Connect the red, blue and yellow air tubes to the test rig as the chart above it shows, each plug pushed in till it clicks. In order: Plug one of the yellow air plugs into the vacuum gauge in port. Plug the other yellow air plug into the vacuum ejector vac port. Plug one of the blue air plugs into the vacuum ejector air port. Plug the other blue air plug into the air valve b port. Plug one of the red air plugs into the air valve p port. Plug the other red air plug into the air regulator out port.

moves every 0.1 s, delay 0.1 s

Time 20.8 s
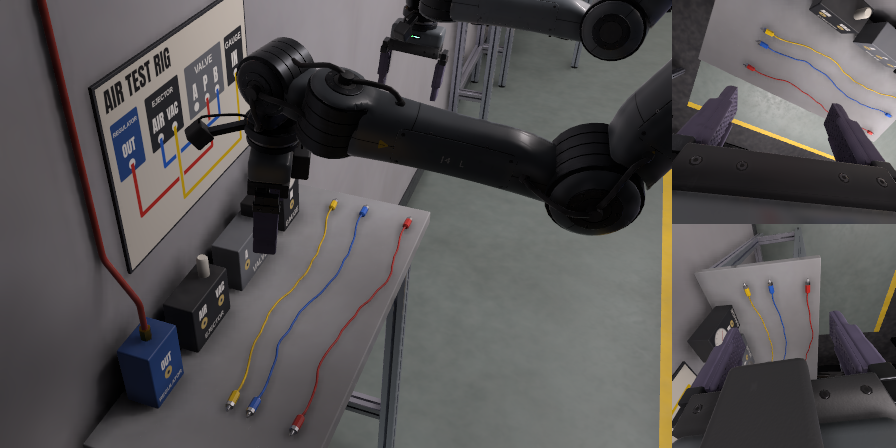C537 R538658571488599494595509470094e612604522 L481640440490599510504490599094e571604411

hold
B500500497
B501500488
B502499477
B503499466
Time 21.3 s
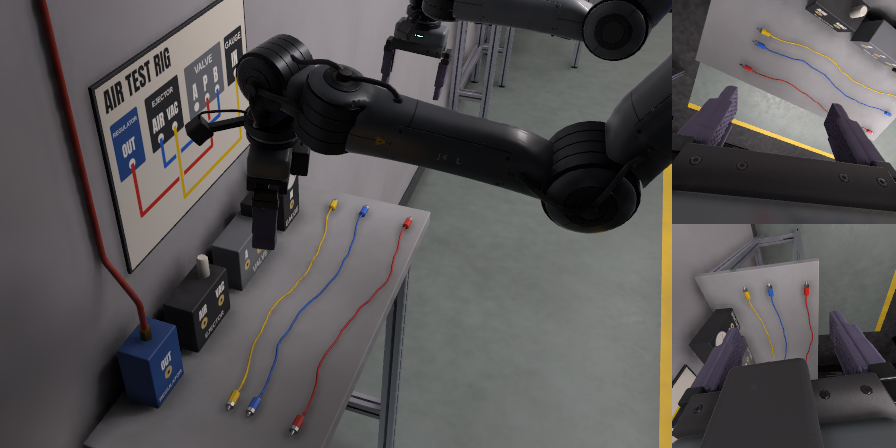C537 R541658573488599494594509468094e613604523 L480640444491599510506490599094e570604412

B504499456
B505499446
B506498439
B506498432
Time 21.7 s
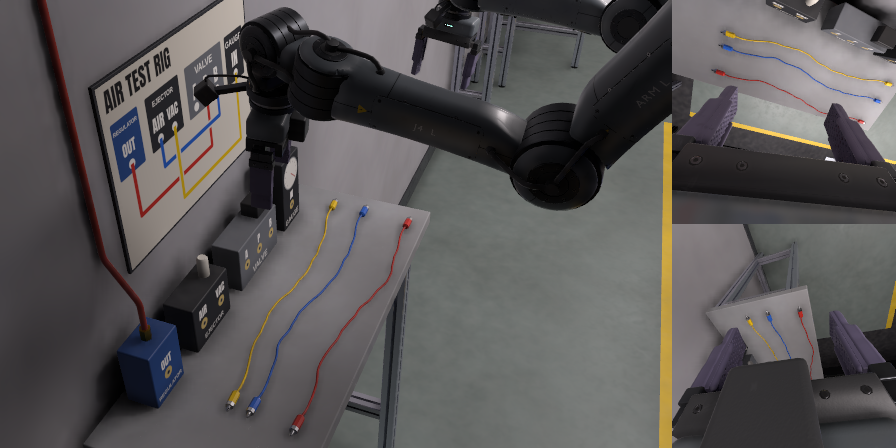C537 R562658589487599496587509452094e625604528 L480640472493599512523490597094e563604427

B506498428
B506498425
B507498424
B507498425
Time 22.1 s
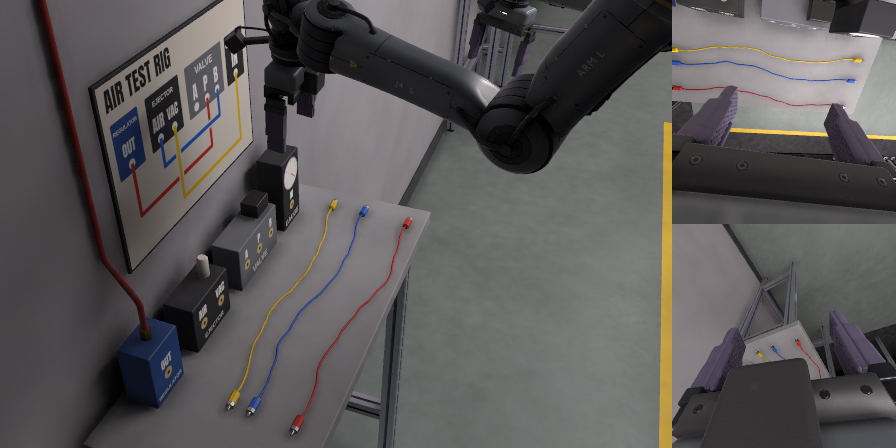C537 R590658604487599499576509436094e637604530 L487640505495599513542490590094e559604442

B506497427
B506497431
B506498436
B505499443
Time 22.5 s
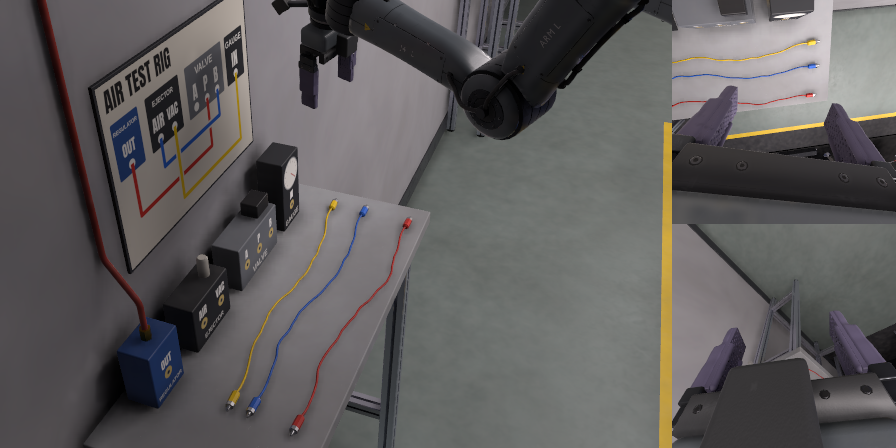C537 R628658613487599502558509419094e658604530 L503640543498599514563490577094e558604466

B504499453
B503499463
B502499473
B502500484
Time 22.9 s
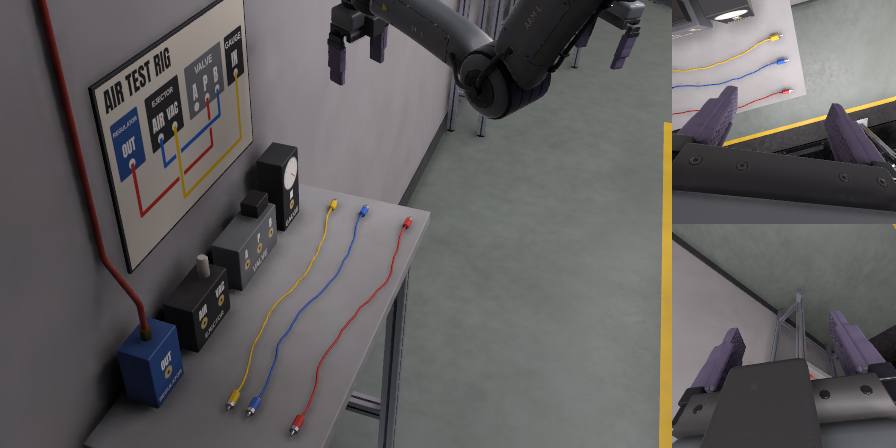C537 R645658614487599503549509413094e665604528 L514640559500599514571490570094e559604475

hold
hold
hold
hold
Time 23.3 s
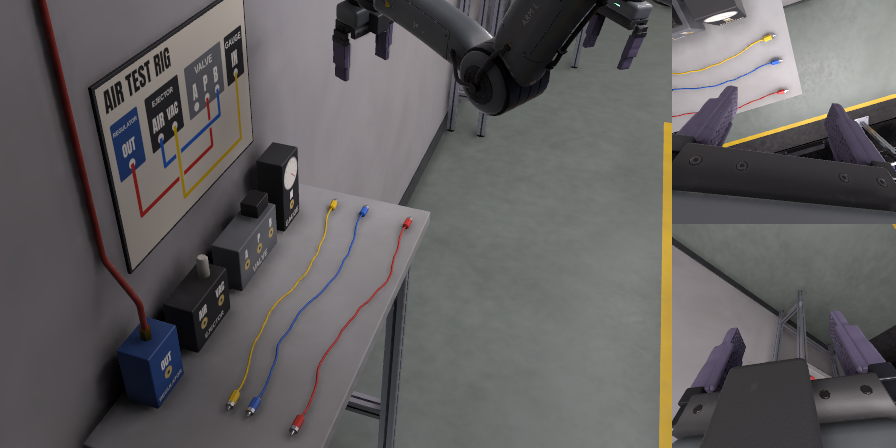C537 R648658614487599504547509412094e667604528 L515640561500599514572490568094e560604477

hold
hold
R500501500 L500501500
R500504500e500504500 L500504500e500504500
R500510500e500511500 L500510500e500511500
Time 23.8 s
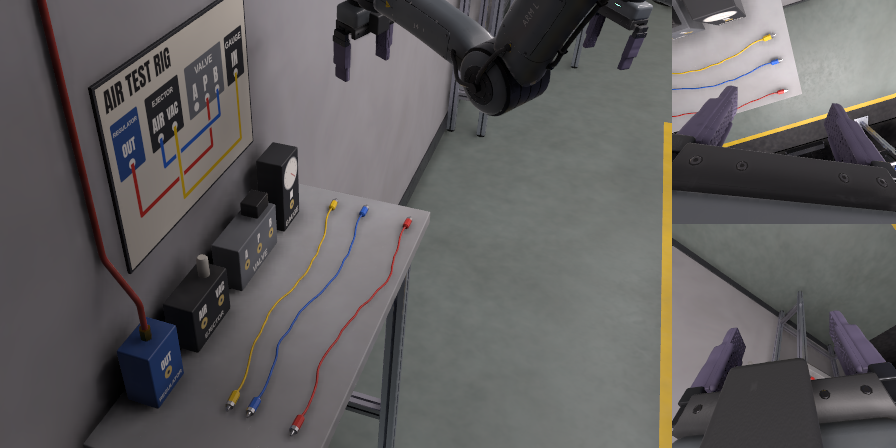C537 R648658614487599504547509412094e667604528 L515641561500599514572490568094e560604477

R500517500e500518500 L500517499e500518500
R500522500e499521500 L500522500e500521500
R500526500e497521499 L500526500e499522499
R500525500e497520499 L500525500e499521499
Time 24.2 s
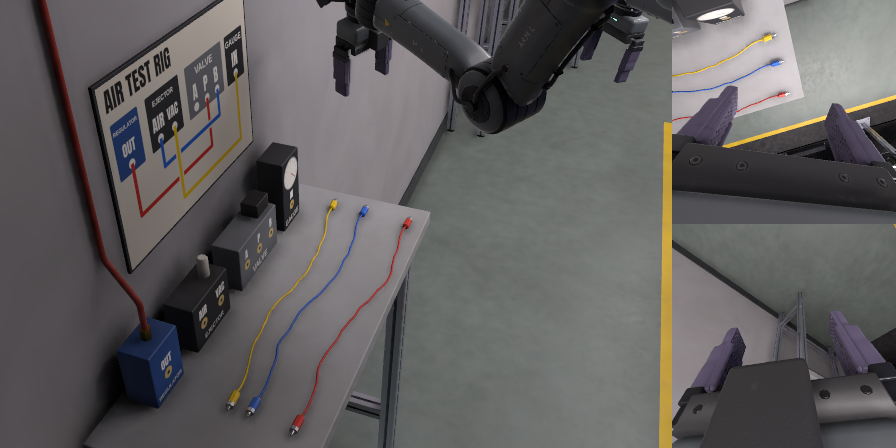C537 R648667614487599503547509412094e667611528 L515649561500599514572490568094e560611477

R500521500e499520500 L500522500e500520499
R500519500e500520500 L500520500e500520500
R500520500e500520500 L500519500e500520500
R500520500e500520500 L500519500e500520500
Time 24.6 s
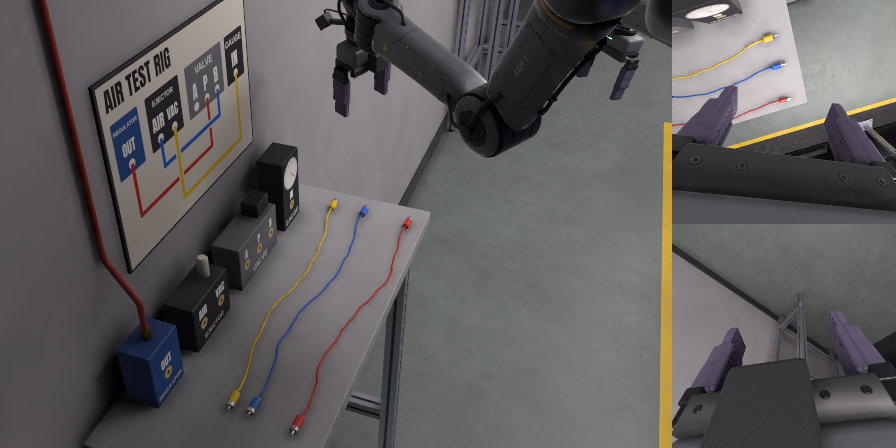C537 R648676614487599504547509412094e666620528 L515659561500599514572490568094e560620477

R500519500e500520500 L500519500e500520500
R500518500e501520500 L500519500e500520501
R500520500e500520500 L500520500e500520500
R500520500e500520500 L500519500e500520500
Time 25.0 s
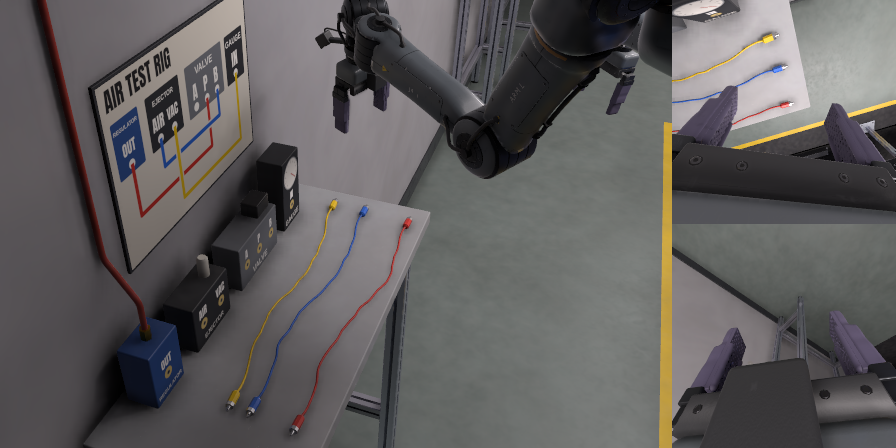C537 R648685614487599504547509412094e666628528 L515667561500599514572490568094e560629477

R500520500e500520500 L500520500e500520500
R500518500e501520500 L500518500e500520501
R500513500e504520501 L500513500e501519502
R500506500e503512501 Le501511502
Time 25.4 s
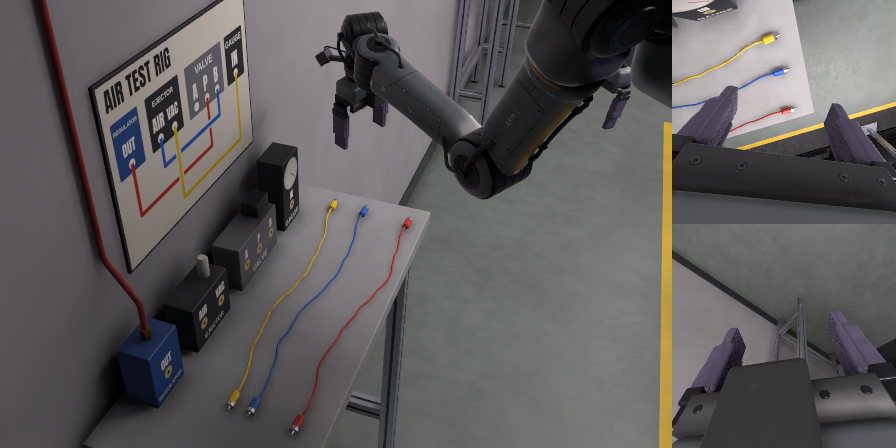C537 R648694614487599504547509412094e666637528 L515676561500599514572490568094e560638477

Re501503500 L500501501
hold
hold
hold
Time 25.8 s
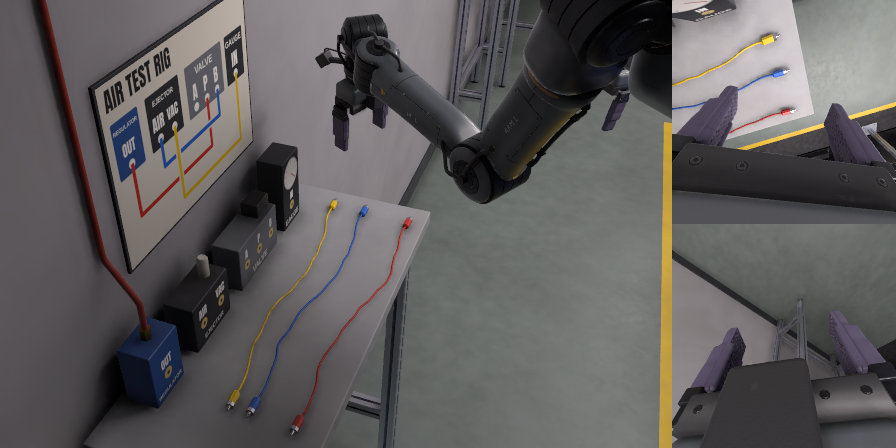C537 R648694614487599504547509412094e667640528 L515676561500599514572490568094e560640478

L498504498501502501460
L496507496502504502460
L492513493504507503460
L489518492506511505500
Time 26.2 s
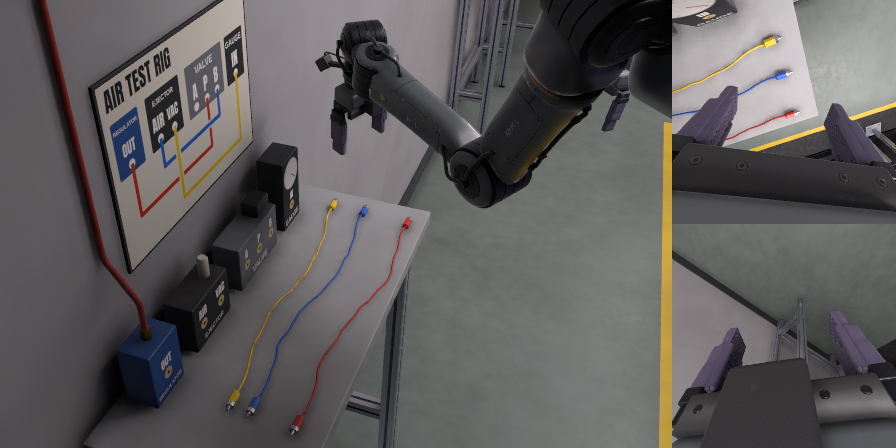C537 R648694614487599504547509412094e667640528 L514679560499599516576490565094e560641476

L487521490507513506500
L486522490508513506460e494507480
L485523489508513506460e486506478
L485523489508514506500e480505474
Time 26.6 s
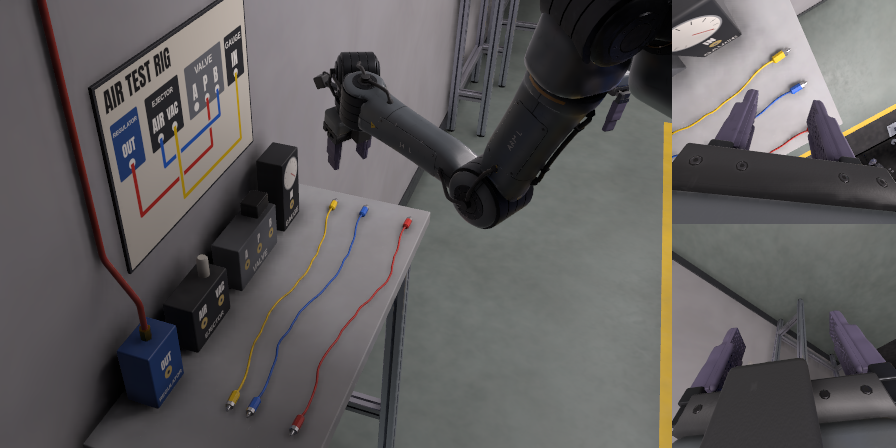C537 R648694614487599504547509412094e667640528 L507689555493596529589492545040e557645465

L486522489508514506500e475503470
L486522489508514506500e470500467
L487521490507513506500e470497467
L488519491507511505500e474495471
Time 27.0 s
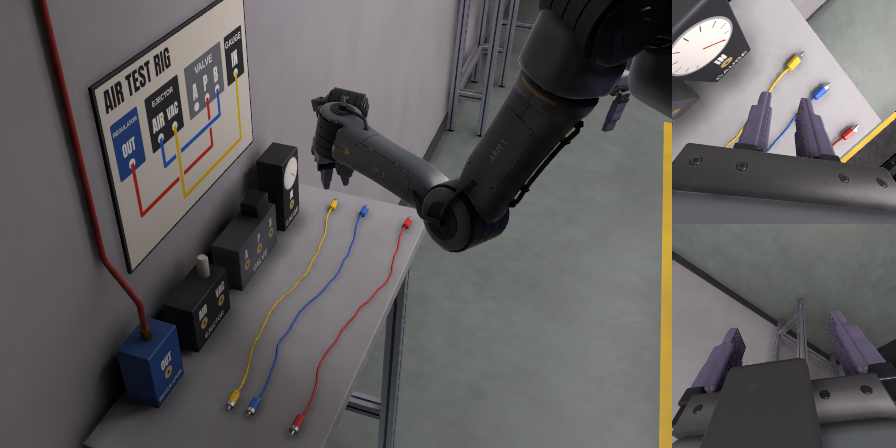C537 R648694614487599503547509412094e667640528 L501699550492591541597498525029e545645451

L492514494506508503500e480495479
L495509495503506502500e487497487
L497504498e494498494
hold
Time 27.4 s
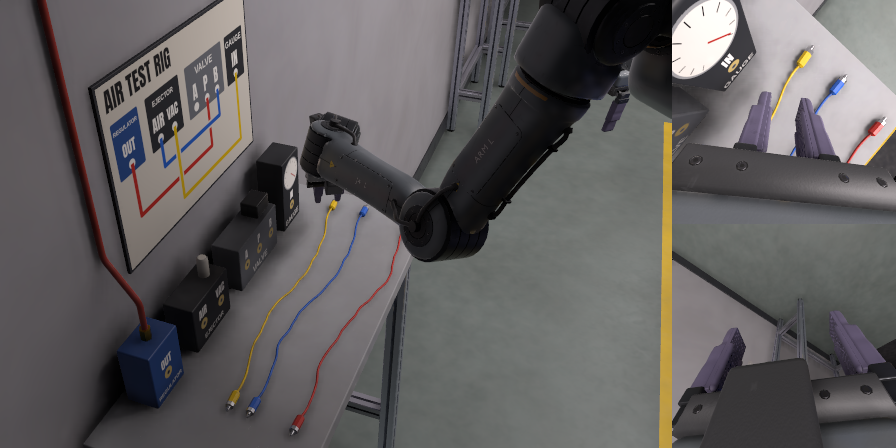C537 R648694614487599504547509412094e667641528 L499703548492588546599500516029e539644445

hold
hold
L501502505500503500500
L502505511500507500500e488494509
L503509519500511500500e478487517
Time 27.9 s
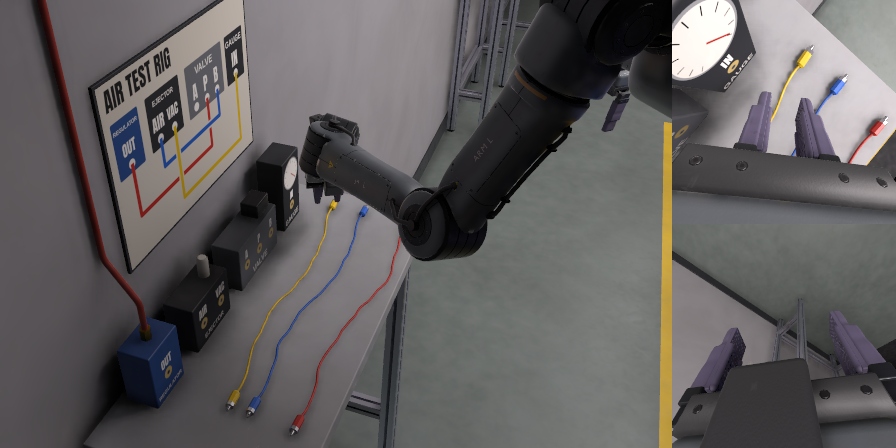C537 R648694614487599504547509412094e667640528 L499704549493588547599500514029e538643446

L504512525500515500500e473481526
L505514528499518500500e474477534
L504515527499518500500e479475540
L504519523500515499500e486474542
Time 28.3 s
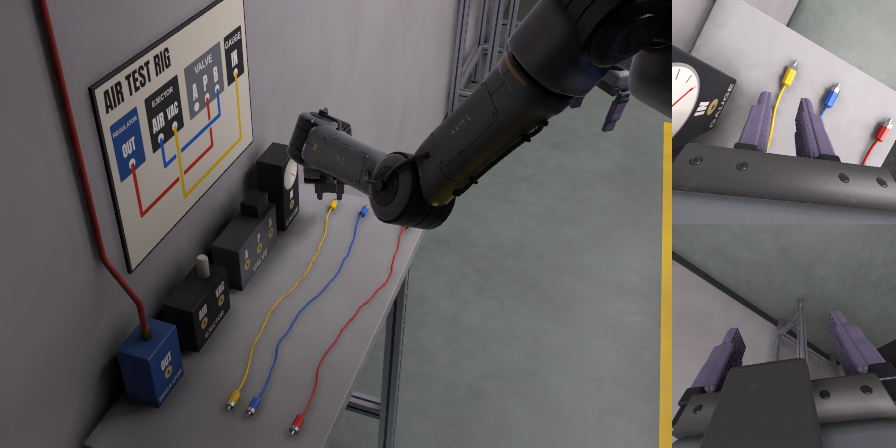C537 R648694614487599504547509412094e667641528 L501710561505589546599500489029e525633462

L504522518500513500500e493474543
L503521511499509500500e500479537
L501519506499504500500e504484531
L501514502e505490521
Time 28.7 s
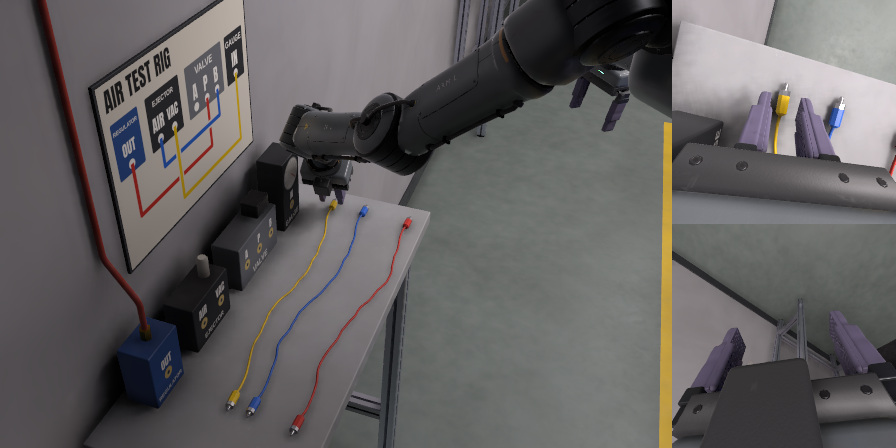C537 R648694614487599504547509412094e667641528 L502718568513589544596500473029e524625475

L500507501e504494512
L500503500e502497505
hold
hold
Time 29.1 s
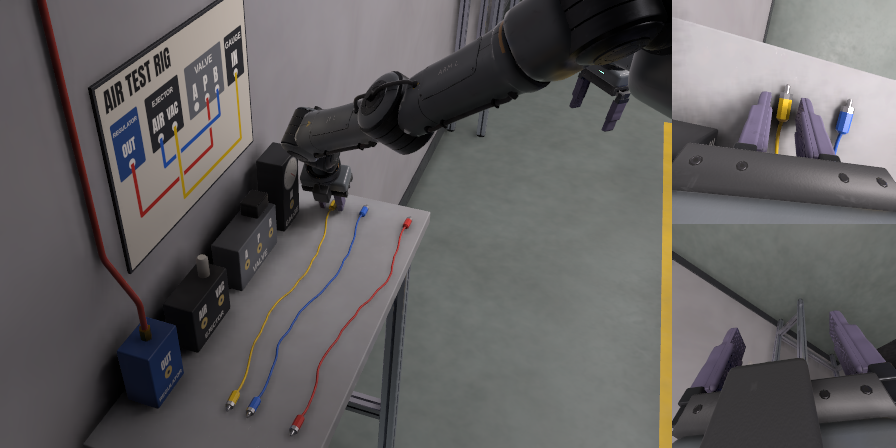C537 R648694614487599504547509412094e667640528 L502722568513589544596500472029e525622482

L500501500500500500472
hold
hold
hold
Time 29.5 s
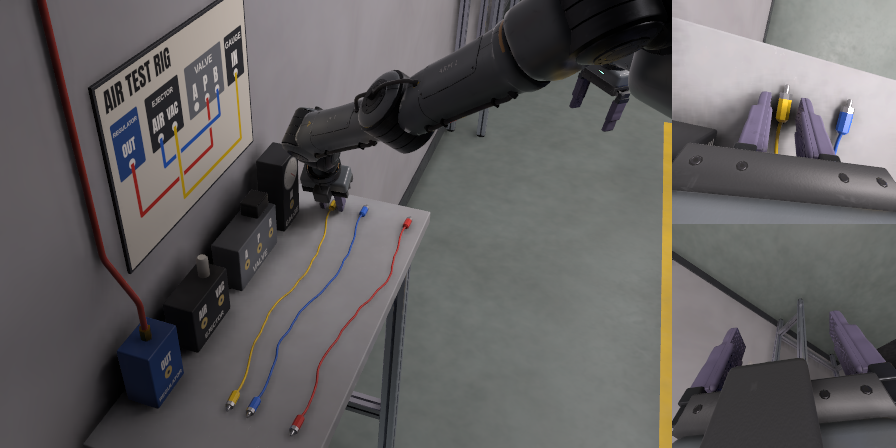C537 R648694614487599504547509412094e667640528 L502722568513589544596500472019e525622482

hold
hold
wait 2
L500495500
L500490500
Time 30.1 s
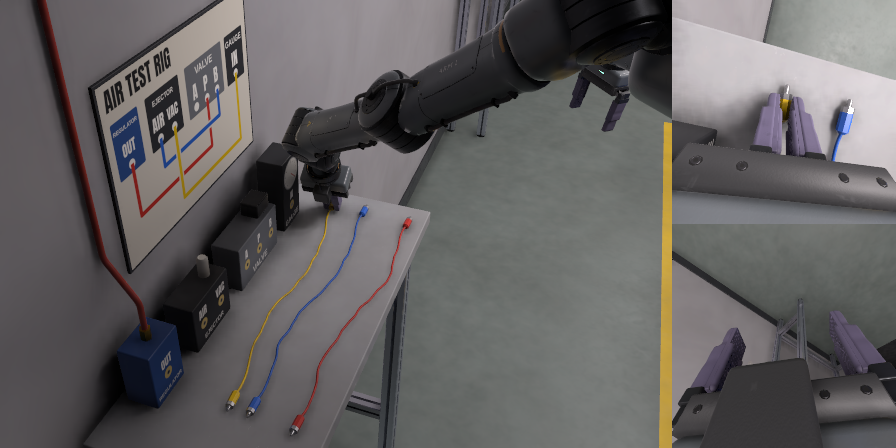C537 R648694614487599504547509412094e667640528 L503722568513589544596500472012e525622481

L501486498500496500500e488507476
L502484496500492500500
L504485493500488500500
L505486493501485500500
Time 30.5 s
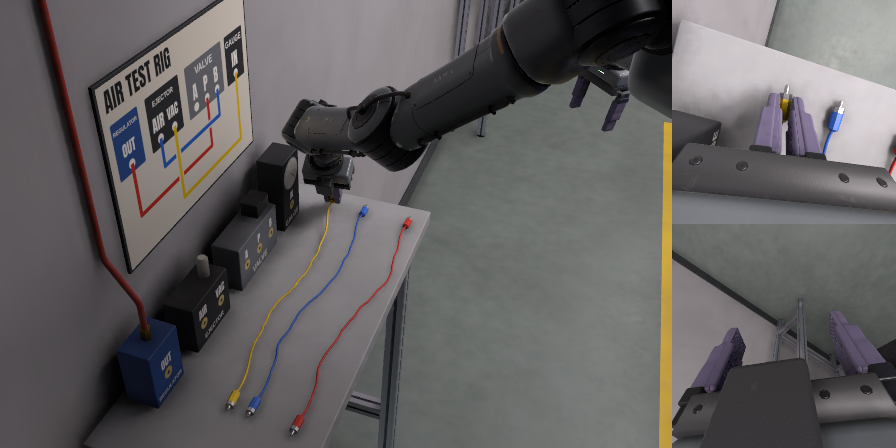C537 R648694614487599504547509412094e667641528 L503716567510589544598500478012e521625472

L504487492501483500500
L503489491500482500500
L501493492500482500500
L498497493500482500500
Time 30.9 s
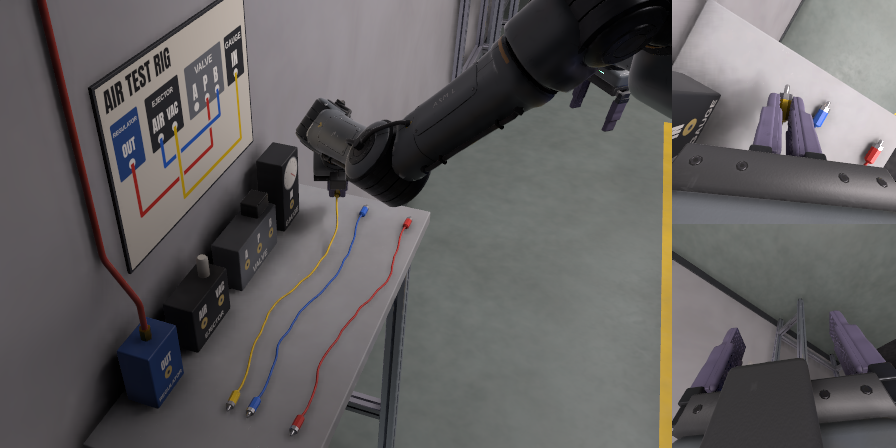C537 R648694614487599503547509412094e667641528 L505710563497589546600500507012e521631457

L496499492500482500500
L496500492500482500500e509509489
L496501492500482500500e510509491
L496501493500482500500
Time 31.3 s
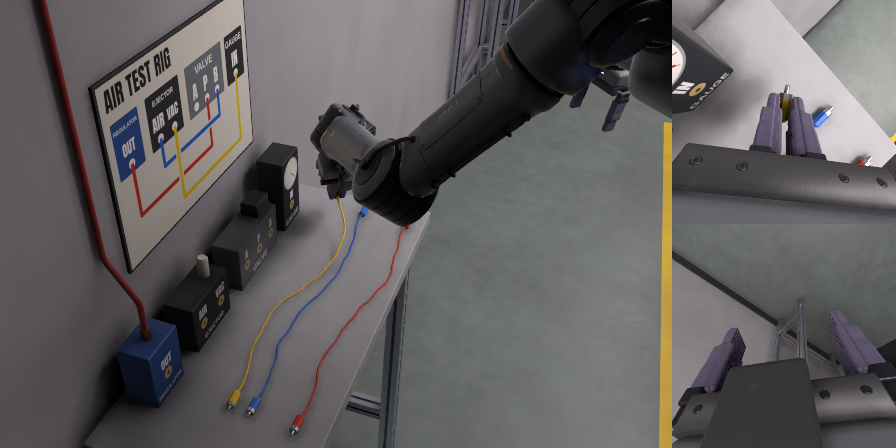C537 R648694614487599504547509412094e667640528 L503710560485589543594500534012e525635453

L495500493500482500500
L495501492500482500500
L496501492500482501500
L496501491500482501500
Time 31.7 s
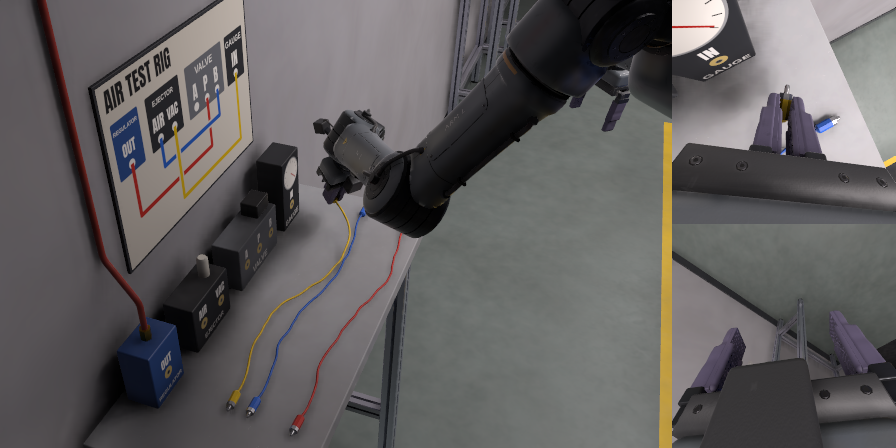C537 R648694614487599504547509412094e667640528 L501710556473589537581499559012e527637451

L496501491500482500500
L496501492500482500500
L495501492500482500500
L494502492500482500500
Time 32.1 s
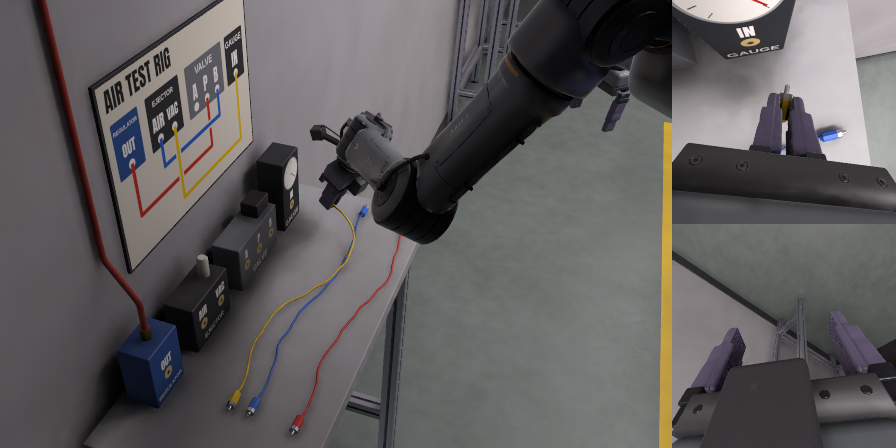C537 R648694614487599504547509412094e667640528 L499710552464589529561499579012e530639451

L491503494500483500500
L489504497499484501500
L489503499500488501500
L492502500500493500500
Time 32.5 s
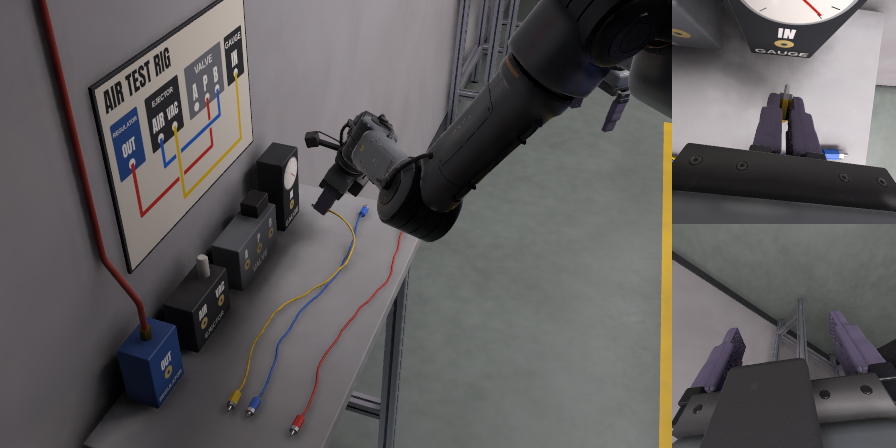C537 R648694614487599504547509412094e667640528 L496712550459589519542500591012e531639453

L496502499500497500500
L499500500500499500500
L500500500
hold
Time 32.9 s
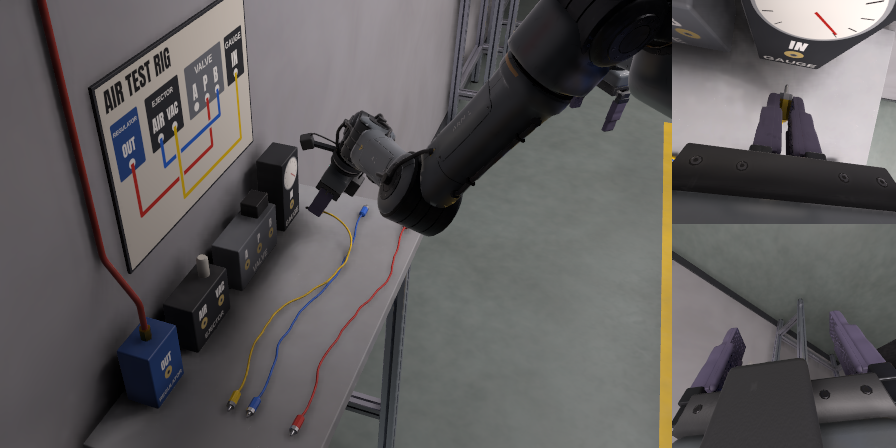C537 R648694614487599504547509412094e667640528 L494713550457589516535500594012e531639455

L499500501
L494500503
L488500506
L485499507e501498510
L485499506
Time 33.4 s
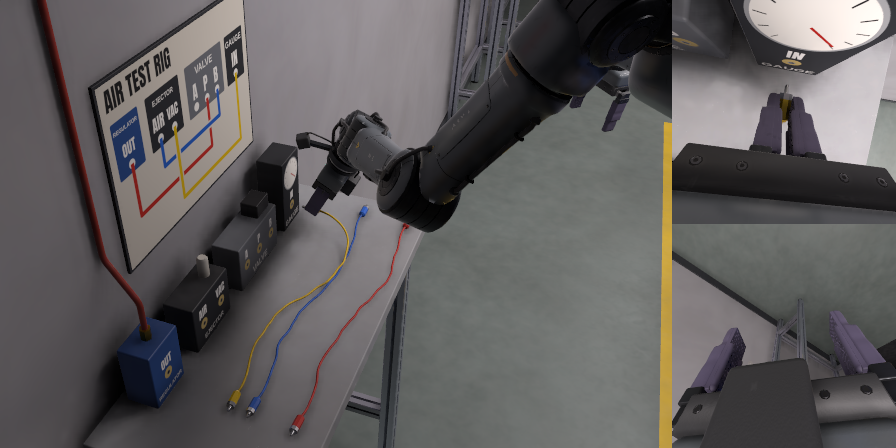C537 R648694614487599504547509412094e667640528 L490713552457589516535500594012e531638458

L488500505
L490499504
L490497505
L488496506
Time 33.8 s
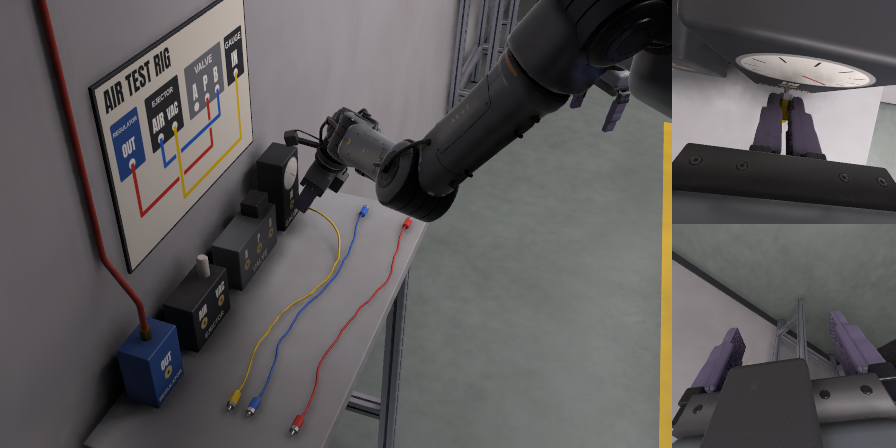C537 R648695614487599503547509412094e667640528 L486713553458589516535500594012e531636462

L486496506
L484495507
hold
L489495505
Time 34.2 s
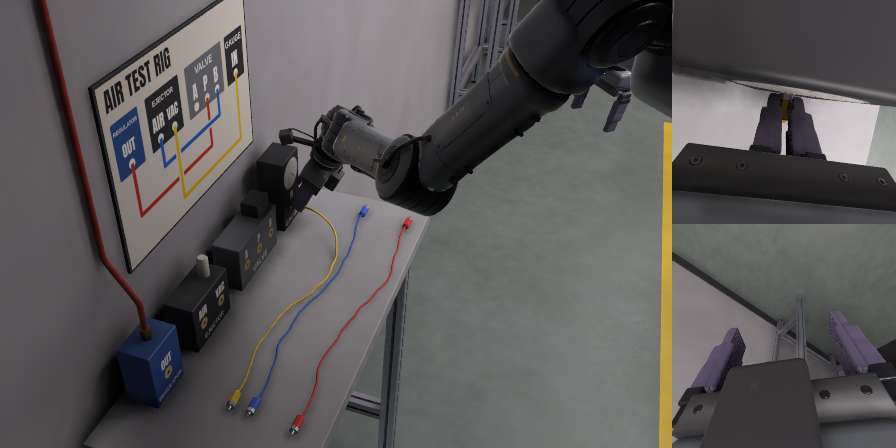C537 R649695613488599503547509412094e667640528 L484713554459590515536501593012e530635463

L495497503
L501499501
L502499500
hold
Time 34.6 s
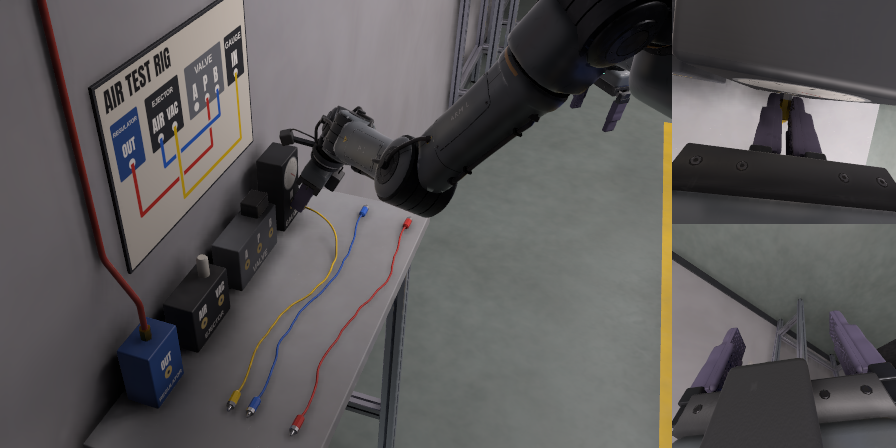C537 R648694614487599504547509412094e667641528 L484713554458589516535500594012e530636462

hold
hold
L502499500500500500514
hold
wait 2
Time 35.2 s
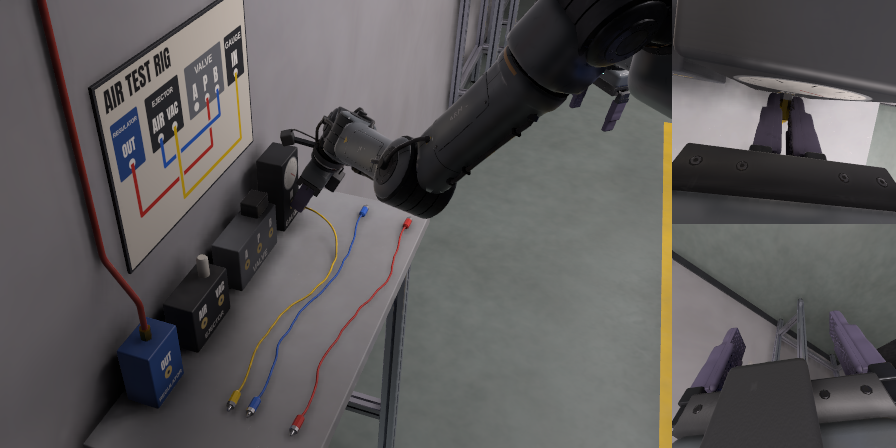C537 R648694614487599504547509412094e667640528 L484713554457589516535500594012e530636462

hold
hold
L500499500
L502496499
L504491497
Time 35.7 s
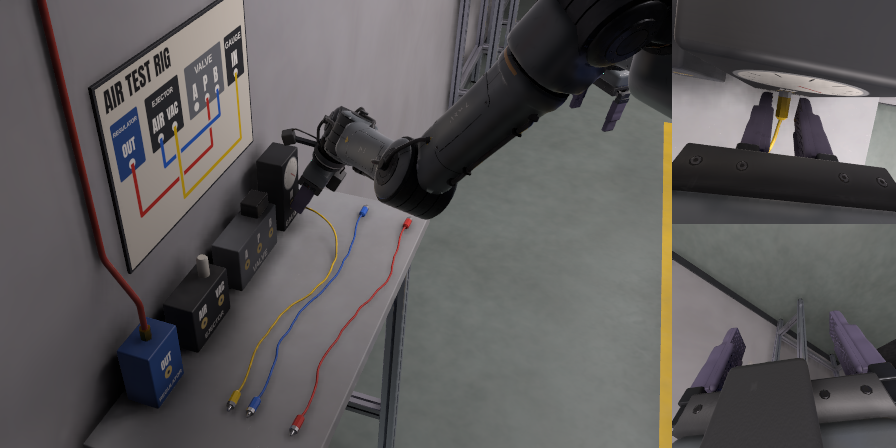C537 R648694614487599504547509412094e667640528 L485712554457589516535500594026e530636461

L508485490500497500503
L512480482500494500500
L513482470500491500500
L511487462500487500500
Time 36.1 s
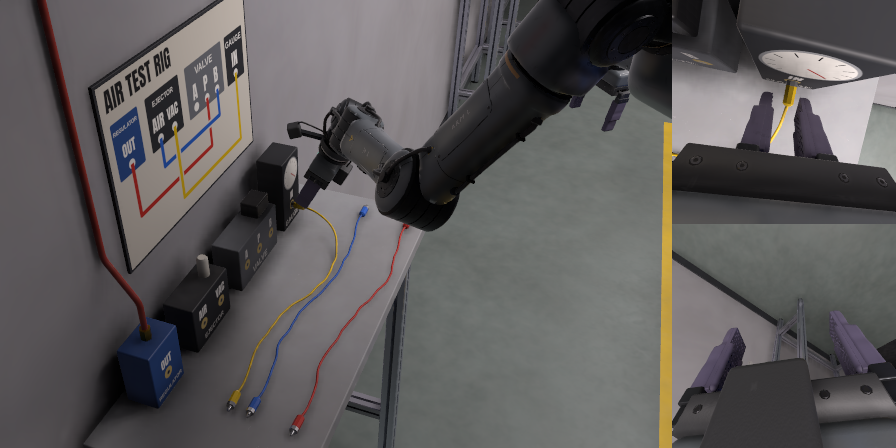C537 R648694614487599504547509412094e667640528 L489705548456589514530500596026e531639451

L503493457499484500500
L495497456499482499500
L489499456500482499500
L487501456500482500500
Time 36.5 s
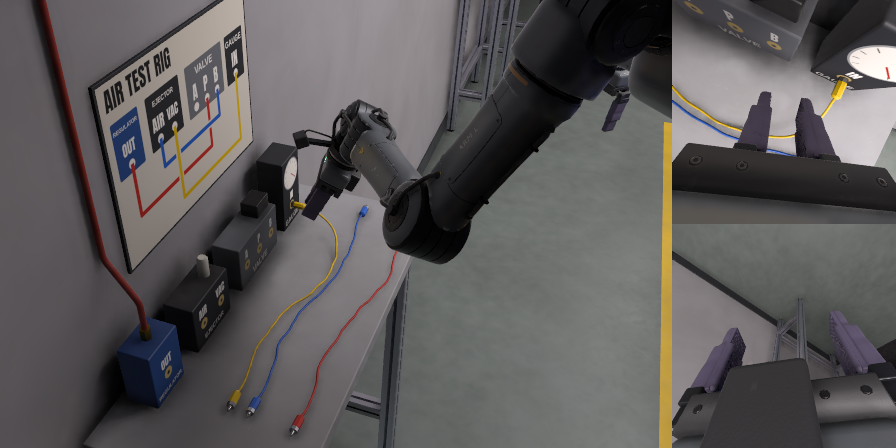C537 R648694614487599503547509412094e667640528 L490702531455589504509500600029e533641441

L486501456499482500500
L486501456499482499500
L487501457500482499500
L488501456500482500500
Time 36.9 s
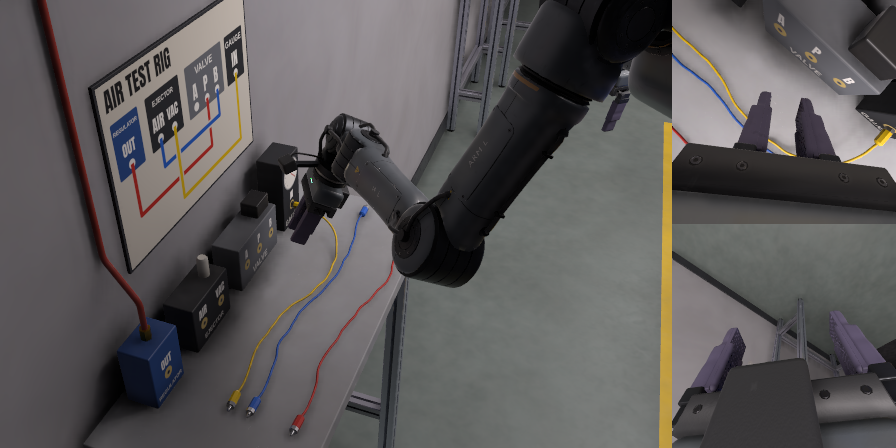C537 R648694614487599504547509412094e667640528 L484702512457590492481500598029e536642430

L487501456500482500500
L486501457500482500500
L487501458500482500500
L488501457499481500500
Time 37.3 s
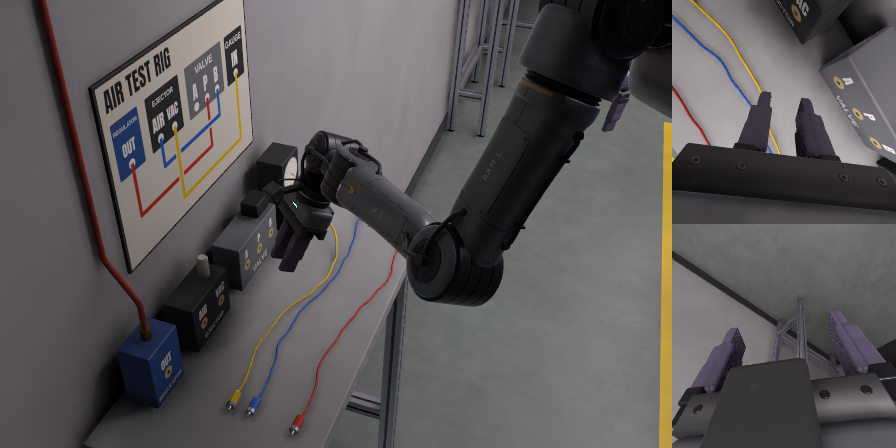C537 R648694614487599504547509412094e667640528 L479702492461590481455499589029e540643422

L488502457499482500500
L488502457500482500500
L488504456500482500500
L488507456500482500500
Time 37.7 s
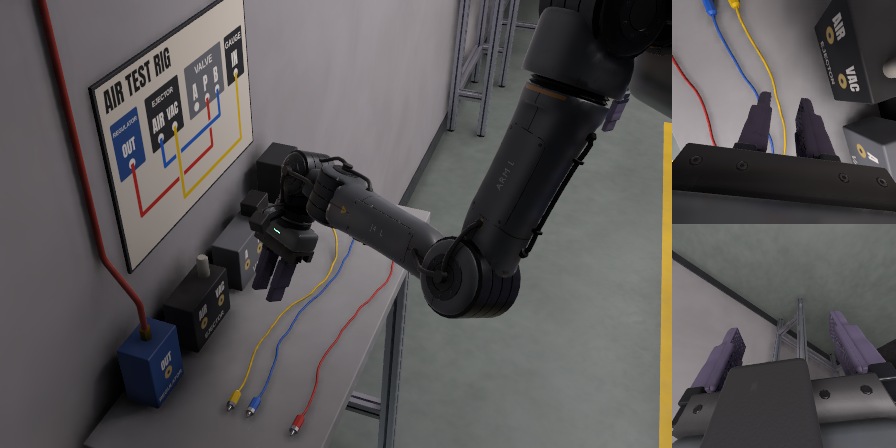C537 R648694614487599504547509412094e667640528 L473703470469590470429500570029e545643415

L488509457500482500500
L487510458500482500500
L488510460500483500500
L490508463500485500500
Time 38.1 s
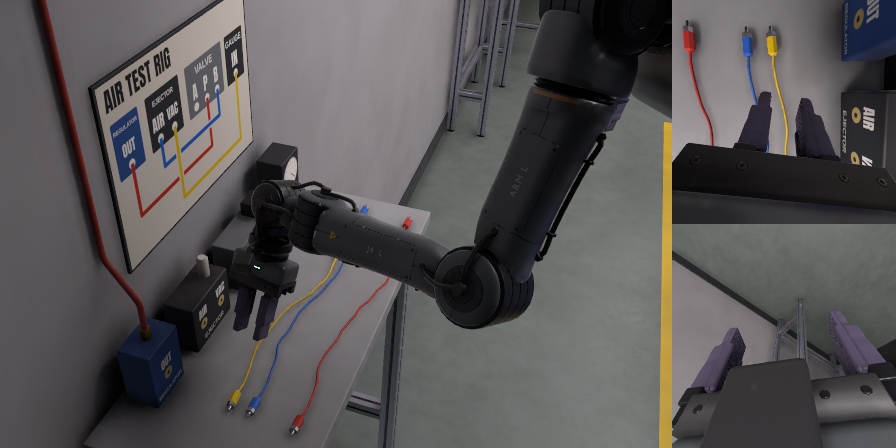C537 R648694614487599504547509412094e667640528 L467708451479591463412500548029e548644414

L492506472500489500500
L495504483500493500500
L498502493500496500500
hold
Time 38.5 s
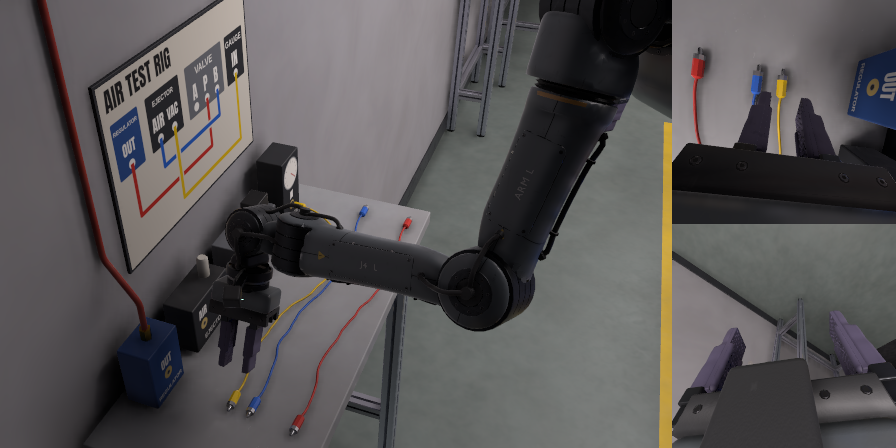C537 R648694614487599504547509412094e667640528 L465710441485591461406500535029e548644414

hold
L499504498
L499510495500499500500
L498517493500497500500
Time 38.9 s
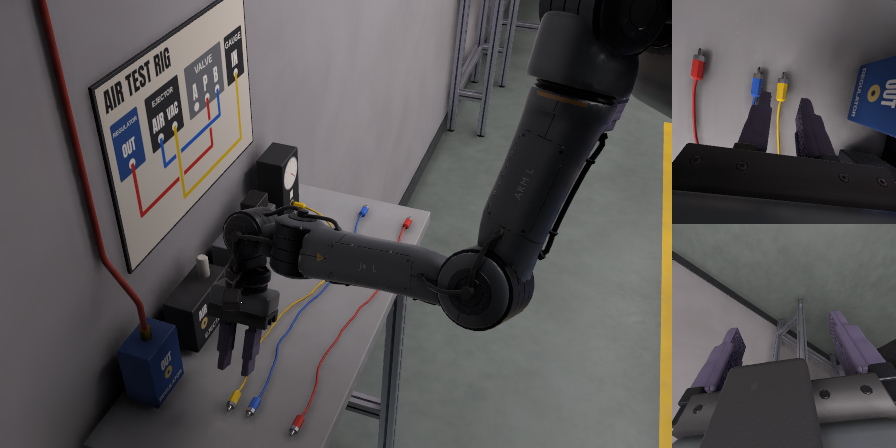C537 R648694614487599504547509412094e667640528 L464711440486591460406500534029e548644414

L498521492500497500500
L498519493500498500500
L499516494e499502507
L499510497
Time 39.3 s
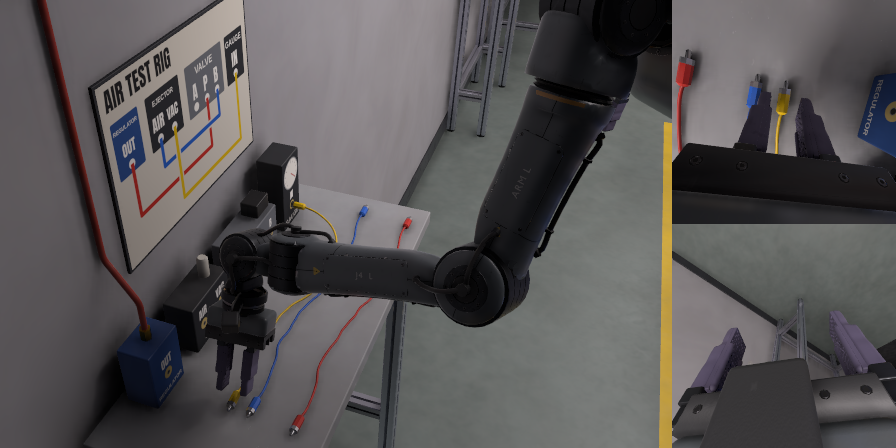C537 R648694614487599504547509412094e667640528 L464719436488591460405500530029e547644417

L500506500
hold
hold
L500500500500500500471
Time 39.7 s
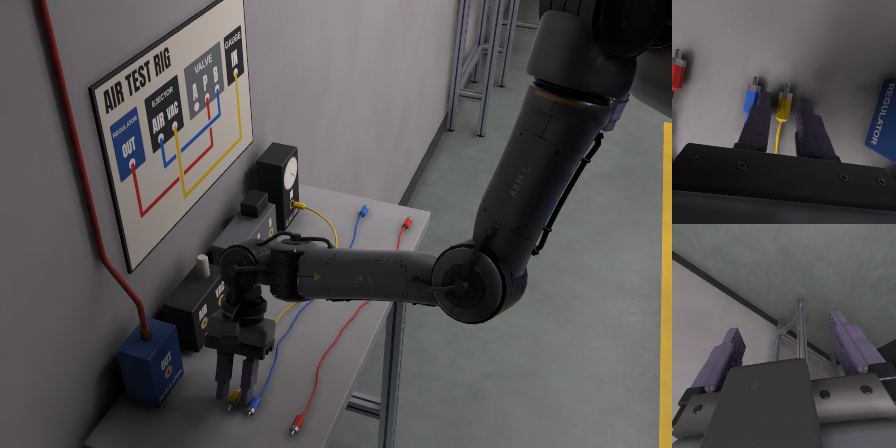C537 R648694614487599504547509412094e667641528 L463722436488591460405500530029e547645418

hold
hold
hold
hold
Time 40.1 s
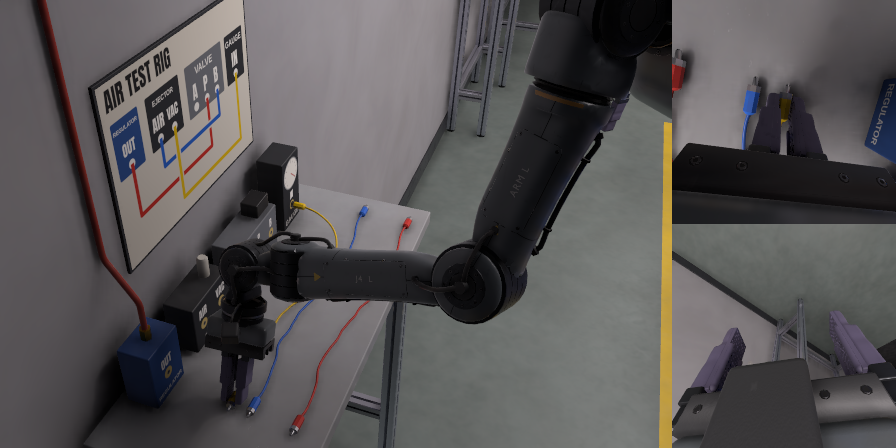C537 R648694614487599504547509412094e667641528 L463722436488591460405500530013e547645418

hold
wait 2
L500496500
L500491501500501500500
L500486502500504500500
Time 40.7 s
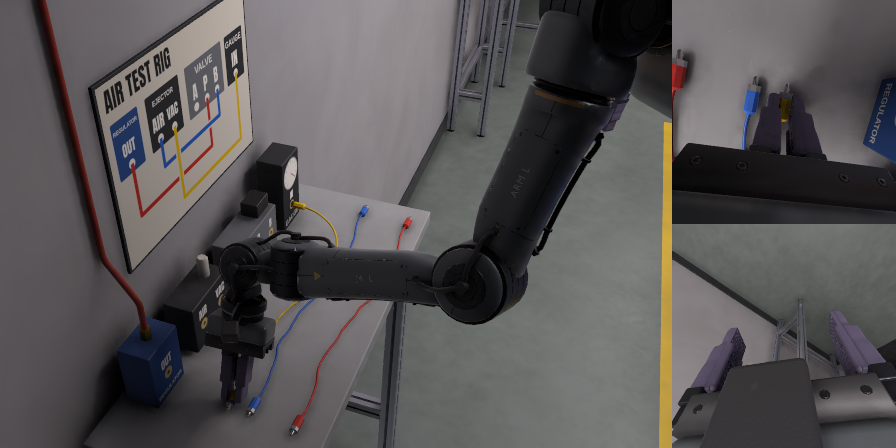C537 R648694614487599504547509412094e667641528 L463721436487591460405500530013e547645418

L500483505499507500500
L500484509500512500500
L500487511500516500500
L501489512500517500500
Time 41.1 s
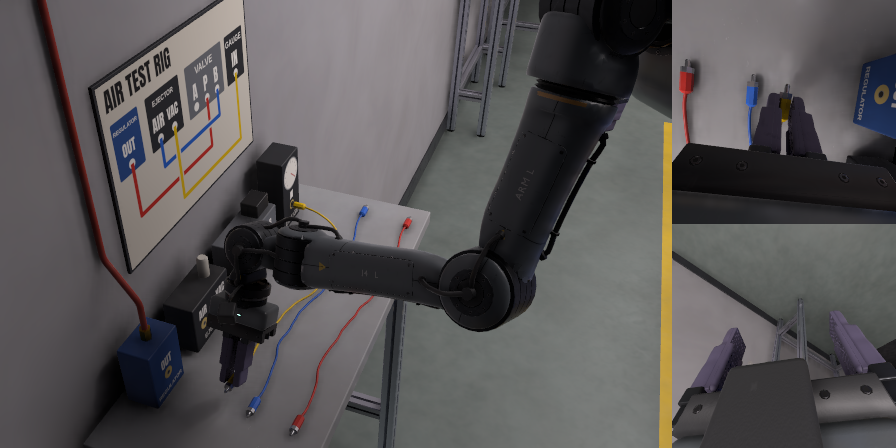C537 R648694614487599504547509412094e667641528 L463714439481591462410500544013e548644414

L500490513500518500500
L500492515500518500500
L501495515500518500500
L502498516500518500500
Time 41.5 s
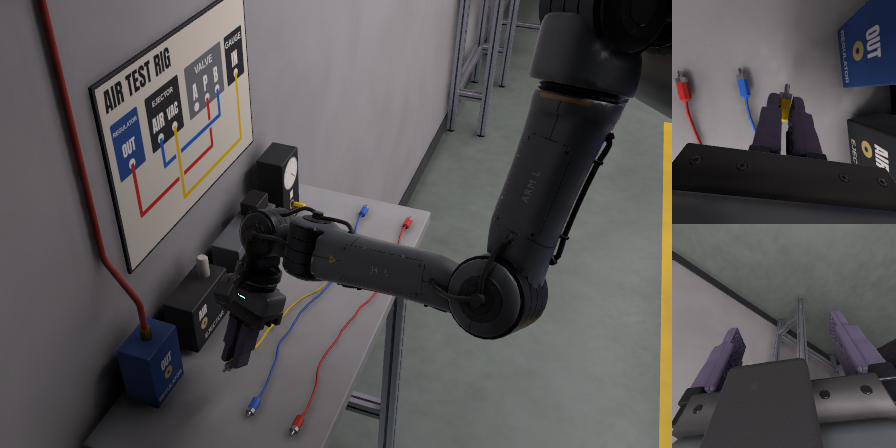C537 R648694614487599504547509412094e667641528 L464710445472590468425500566013e551643410

L503500516500518500500
L503500516501518500500
L503500516501518500500
L504501517500518500500
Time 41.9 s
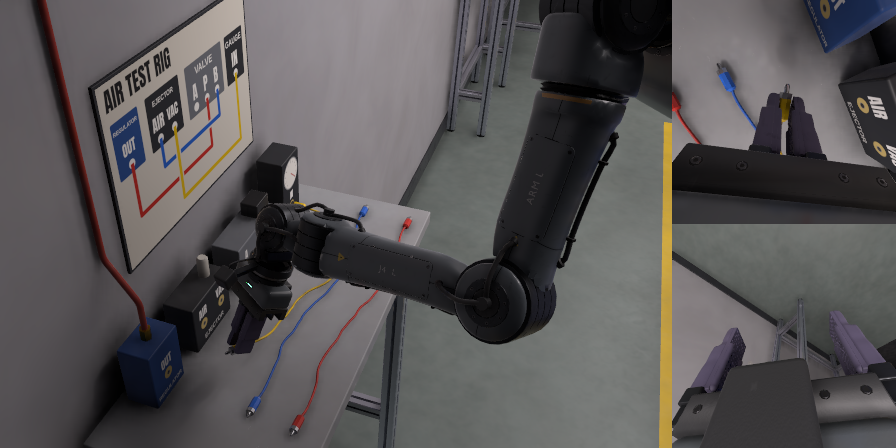C537 R648694614487599504547509412094e667641528 L465710452464590477447500585013e552643407

L504501517500518500500e504500499
L503500517500518499500
L504501517500518500500
L503501517501518500500
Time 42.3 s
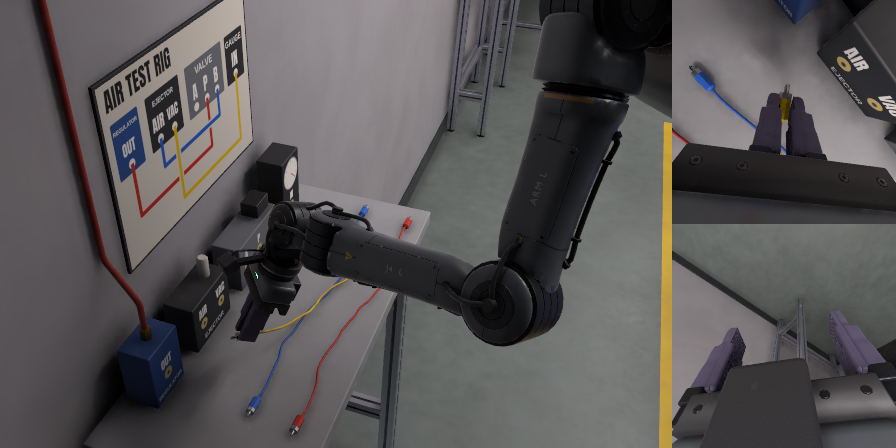C537 R648694614487599504547509412094e667640528 L467710461459590489476501597013e553642406

L503501516501518500500
L504500517500518500500
L504500517500518500500
L503501517500518500500
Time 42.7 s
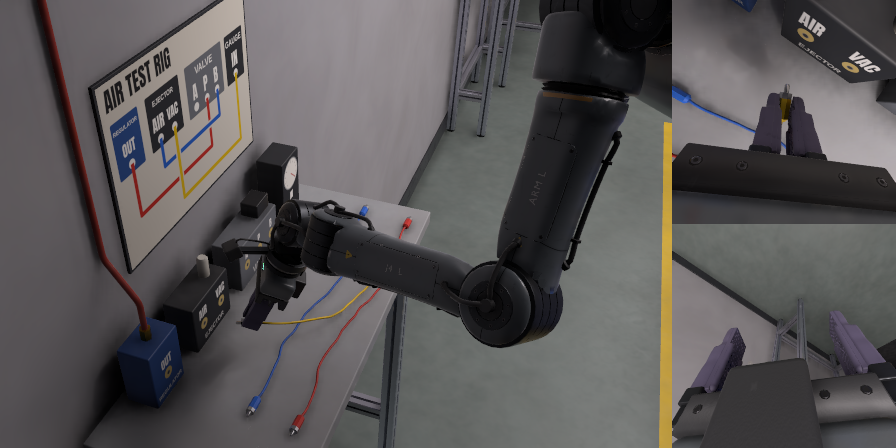C537 R648694614487599504547509412094e667640528 L468710467457590500500500600013e553642405

L502502517500518500500
L498503517501517499500e494501505
L495504516501515499500e493502508
L495504512500511500500e492500506
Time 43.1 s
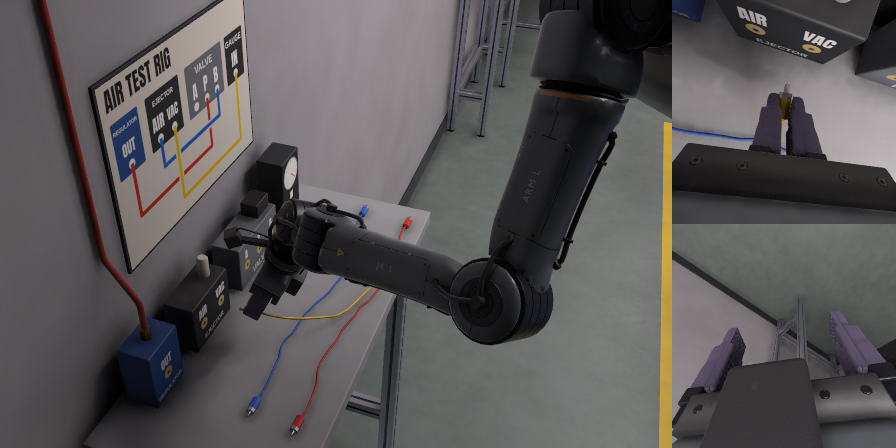C537 R648694614487599504547509412094e667641528 L468712476460591512529500596013e549641406

L496503507500507500500
L498502503500504500500
L499500501
hold
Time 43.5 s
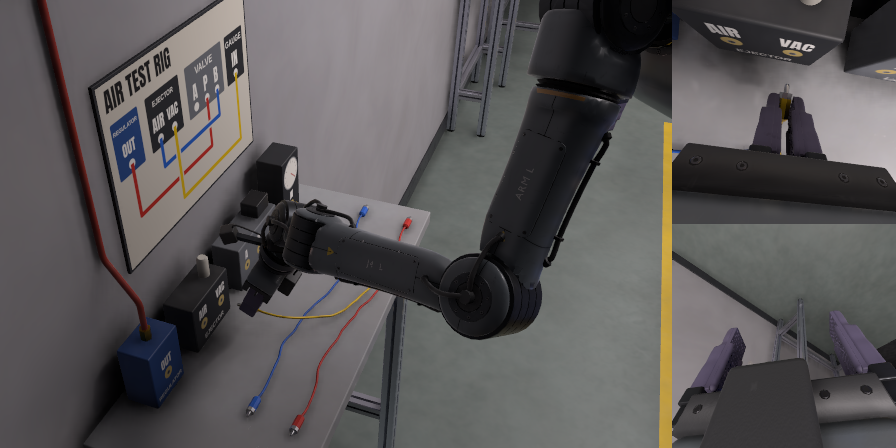C537 R648694614487599504547509412094e667640528 L466713478460591515536500593013e547641407

hold
L493500502
L487500505
L484499506
L486499505
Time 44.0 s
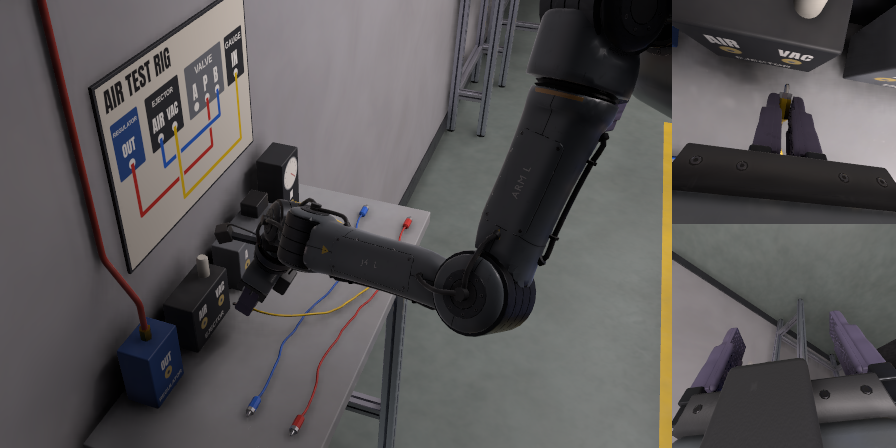C537 R648694614487599504547509412094e667640528 L463713479460591515536500593013e544641410

L488499504
L490499504
L490498504
L487497505
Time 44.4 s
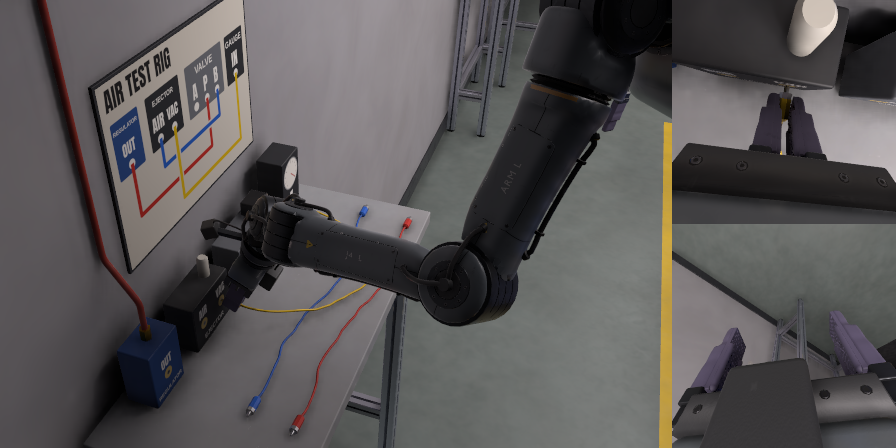C537 R648694614487599504547509412094e667640528 L459712480461591515536500593013e541641412

L485496505
L485495506
L487495505
L488495505
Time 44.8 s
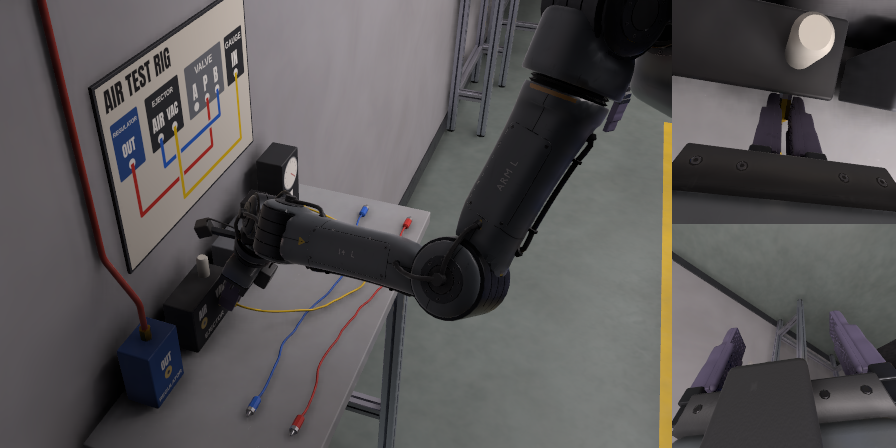C537 R649695614488599503547509412094e667640528 L457713481463592514536500593012e539641415

L494497502
L501498500
L502499500
hold
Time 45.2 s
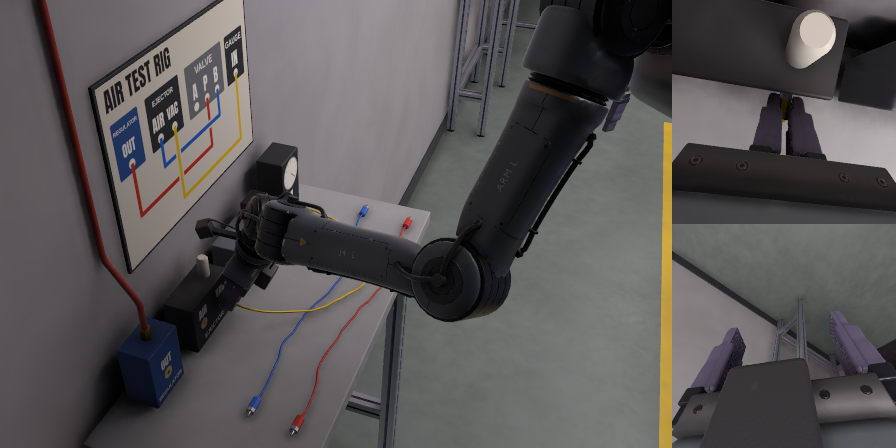C537 R648694614487599504547509412094e667640528 L457713481461591515535500594012e540640413

hold
L502499500500501500514
Le504502500
L502499500500500500500
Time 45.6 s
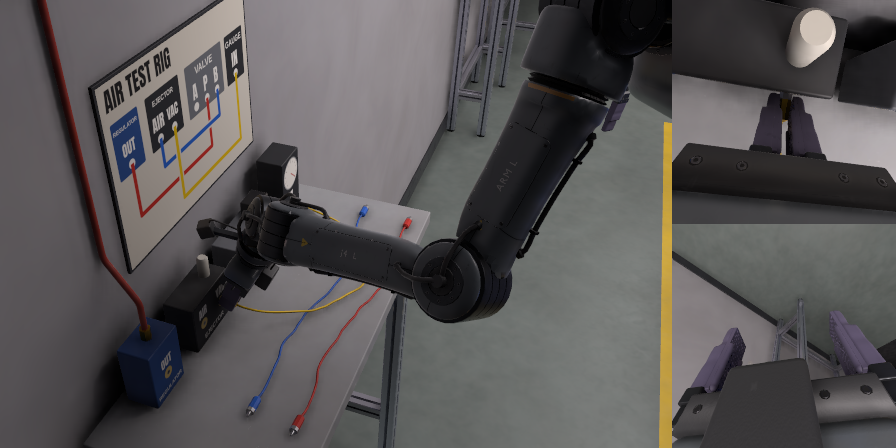C537 R648694614487599504547509412094e667640528 L457713481460591515536500593012e540641413

hold
hold
hold
hold
hold
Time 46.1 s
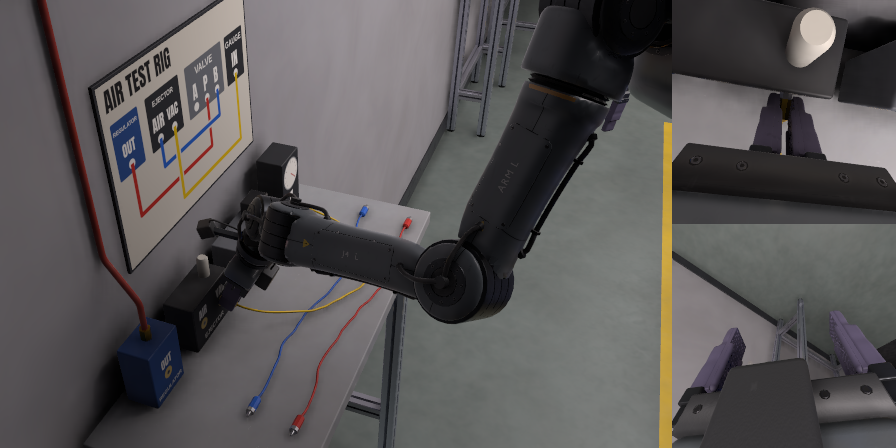C537 R648694614487599504547509412094e667640528 L457712481460591515536500593020e541641413

L501500499
hold
L501498499
L503494499
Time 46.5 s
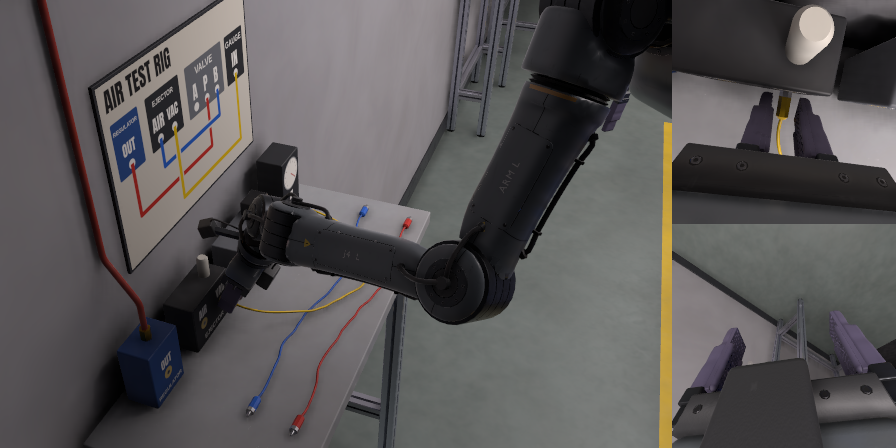C537 R648694614487599504547509412094e667640528 L458712481460591515536500593026e541641412

L507487496500498500503
L513481491500496500500
L519481486500492500500
L520484482500487500500
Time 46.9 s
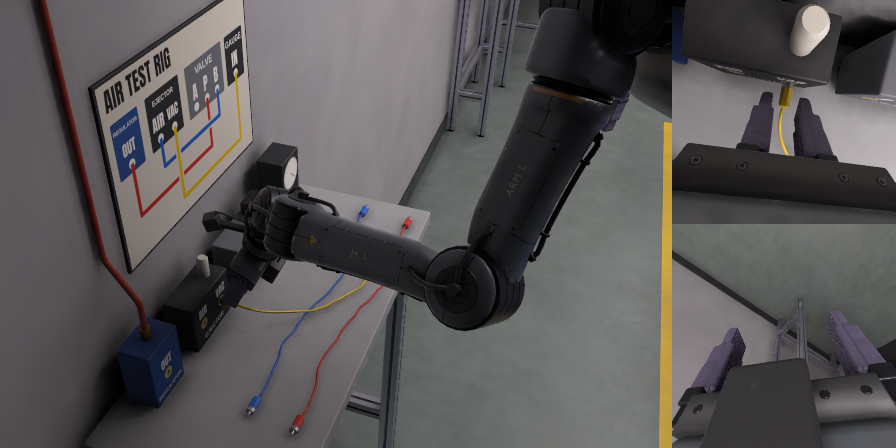C537 R648694614487599504547509412094e667640528 L462706478460590513531500595029e547642409

L517489480500484500500
L511495481500483500500
L505499483500482500500
L502500484500482500500
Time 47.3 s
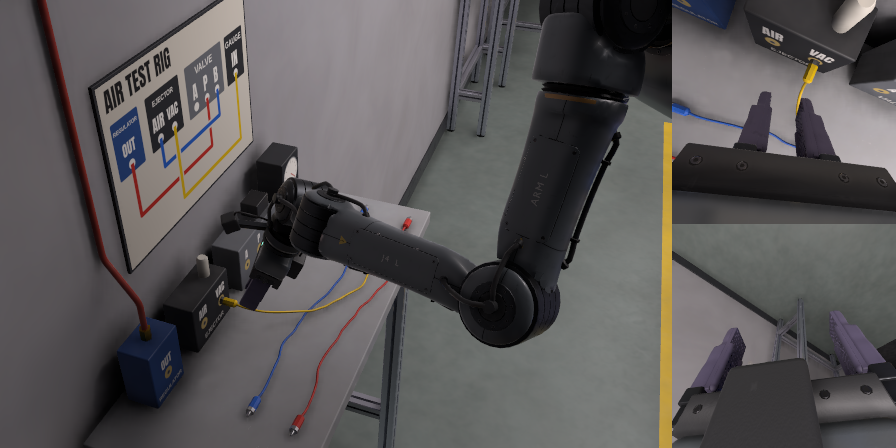C537 R648694614487599504547509412094e667640528 L468702470458590505511500599029e553642405

L501500484499482500500
L501501484499482500500
L501501484500483500500
L501501484500483500500
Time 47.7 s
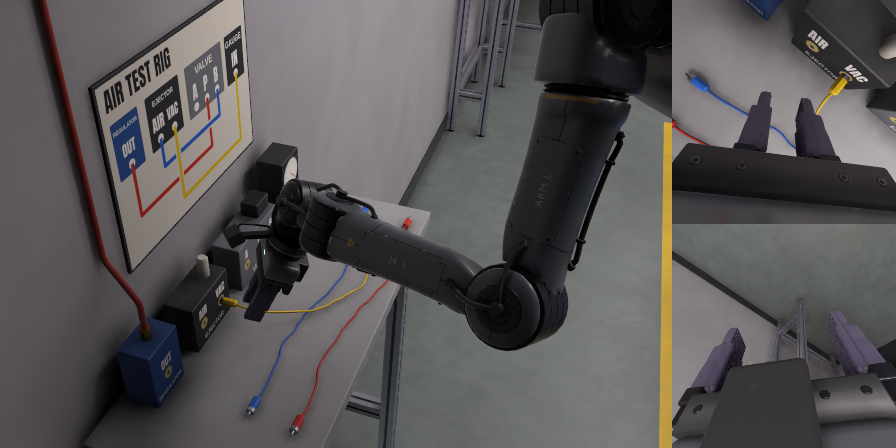C537 R648694614487599504547509412094e667641528 L469702463458591493483500598029e555642404

R500500500 L502501484500482500500
L502501485500482500500
L502501484500482500500
L502500484500482500500
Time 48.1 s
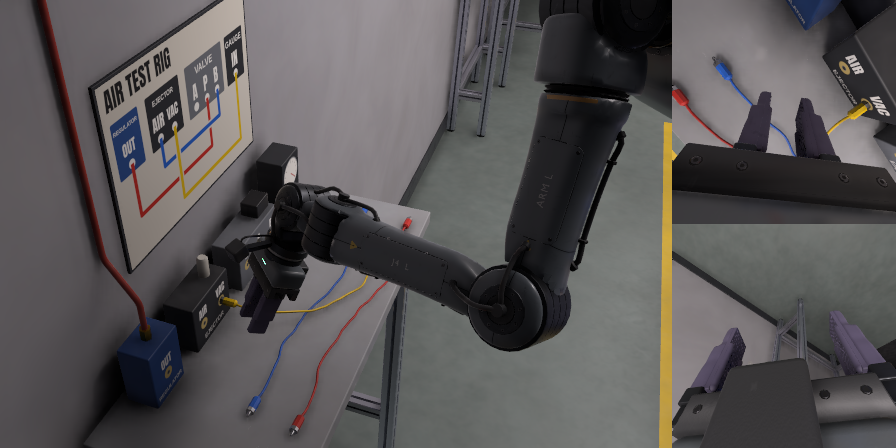C537 R648694614487599504547509412094e667640528 L470702455462591481454500589029e556642404

L502501485500482500500
L502502485500482500500
L502503485499483500500
L503506484499483499500
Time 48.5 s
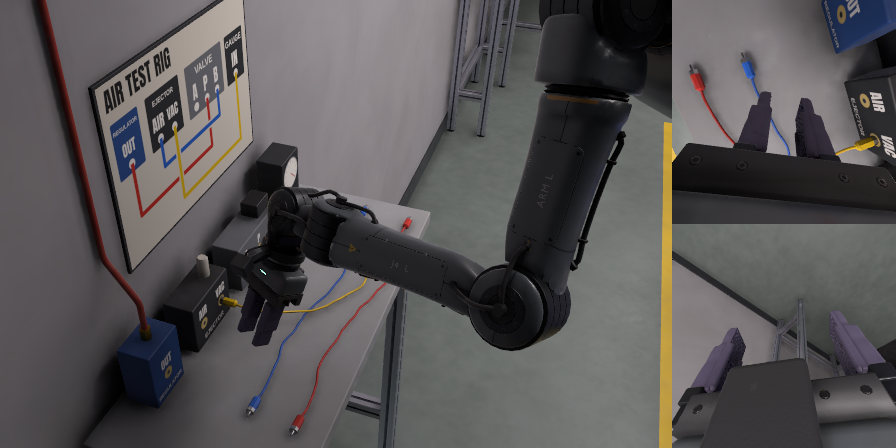C537 R648694614487599504547509412094e667640528 L471703448469591471431499572029e555643405

L503508485500482500500
L503509485500482500500
L502509485500483500500
L502509486500484500500
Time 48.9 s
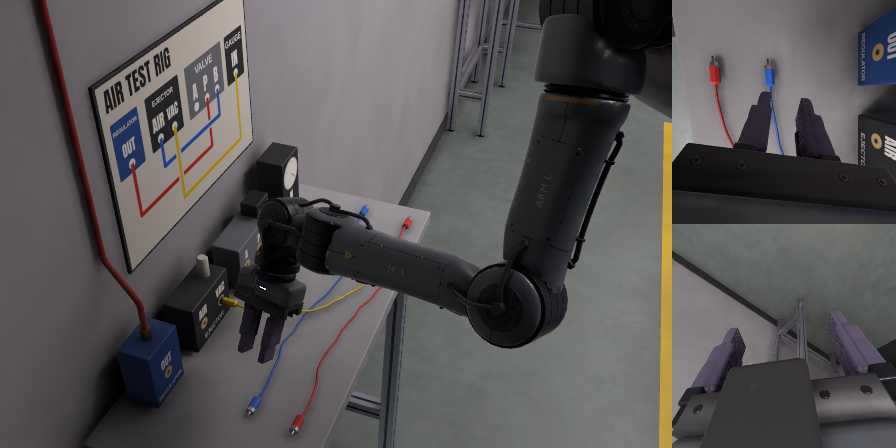C537 R648694614487599504547509412094e667640528 L472707441479591464414500551029e555644407

L502508489500487500500
L501505492500491500500
L501503495500495500500
hold
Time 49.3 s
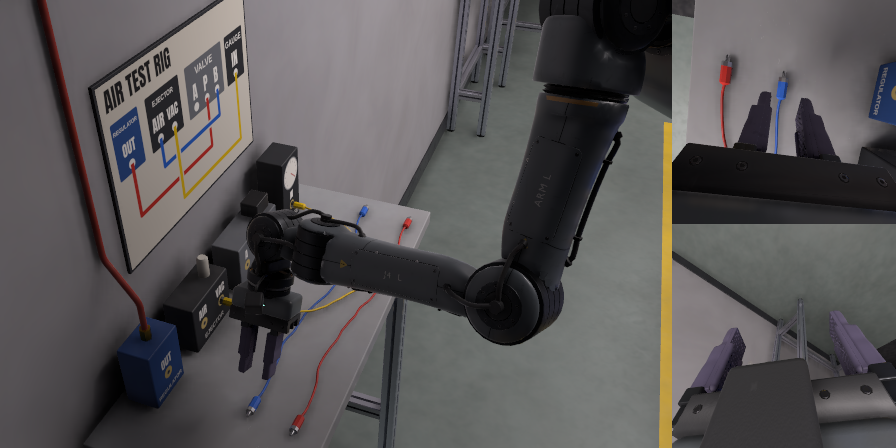C537 R648694614487599504547509412094e667640528 L473710437485591461406500535029e555644409

hold
hold
L499504498
L498510496
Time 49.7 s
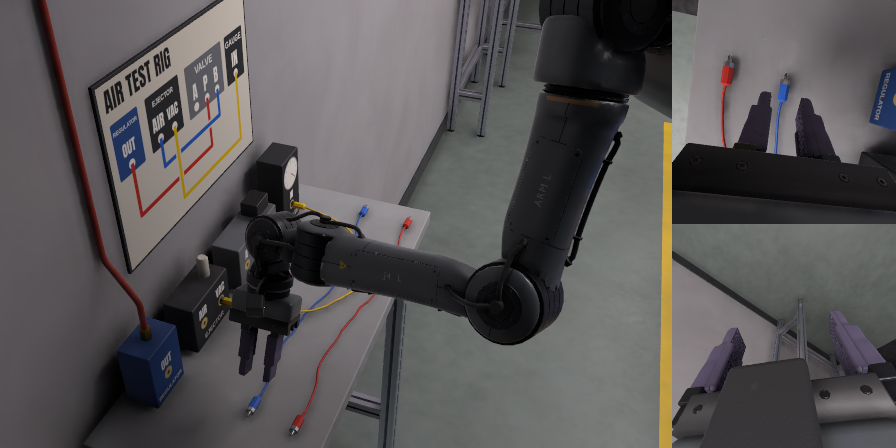C537 R648694614487599504547509412094e667640528 L473710437485591461406500534029e555644409

L497517494
L497522493500501500500
L497520493
L498516495
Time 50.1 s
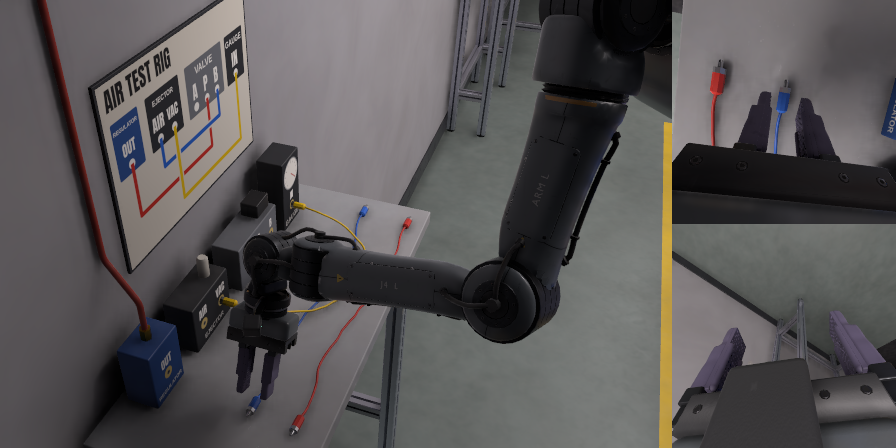C537 R648694614487599504547509412094e667640528 L472718434486591461406500535029e554644410

L499510498
L500506499
hold
hold
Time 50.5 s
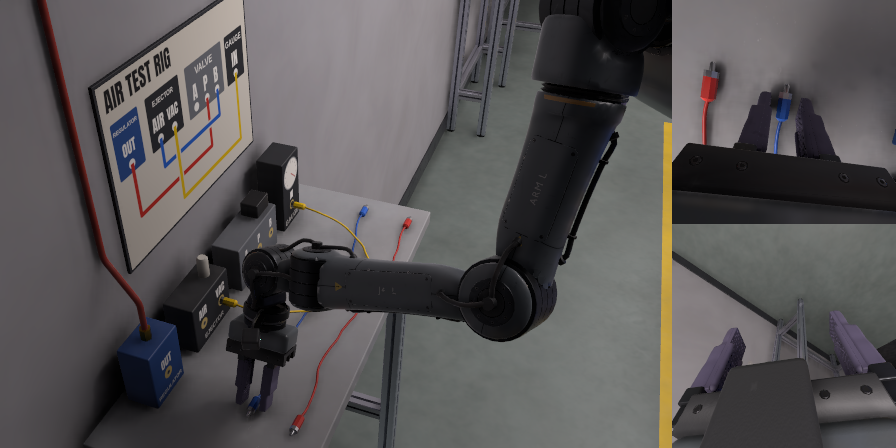C537 R648694614487599504547509412094e667640528 L471722433485591461406500535029e554644410

L500500500500501500471
hold
hold
hold
hold
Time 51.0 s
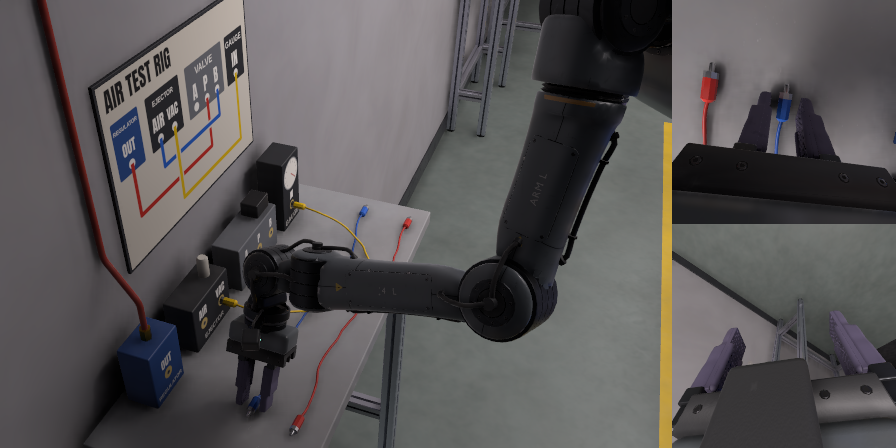C537 R648694614487599504547509412094e667640528 L471722433485591461407500536019e554644410

hold
hold
hold
L500495500
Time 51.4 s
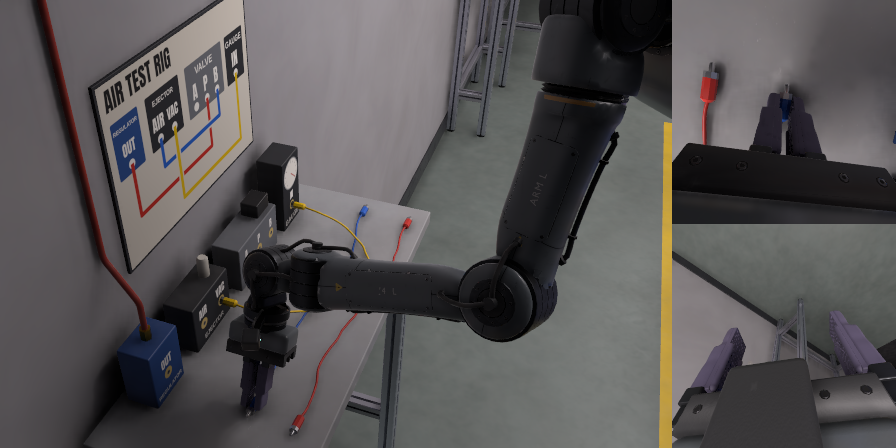C537 R648694614487599504547509412094e667640528 L471722433485591461407500536012e554644410

L500490501
L499485502500504500500
L498483504499509500500
L496484507500513500500
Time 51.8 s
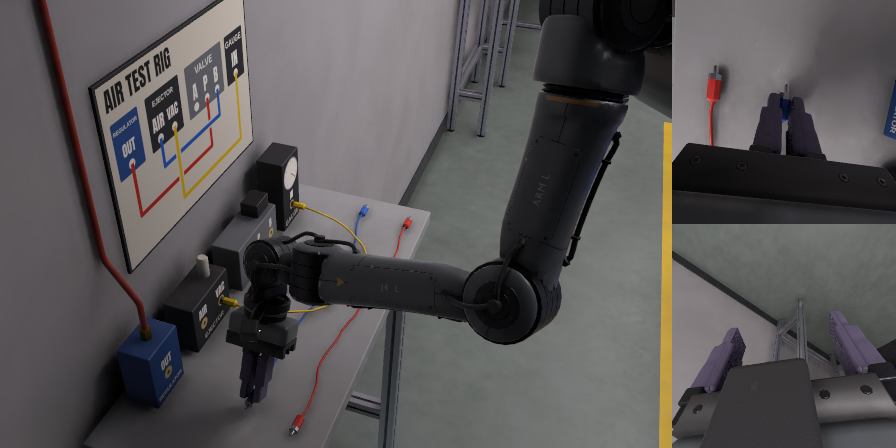C537 R648694614487599504547509412094e667640528 L471716434482591462409500542012e555644408

L495486510500516500500
L496488511500518500500
L495490511500519500500
L496493511500519500500e505499496
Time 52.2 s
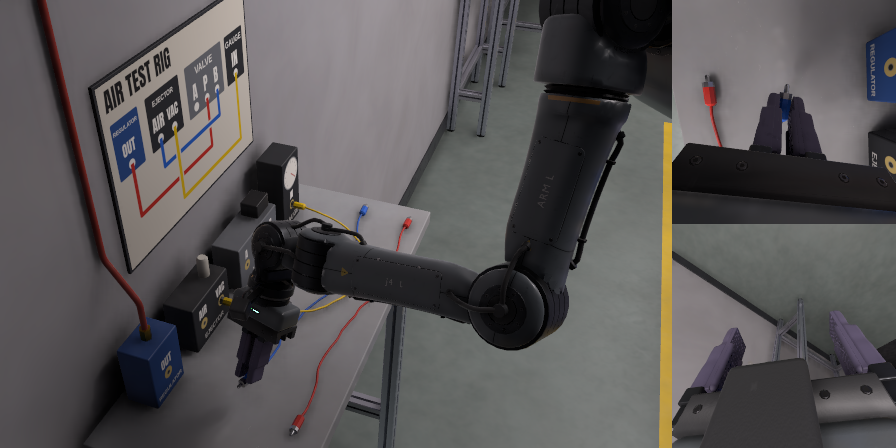C537 R648694614487599504547509412094e667640528 L469711438473591468424500565012e556642404

L496496512500519500500e505500497
L498500513500518500500e502499495
L497500512500518500500e500497494
L496500513501519500500
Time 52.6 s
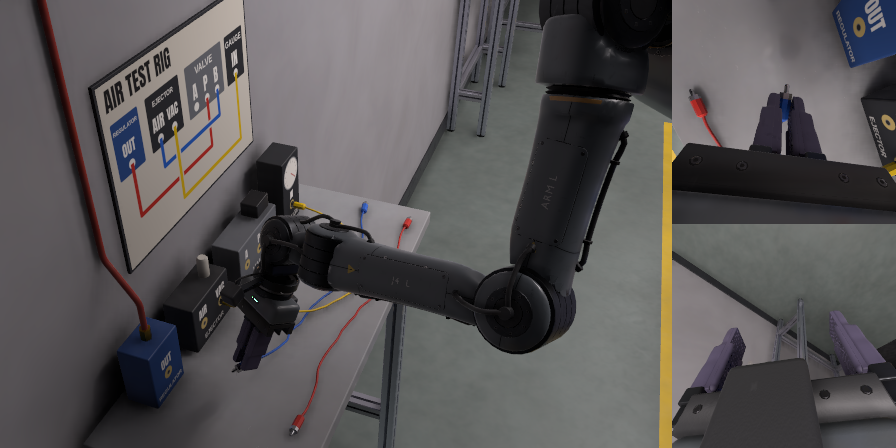C537 R648694614487599504547509412094e667641528 L468710443466591475442501582012e557642403

L497501514501519500500
L498501513500519500500
L498501513500519500500
L497501513500518500500
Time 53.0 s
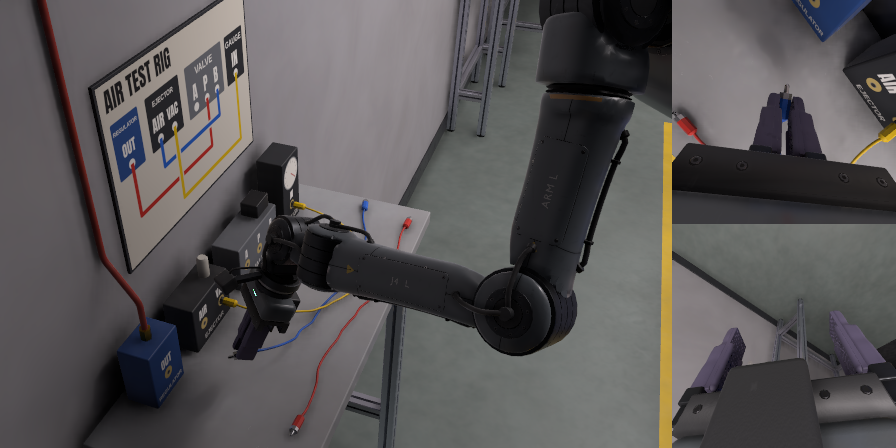C537 R648694614487599504547509412094e667640528 L466710450459591488472500596012e556640400

L497500513500518499500
L498500513500519499500
L498501514501519500500
L498501513501519500500e495498498
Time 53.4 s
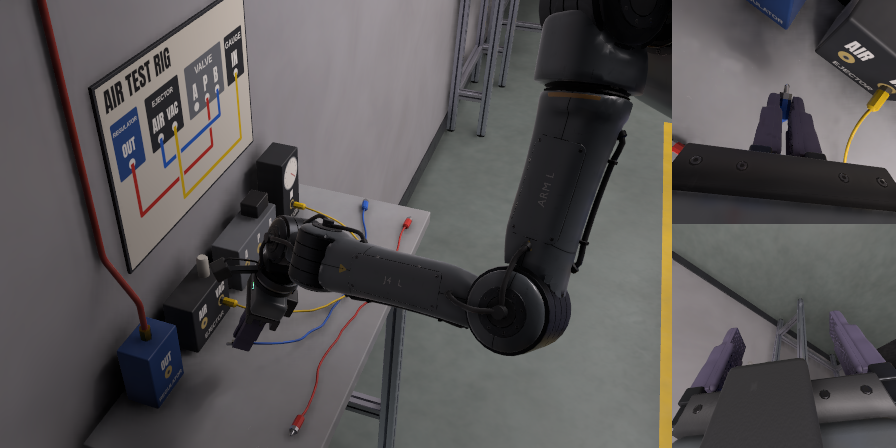C537 R648694614487599504547509412094e667640528 L465710456458591500501500600012e553639399

L497501513500519500500e493498500
L494503514500517500500
L491504513500516500500
L492504510501512500500
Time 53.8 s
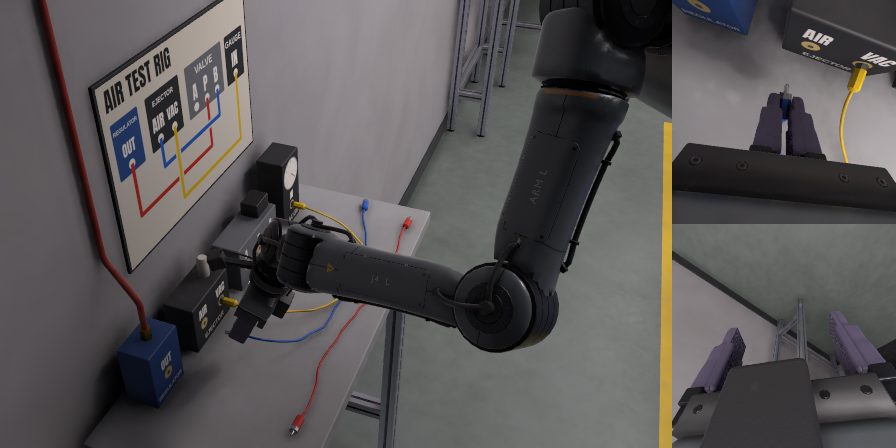C537 R648694614487599504547509412094e667640528 L462712462459591511528501596012e548638399

L495503506501508500500
L498502503500504500500
hold
hold
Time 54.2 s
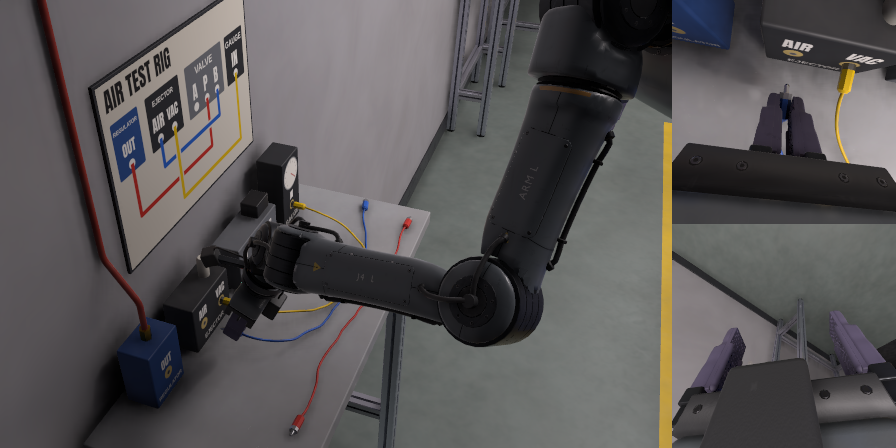C537 R648694614487599504547509412094e667640528 L461713464460591515535500594012e546637399

hold
L493500502500501500500
L487500505
L484499506
L486499506
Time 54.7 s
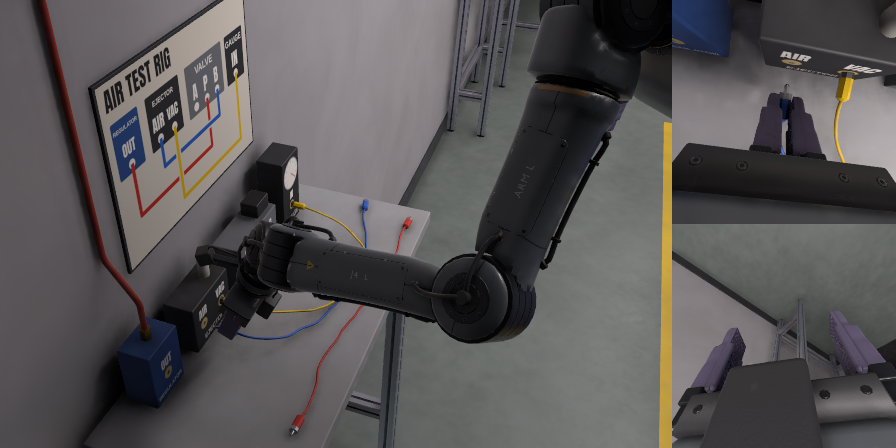C537 R648694614487599504547509412094e667640528 L458712465460591515536500593012e543637401

L489499505
L490499504
L490498504
L487497505
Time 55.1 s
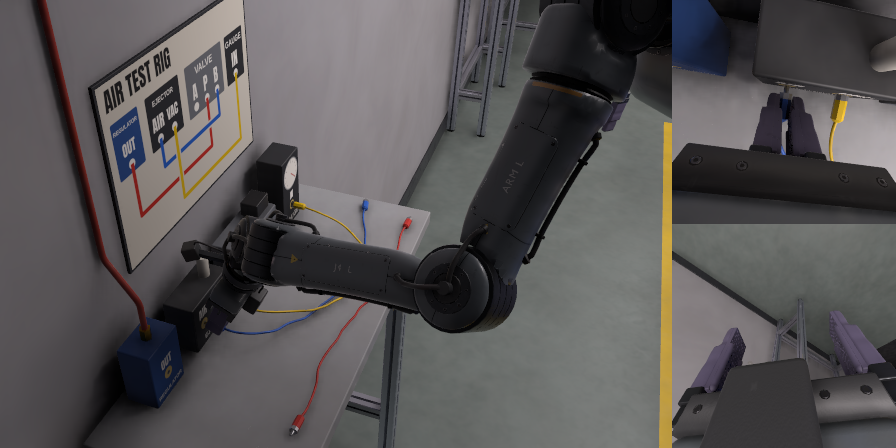C537 R648694614487599504547509412094e667640528 L453712466461591515536500593012e538636405

L486496505e494501509
L485496506501500501500
L487495505
L488496504
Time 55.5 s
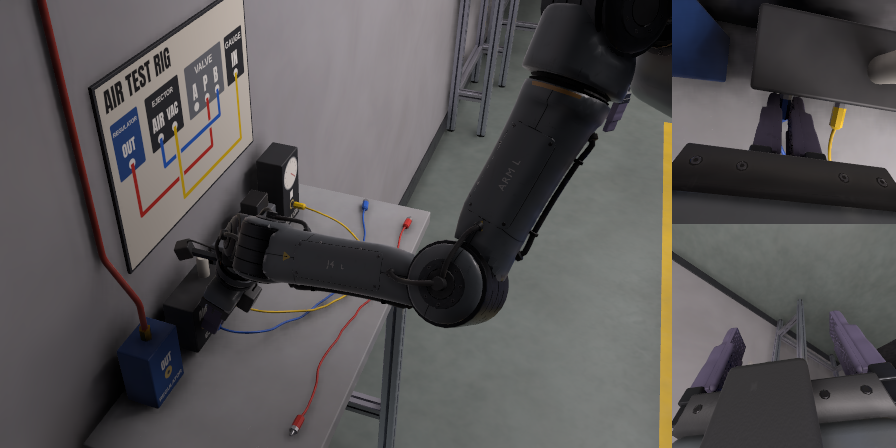C537 R649695614488599503547509412094e667640528 L452712467463592514536500593012e537637408

L495497502
L501499500
L502499499
hold
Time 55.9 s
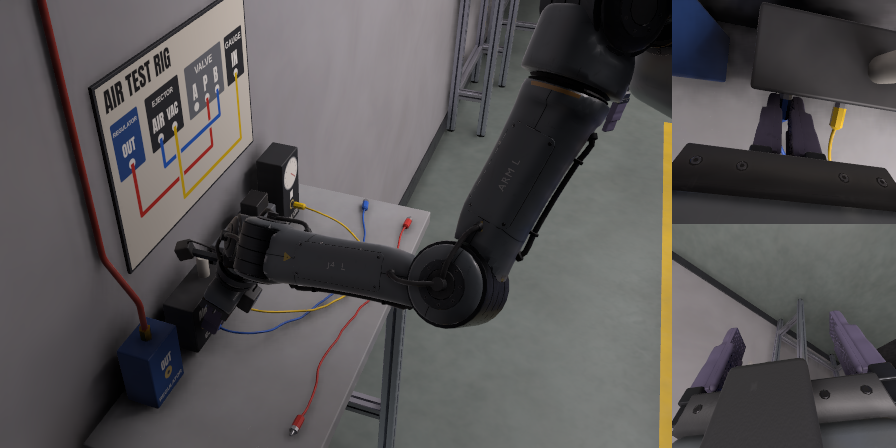C537 R648694614487599504547509412094e667640528 L452713467462591515536500593012e538637406

hold
L502499500500500500514
hold
hold
hold
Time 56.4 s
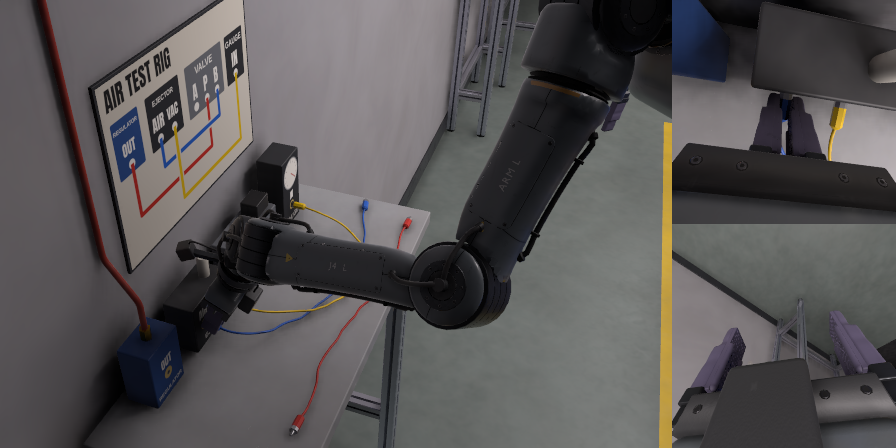C537 R648694614487599504547509412094e667640528 L452712467461591515536500593022e538637406

hold
hold
L500499499
L502495499
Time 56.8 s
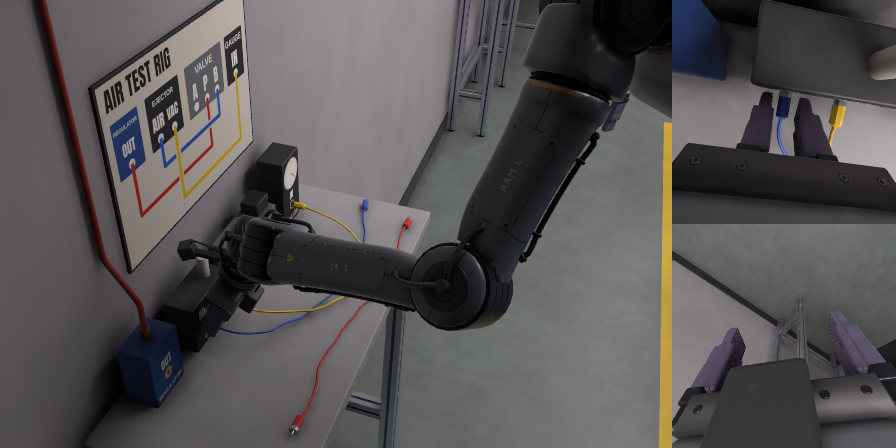C537 R648694614487599504547509412094e667640528 L452712467461591515536500593026e539637405

L505490499500501500500
L514484502500503500503
L523480506500505500500e515503491
L532482516500509500500e517504492
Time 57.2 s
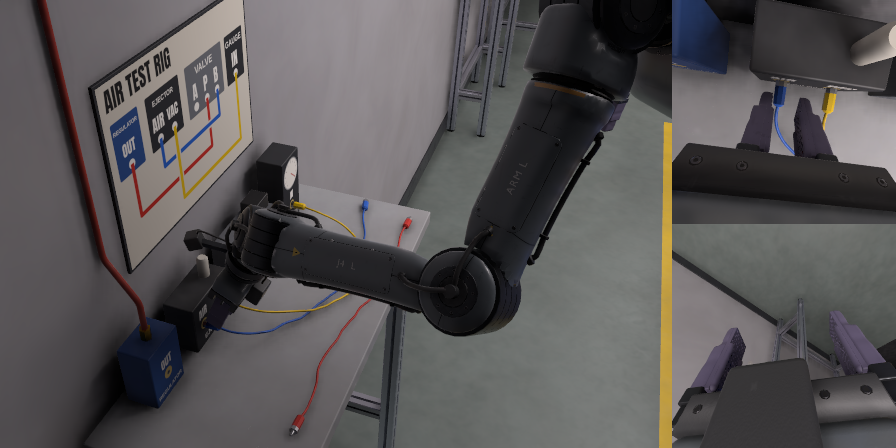C537 R648694614487599503547509412094e667640528 L458705468462591517540500592026e543637402

L537487526500512500500e513503495
L536493536500515500500e505503501
L531498544501517500500e498504508
L528500548501517500500e494504514
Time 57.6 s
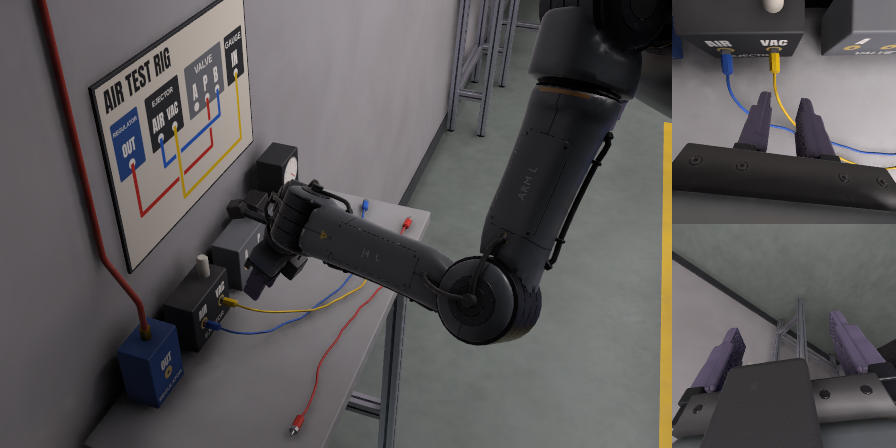C537 R648694614487599504547509412094e667641528 L474702483466591525559500581029e545639403

L528500550501517500500e492504518
L528501550500518500500e490505521
L528501549500518500500e490505523
L528501549501518500500e491505525
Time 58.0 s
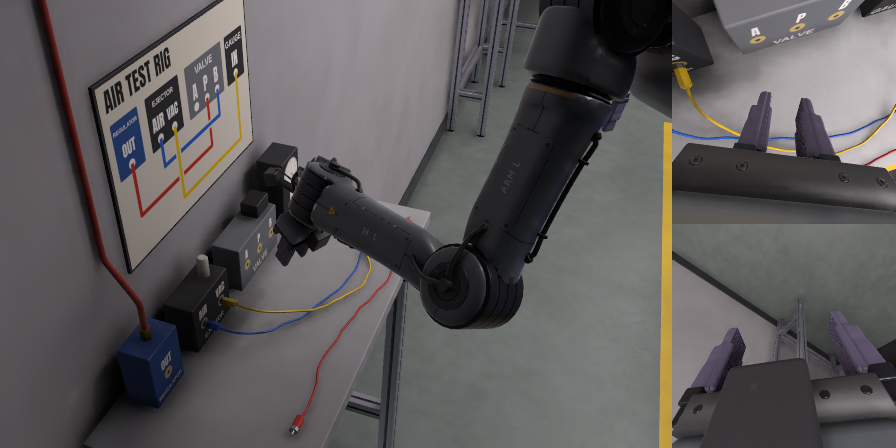C537 R648694614487599504547509412094e667640528 L484702503472590533577500564029e542640409

L529501548501518500500e492505528
L529501548500517500500e492505531
L528501549501517500500e492503534
L528502549501518500500e493502535
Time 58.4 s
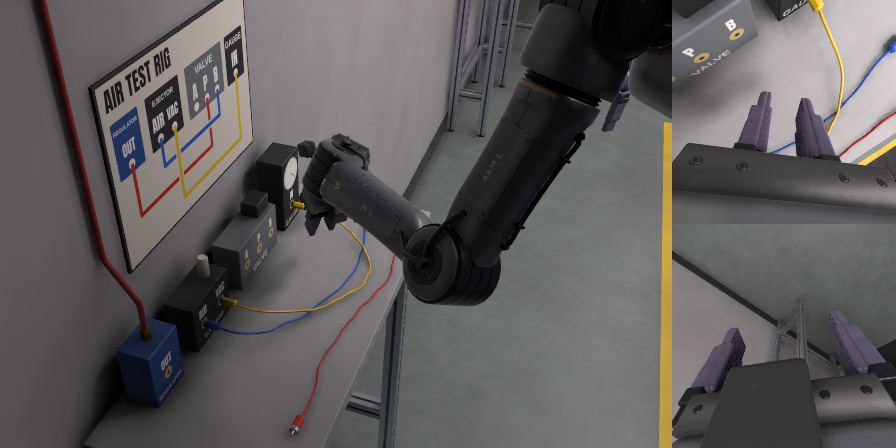C537 R648694614487599504547509412094e667641528 L497702524482590539591500542029e538642421

L528505548501518500500e495501537
L529508547500517500500e496500539
L528510546500516500500e497498540
L526510545501516499500e499497540
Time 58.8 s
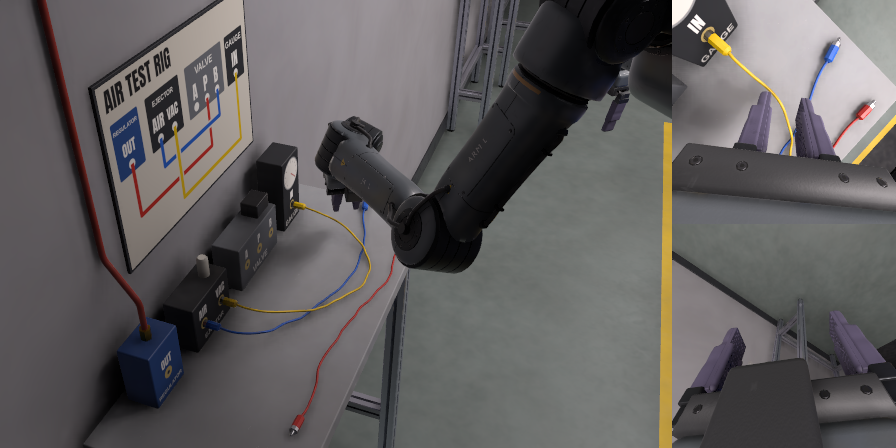C537 R648694614487599504547509412094e667640528 L510705546493590543599500516029e535643438

L525510541501515499500
L519508530501511500500
L512504519500507500500
L505502508500504500500
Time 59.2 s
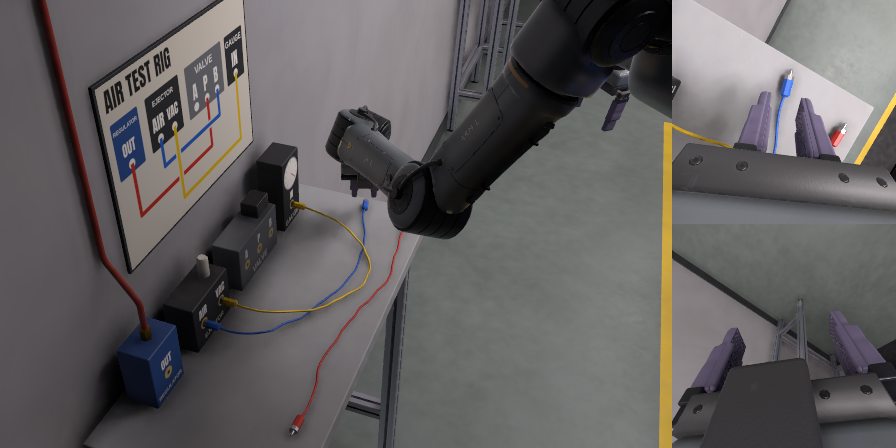C537 R648694614487599504547509412094e667641528 L519709562502590544600500496029e535641454

hold
hold
hold
L500505502
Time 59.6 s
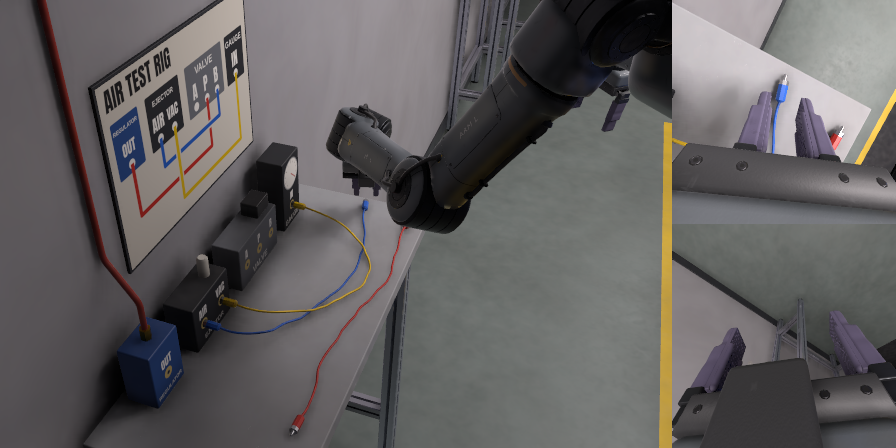C537 R648694614487599504547509412094e667640528 L520710563503590544600500494029e535640457

L500511505500501500500
L501517508500503500500e493493512
L500521509500504500500e490490516
L498520507e493491515
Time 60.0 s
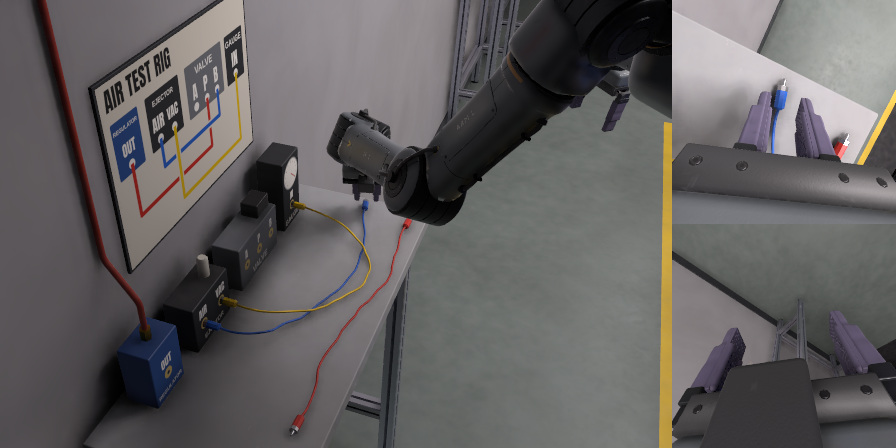C537 R648694614487599504547509412094e667641528 L520715566504590544600500491029e533639460

L500516504500501500500e495492511
L501510502e496494507
L500506501e497496504
hold
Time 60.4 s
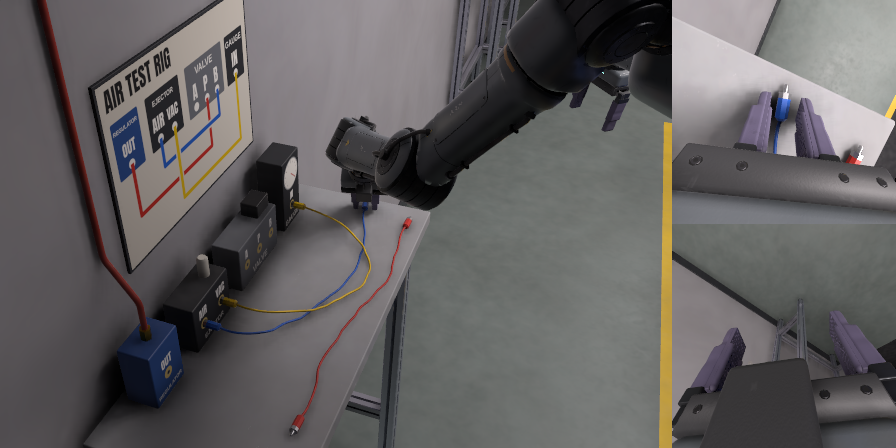C537 R648694614487599504547509412094e667640528 L520722568505590544599500489029e531635466

hold
hold
L500500500500500500471
hold
L500500500
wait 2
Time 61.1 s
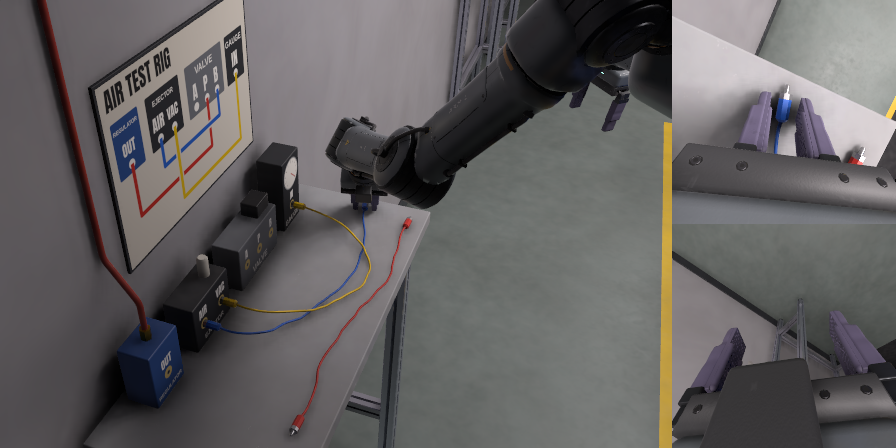C537 R648694614487599504547509412094e667640528 L520722568505590544599500489027e530635466

hold
hold
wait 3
L500496500
L499490499500499500500
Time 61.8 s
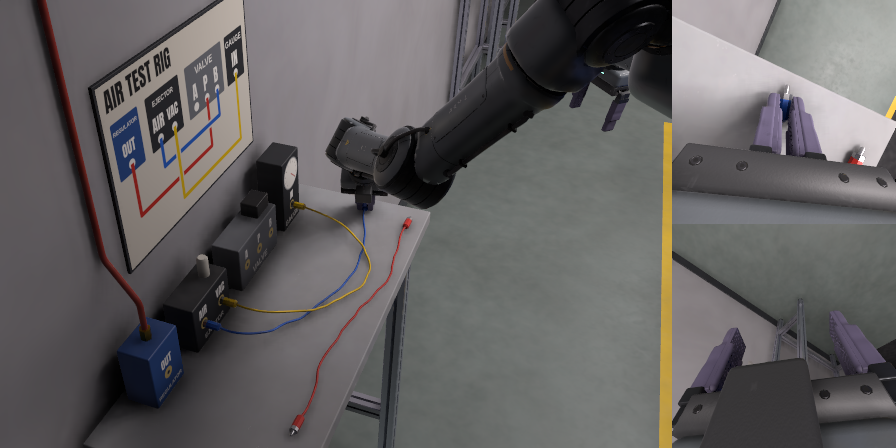C537 R648694614487599504547509412094e667640528 L520722568505590544599500489012e530635466

L496483496500496500500
L493478493500492500500
L489476490500488500500
L487477487500484500500
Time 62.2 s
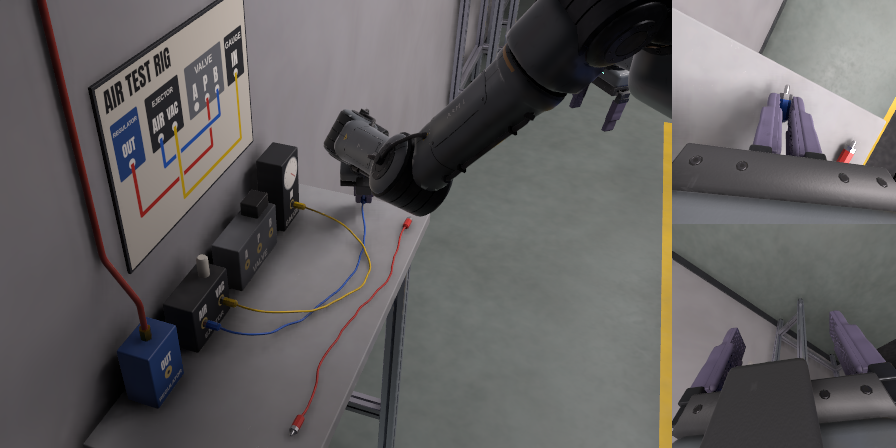C537 R648694614487599504547509412094e667640528 L518715566502590545600500496012e528635461

L485480484500482500500
L485485482500482500500e503507478
L484491481500482500500e505507479
L484496479500482500500
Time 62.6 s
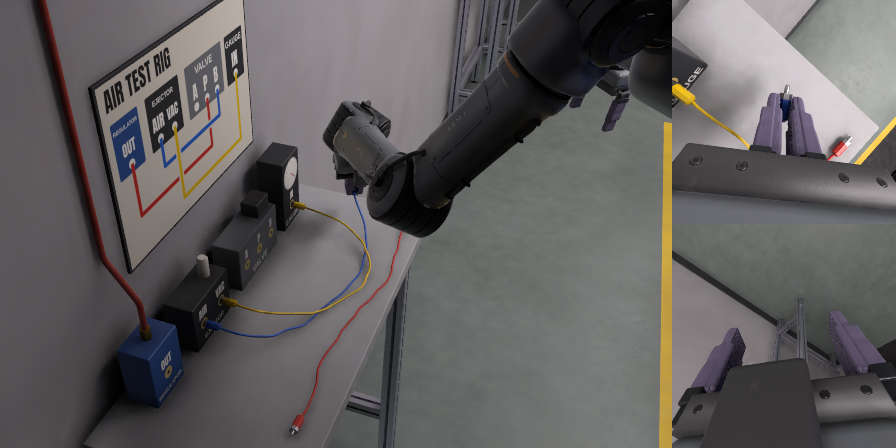C537 R648694614487599504547509412094e667641528 L512706559491589544598500521012e528638451

L483499478500482500500
L484501478500481500500
L484501478500481501500
L484501478500482501500
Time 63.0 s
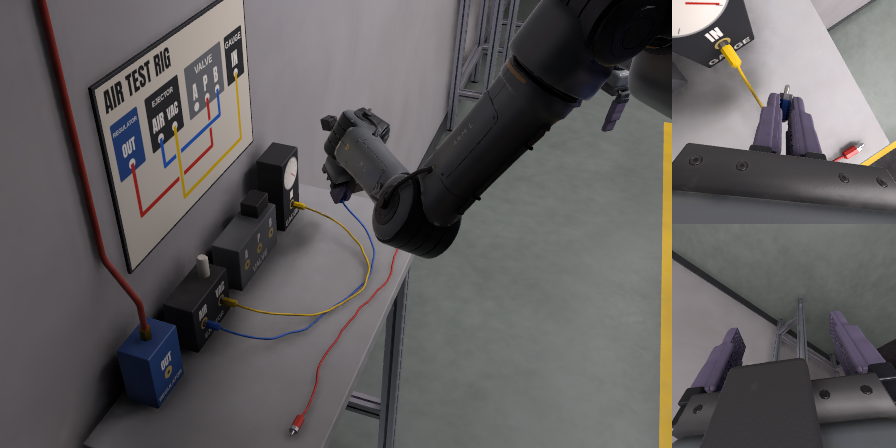C537 R648694614487599504547509412094e667641528 L505705549479590539588499548012e529639442

L483501477500482500500
L484501478500482500500e506503488
L485501478499482500500
L485502477499482500500
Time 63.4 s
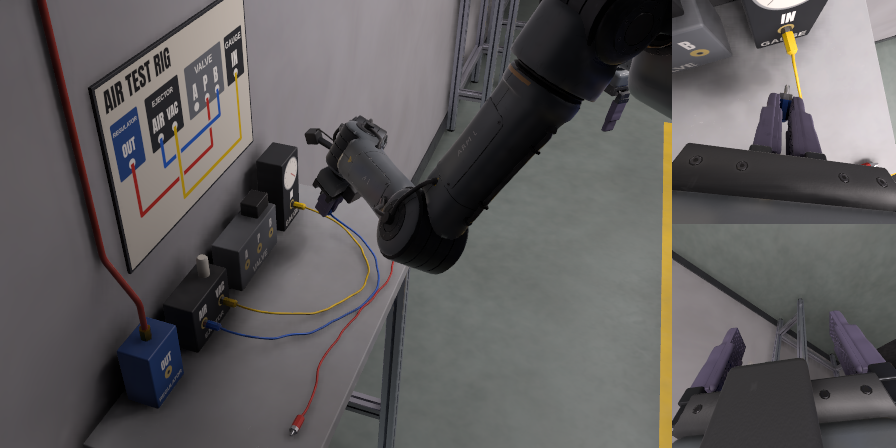C537 R648694614487599504547509412094e667640528 L497705539469589532571500571012e531640436

L483503478500482501500
L483505480500483501500
L484510485500485500500
L484514490500487500500
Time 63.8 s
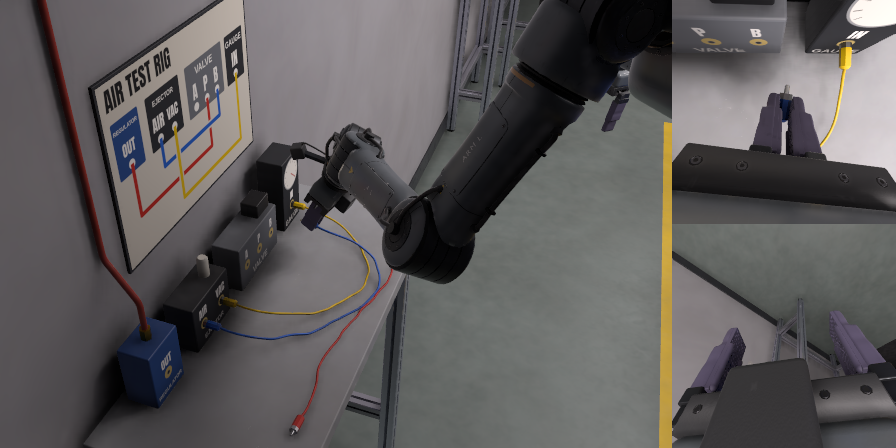C537 R648694614487599504547509412094e667640528 L489708529460589521546500589012e532641432

L488512494500491500500
L492508496500495500500
L496504498
L499501500500499500500
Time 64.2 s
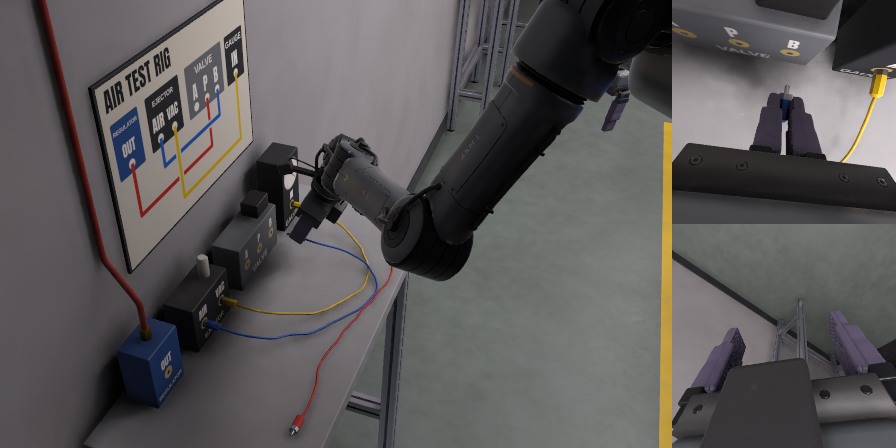C537 R648694614487599504547509412094e667640528 L485712526459590516536500593012e531640433

L500500500
hold
L499500500
L493500503
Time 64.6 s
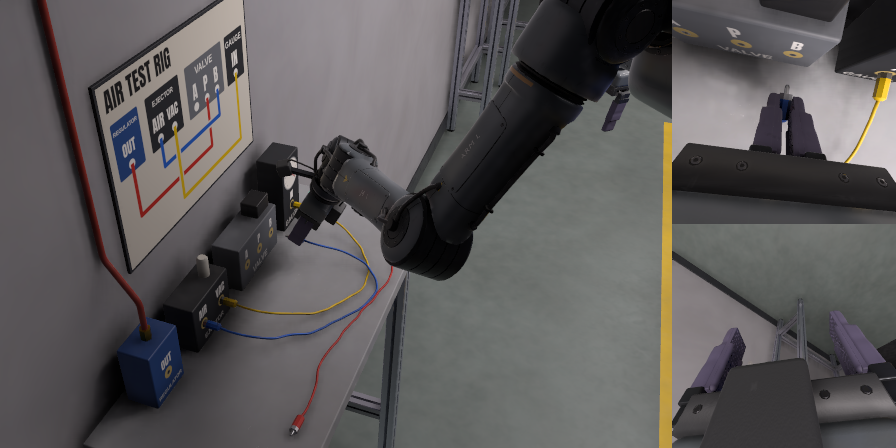C537 R648694614487599504547509412094e667640528 L484712526458590516535500594012e531640433

L487500505
L485499506
L486499506
L489500505
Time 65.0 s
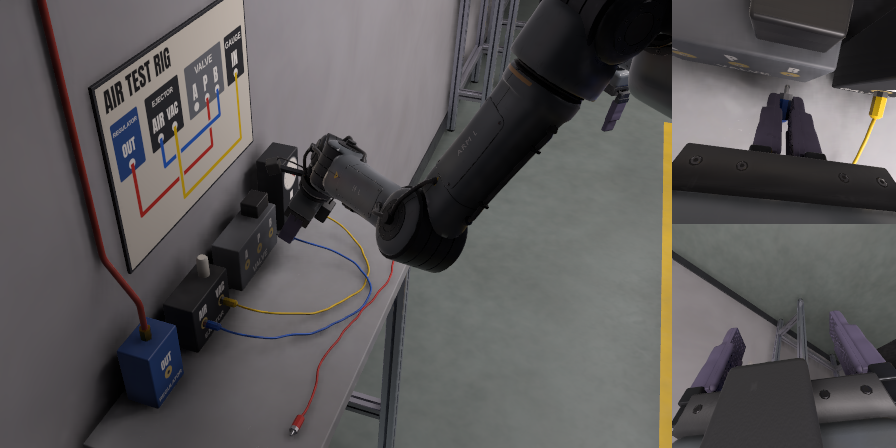C537 R648694614487599504547509412094e667640528 L479712528458590516535500594012e530640437

L491499504
L490497504
L487497505
L486496506
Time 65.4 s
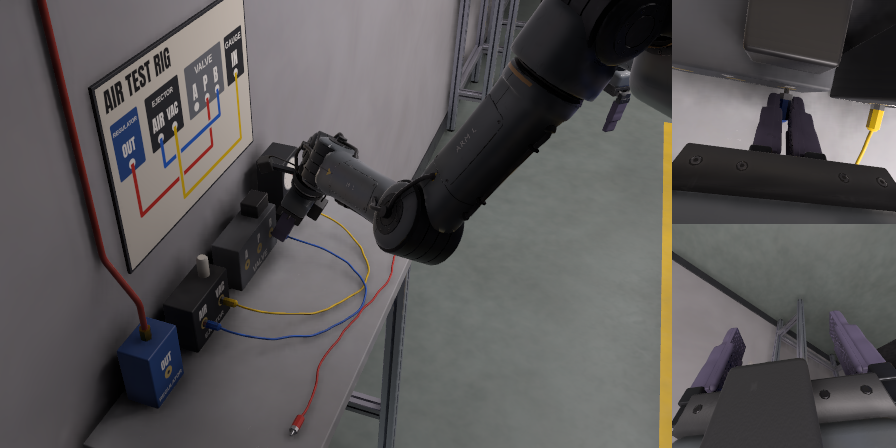C537 R648695614488599503547509412094e667640528 L476712529460590515535500594012e529639440

L485495506
L488495505501500502500
L489496505e499500501
L495497502
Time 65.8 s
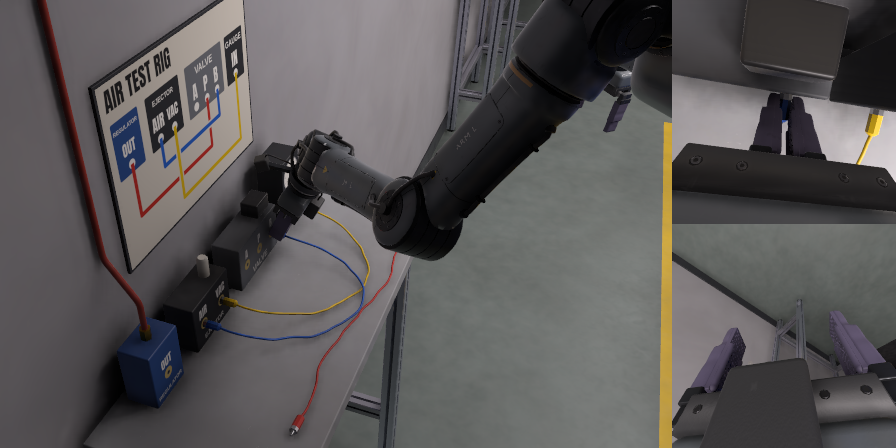C537 R649695614488599503547509412094e667640528 L475712530460591514536501593012e528639442

L501499500
L503499499
hold
hold
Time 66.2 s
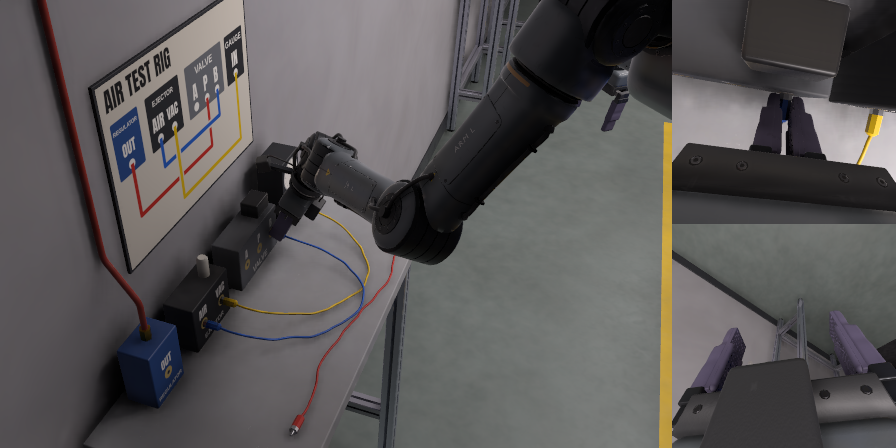C537 R648694614487599504547509412094e667641528 L475713530458590516535500594012e529640440

L502499500500500500514
hold
hold
hold
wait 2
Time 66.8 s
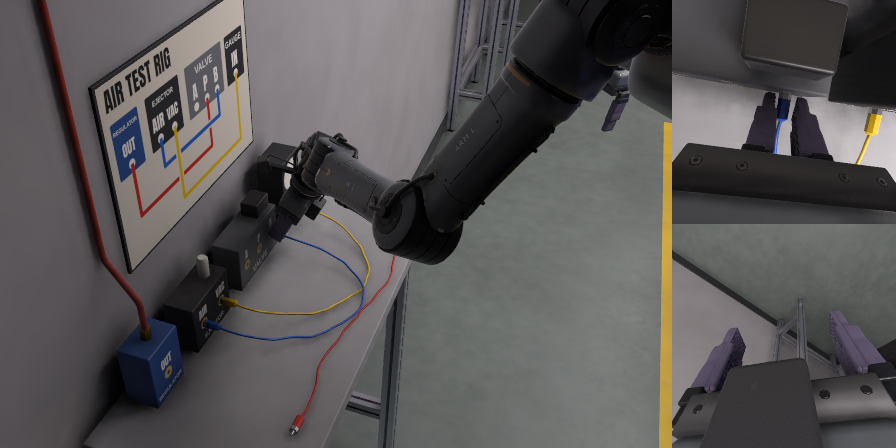C537 R648694614487599504547509412094e667641528 L476712530458590516535500594026e529639440

L500499499
L502496499
L505491498
L512484498500503500503
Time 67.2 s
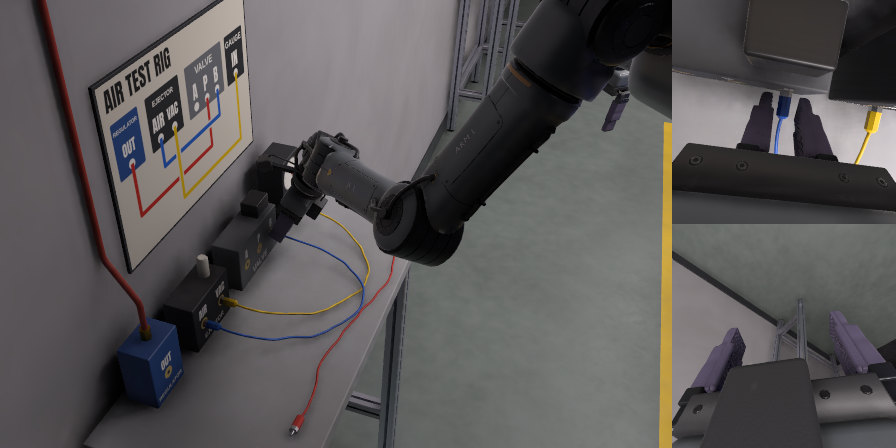C537 R648694614487599504547509412094e667641528 L476711529458589516535500594026e529640439

L520480498500507500500
L528482499500511500500
L531486501500515500500
L529493505499517500500
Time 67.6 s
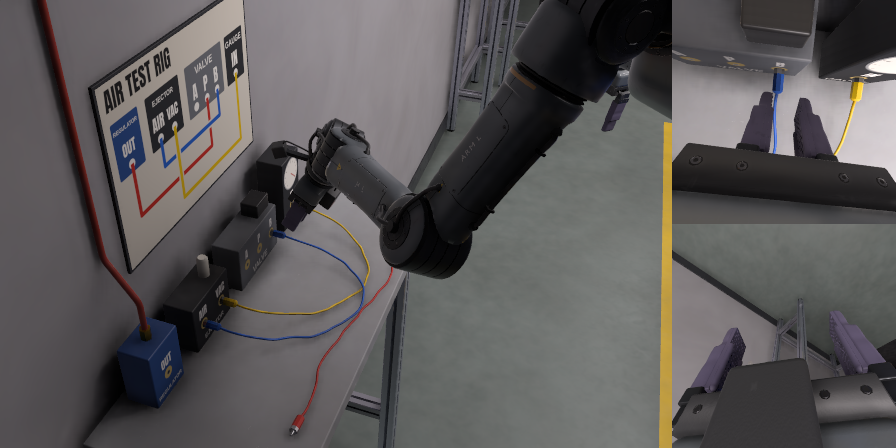C537 R648694614487599503547509412094e667641528 L486703529460589521547500588029e532641431

L525497508499517499500e506502495
L522499509500518499500e505502497
L522501509500518499500e501500497
L521501508500518500500e499499499
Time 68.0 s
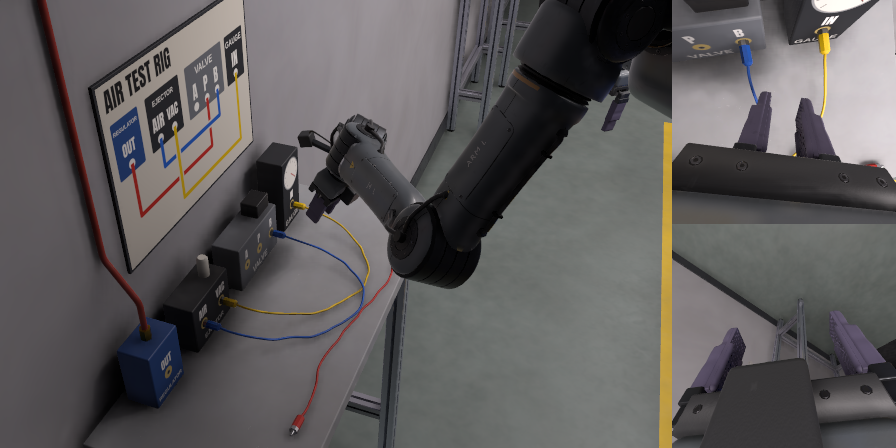C537 R648694614487599504547509412094e667640528 L496701532467590529566500575029e534641430

L521501509500518500500
L522502509500518500500
L522501509500518499500
L521500509500518499500
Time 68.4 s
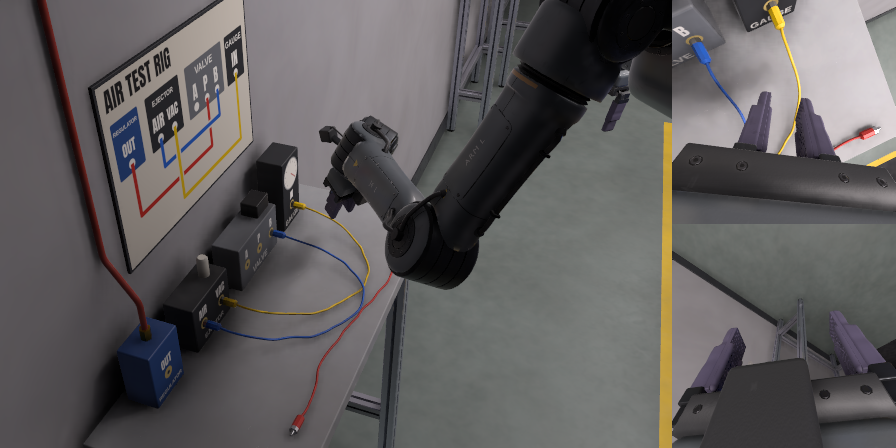C537 R648694614487599504547509412094e667640528 L506702536476590537584501554029e532640429

L521501509500518500500
L521501508500518500500e498500506
L522501507499518499500e499501507
L522501508500518499500e498499509
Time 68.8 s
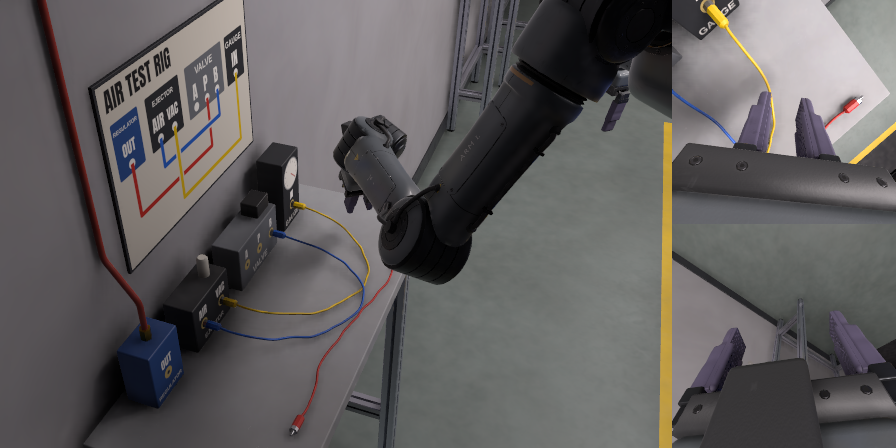C537 R648694614487599504547509412094e667641528 L517702540489590542597500525029e531640432

L521502509500518500500e497498509
L522505507500518500500e497499510
L522507507500518500500e497499511
L522509507499518500500e498499513
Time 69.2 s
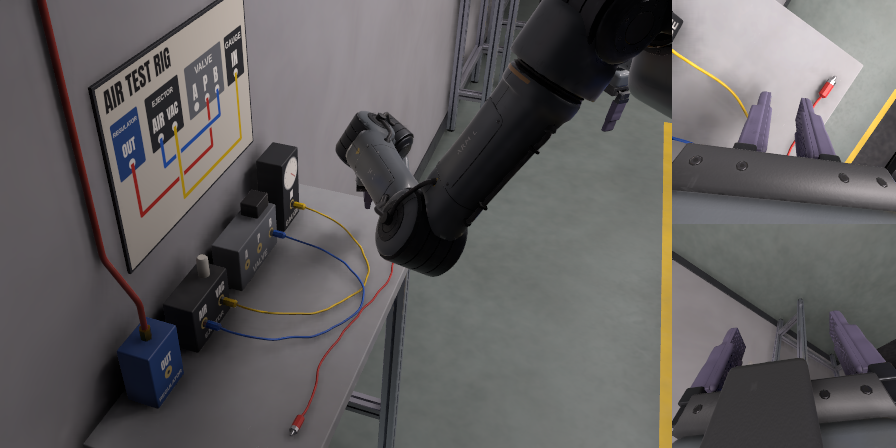C537 R648694614487599504547509412094e667641528 L525704543499590544600500501029e530640435

L522509508500518500500e499499514
L521509507500517499500e500499514
L519509505500516499500
L514507504500512500500
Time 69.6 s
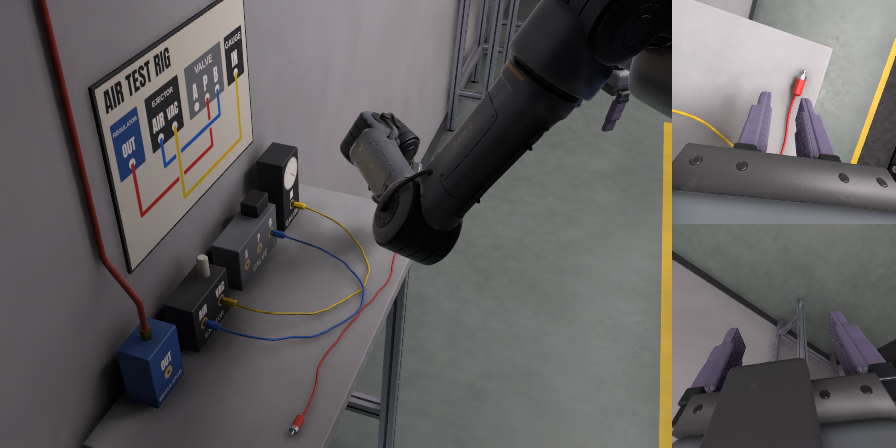C537 R648694614487599504547509412094e667640528 L535708546511590542596500473029e529639441

L509504503500507500500
L504501502500503500500
hold
hold
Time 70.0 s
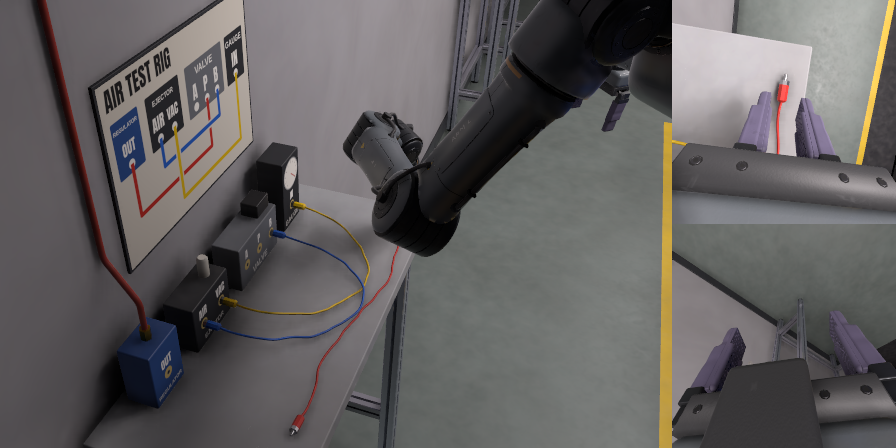C537 R648694614487599504547509412094e667640528 L539710548517590540592500461029e529639444

L501505501
L502511504
L503517507500499500500
L503521508
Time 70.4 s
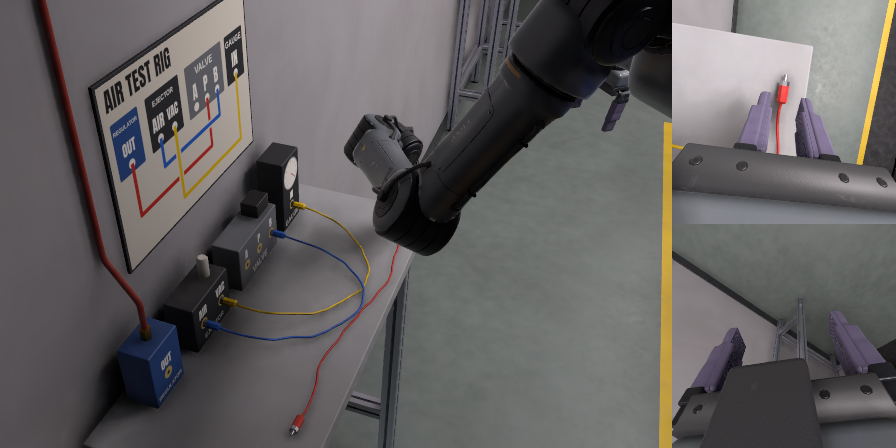C537 R648694614487599504547509412094e667640528 L540713549517590540592500461029e530639446

L503520506500499500500
L502516504
L501511502
L500506502
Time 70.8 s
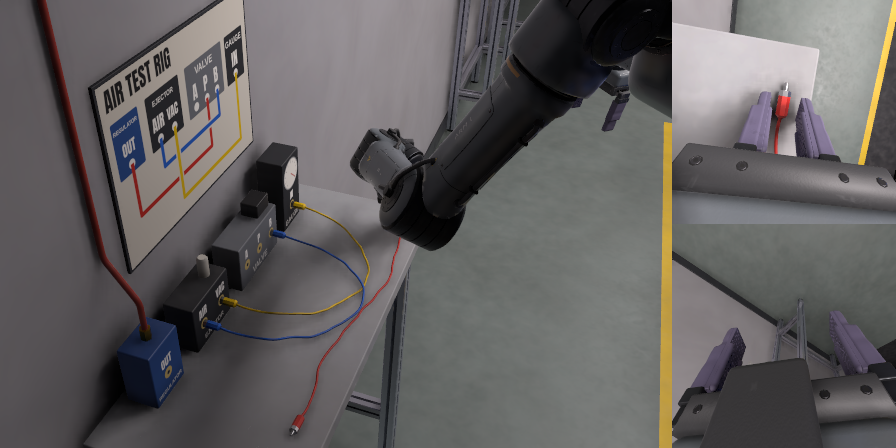C537 R648694614487599504547509412094e667640528 L541721551516590540593500462029e532640449

L500502501
hold
L500500500500500500471
hold
L500500500
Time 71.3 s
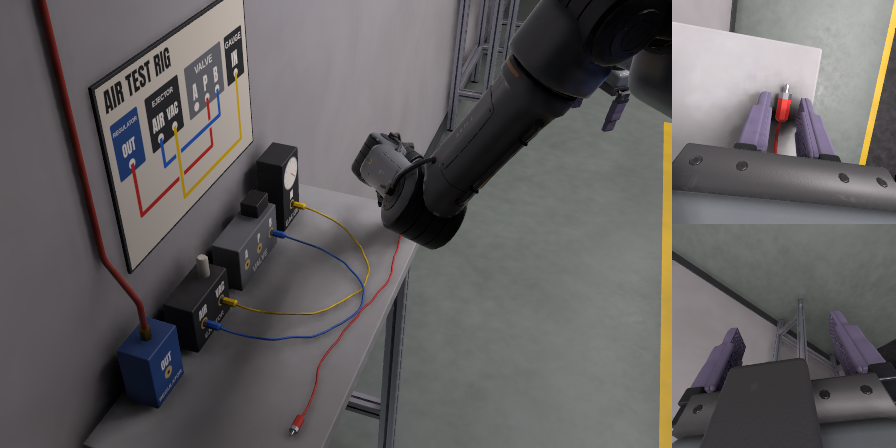C537 R648694614487599504547509412094e667640528 L541722552516590540593500463029e532640450

hold
hold
hold
hold
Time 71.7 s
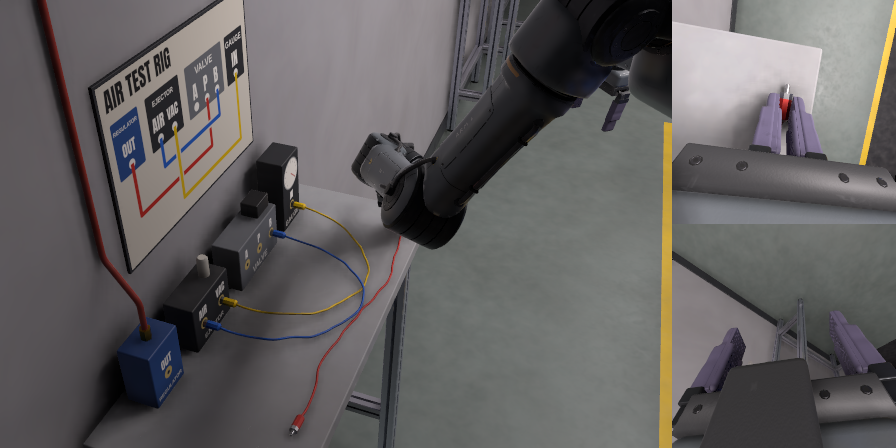C537 R648694614487599504547509412094e667640528 L541722552516590540593500463012e532640450

hold
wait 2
L500495500
L499490499500499500500
L495485498500496500500
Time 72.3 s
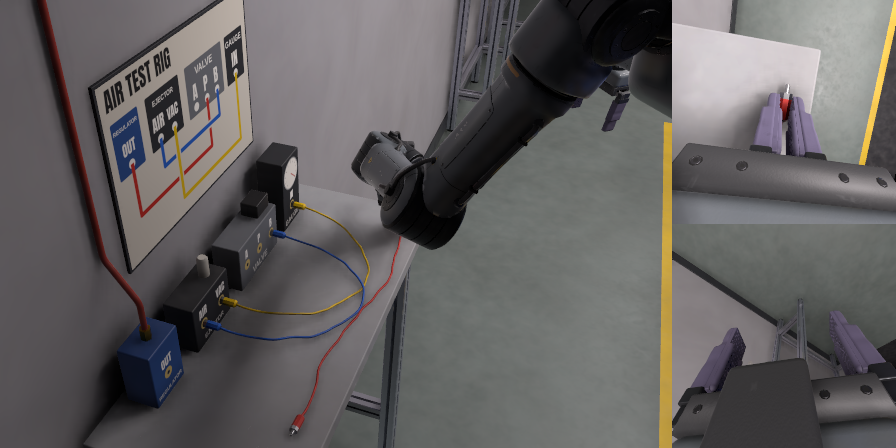C537 R648694614487599504547509412094e667640528 L541721552516590540593500463012e532640450

L491480496500493500500
L486479492500488500500
L482481490500484500500
L481483489500483500500
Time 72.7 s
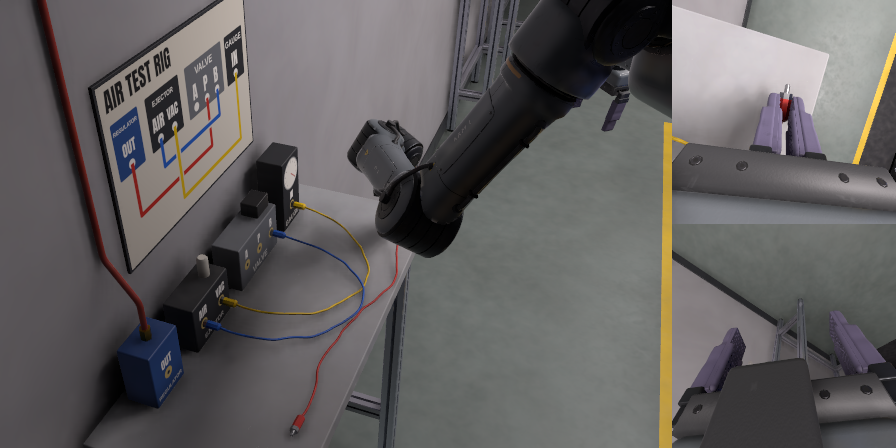C537 R648694614487599504547509412094e667640528 L536712549510590542597500477012e530639445

L479484489500482500500
L478487488500482500500
L477492486500482500500
L475496485500482500500e503502484
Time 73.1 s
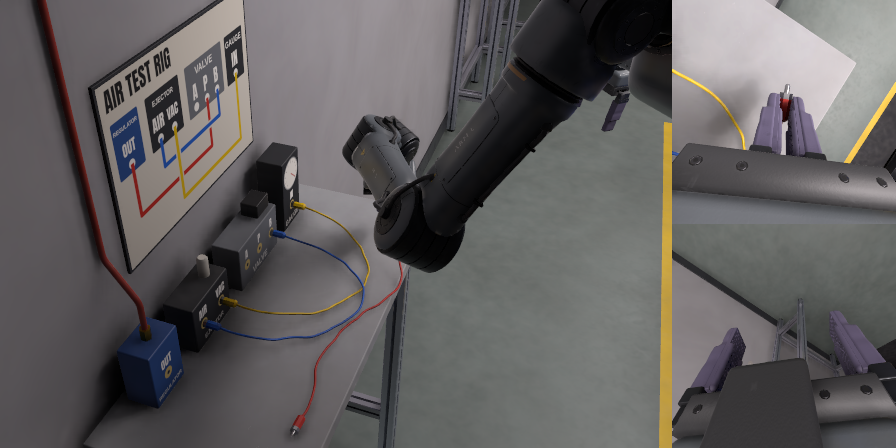C537 R648694614487599504547509412094e667640528 L525706543497590543600500508012e529639435

L475499485500482500500e504502485
L475501485500482500500e503500486
L475501484500483501500e502499487
L474501483500482501500e502500488
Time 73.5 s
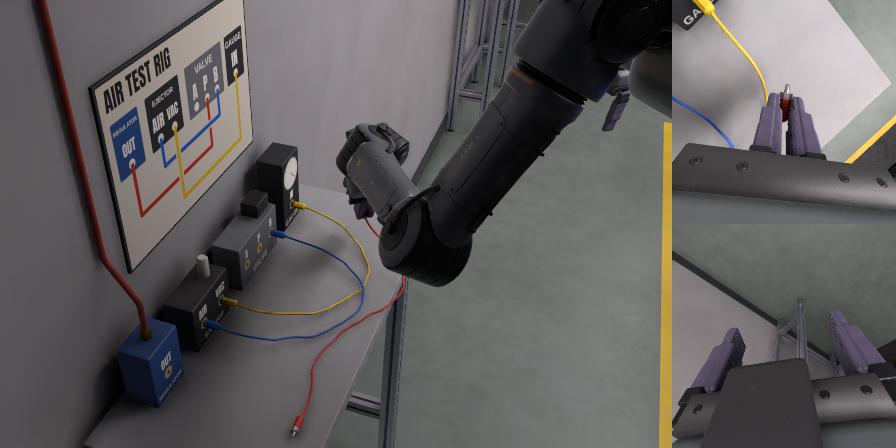C537 R648694614487599504547509412094e667640528 L514706536485590541594500534012e531639428

L475501483500482500500e503500490
L475500484500482500500e503500491
L474500484500482500500e502500493
L475501483500482500500e502500494
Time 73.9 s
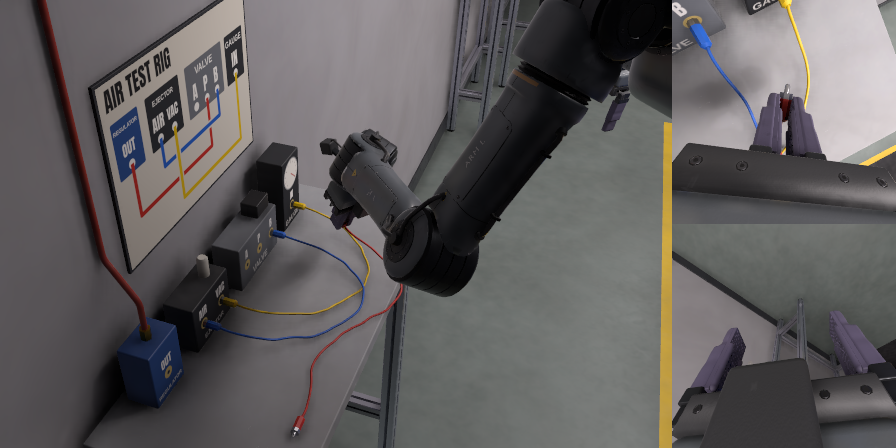C537 R648694614487599504547509412094e667640528 L503706528475590535581499559012e532640424

L475501483499482501500e503500495
L475501483499482501500e503501496
L475501484500482500500
L476503484500483500500
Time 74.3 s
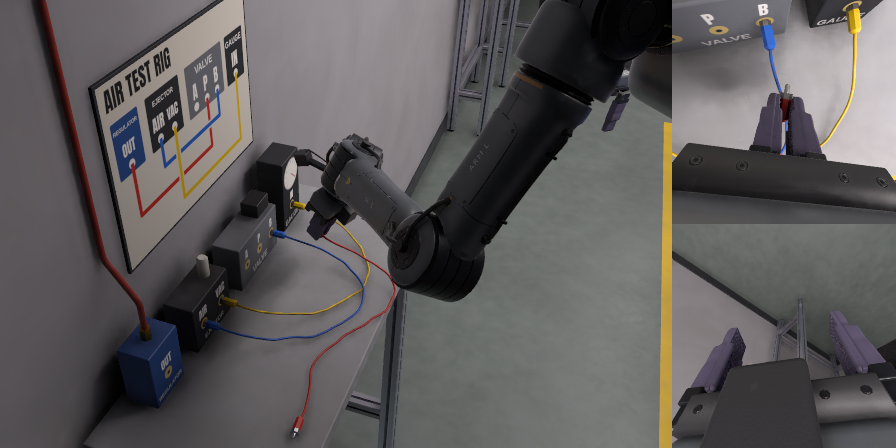C537 R648694614487599504547509412094e667641528 L491706521466590526561500579012e533640422

L477506485500483500500
L479510487500484501500
L482513490500487501500
L487511494500490500500
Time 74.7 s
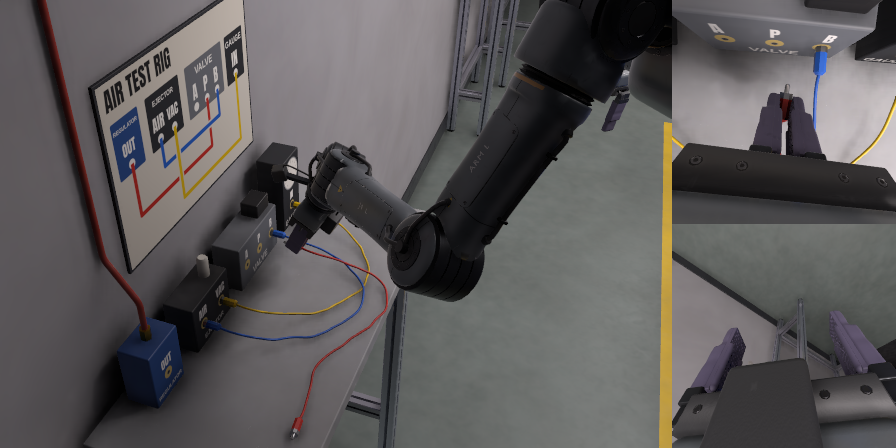C537 R648694614487599504547509412094e667641528 L483710515461590518543500590012e533640423

L492507497500493500500
L497504498
hold
hold
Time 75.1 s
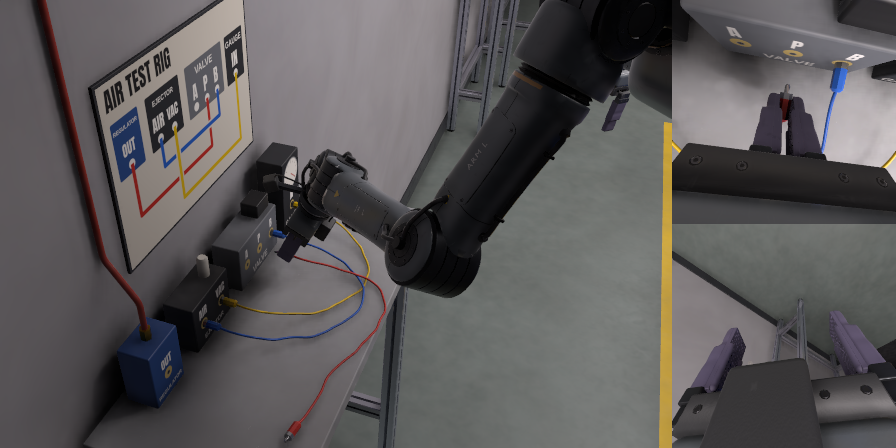C537 R648694614487599504547509412094e667641528 L480713514459590515535500594012e532640424

hold
L493500503
L487500506
L484499507
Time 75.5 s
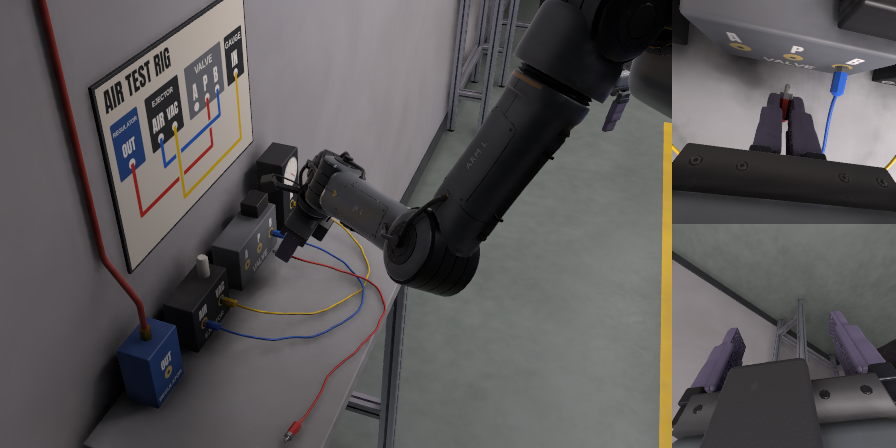C537 R648694614487599504547509412094e667641528 L477713515459590515535500594012e531640426

L486499506
L488499505
L490499504500499500500
L490497505e500501507
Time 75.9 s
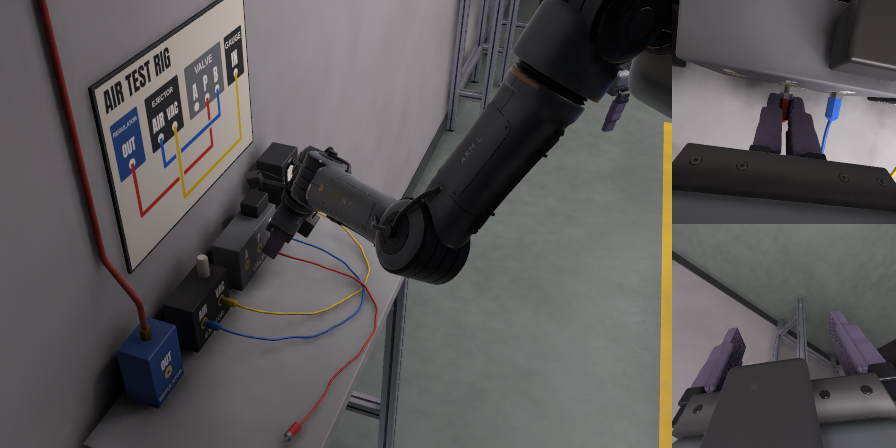C537 R648694614487599504547509412094e667641528 L473713517460591514535501594012e530639430

L488496505
L486495506
L484495507
hold
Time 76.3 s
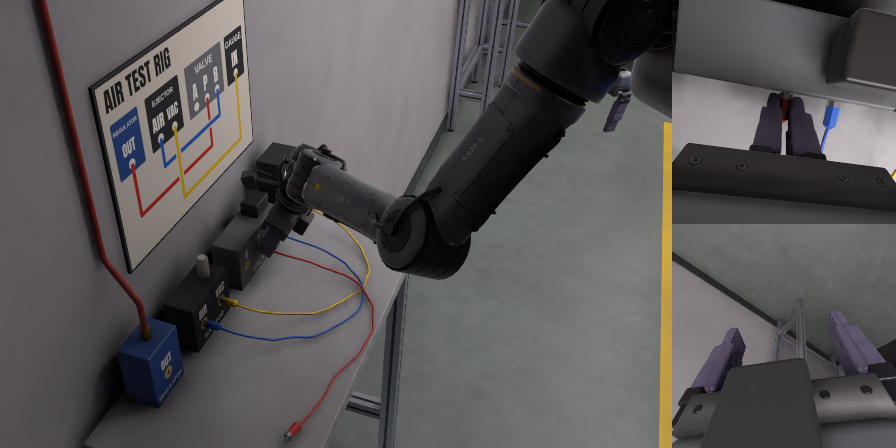C537 R649695614488599503547509412094e667641528 L471713517461591513535501594012e530639433

L489495505
L495497502
L501498500
L502499500
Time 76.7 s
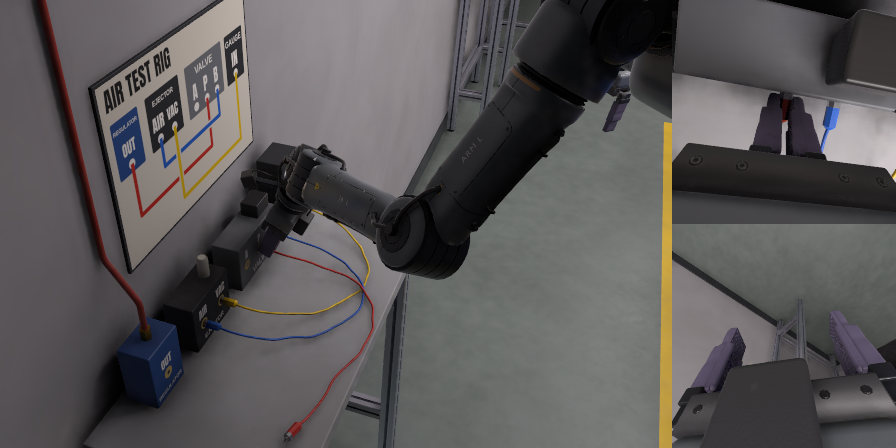C537 R648694614487599503547509412094e667641528 L471713517460591514535501594012e530639432

hold
hold
L502499500500500500514
hold
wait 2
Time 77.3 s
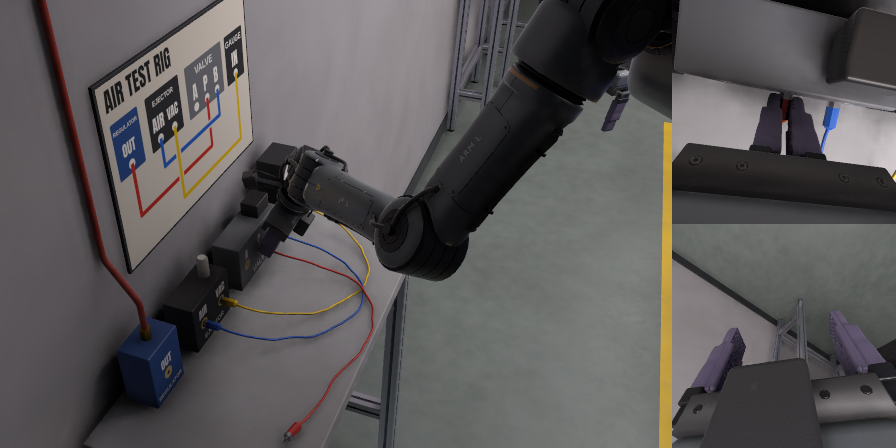C537 R648694614487599504547509412094e667641528 L471713517460590514534500594012e530639431

hold
hold
L501497499
L502493499
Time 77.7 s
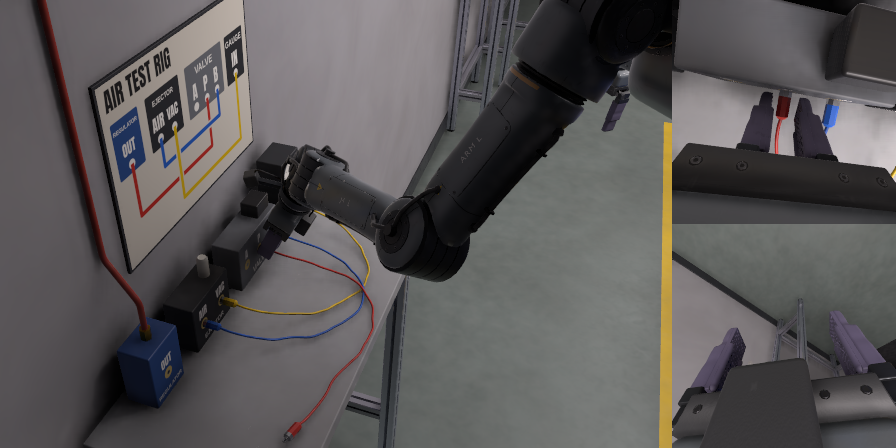C537 R648694614487599504547509412094e667641528 L471712517460590515534500594026e530639431

L506488495500499500500
L512482488500497500503
L517481478500493500500
L519484469500489500500
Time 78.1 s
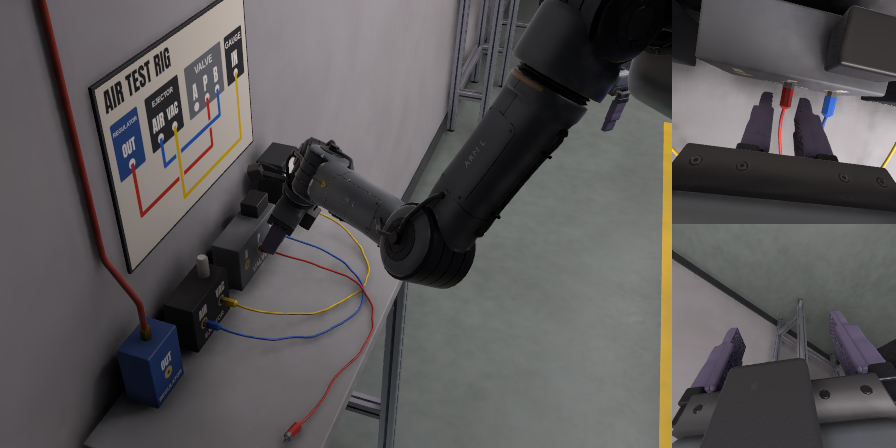C537 R648694614487599504547509412094e667641528 L474707515459590514532500595026e532640427

L516489462500486500500
L511495458500484499500
L507499456500482499500
L505501456500482500500
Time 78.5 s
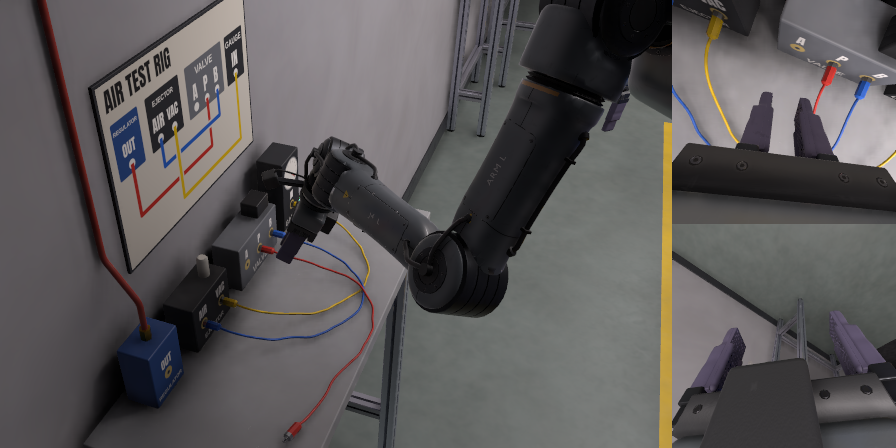C537 R648694614487599503547509412094e667641528 L481702499458590506513499599029e540641414

L504501456499482500500
L504501456499482500500
L504501457500482500500
L504501457500482500500
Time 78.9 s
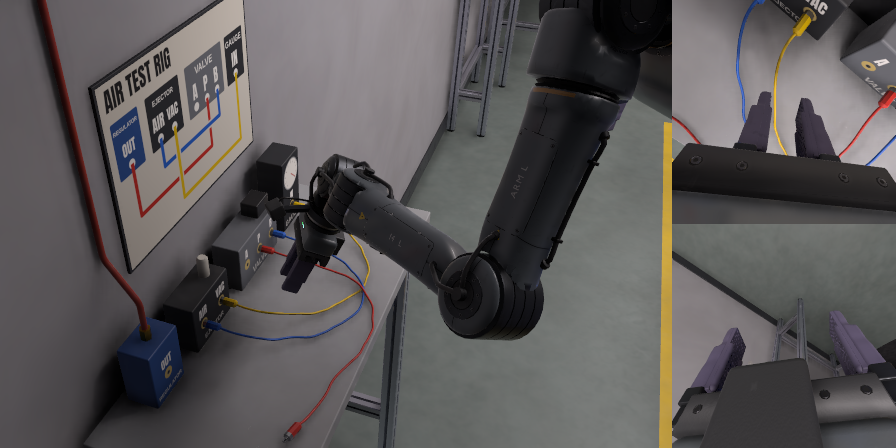C537 R648694614487599503547509412094e667641528 L483702479458591494485500599029e548640404

L504501456499482500500
L505501456499482500500
L505502457500482499500
L505504457500482499500
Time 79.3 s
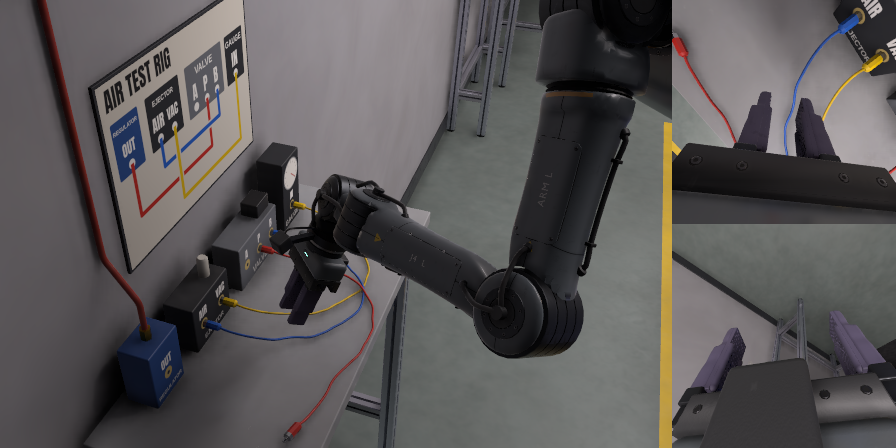C537 R648694614487599504547509412094e667641528 L485702460461591482458500591029e557639396

L505507457500482500500
L505509456500482500500
L505511457500483500500
L505512460499484500500
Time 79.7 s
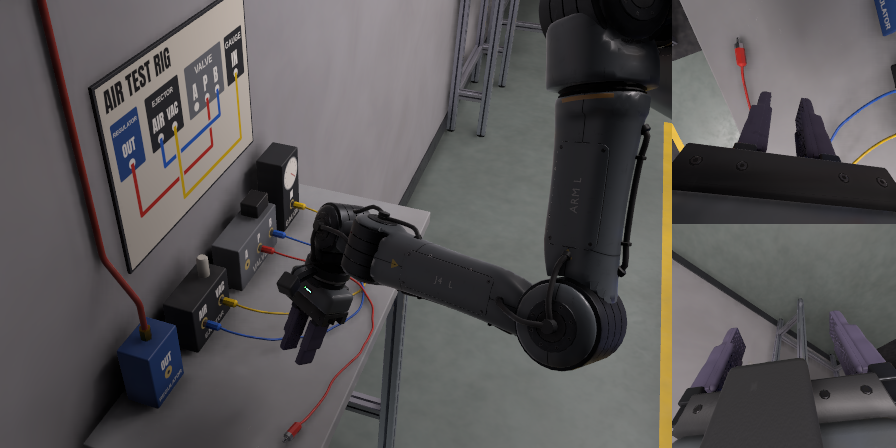C537 R648694614487599504547509412094e667641528 L488705440469591473435500576029e568638393

L504510467499486500500
L502506477500490500500
L502503488500495500500
L501501496
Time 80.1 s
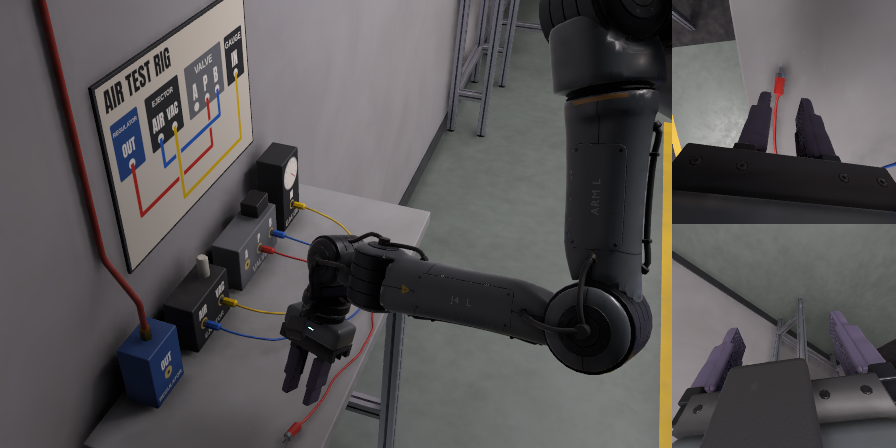C537 R648694614487599504547509412094e667641528 L490710425475591467420500560029e574638392

L500500499
hold
hold
L499505498500499500500
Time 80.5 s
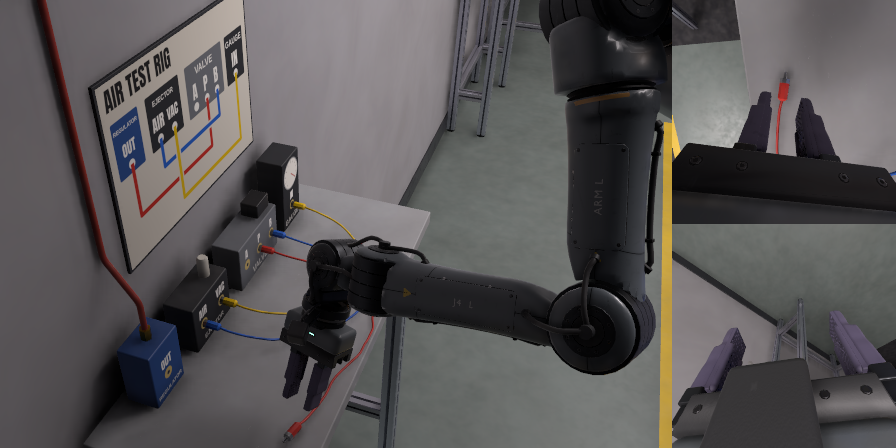C537 R648694614487599504547509412094e667641528 L490710424475591467420500560029e574637391

L497511496e499501503
L495517495500499500500
L495522493500498500500
L494520494
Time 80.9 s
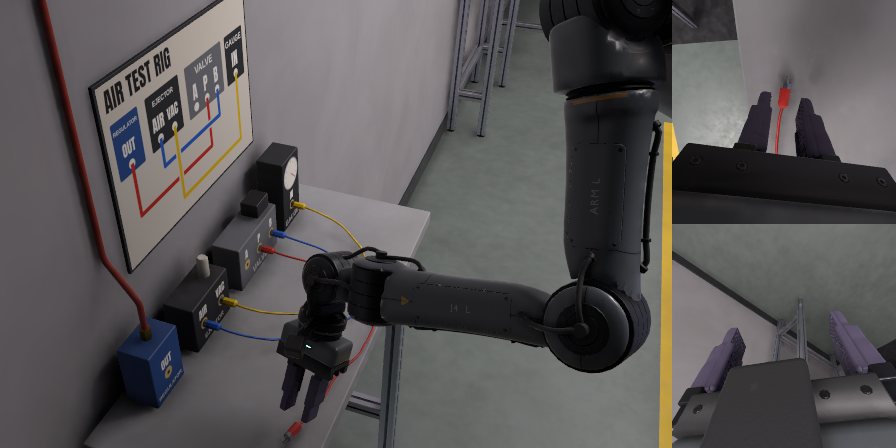C537 R648694614487599504547509412094e667640528 L489716423476591466419500558029e573638393

L496515496
L499510498
L500506499
hold
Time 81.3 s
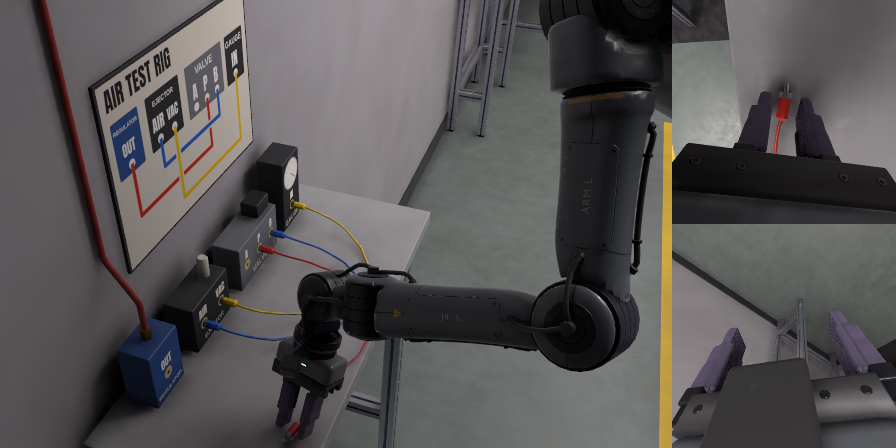C537 R648694614487599504547509412094e667640528 L487722421476591466418500557029e571638393

hold
L500500500500500500471
hold
hold
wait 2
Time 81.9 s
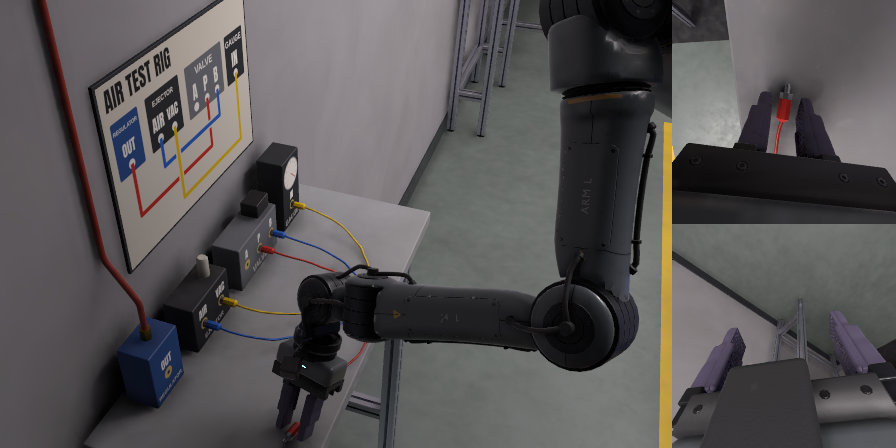C537 R648694614487599504547509412094e667640528 L487722421476591466418500557019e570638393

hold
hold
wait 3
L500496500
L499491500
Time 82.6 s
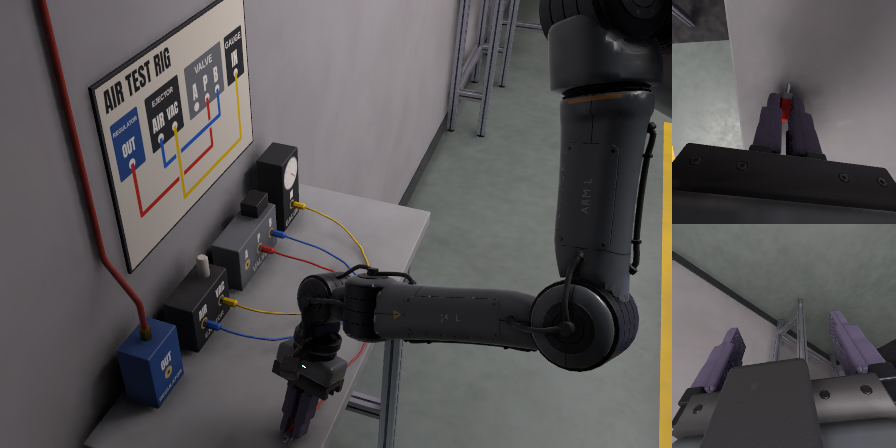C537 R648694614487599504547509412094e667640528 L487722421476591466418500557012e571638393

L497486501500503500500
L494483503500508500500
L490483504500512500500
L487484505500515500500
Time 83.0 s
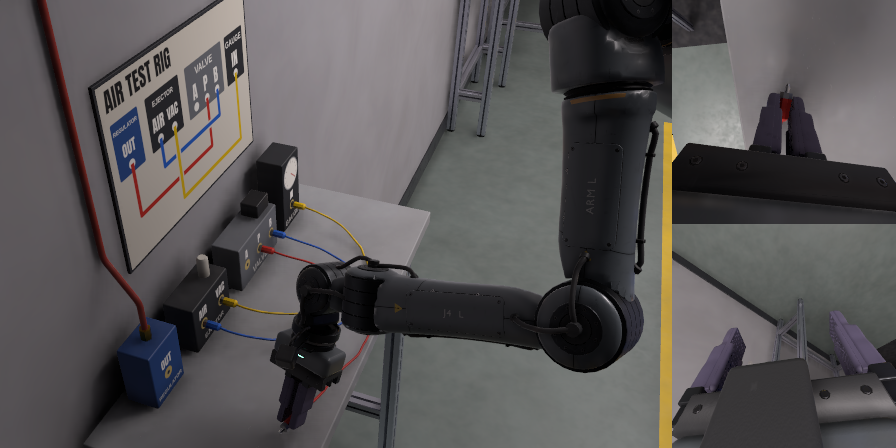C537 R648694614487599504547509412094e667640528 L485715422474591468423500564012e572638392

L485487506500517500500
L484490507500517500500
L483494507500517500500
L483497508500518500500e493500500
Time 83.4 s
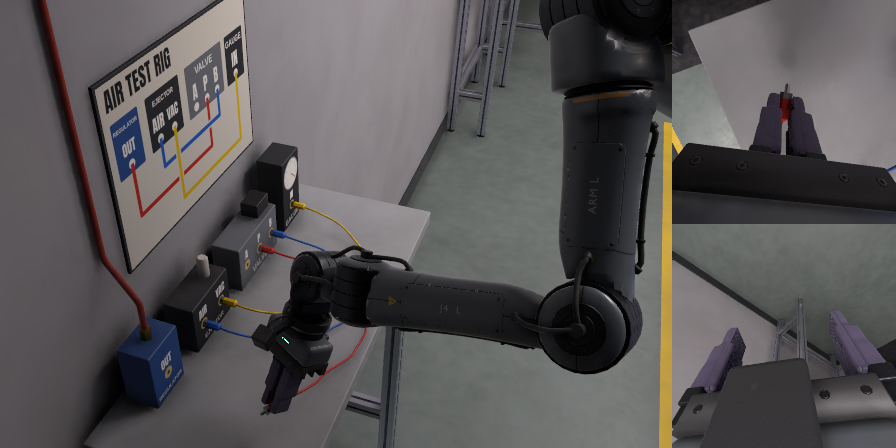C537 R648694614487599504547509412094e667640528 L478710424466591476442500581012e570637391

L483499508501518500500
L483501508501517500500
L483500507500518500500
L482500507500518500500
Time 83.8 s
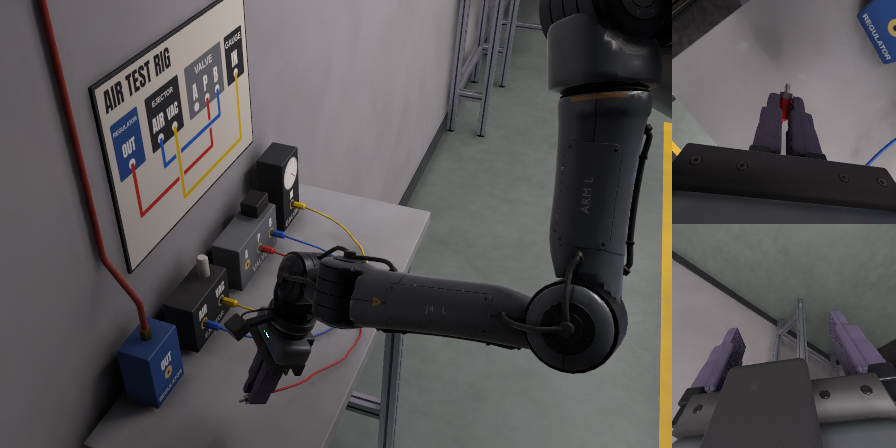C537 R648694614487599504547509412094e667640528 L471710428461591486466500594012e565636391

L483501507500517500500
L483501508500517500500
L484500508500518500500
L484500508501518500500e483495498
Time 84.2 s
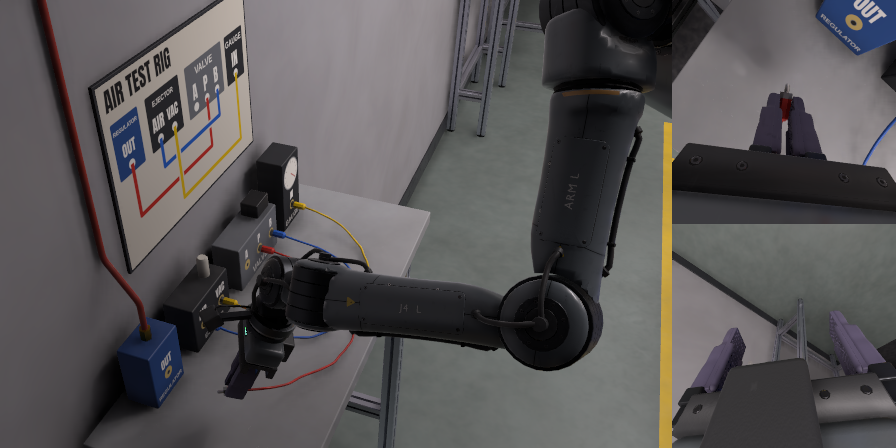C537 R648694614487599504547509412094e667640528 L464710431459591495489501599012e559634389

L483501507501518500500e482495500
L483502508500517500500
L483503508500517500500
L485504507500515500500
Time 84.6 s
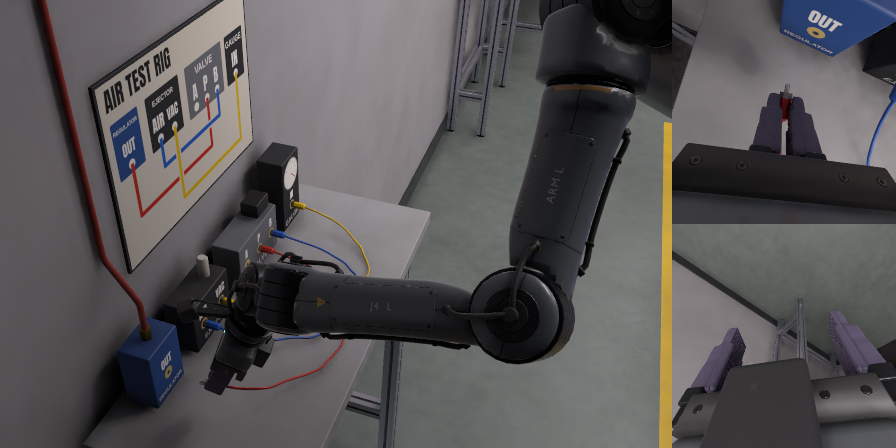C537 R648694614487599504547509412094e667640528 L456711435459591508520500598012e547631389

L489503505500511500500
L493503504500507500500
L497502502
L499500500500501500500
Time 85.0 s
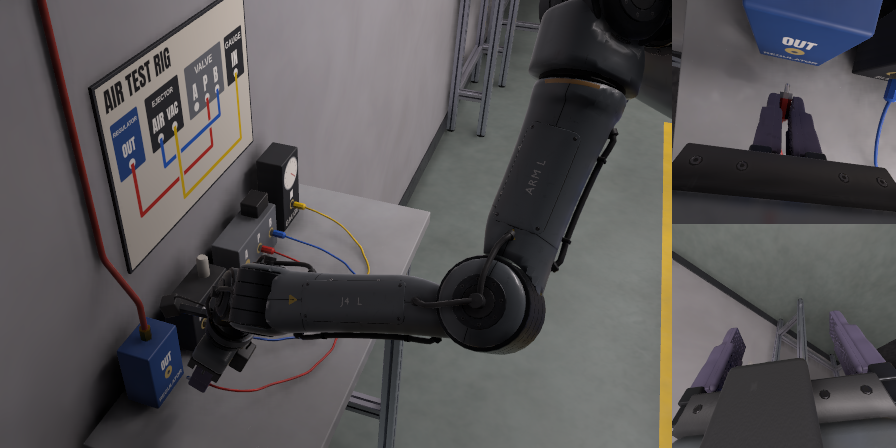C537 R648694614487599504547509412094e667640528 L451713437461591514535500594012e542629390

hold
hold
L493500503
L487500505
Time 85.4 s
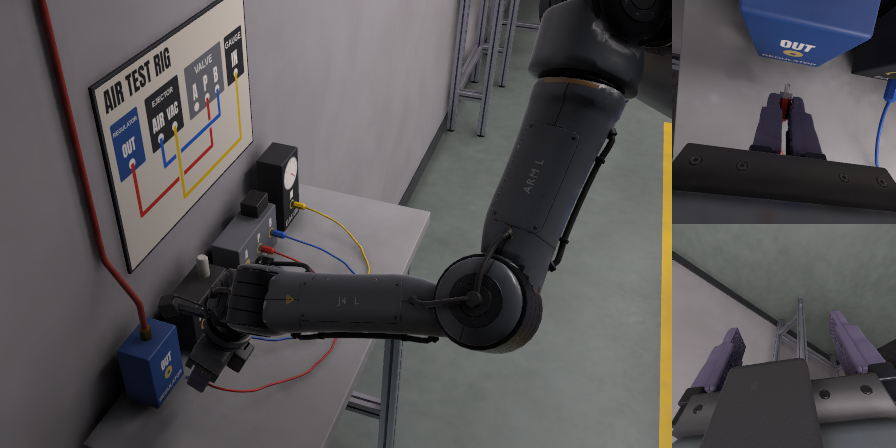C537 R648694614487599504547509412094e667640528 L451713437461591514535500594012e542629389

L484499506
L487500505
L489500505
L490499504
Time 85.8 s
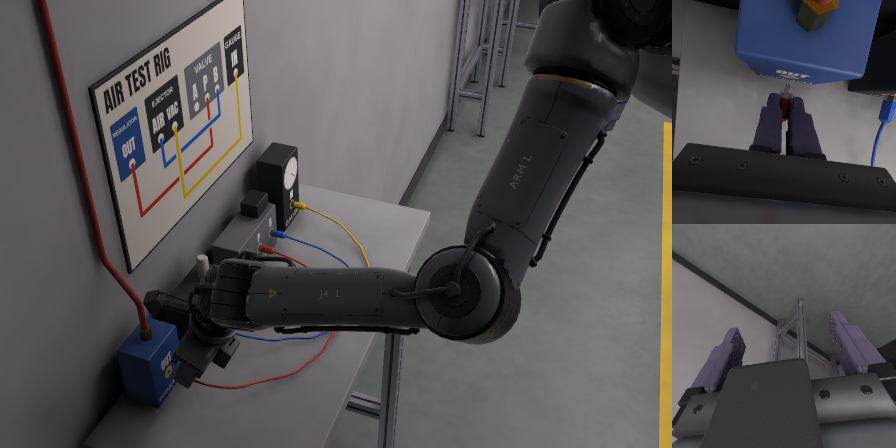C537 R648694614487599504547509412094e667640528 L445713439461591514535500594012e537629393

L490498504
L487497505e493501508
L486496506501500501500
L485496506
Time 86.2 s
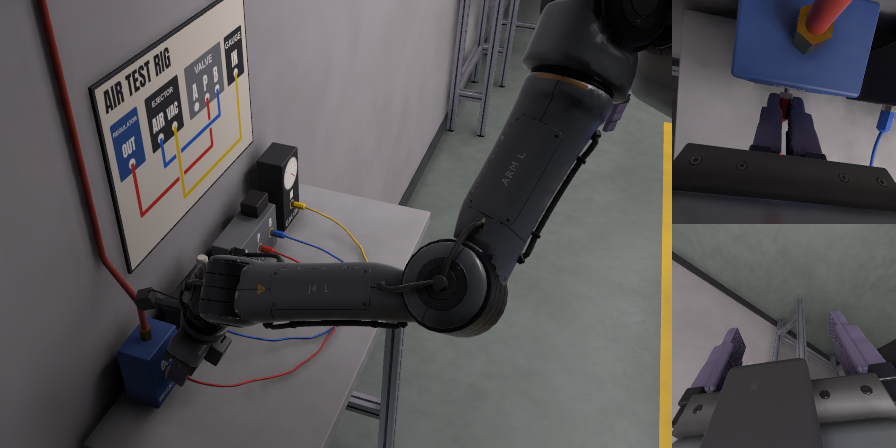C537 R648695614488599503547509412094e667641528 L442713440463592514536500593012e533629396

L487495505
L489496505
L495497502
L501499500
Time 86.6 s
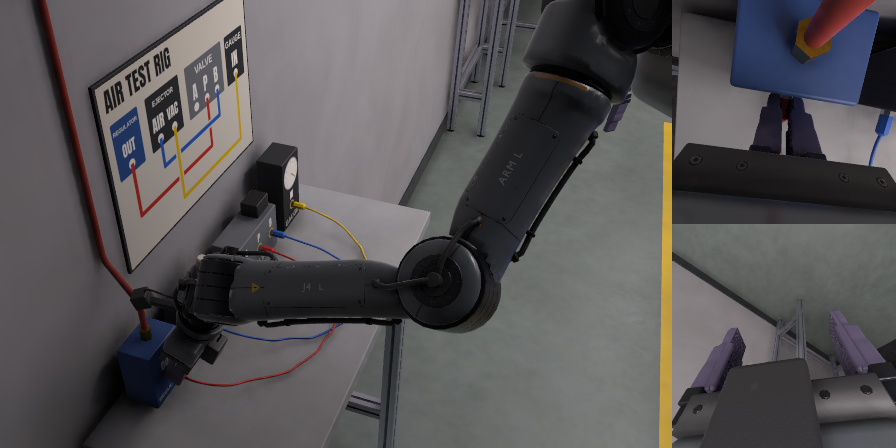C537 R649695614488599503547509412094e667640528 L442713440464592514536500593012e532628397

L502499500
L502499500
hold
hold
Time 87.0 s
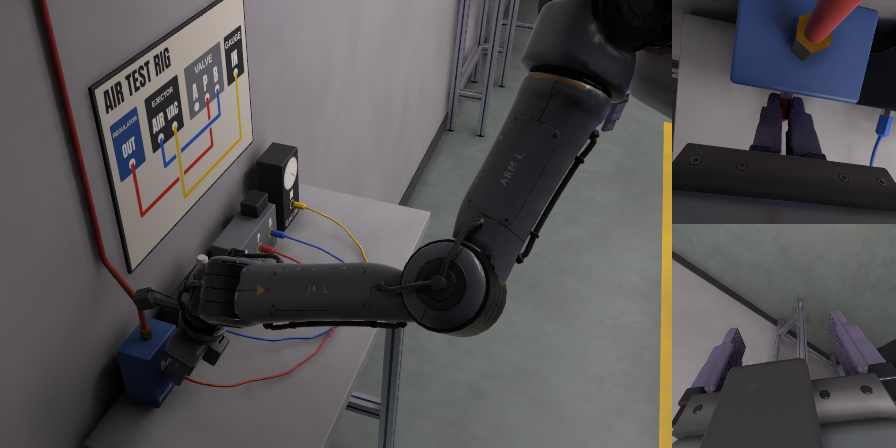C537 R648694614487599504547509412094e667641528 L442713440461591515535500594012e534629395

L502499500500500500514
hold
hold
hold
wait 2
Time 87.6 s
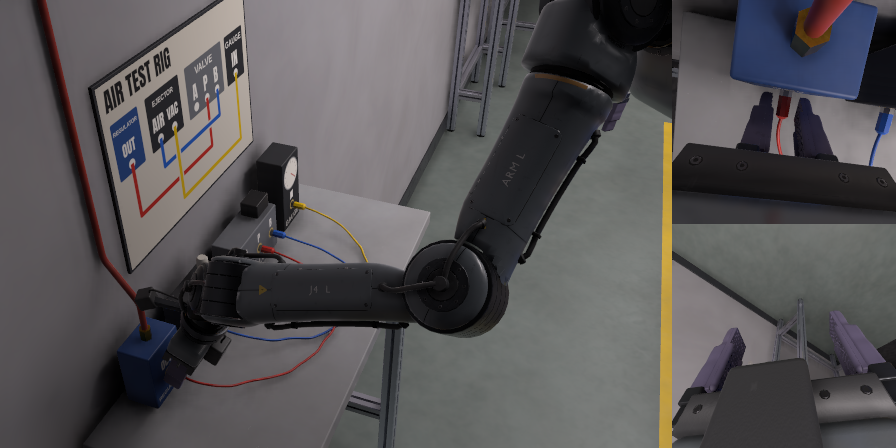C537 R648694614487599504547509412094e667640528 L442713440461591514535500594026e535629395

L501497500
L503493499
L508485497
L516476494e516498485
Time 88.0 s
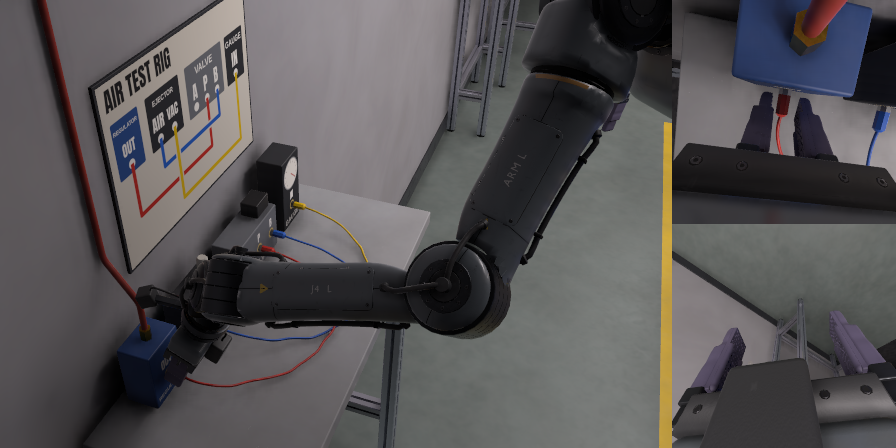C537 R648694614487599504547509412094e667640528 L443711440461591515535500594026e535629394

L524470496501500501540e525499481
L532468501501500503540e530499479
L535466507502500504540e533499481
L536465514502500505540e534500486
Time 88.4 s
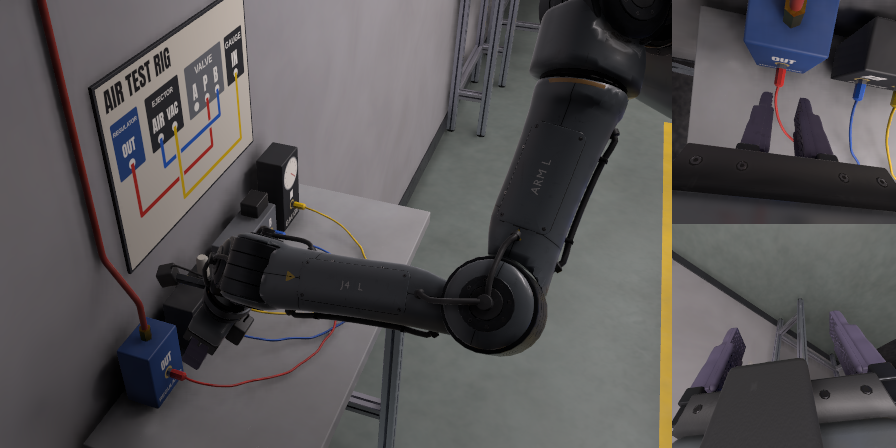C537 R648694614487599503547509412094e667641528 L453698439459590515535500594026e545628386

L535465519502500506540e533500489
L533466520503500507540e530500491
L528472516503500505531e524500493
L520481511502500503500
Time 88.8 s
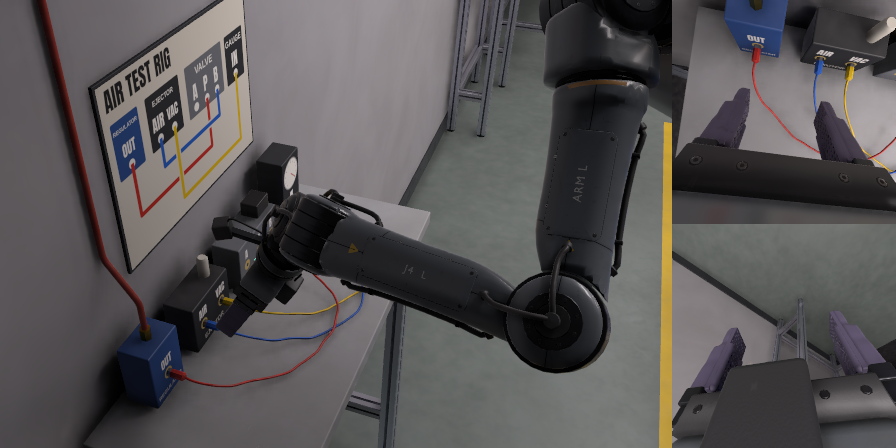C537 R648694614487599504547509412094e667640528 L468683446451585518535500594078e560627381

L511489508501500502500
hold
hold
hold
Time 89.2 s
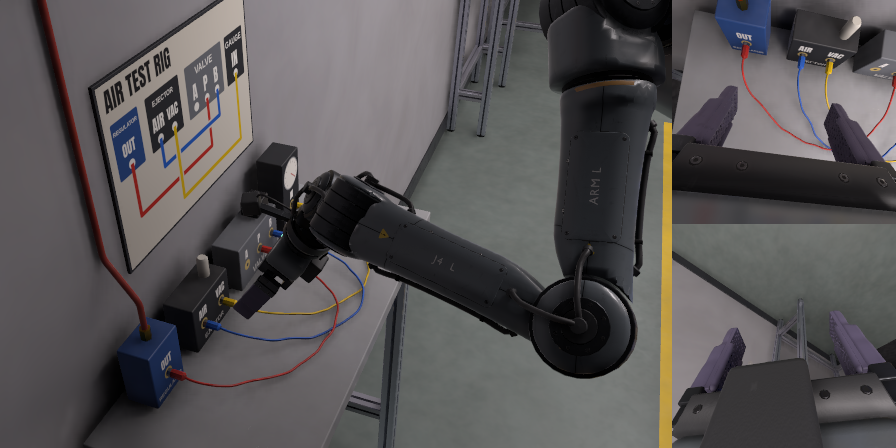C537 R648694614487599504547509412094e667641528 L474677449448583519535500594094e564627380

hold
hold
hold
hold
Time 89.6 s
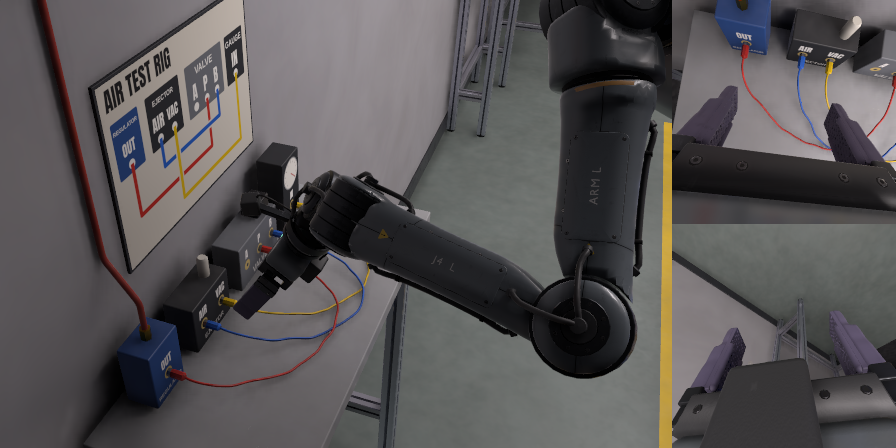C537 R648694614487599504547509412094e667641528 L474677449448583520535500594094e564627380

hold
hold
hold
hold
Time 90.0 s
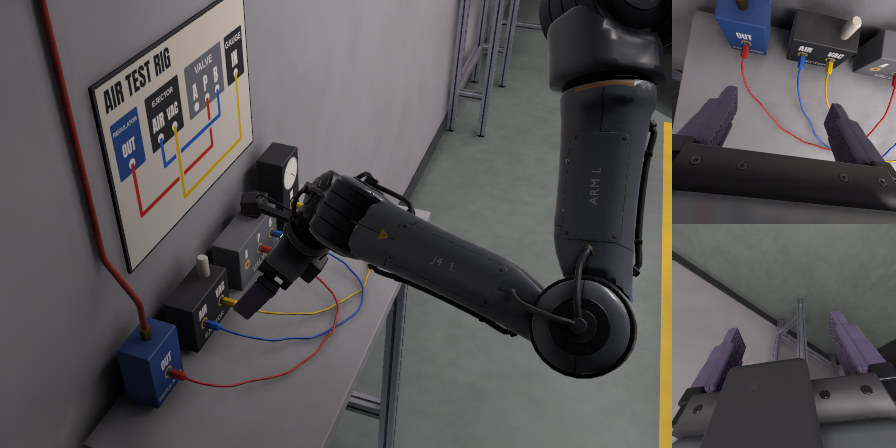C537 R648694614487599504547509412094e667641528 L474677449448583520535500594094e564627380

done
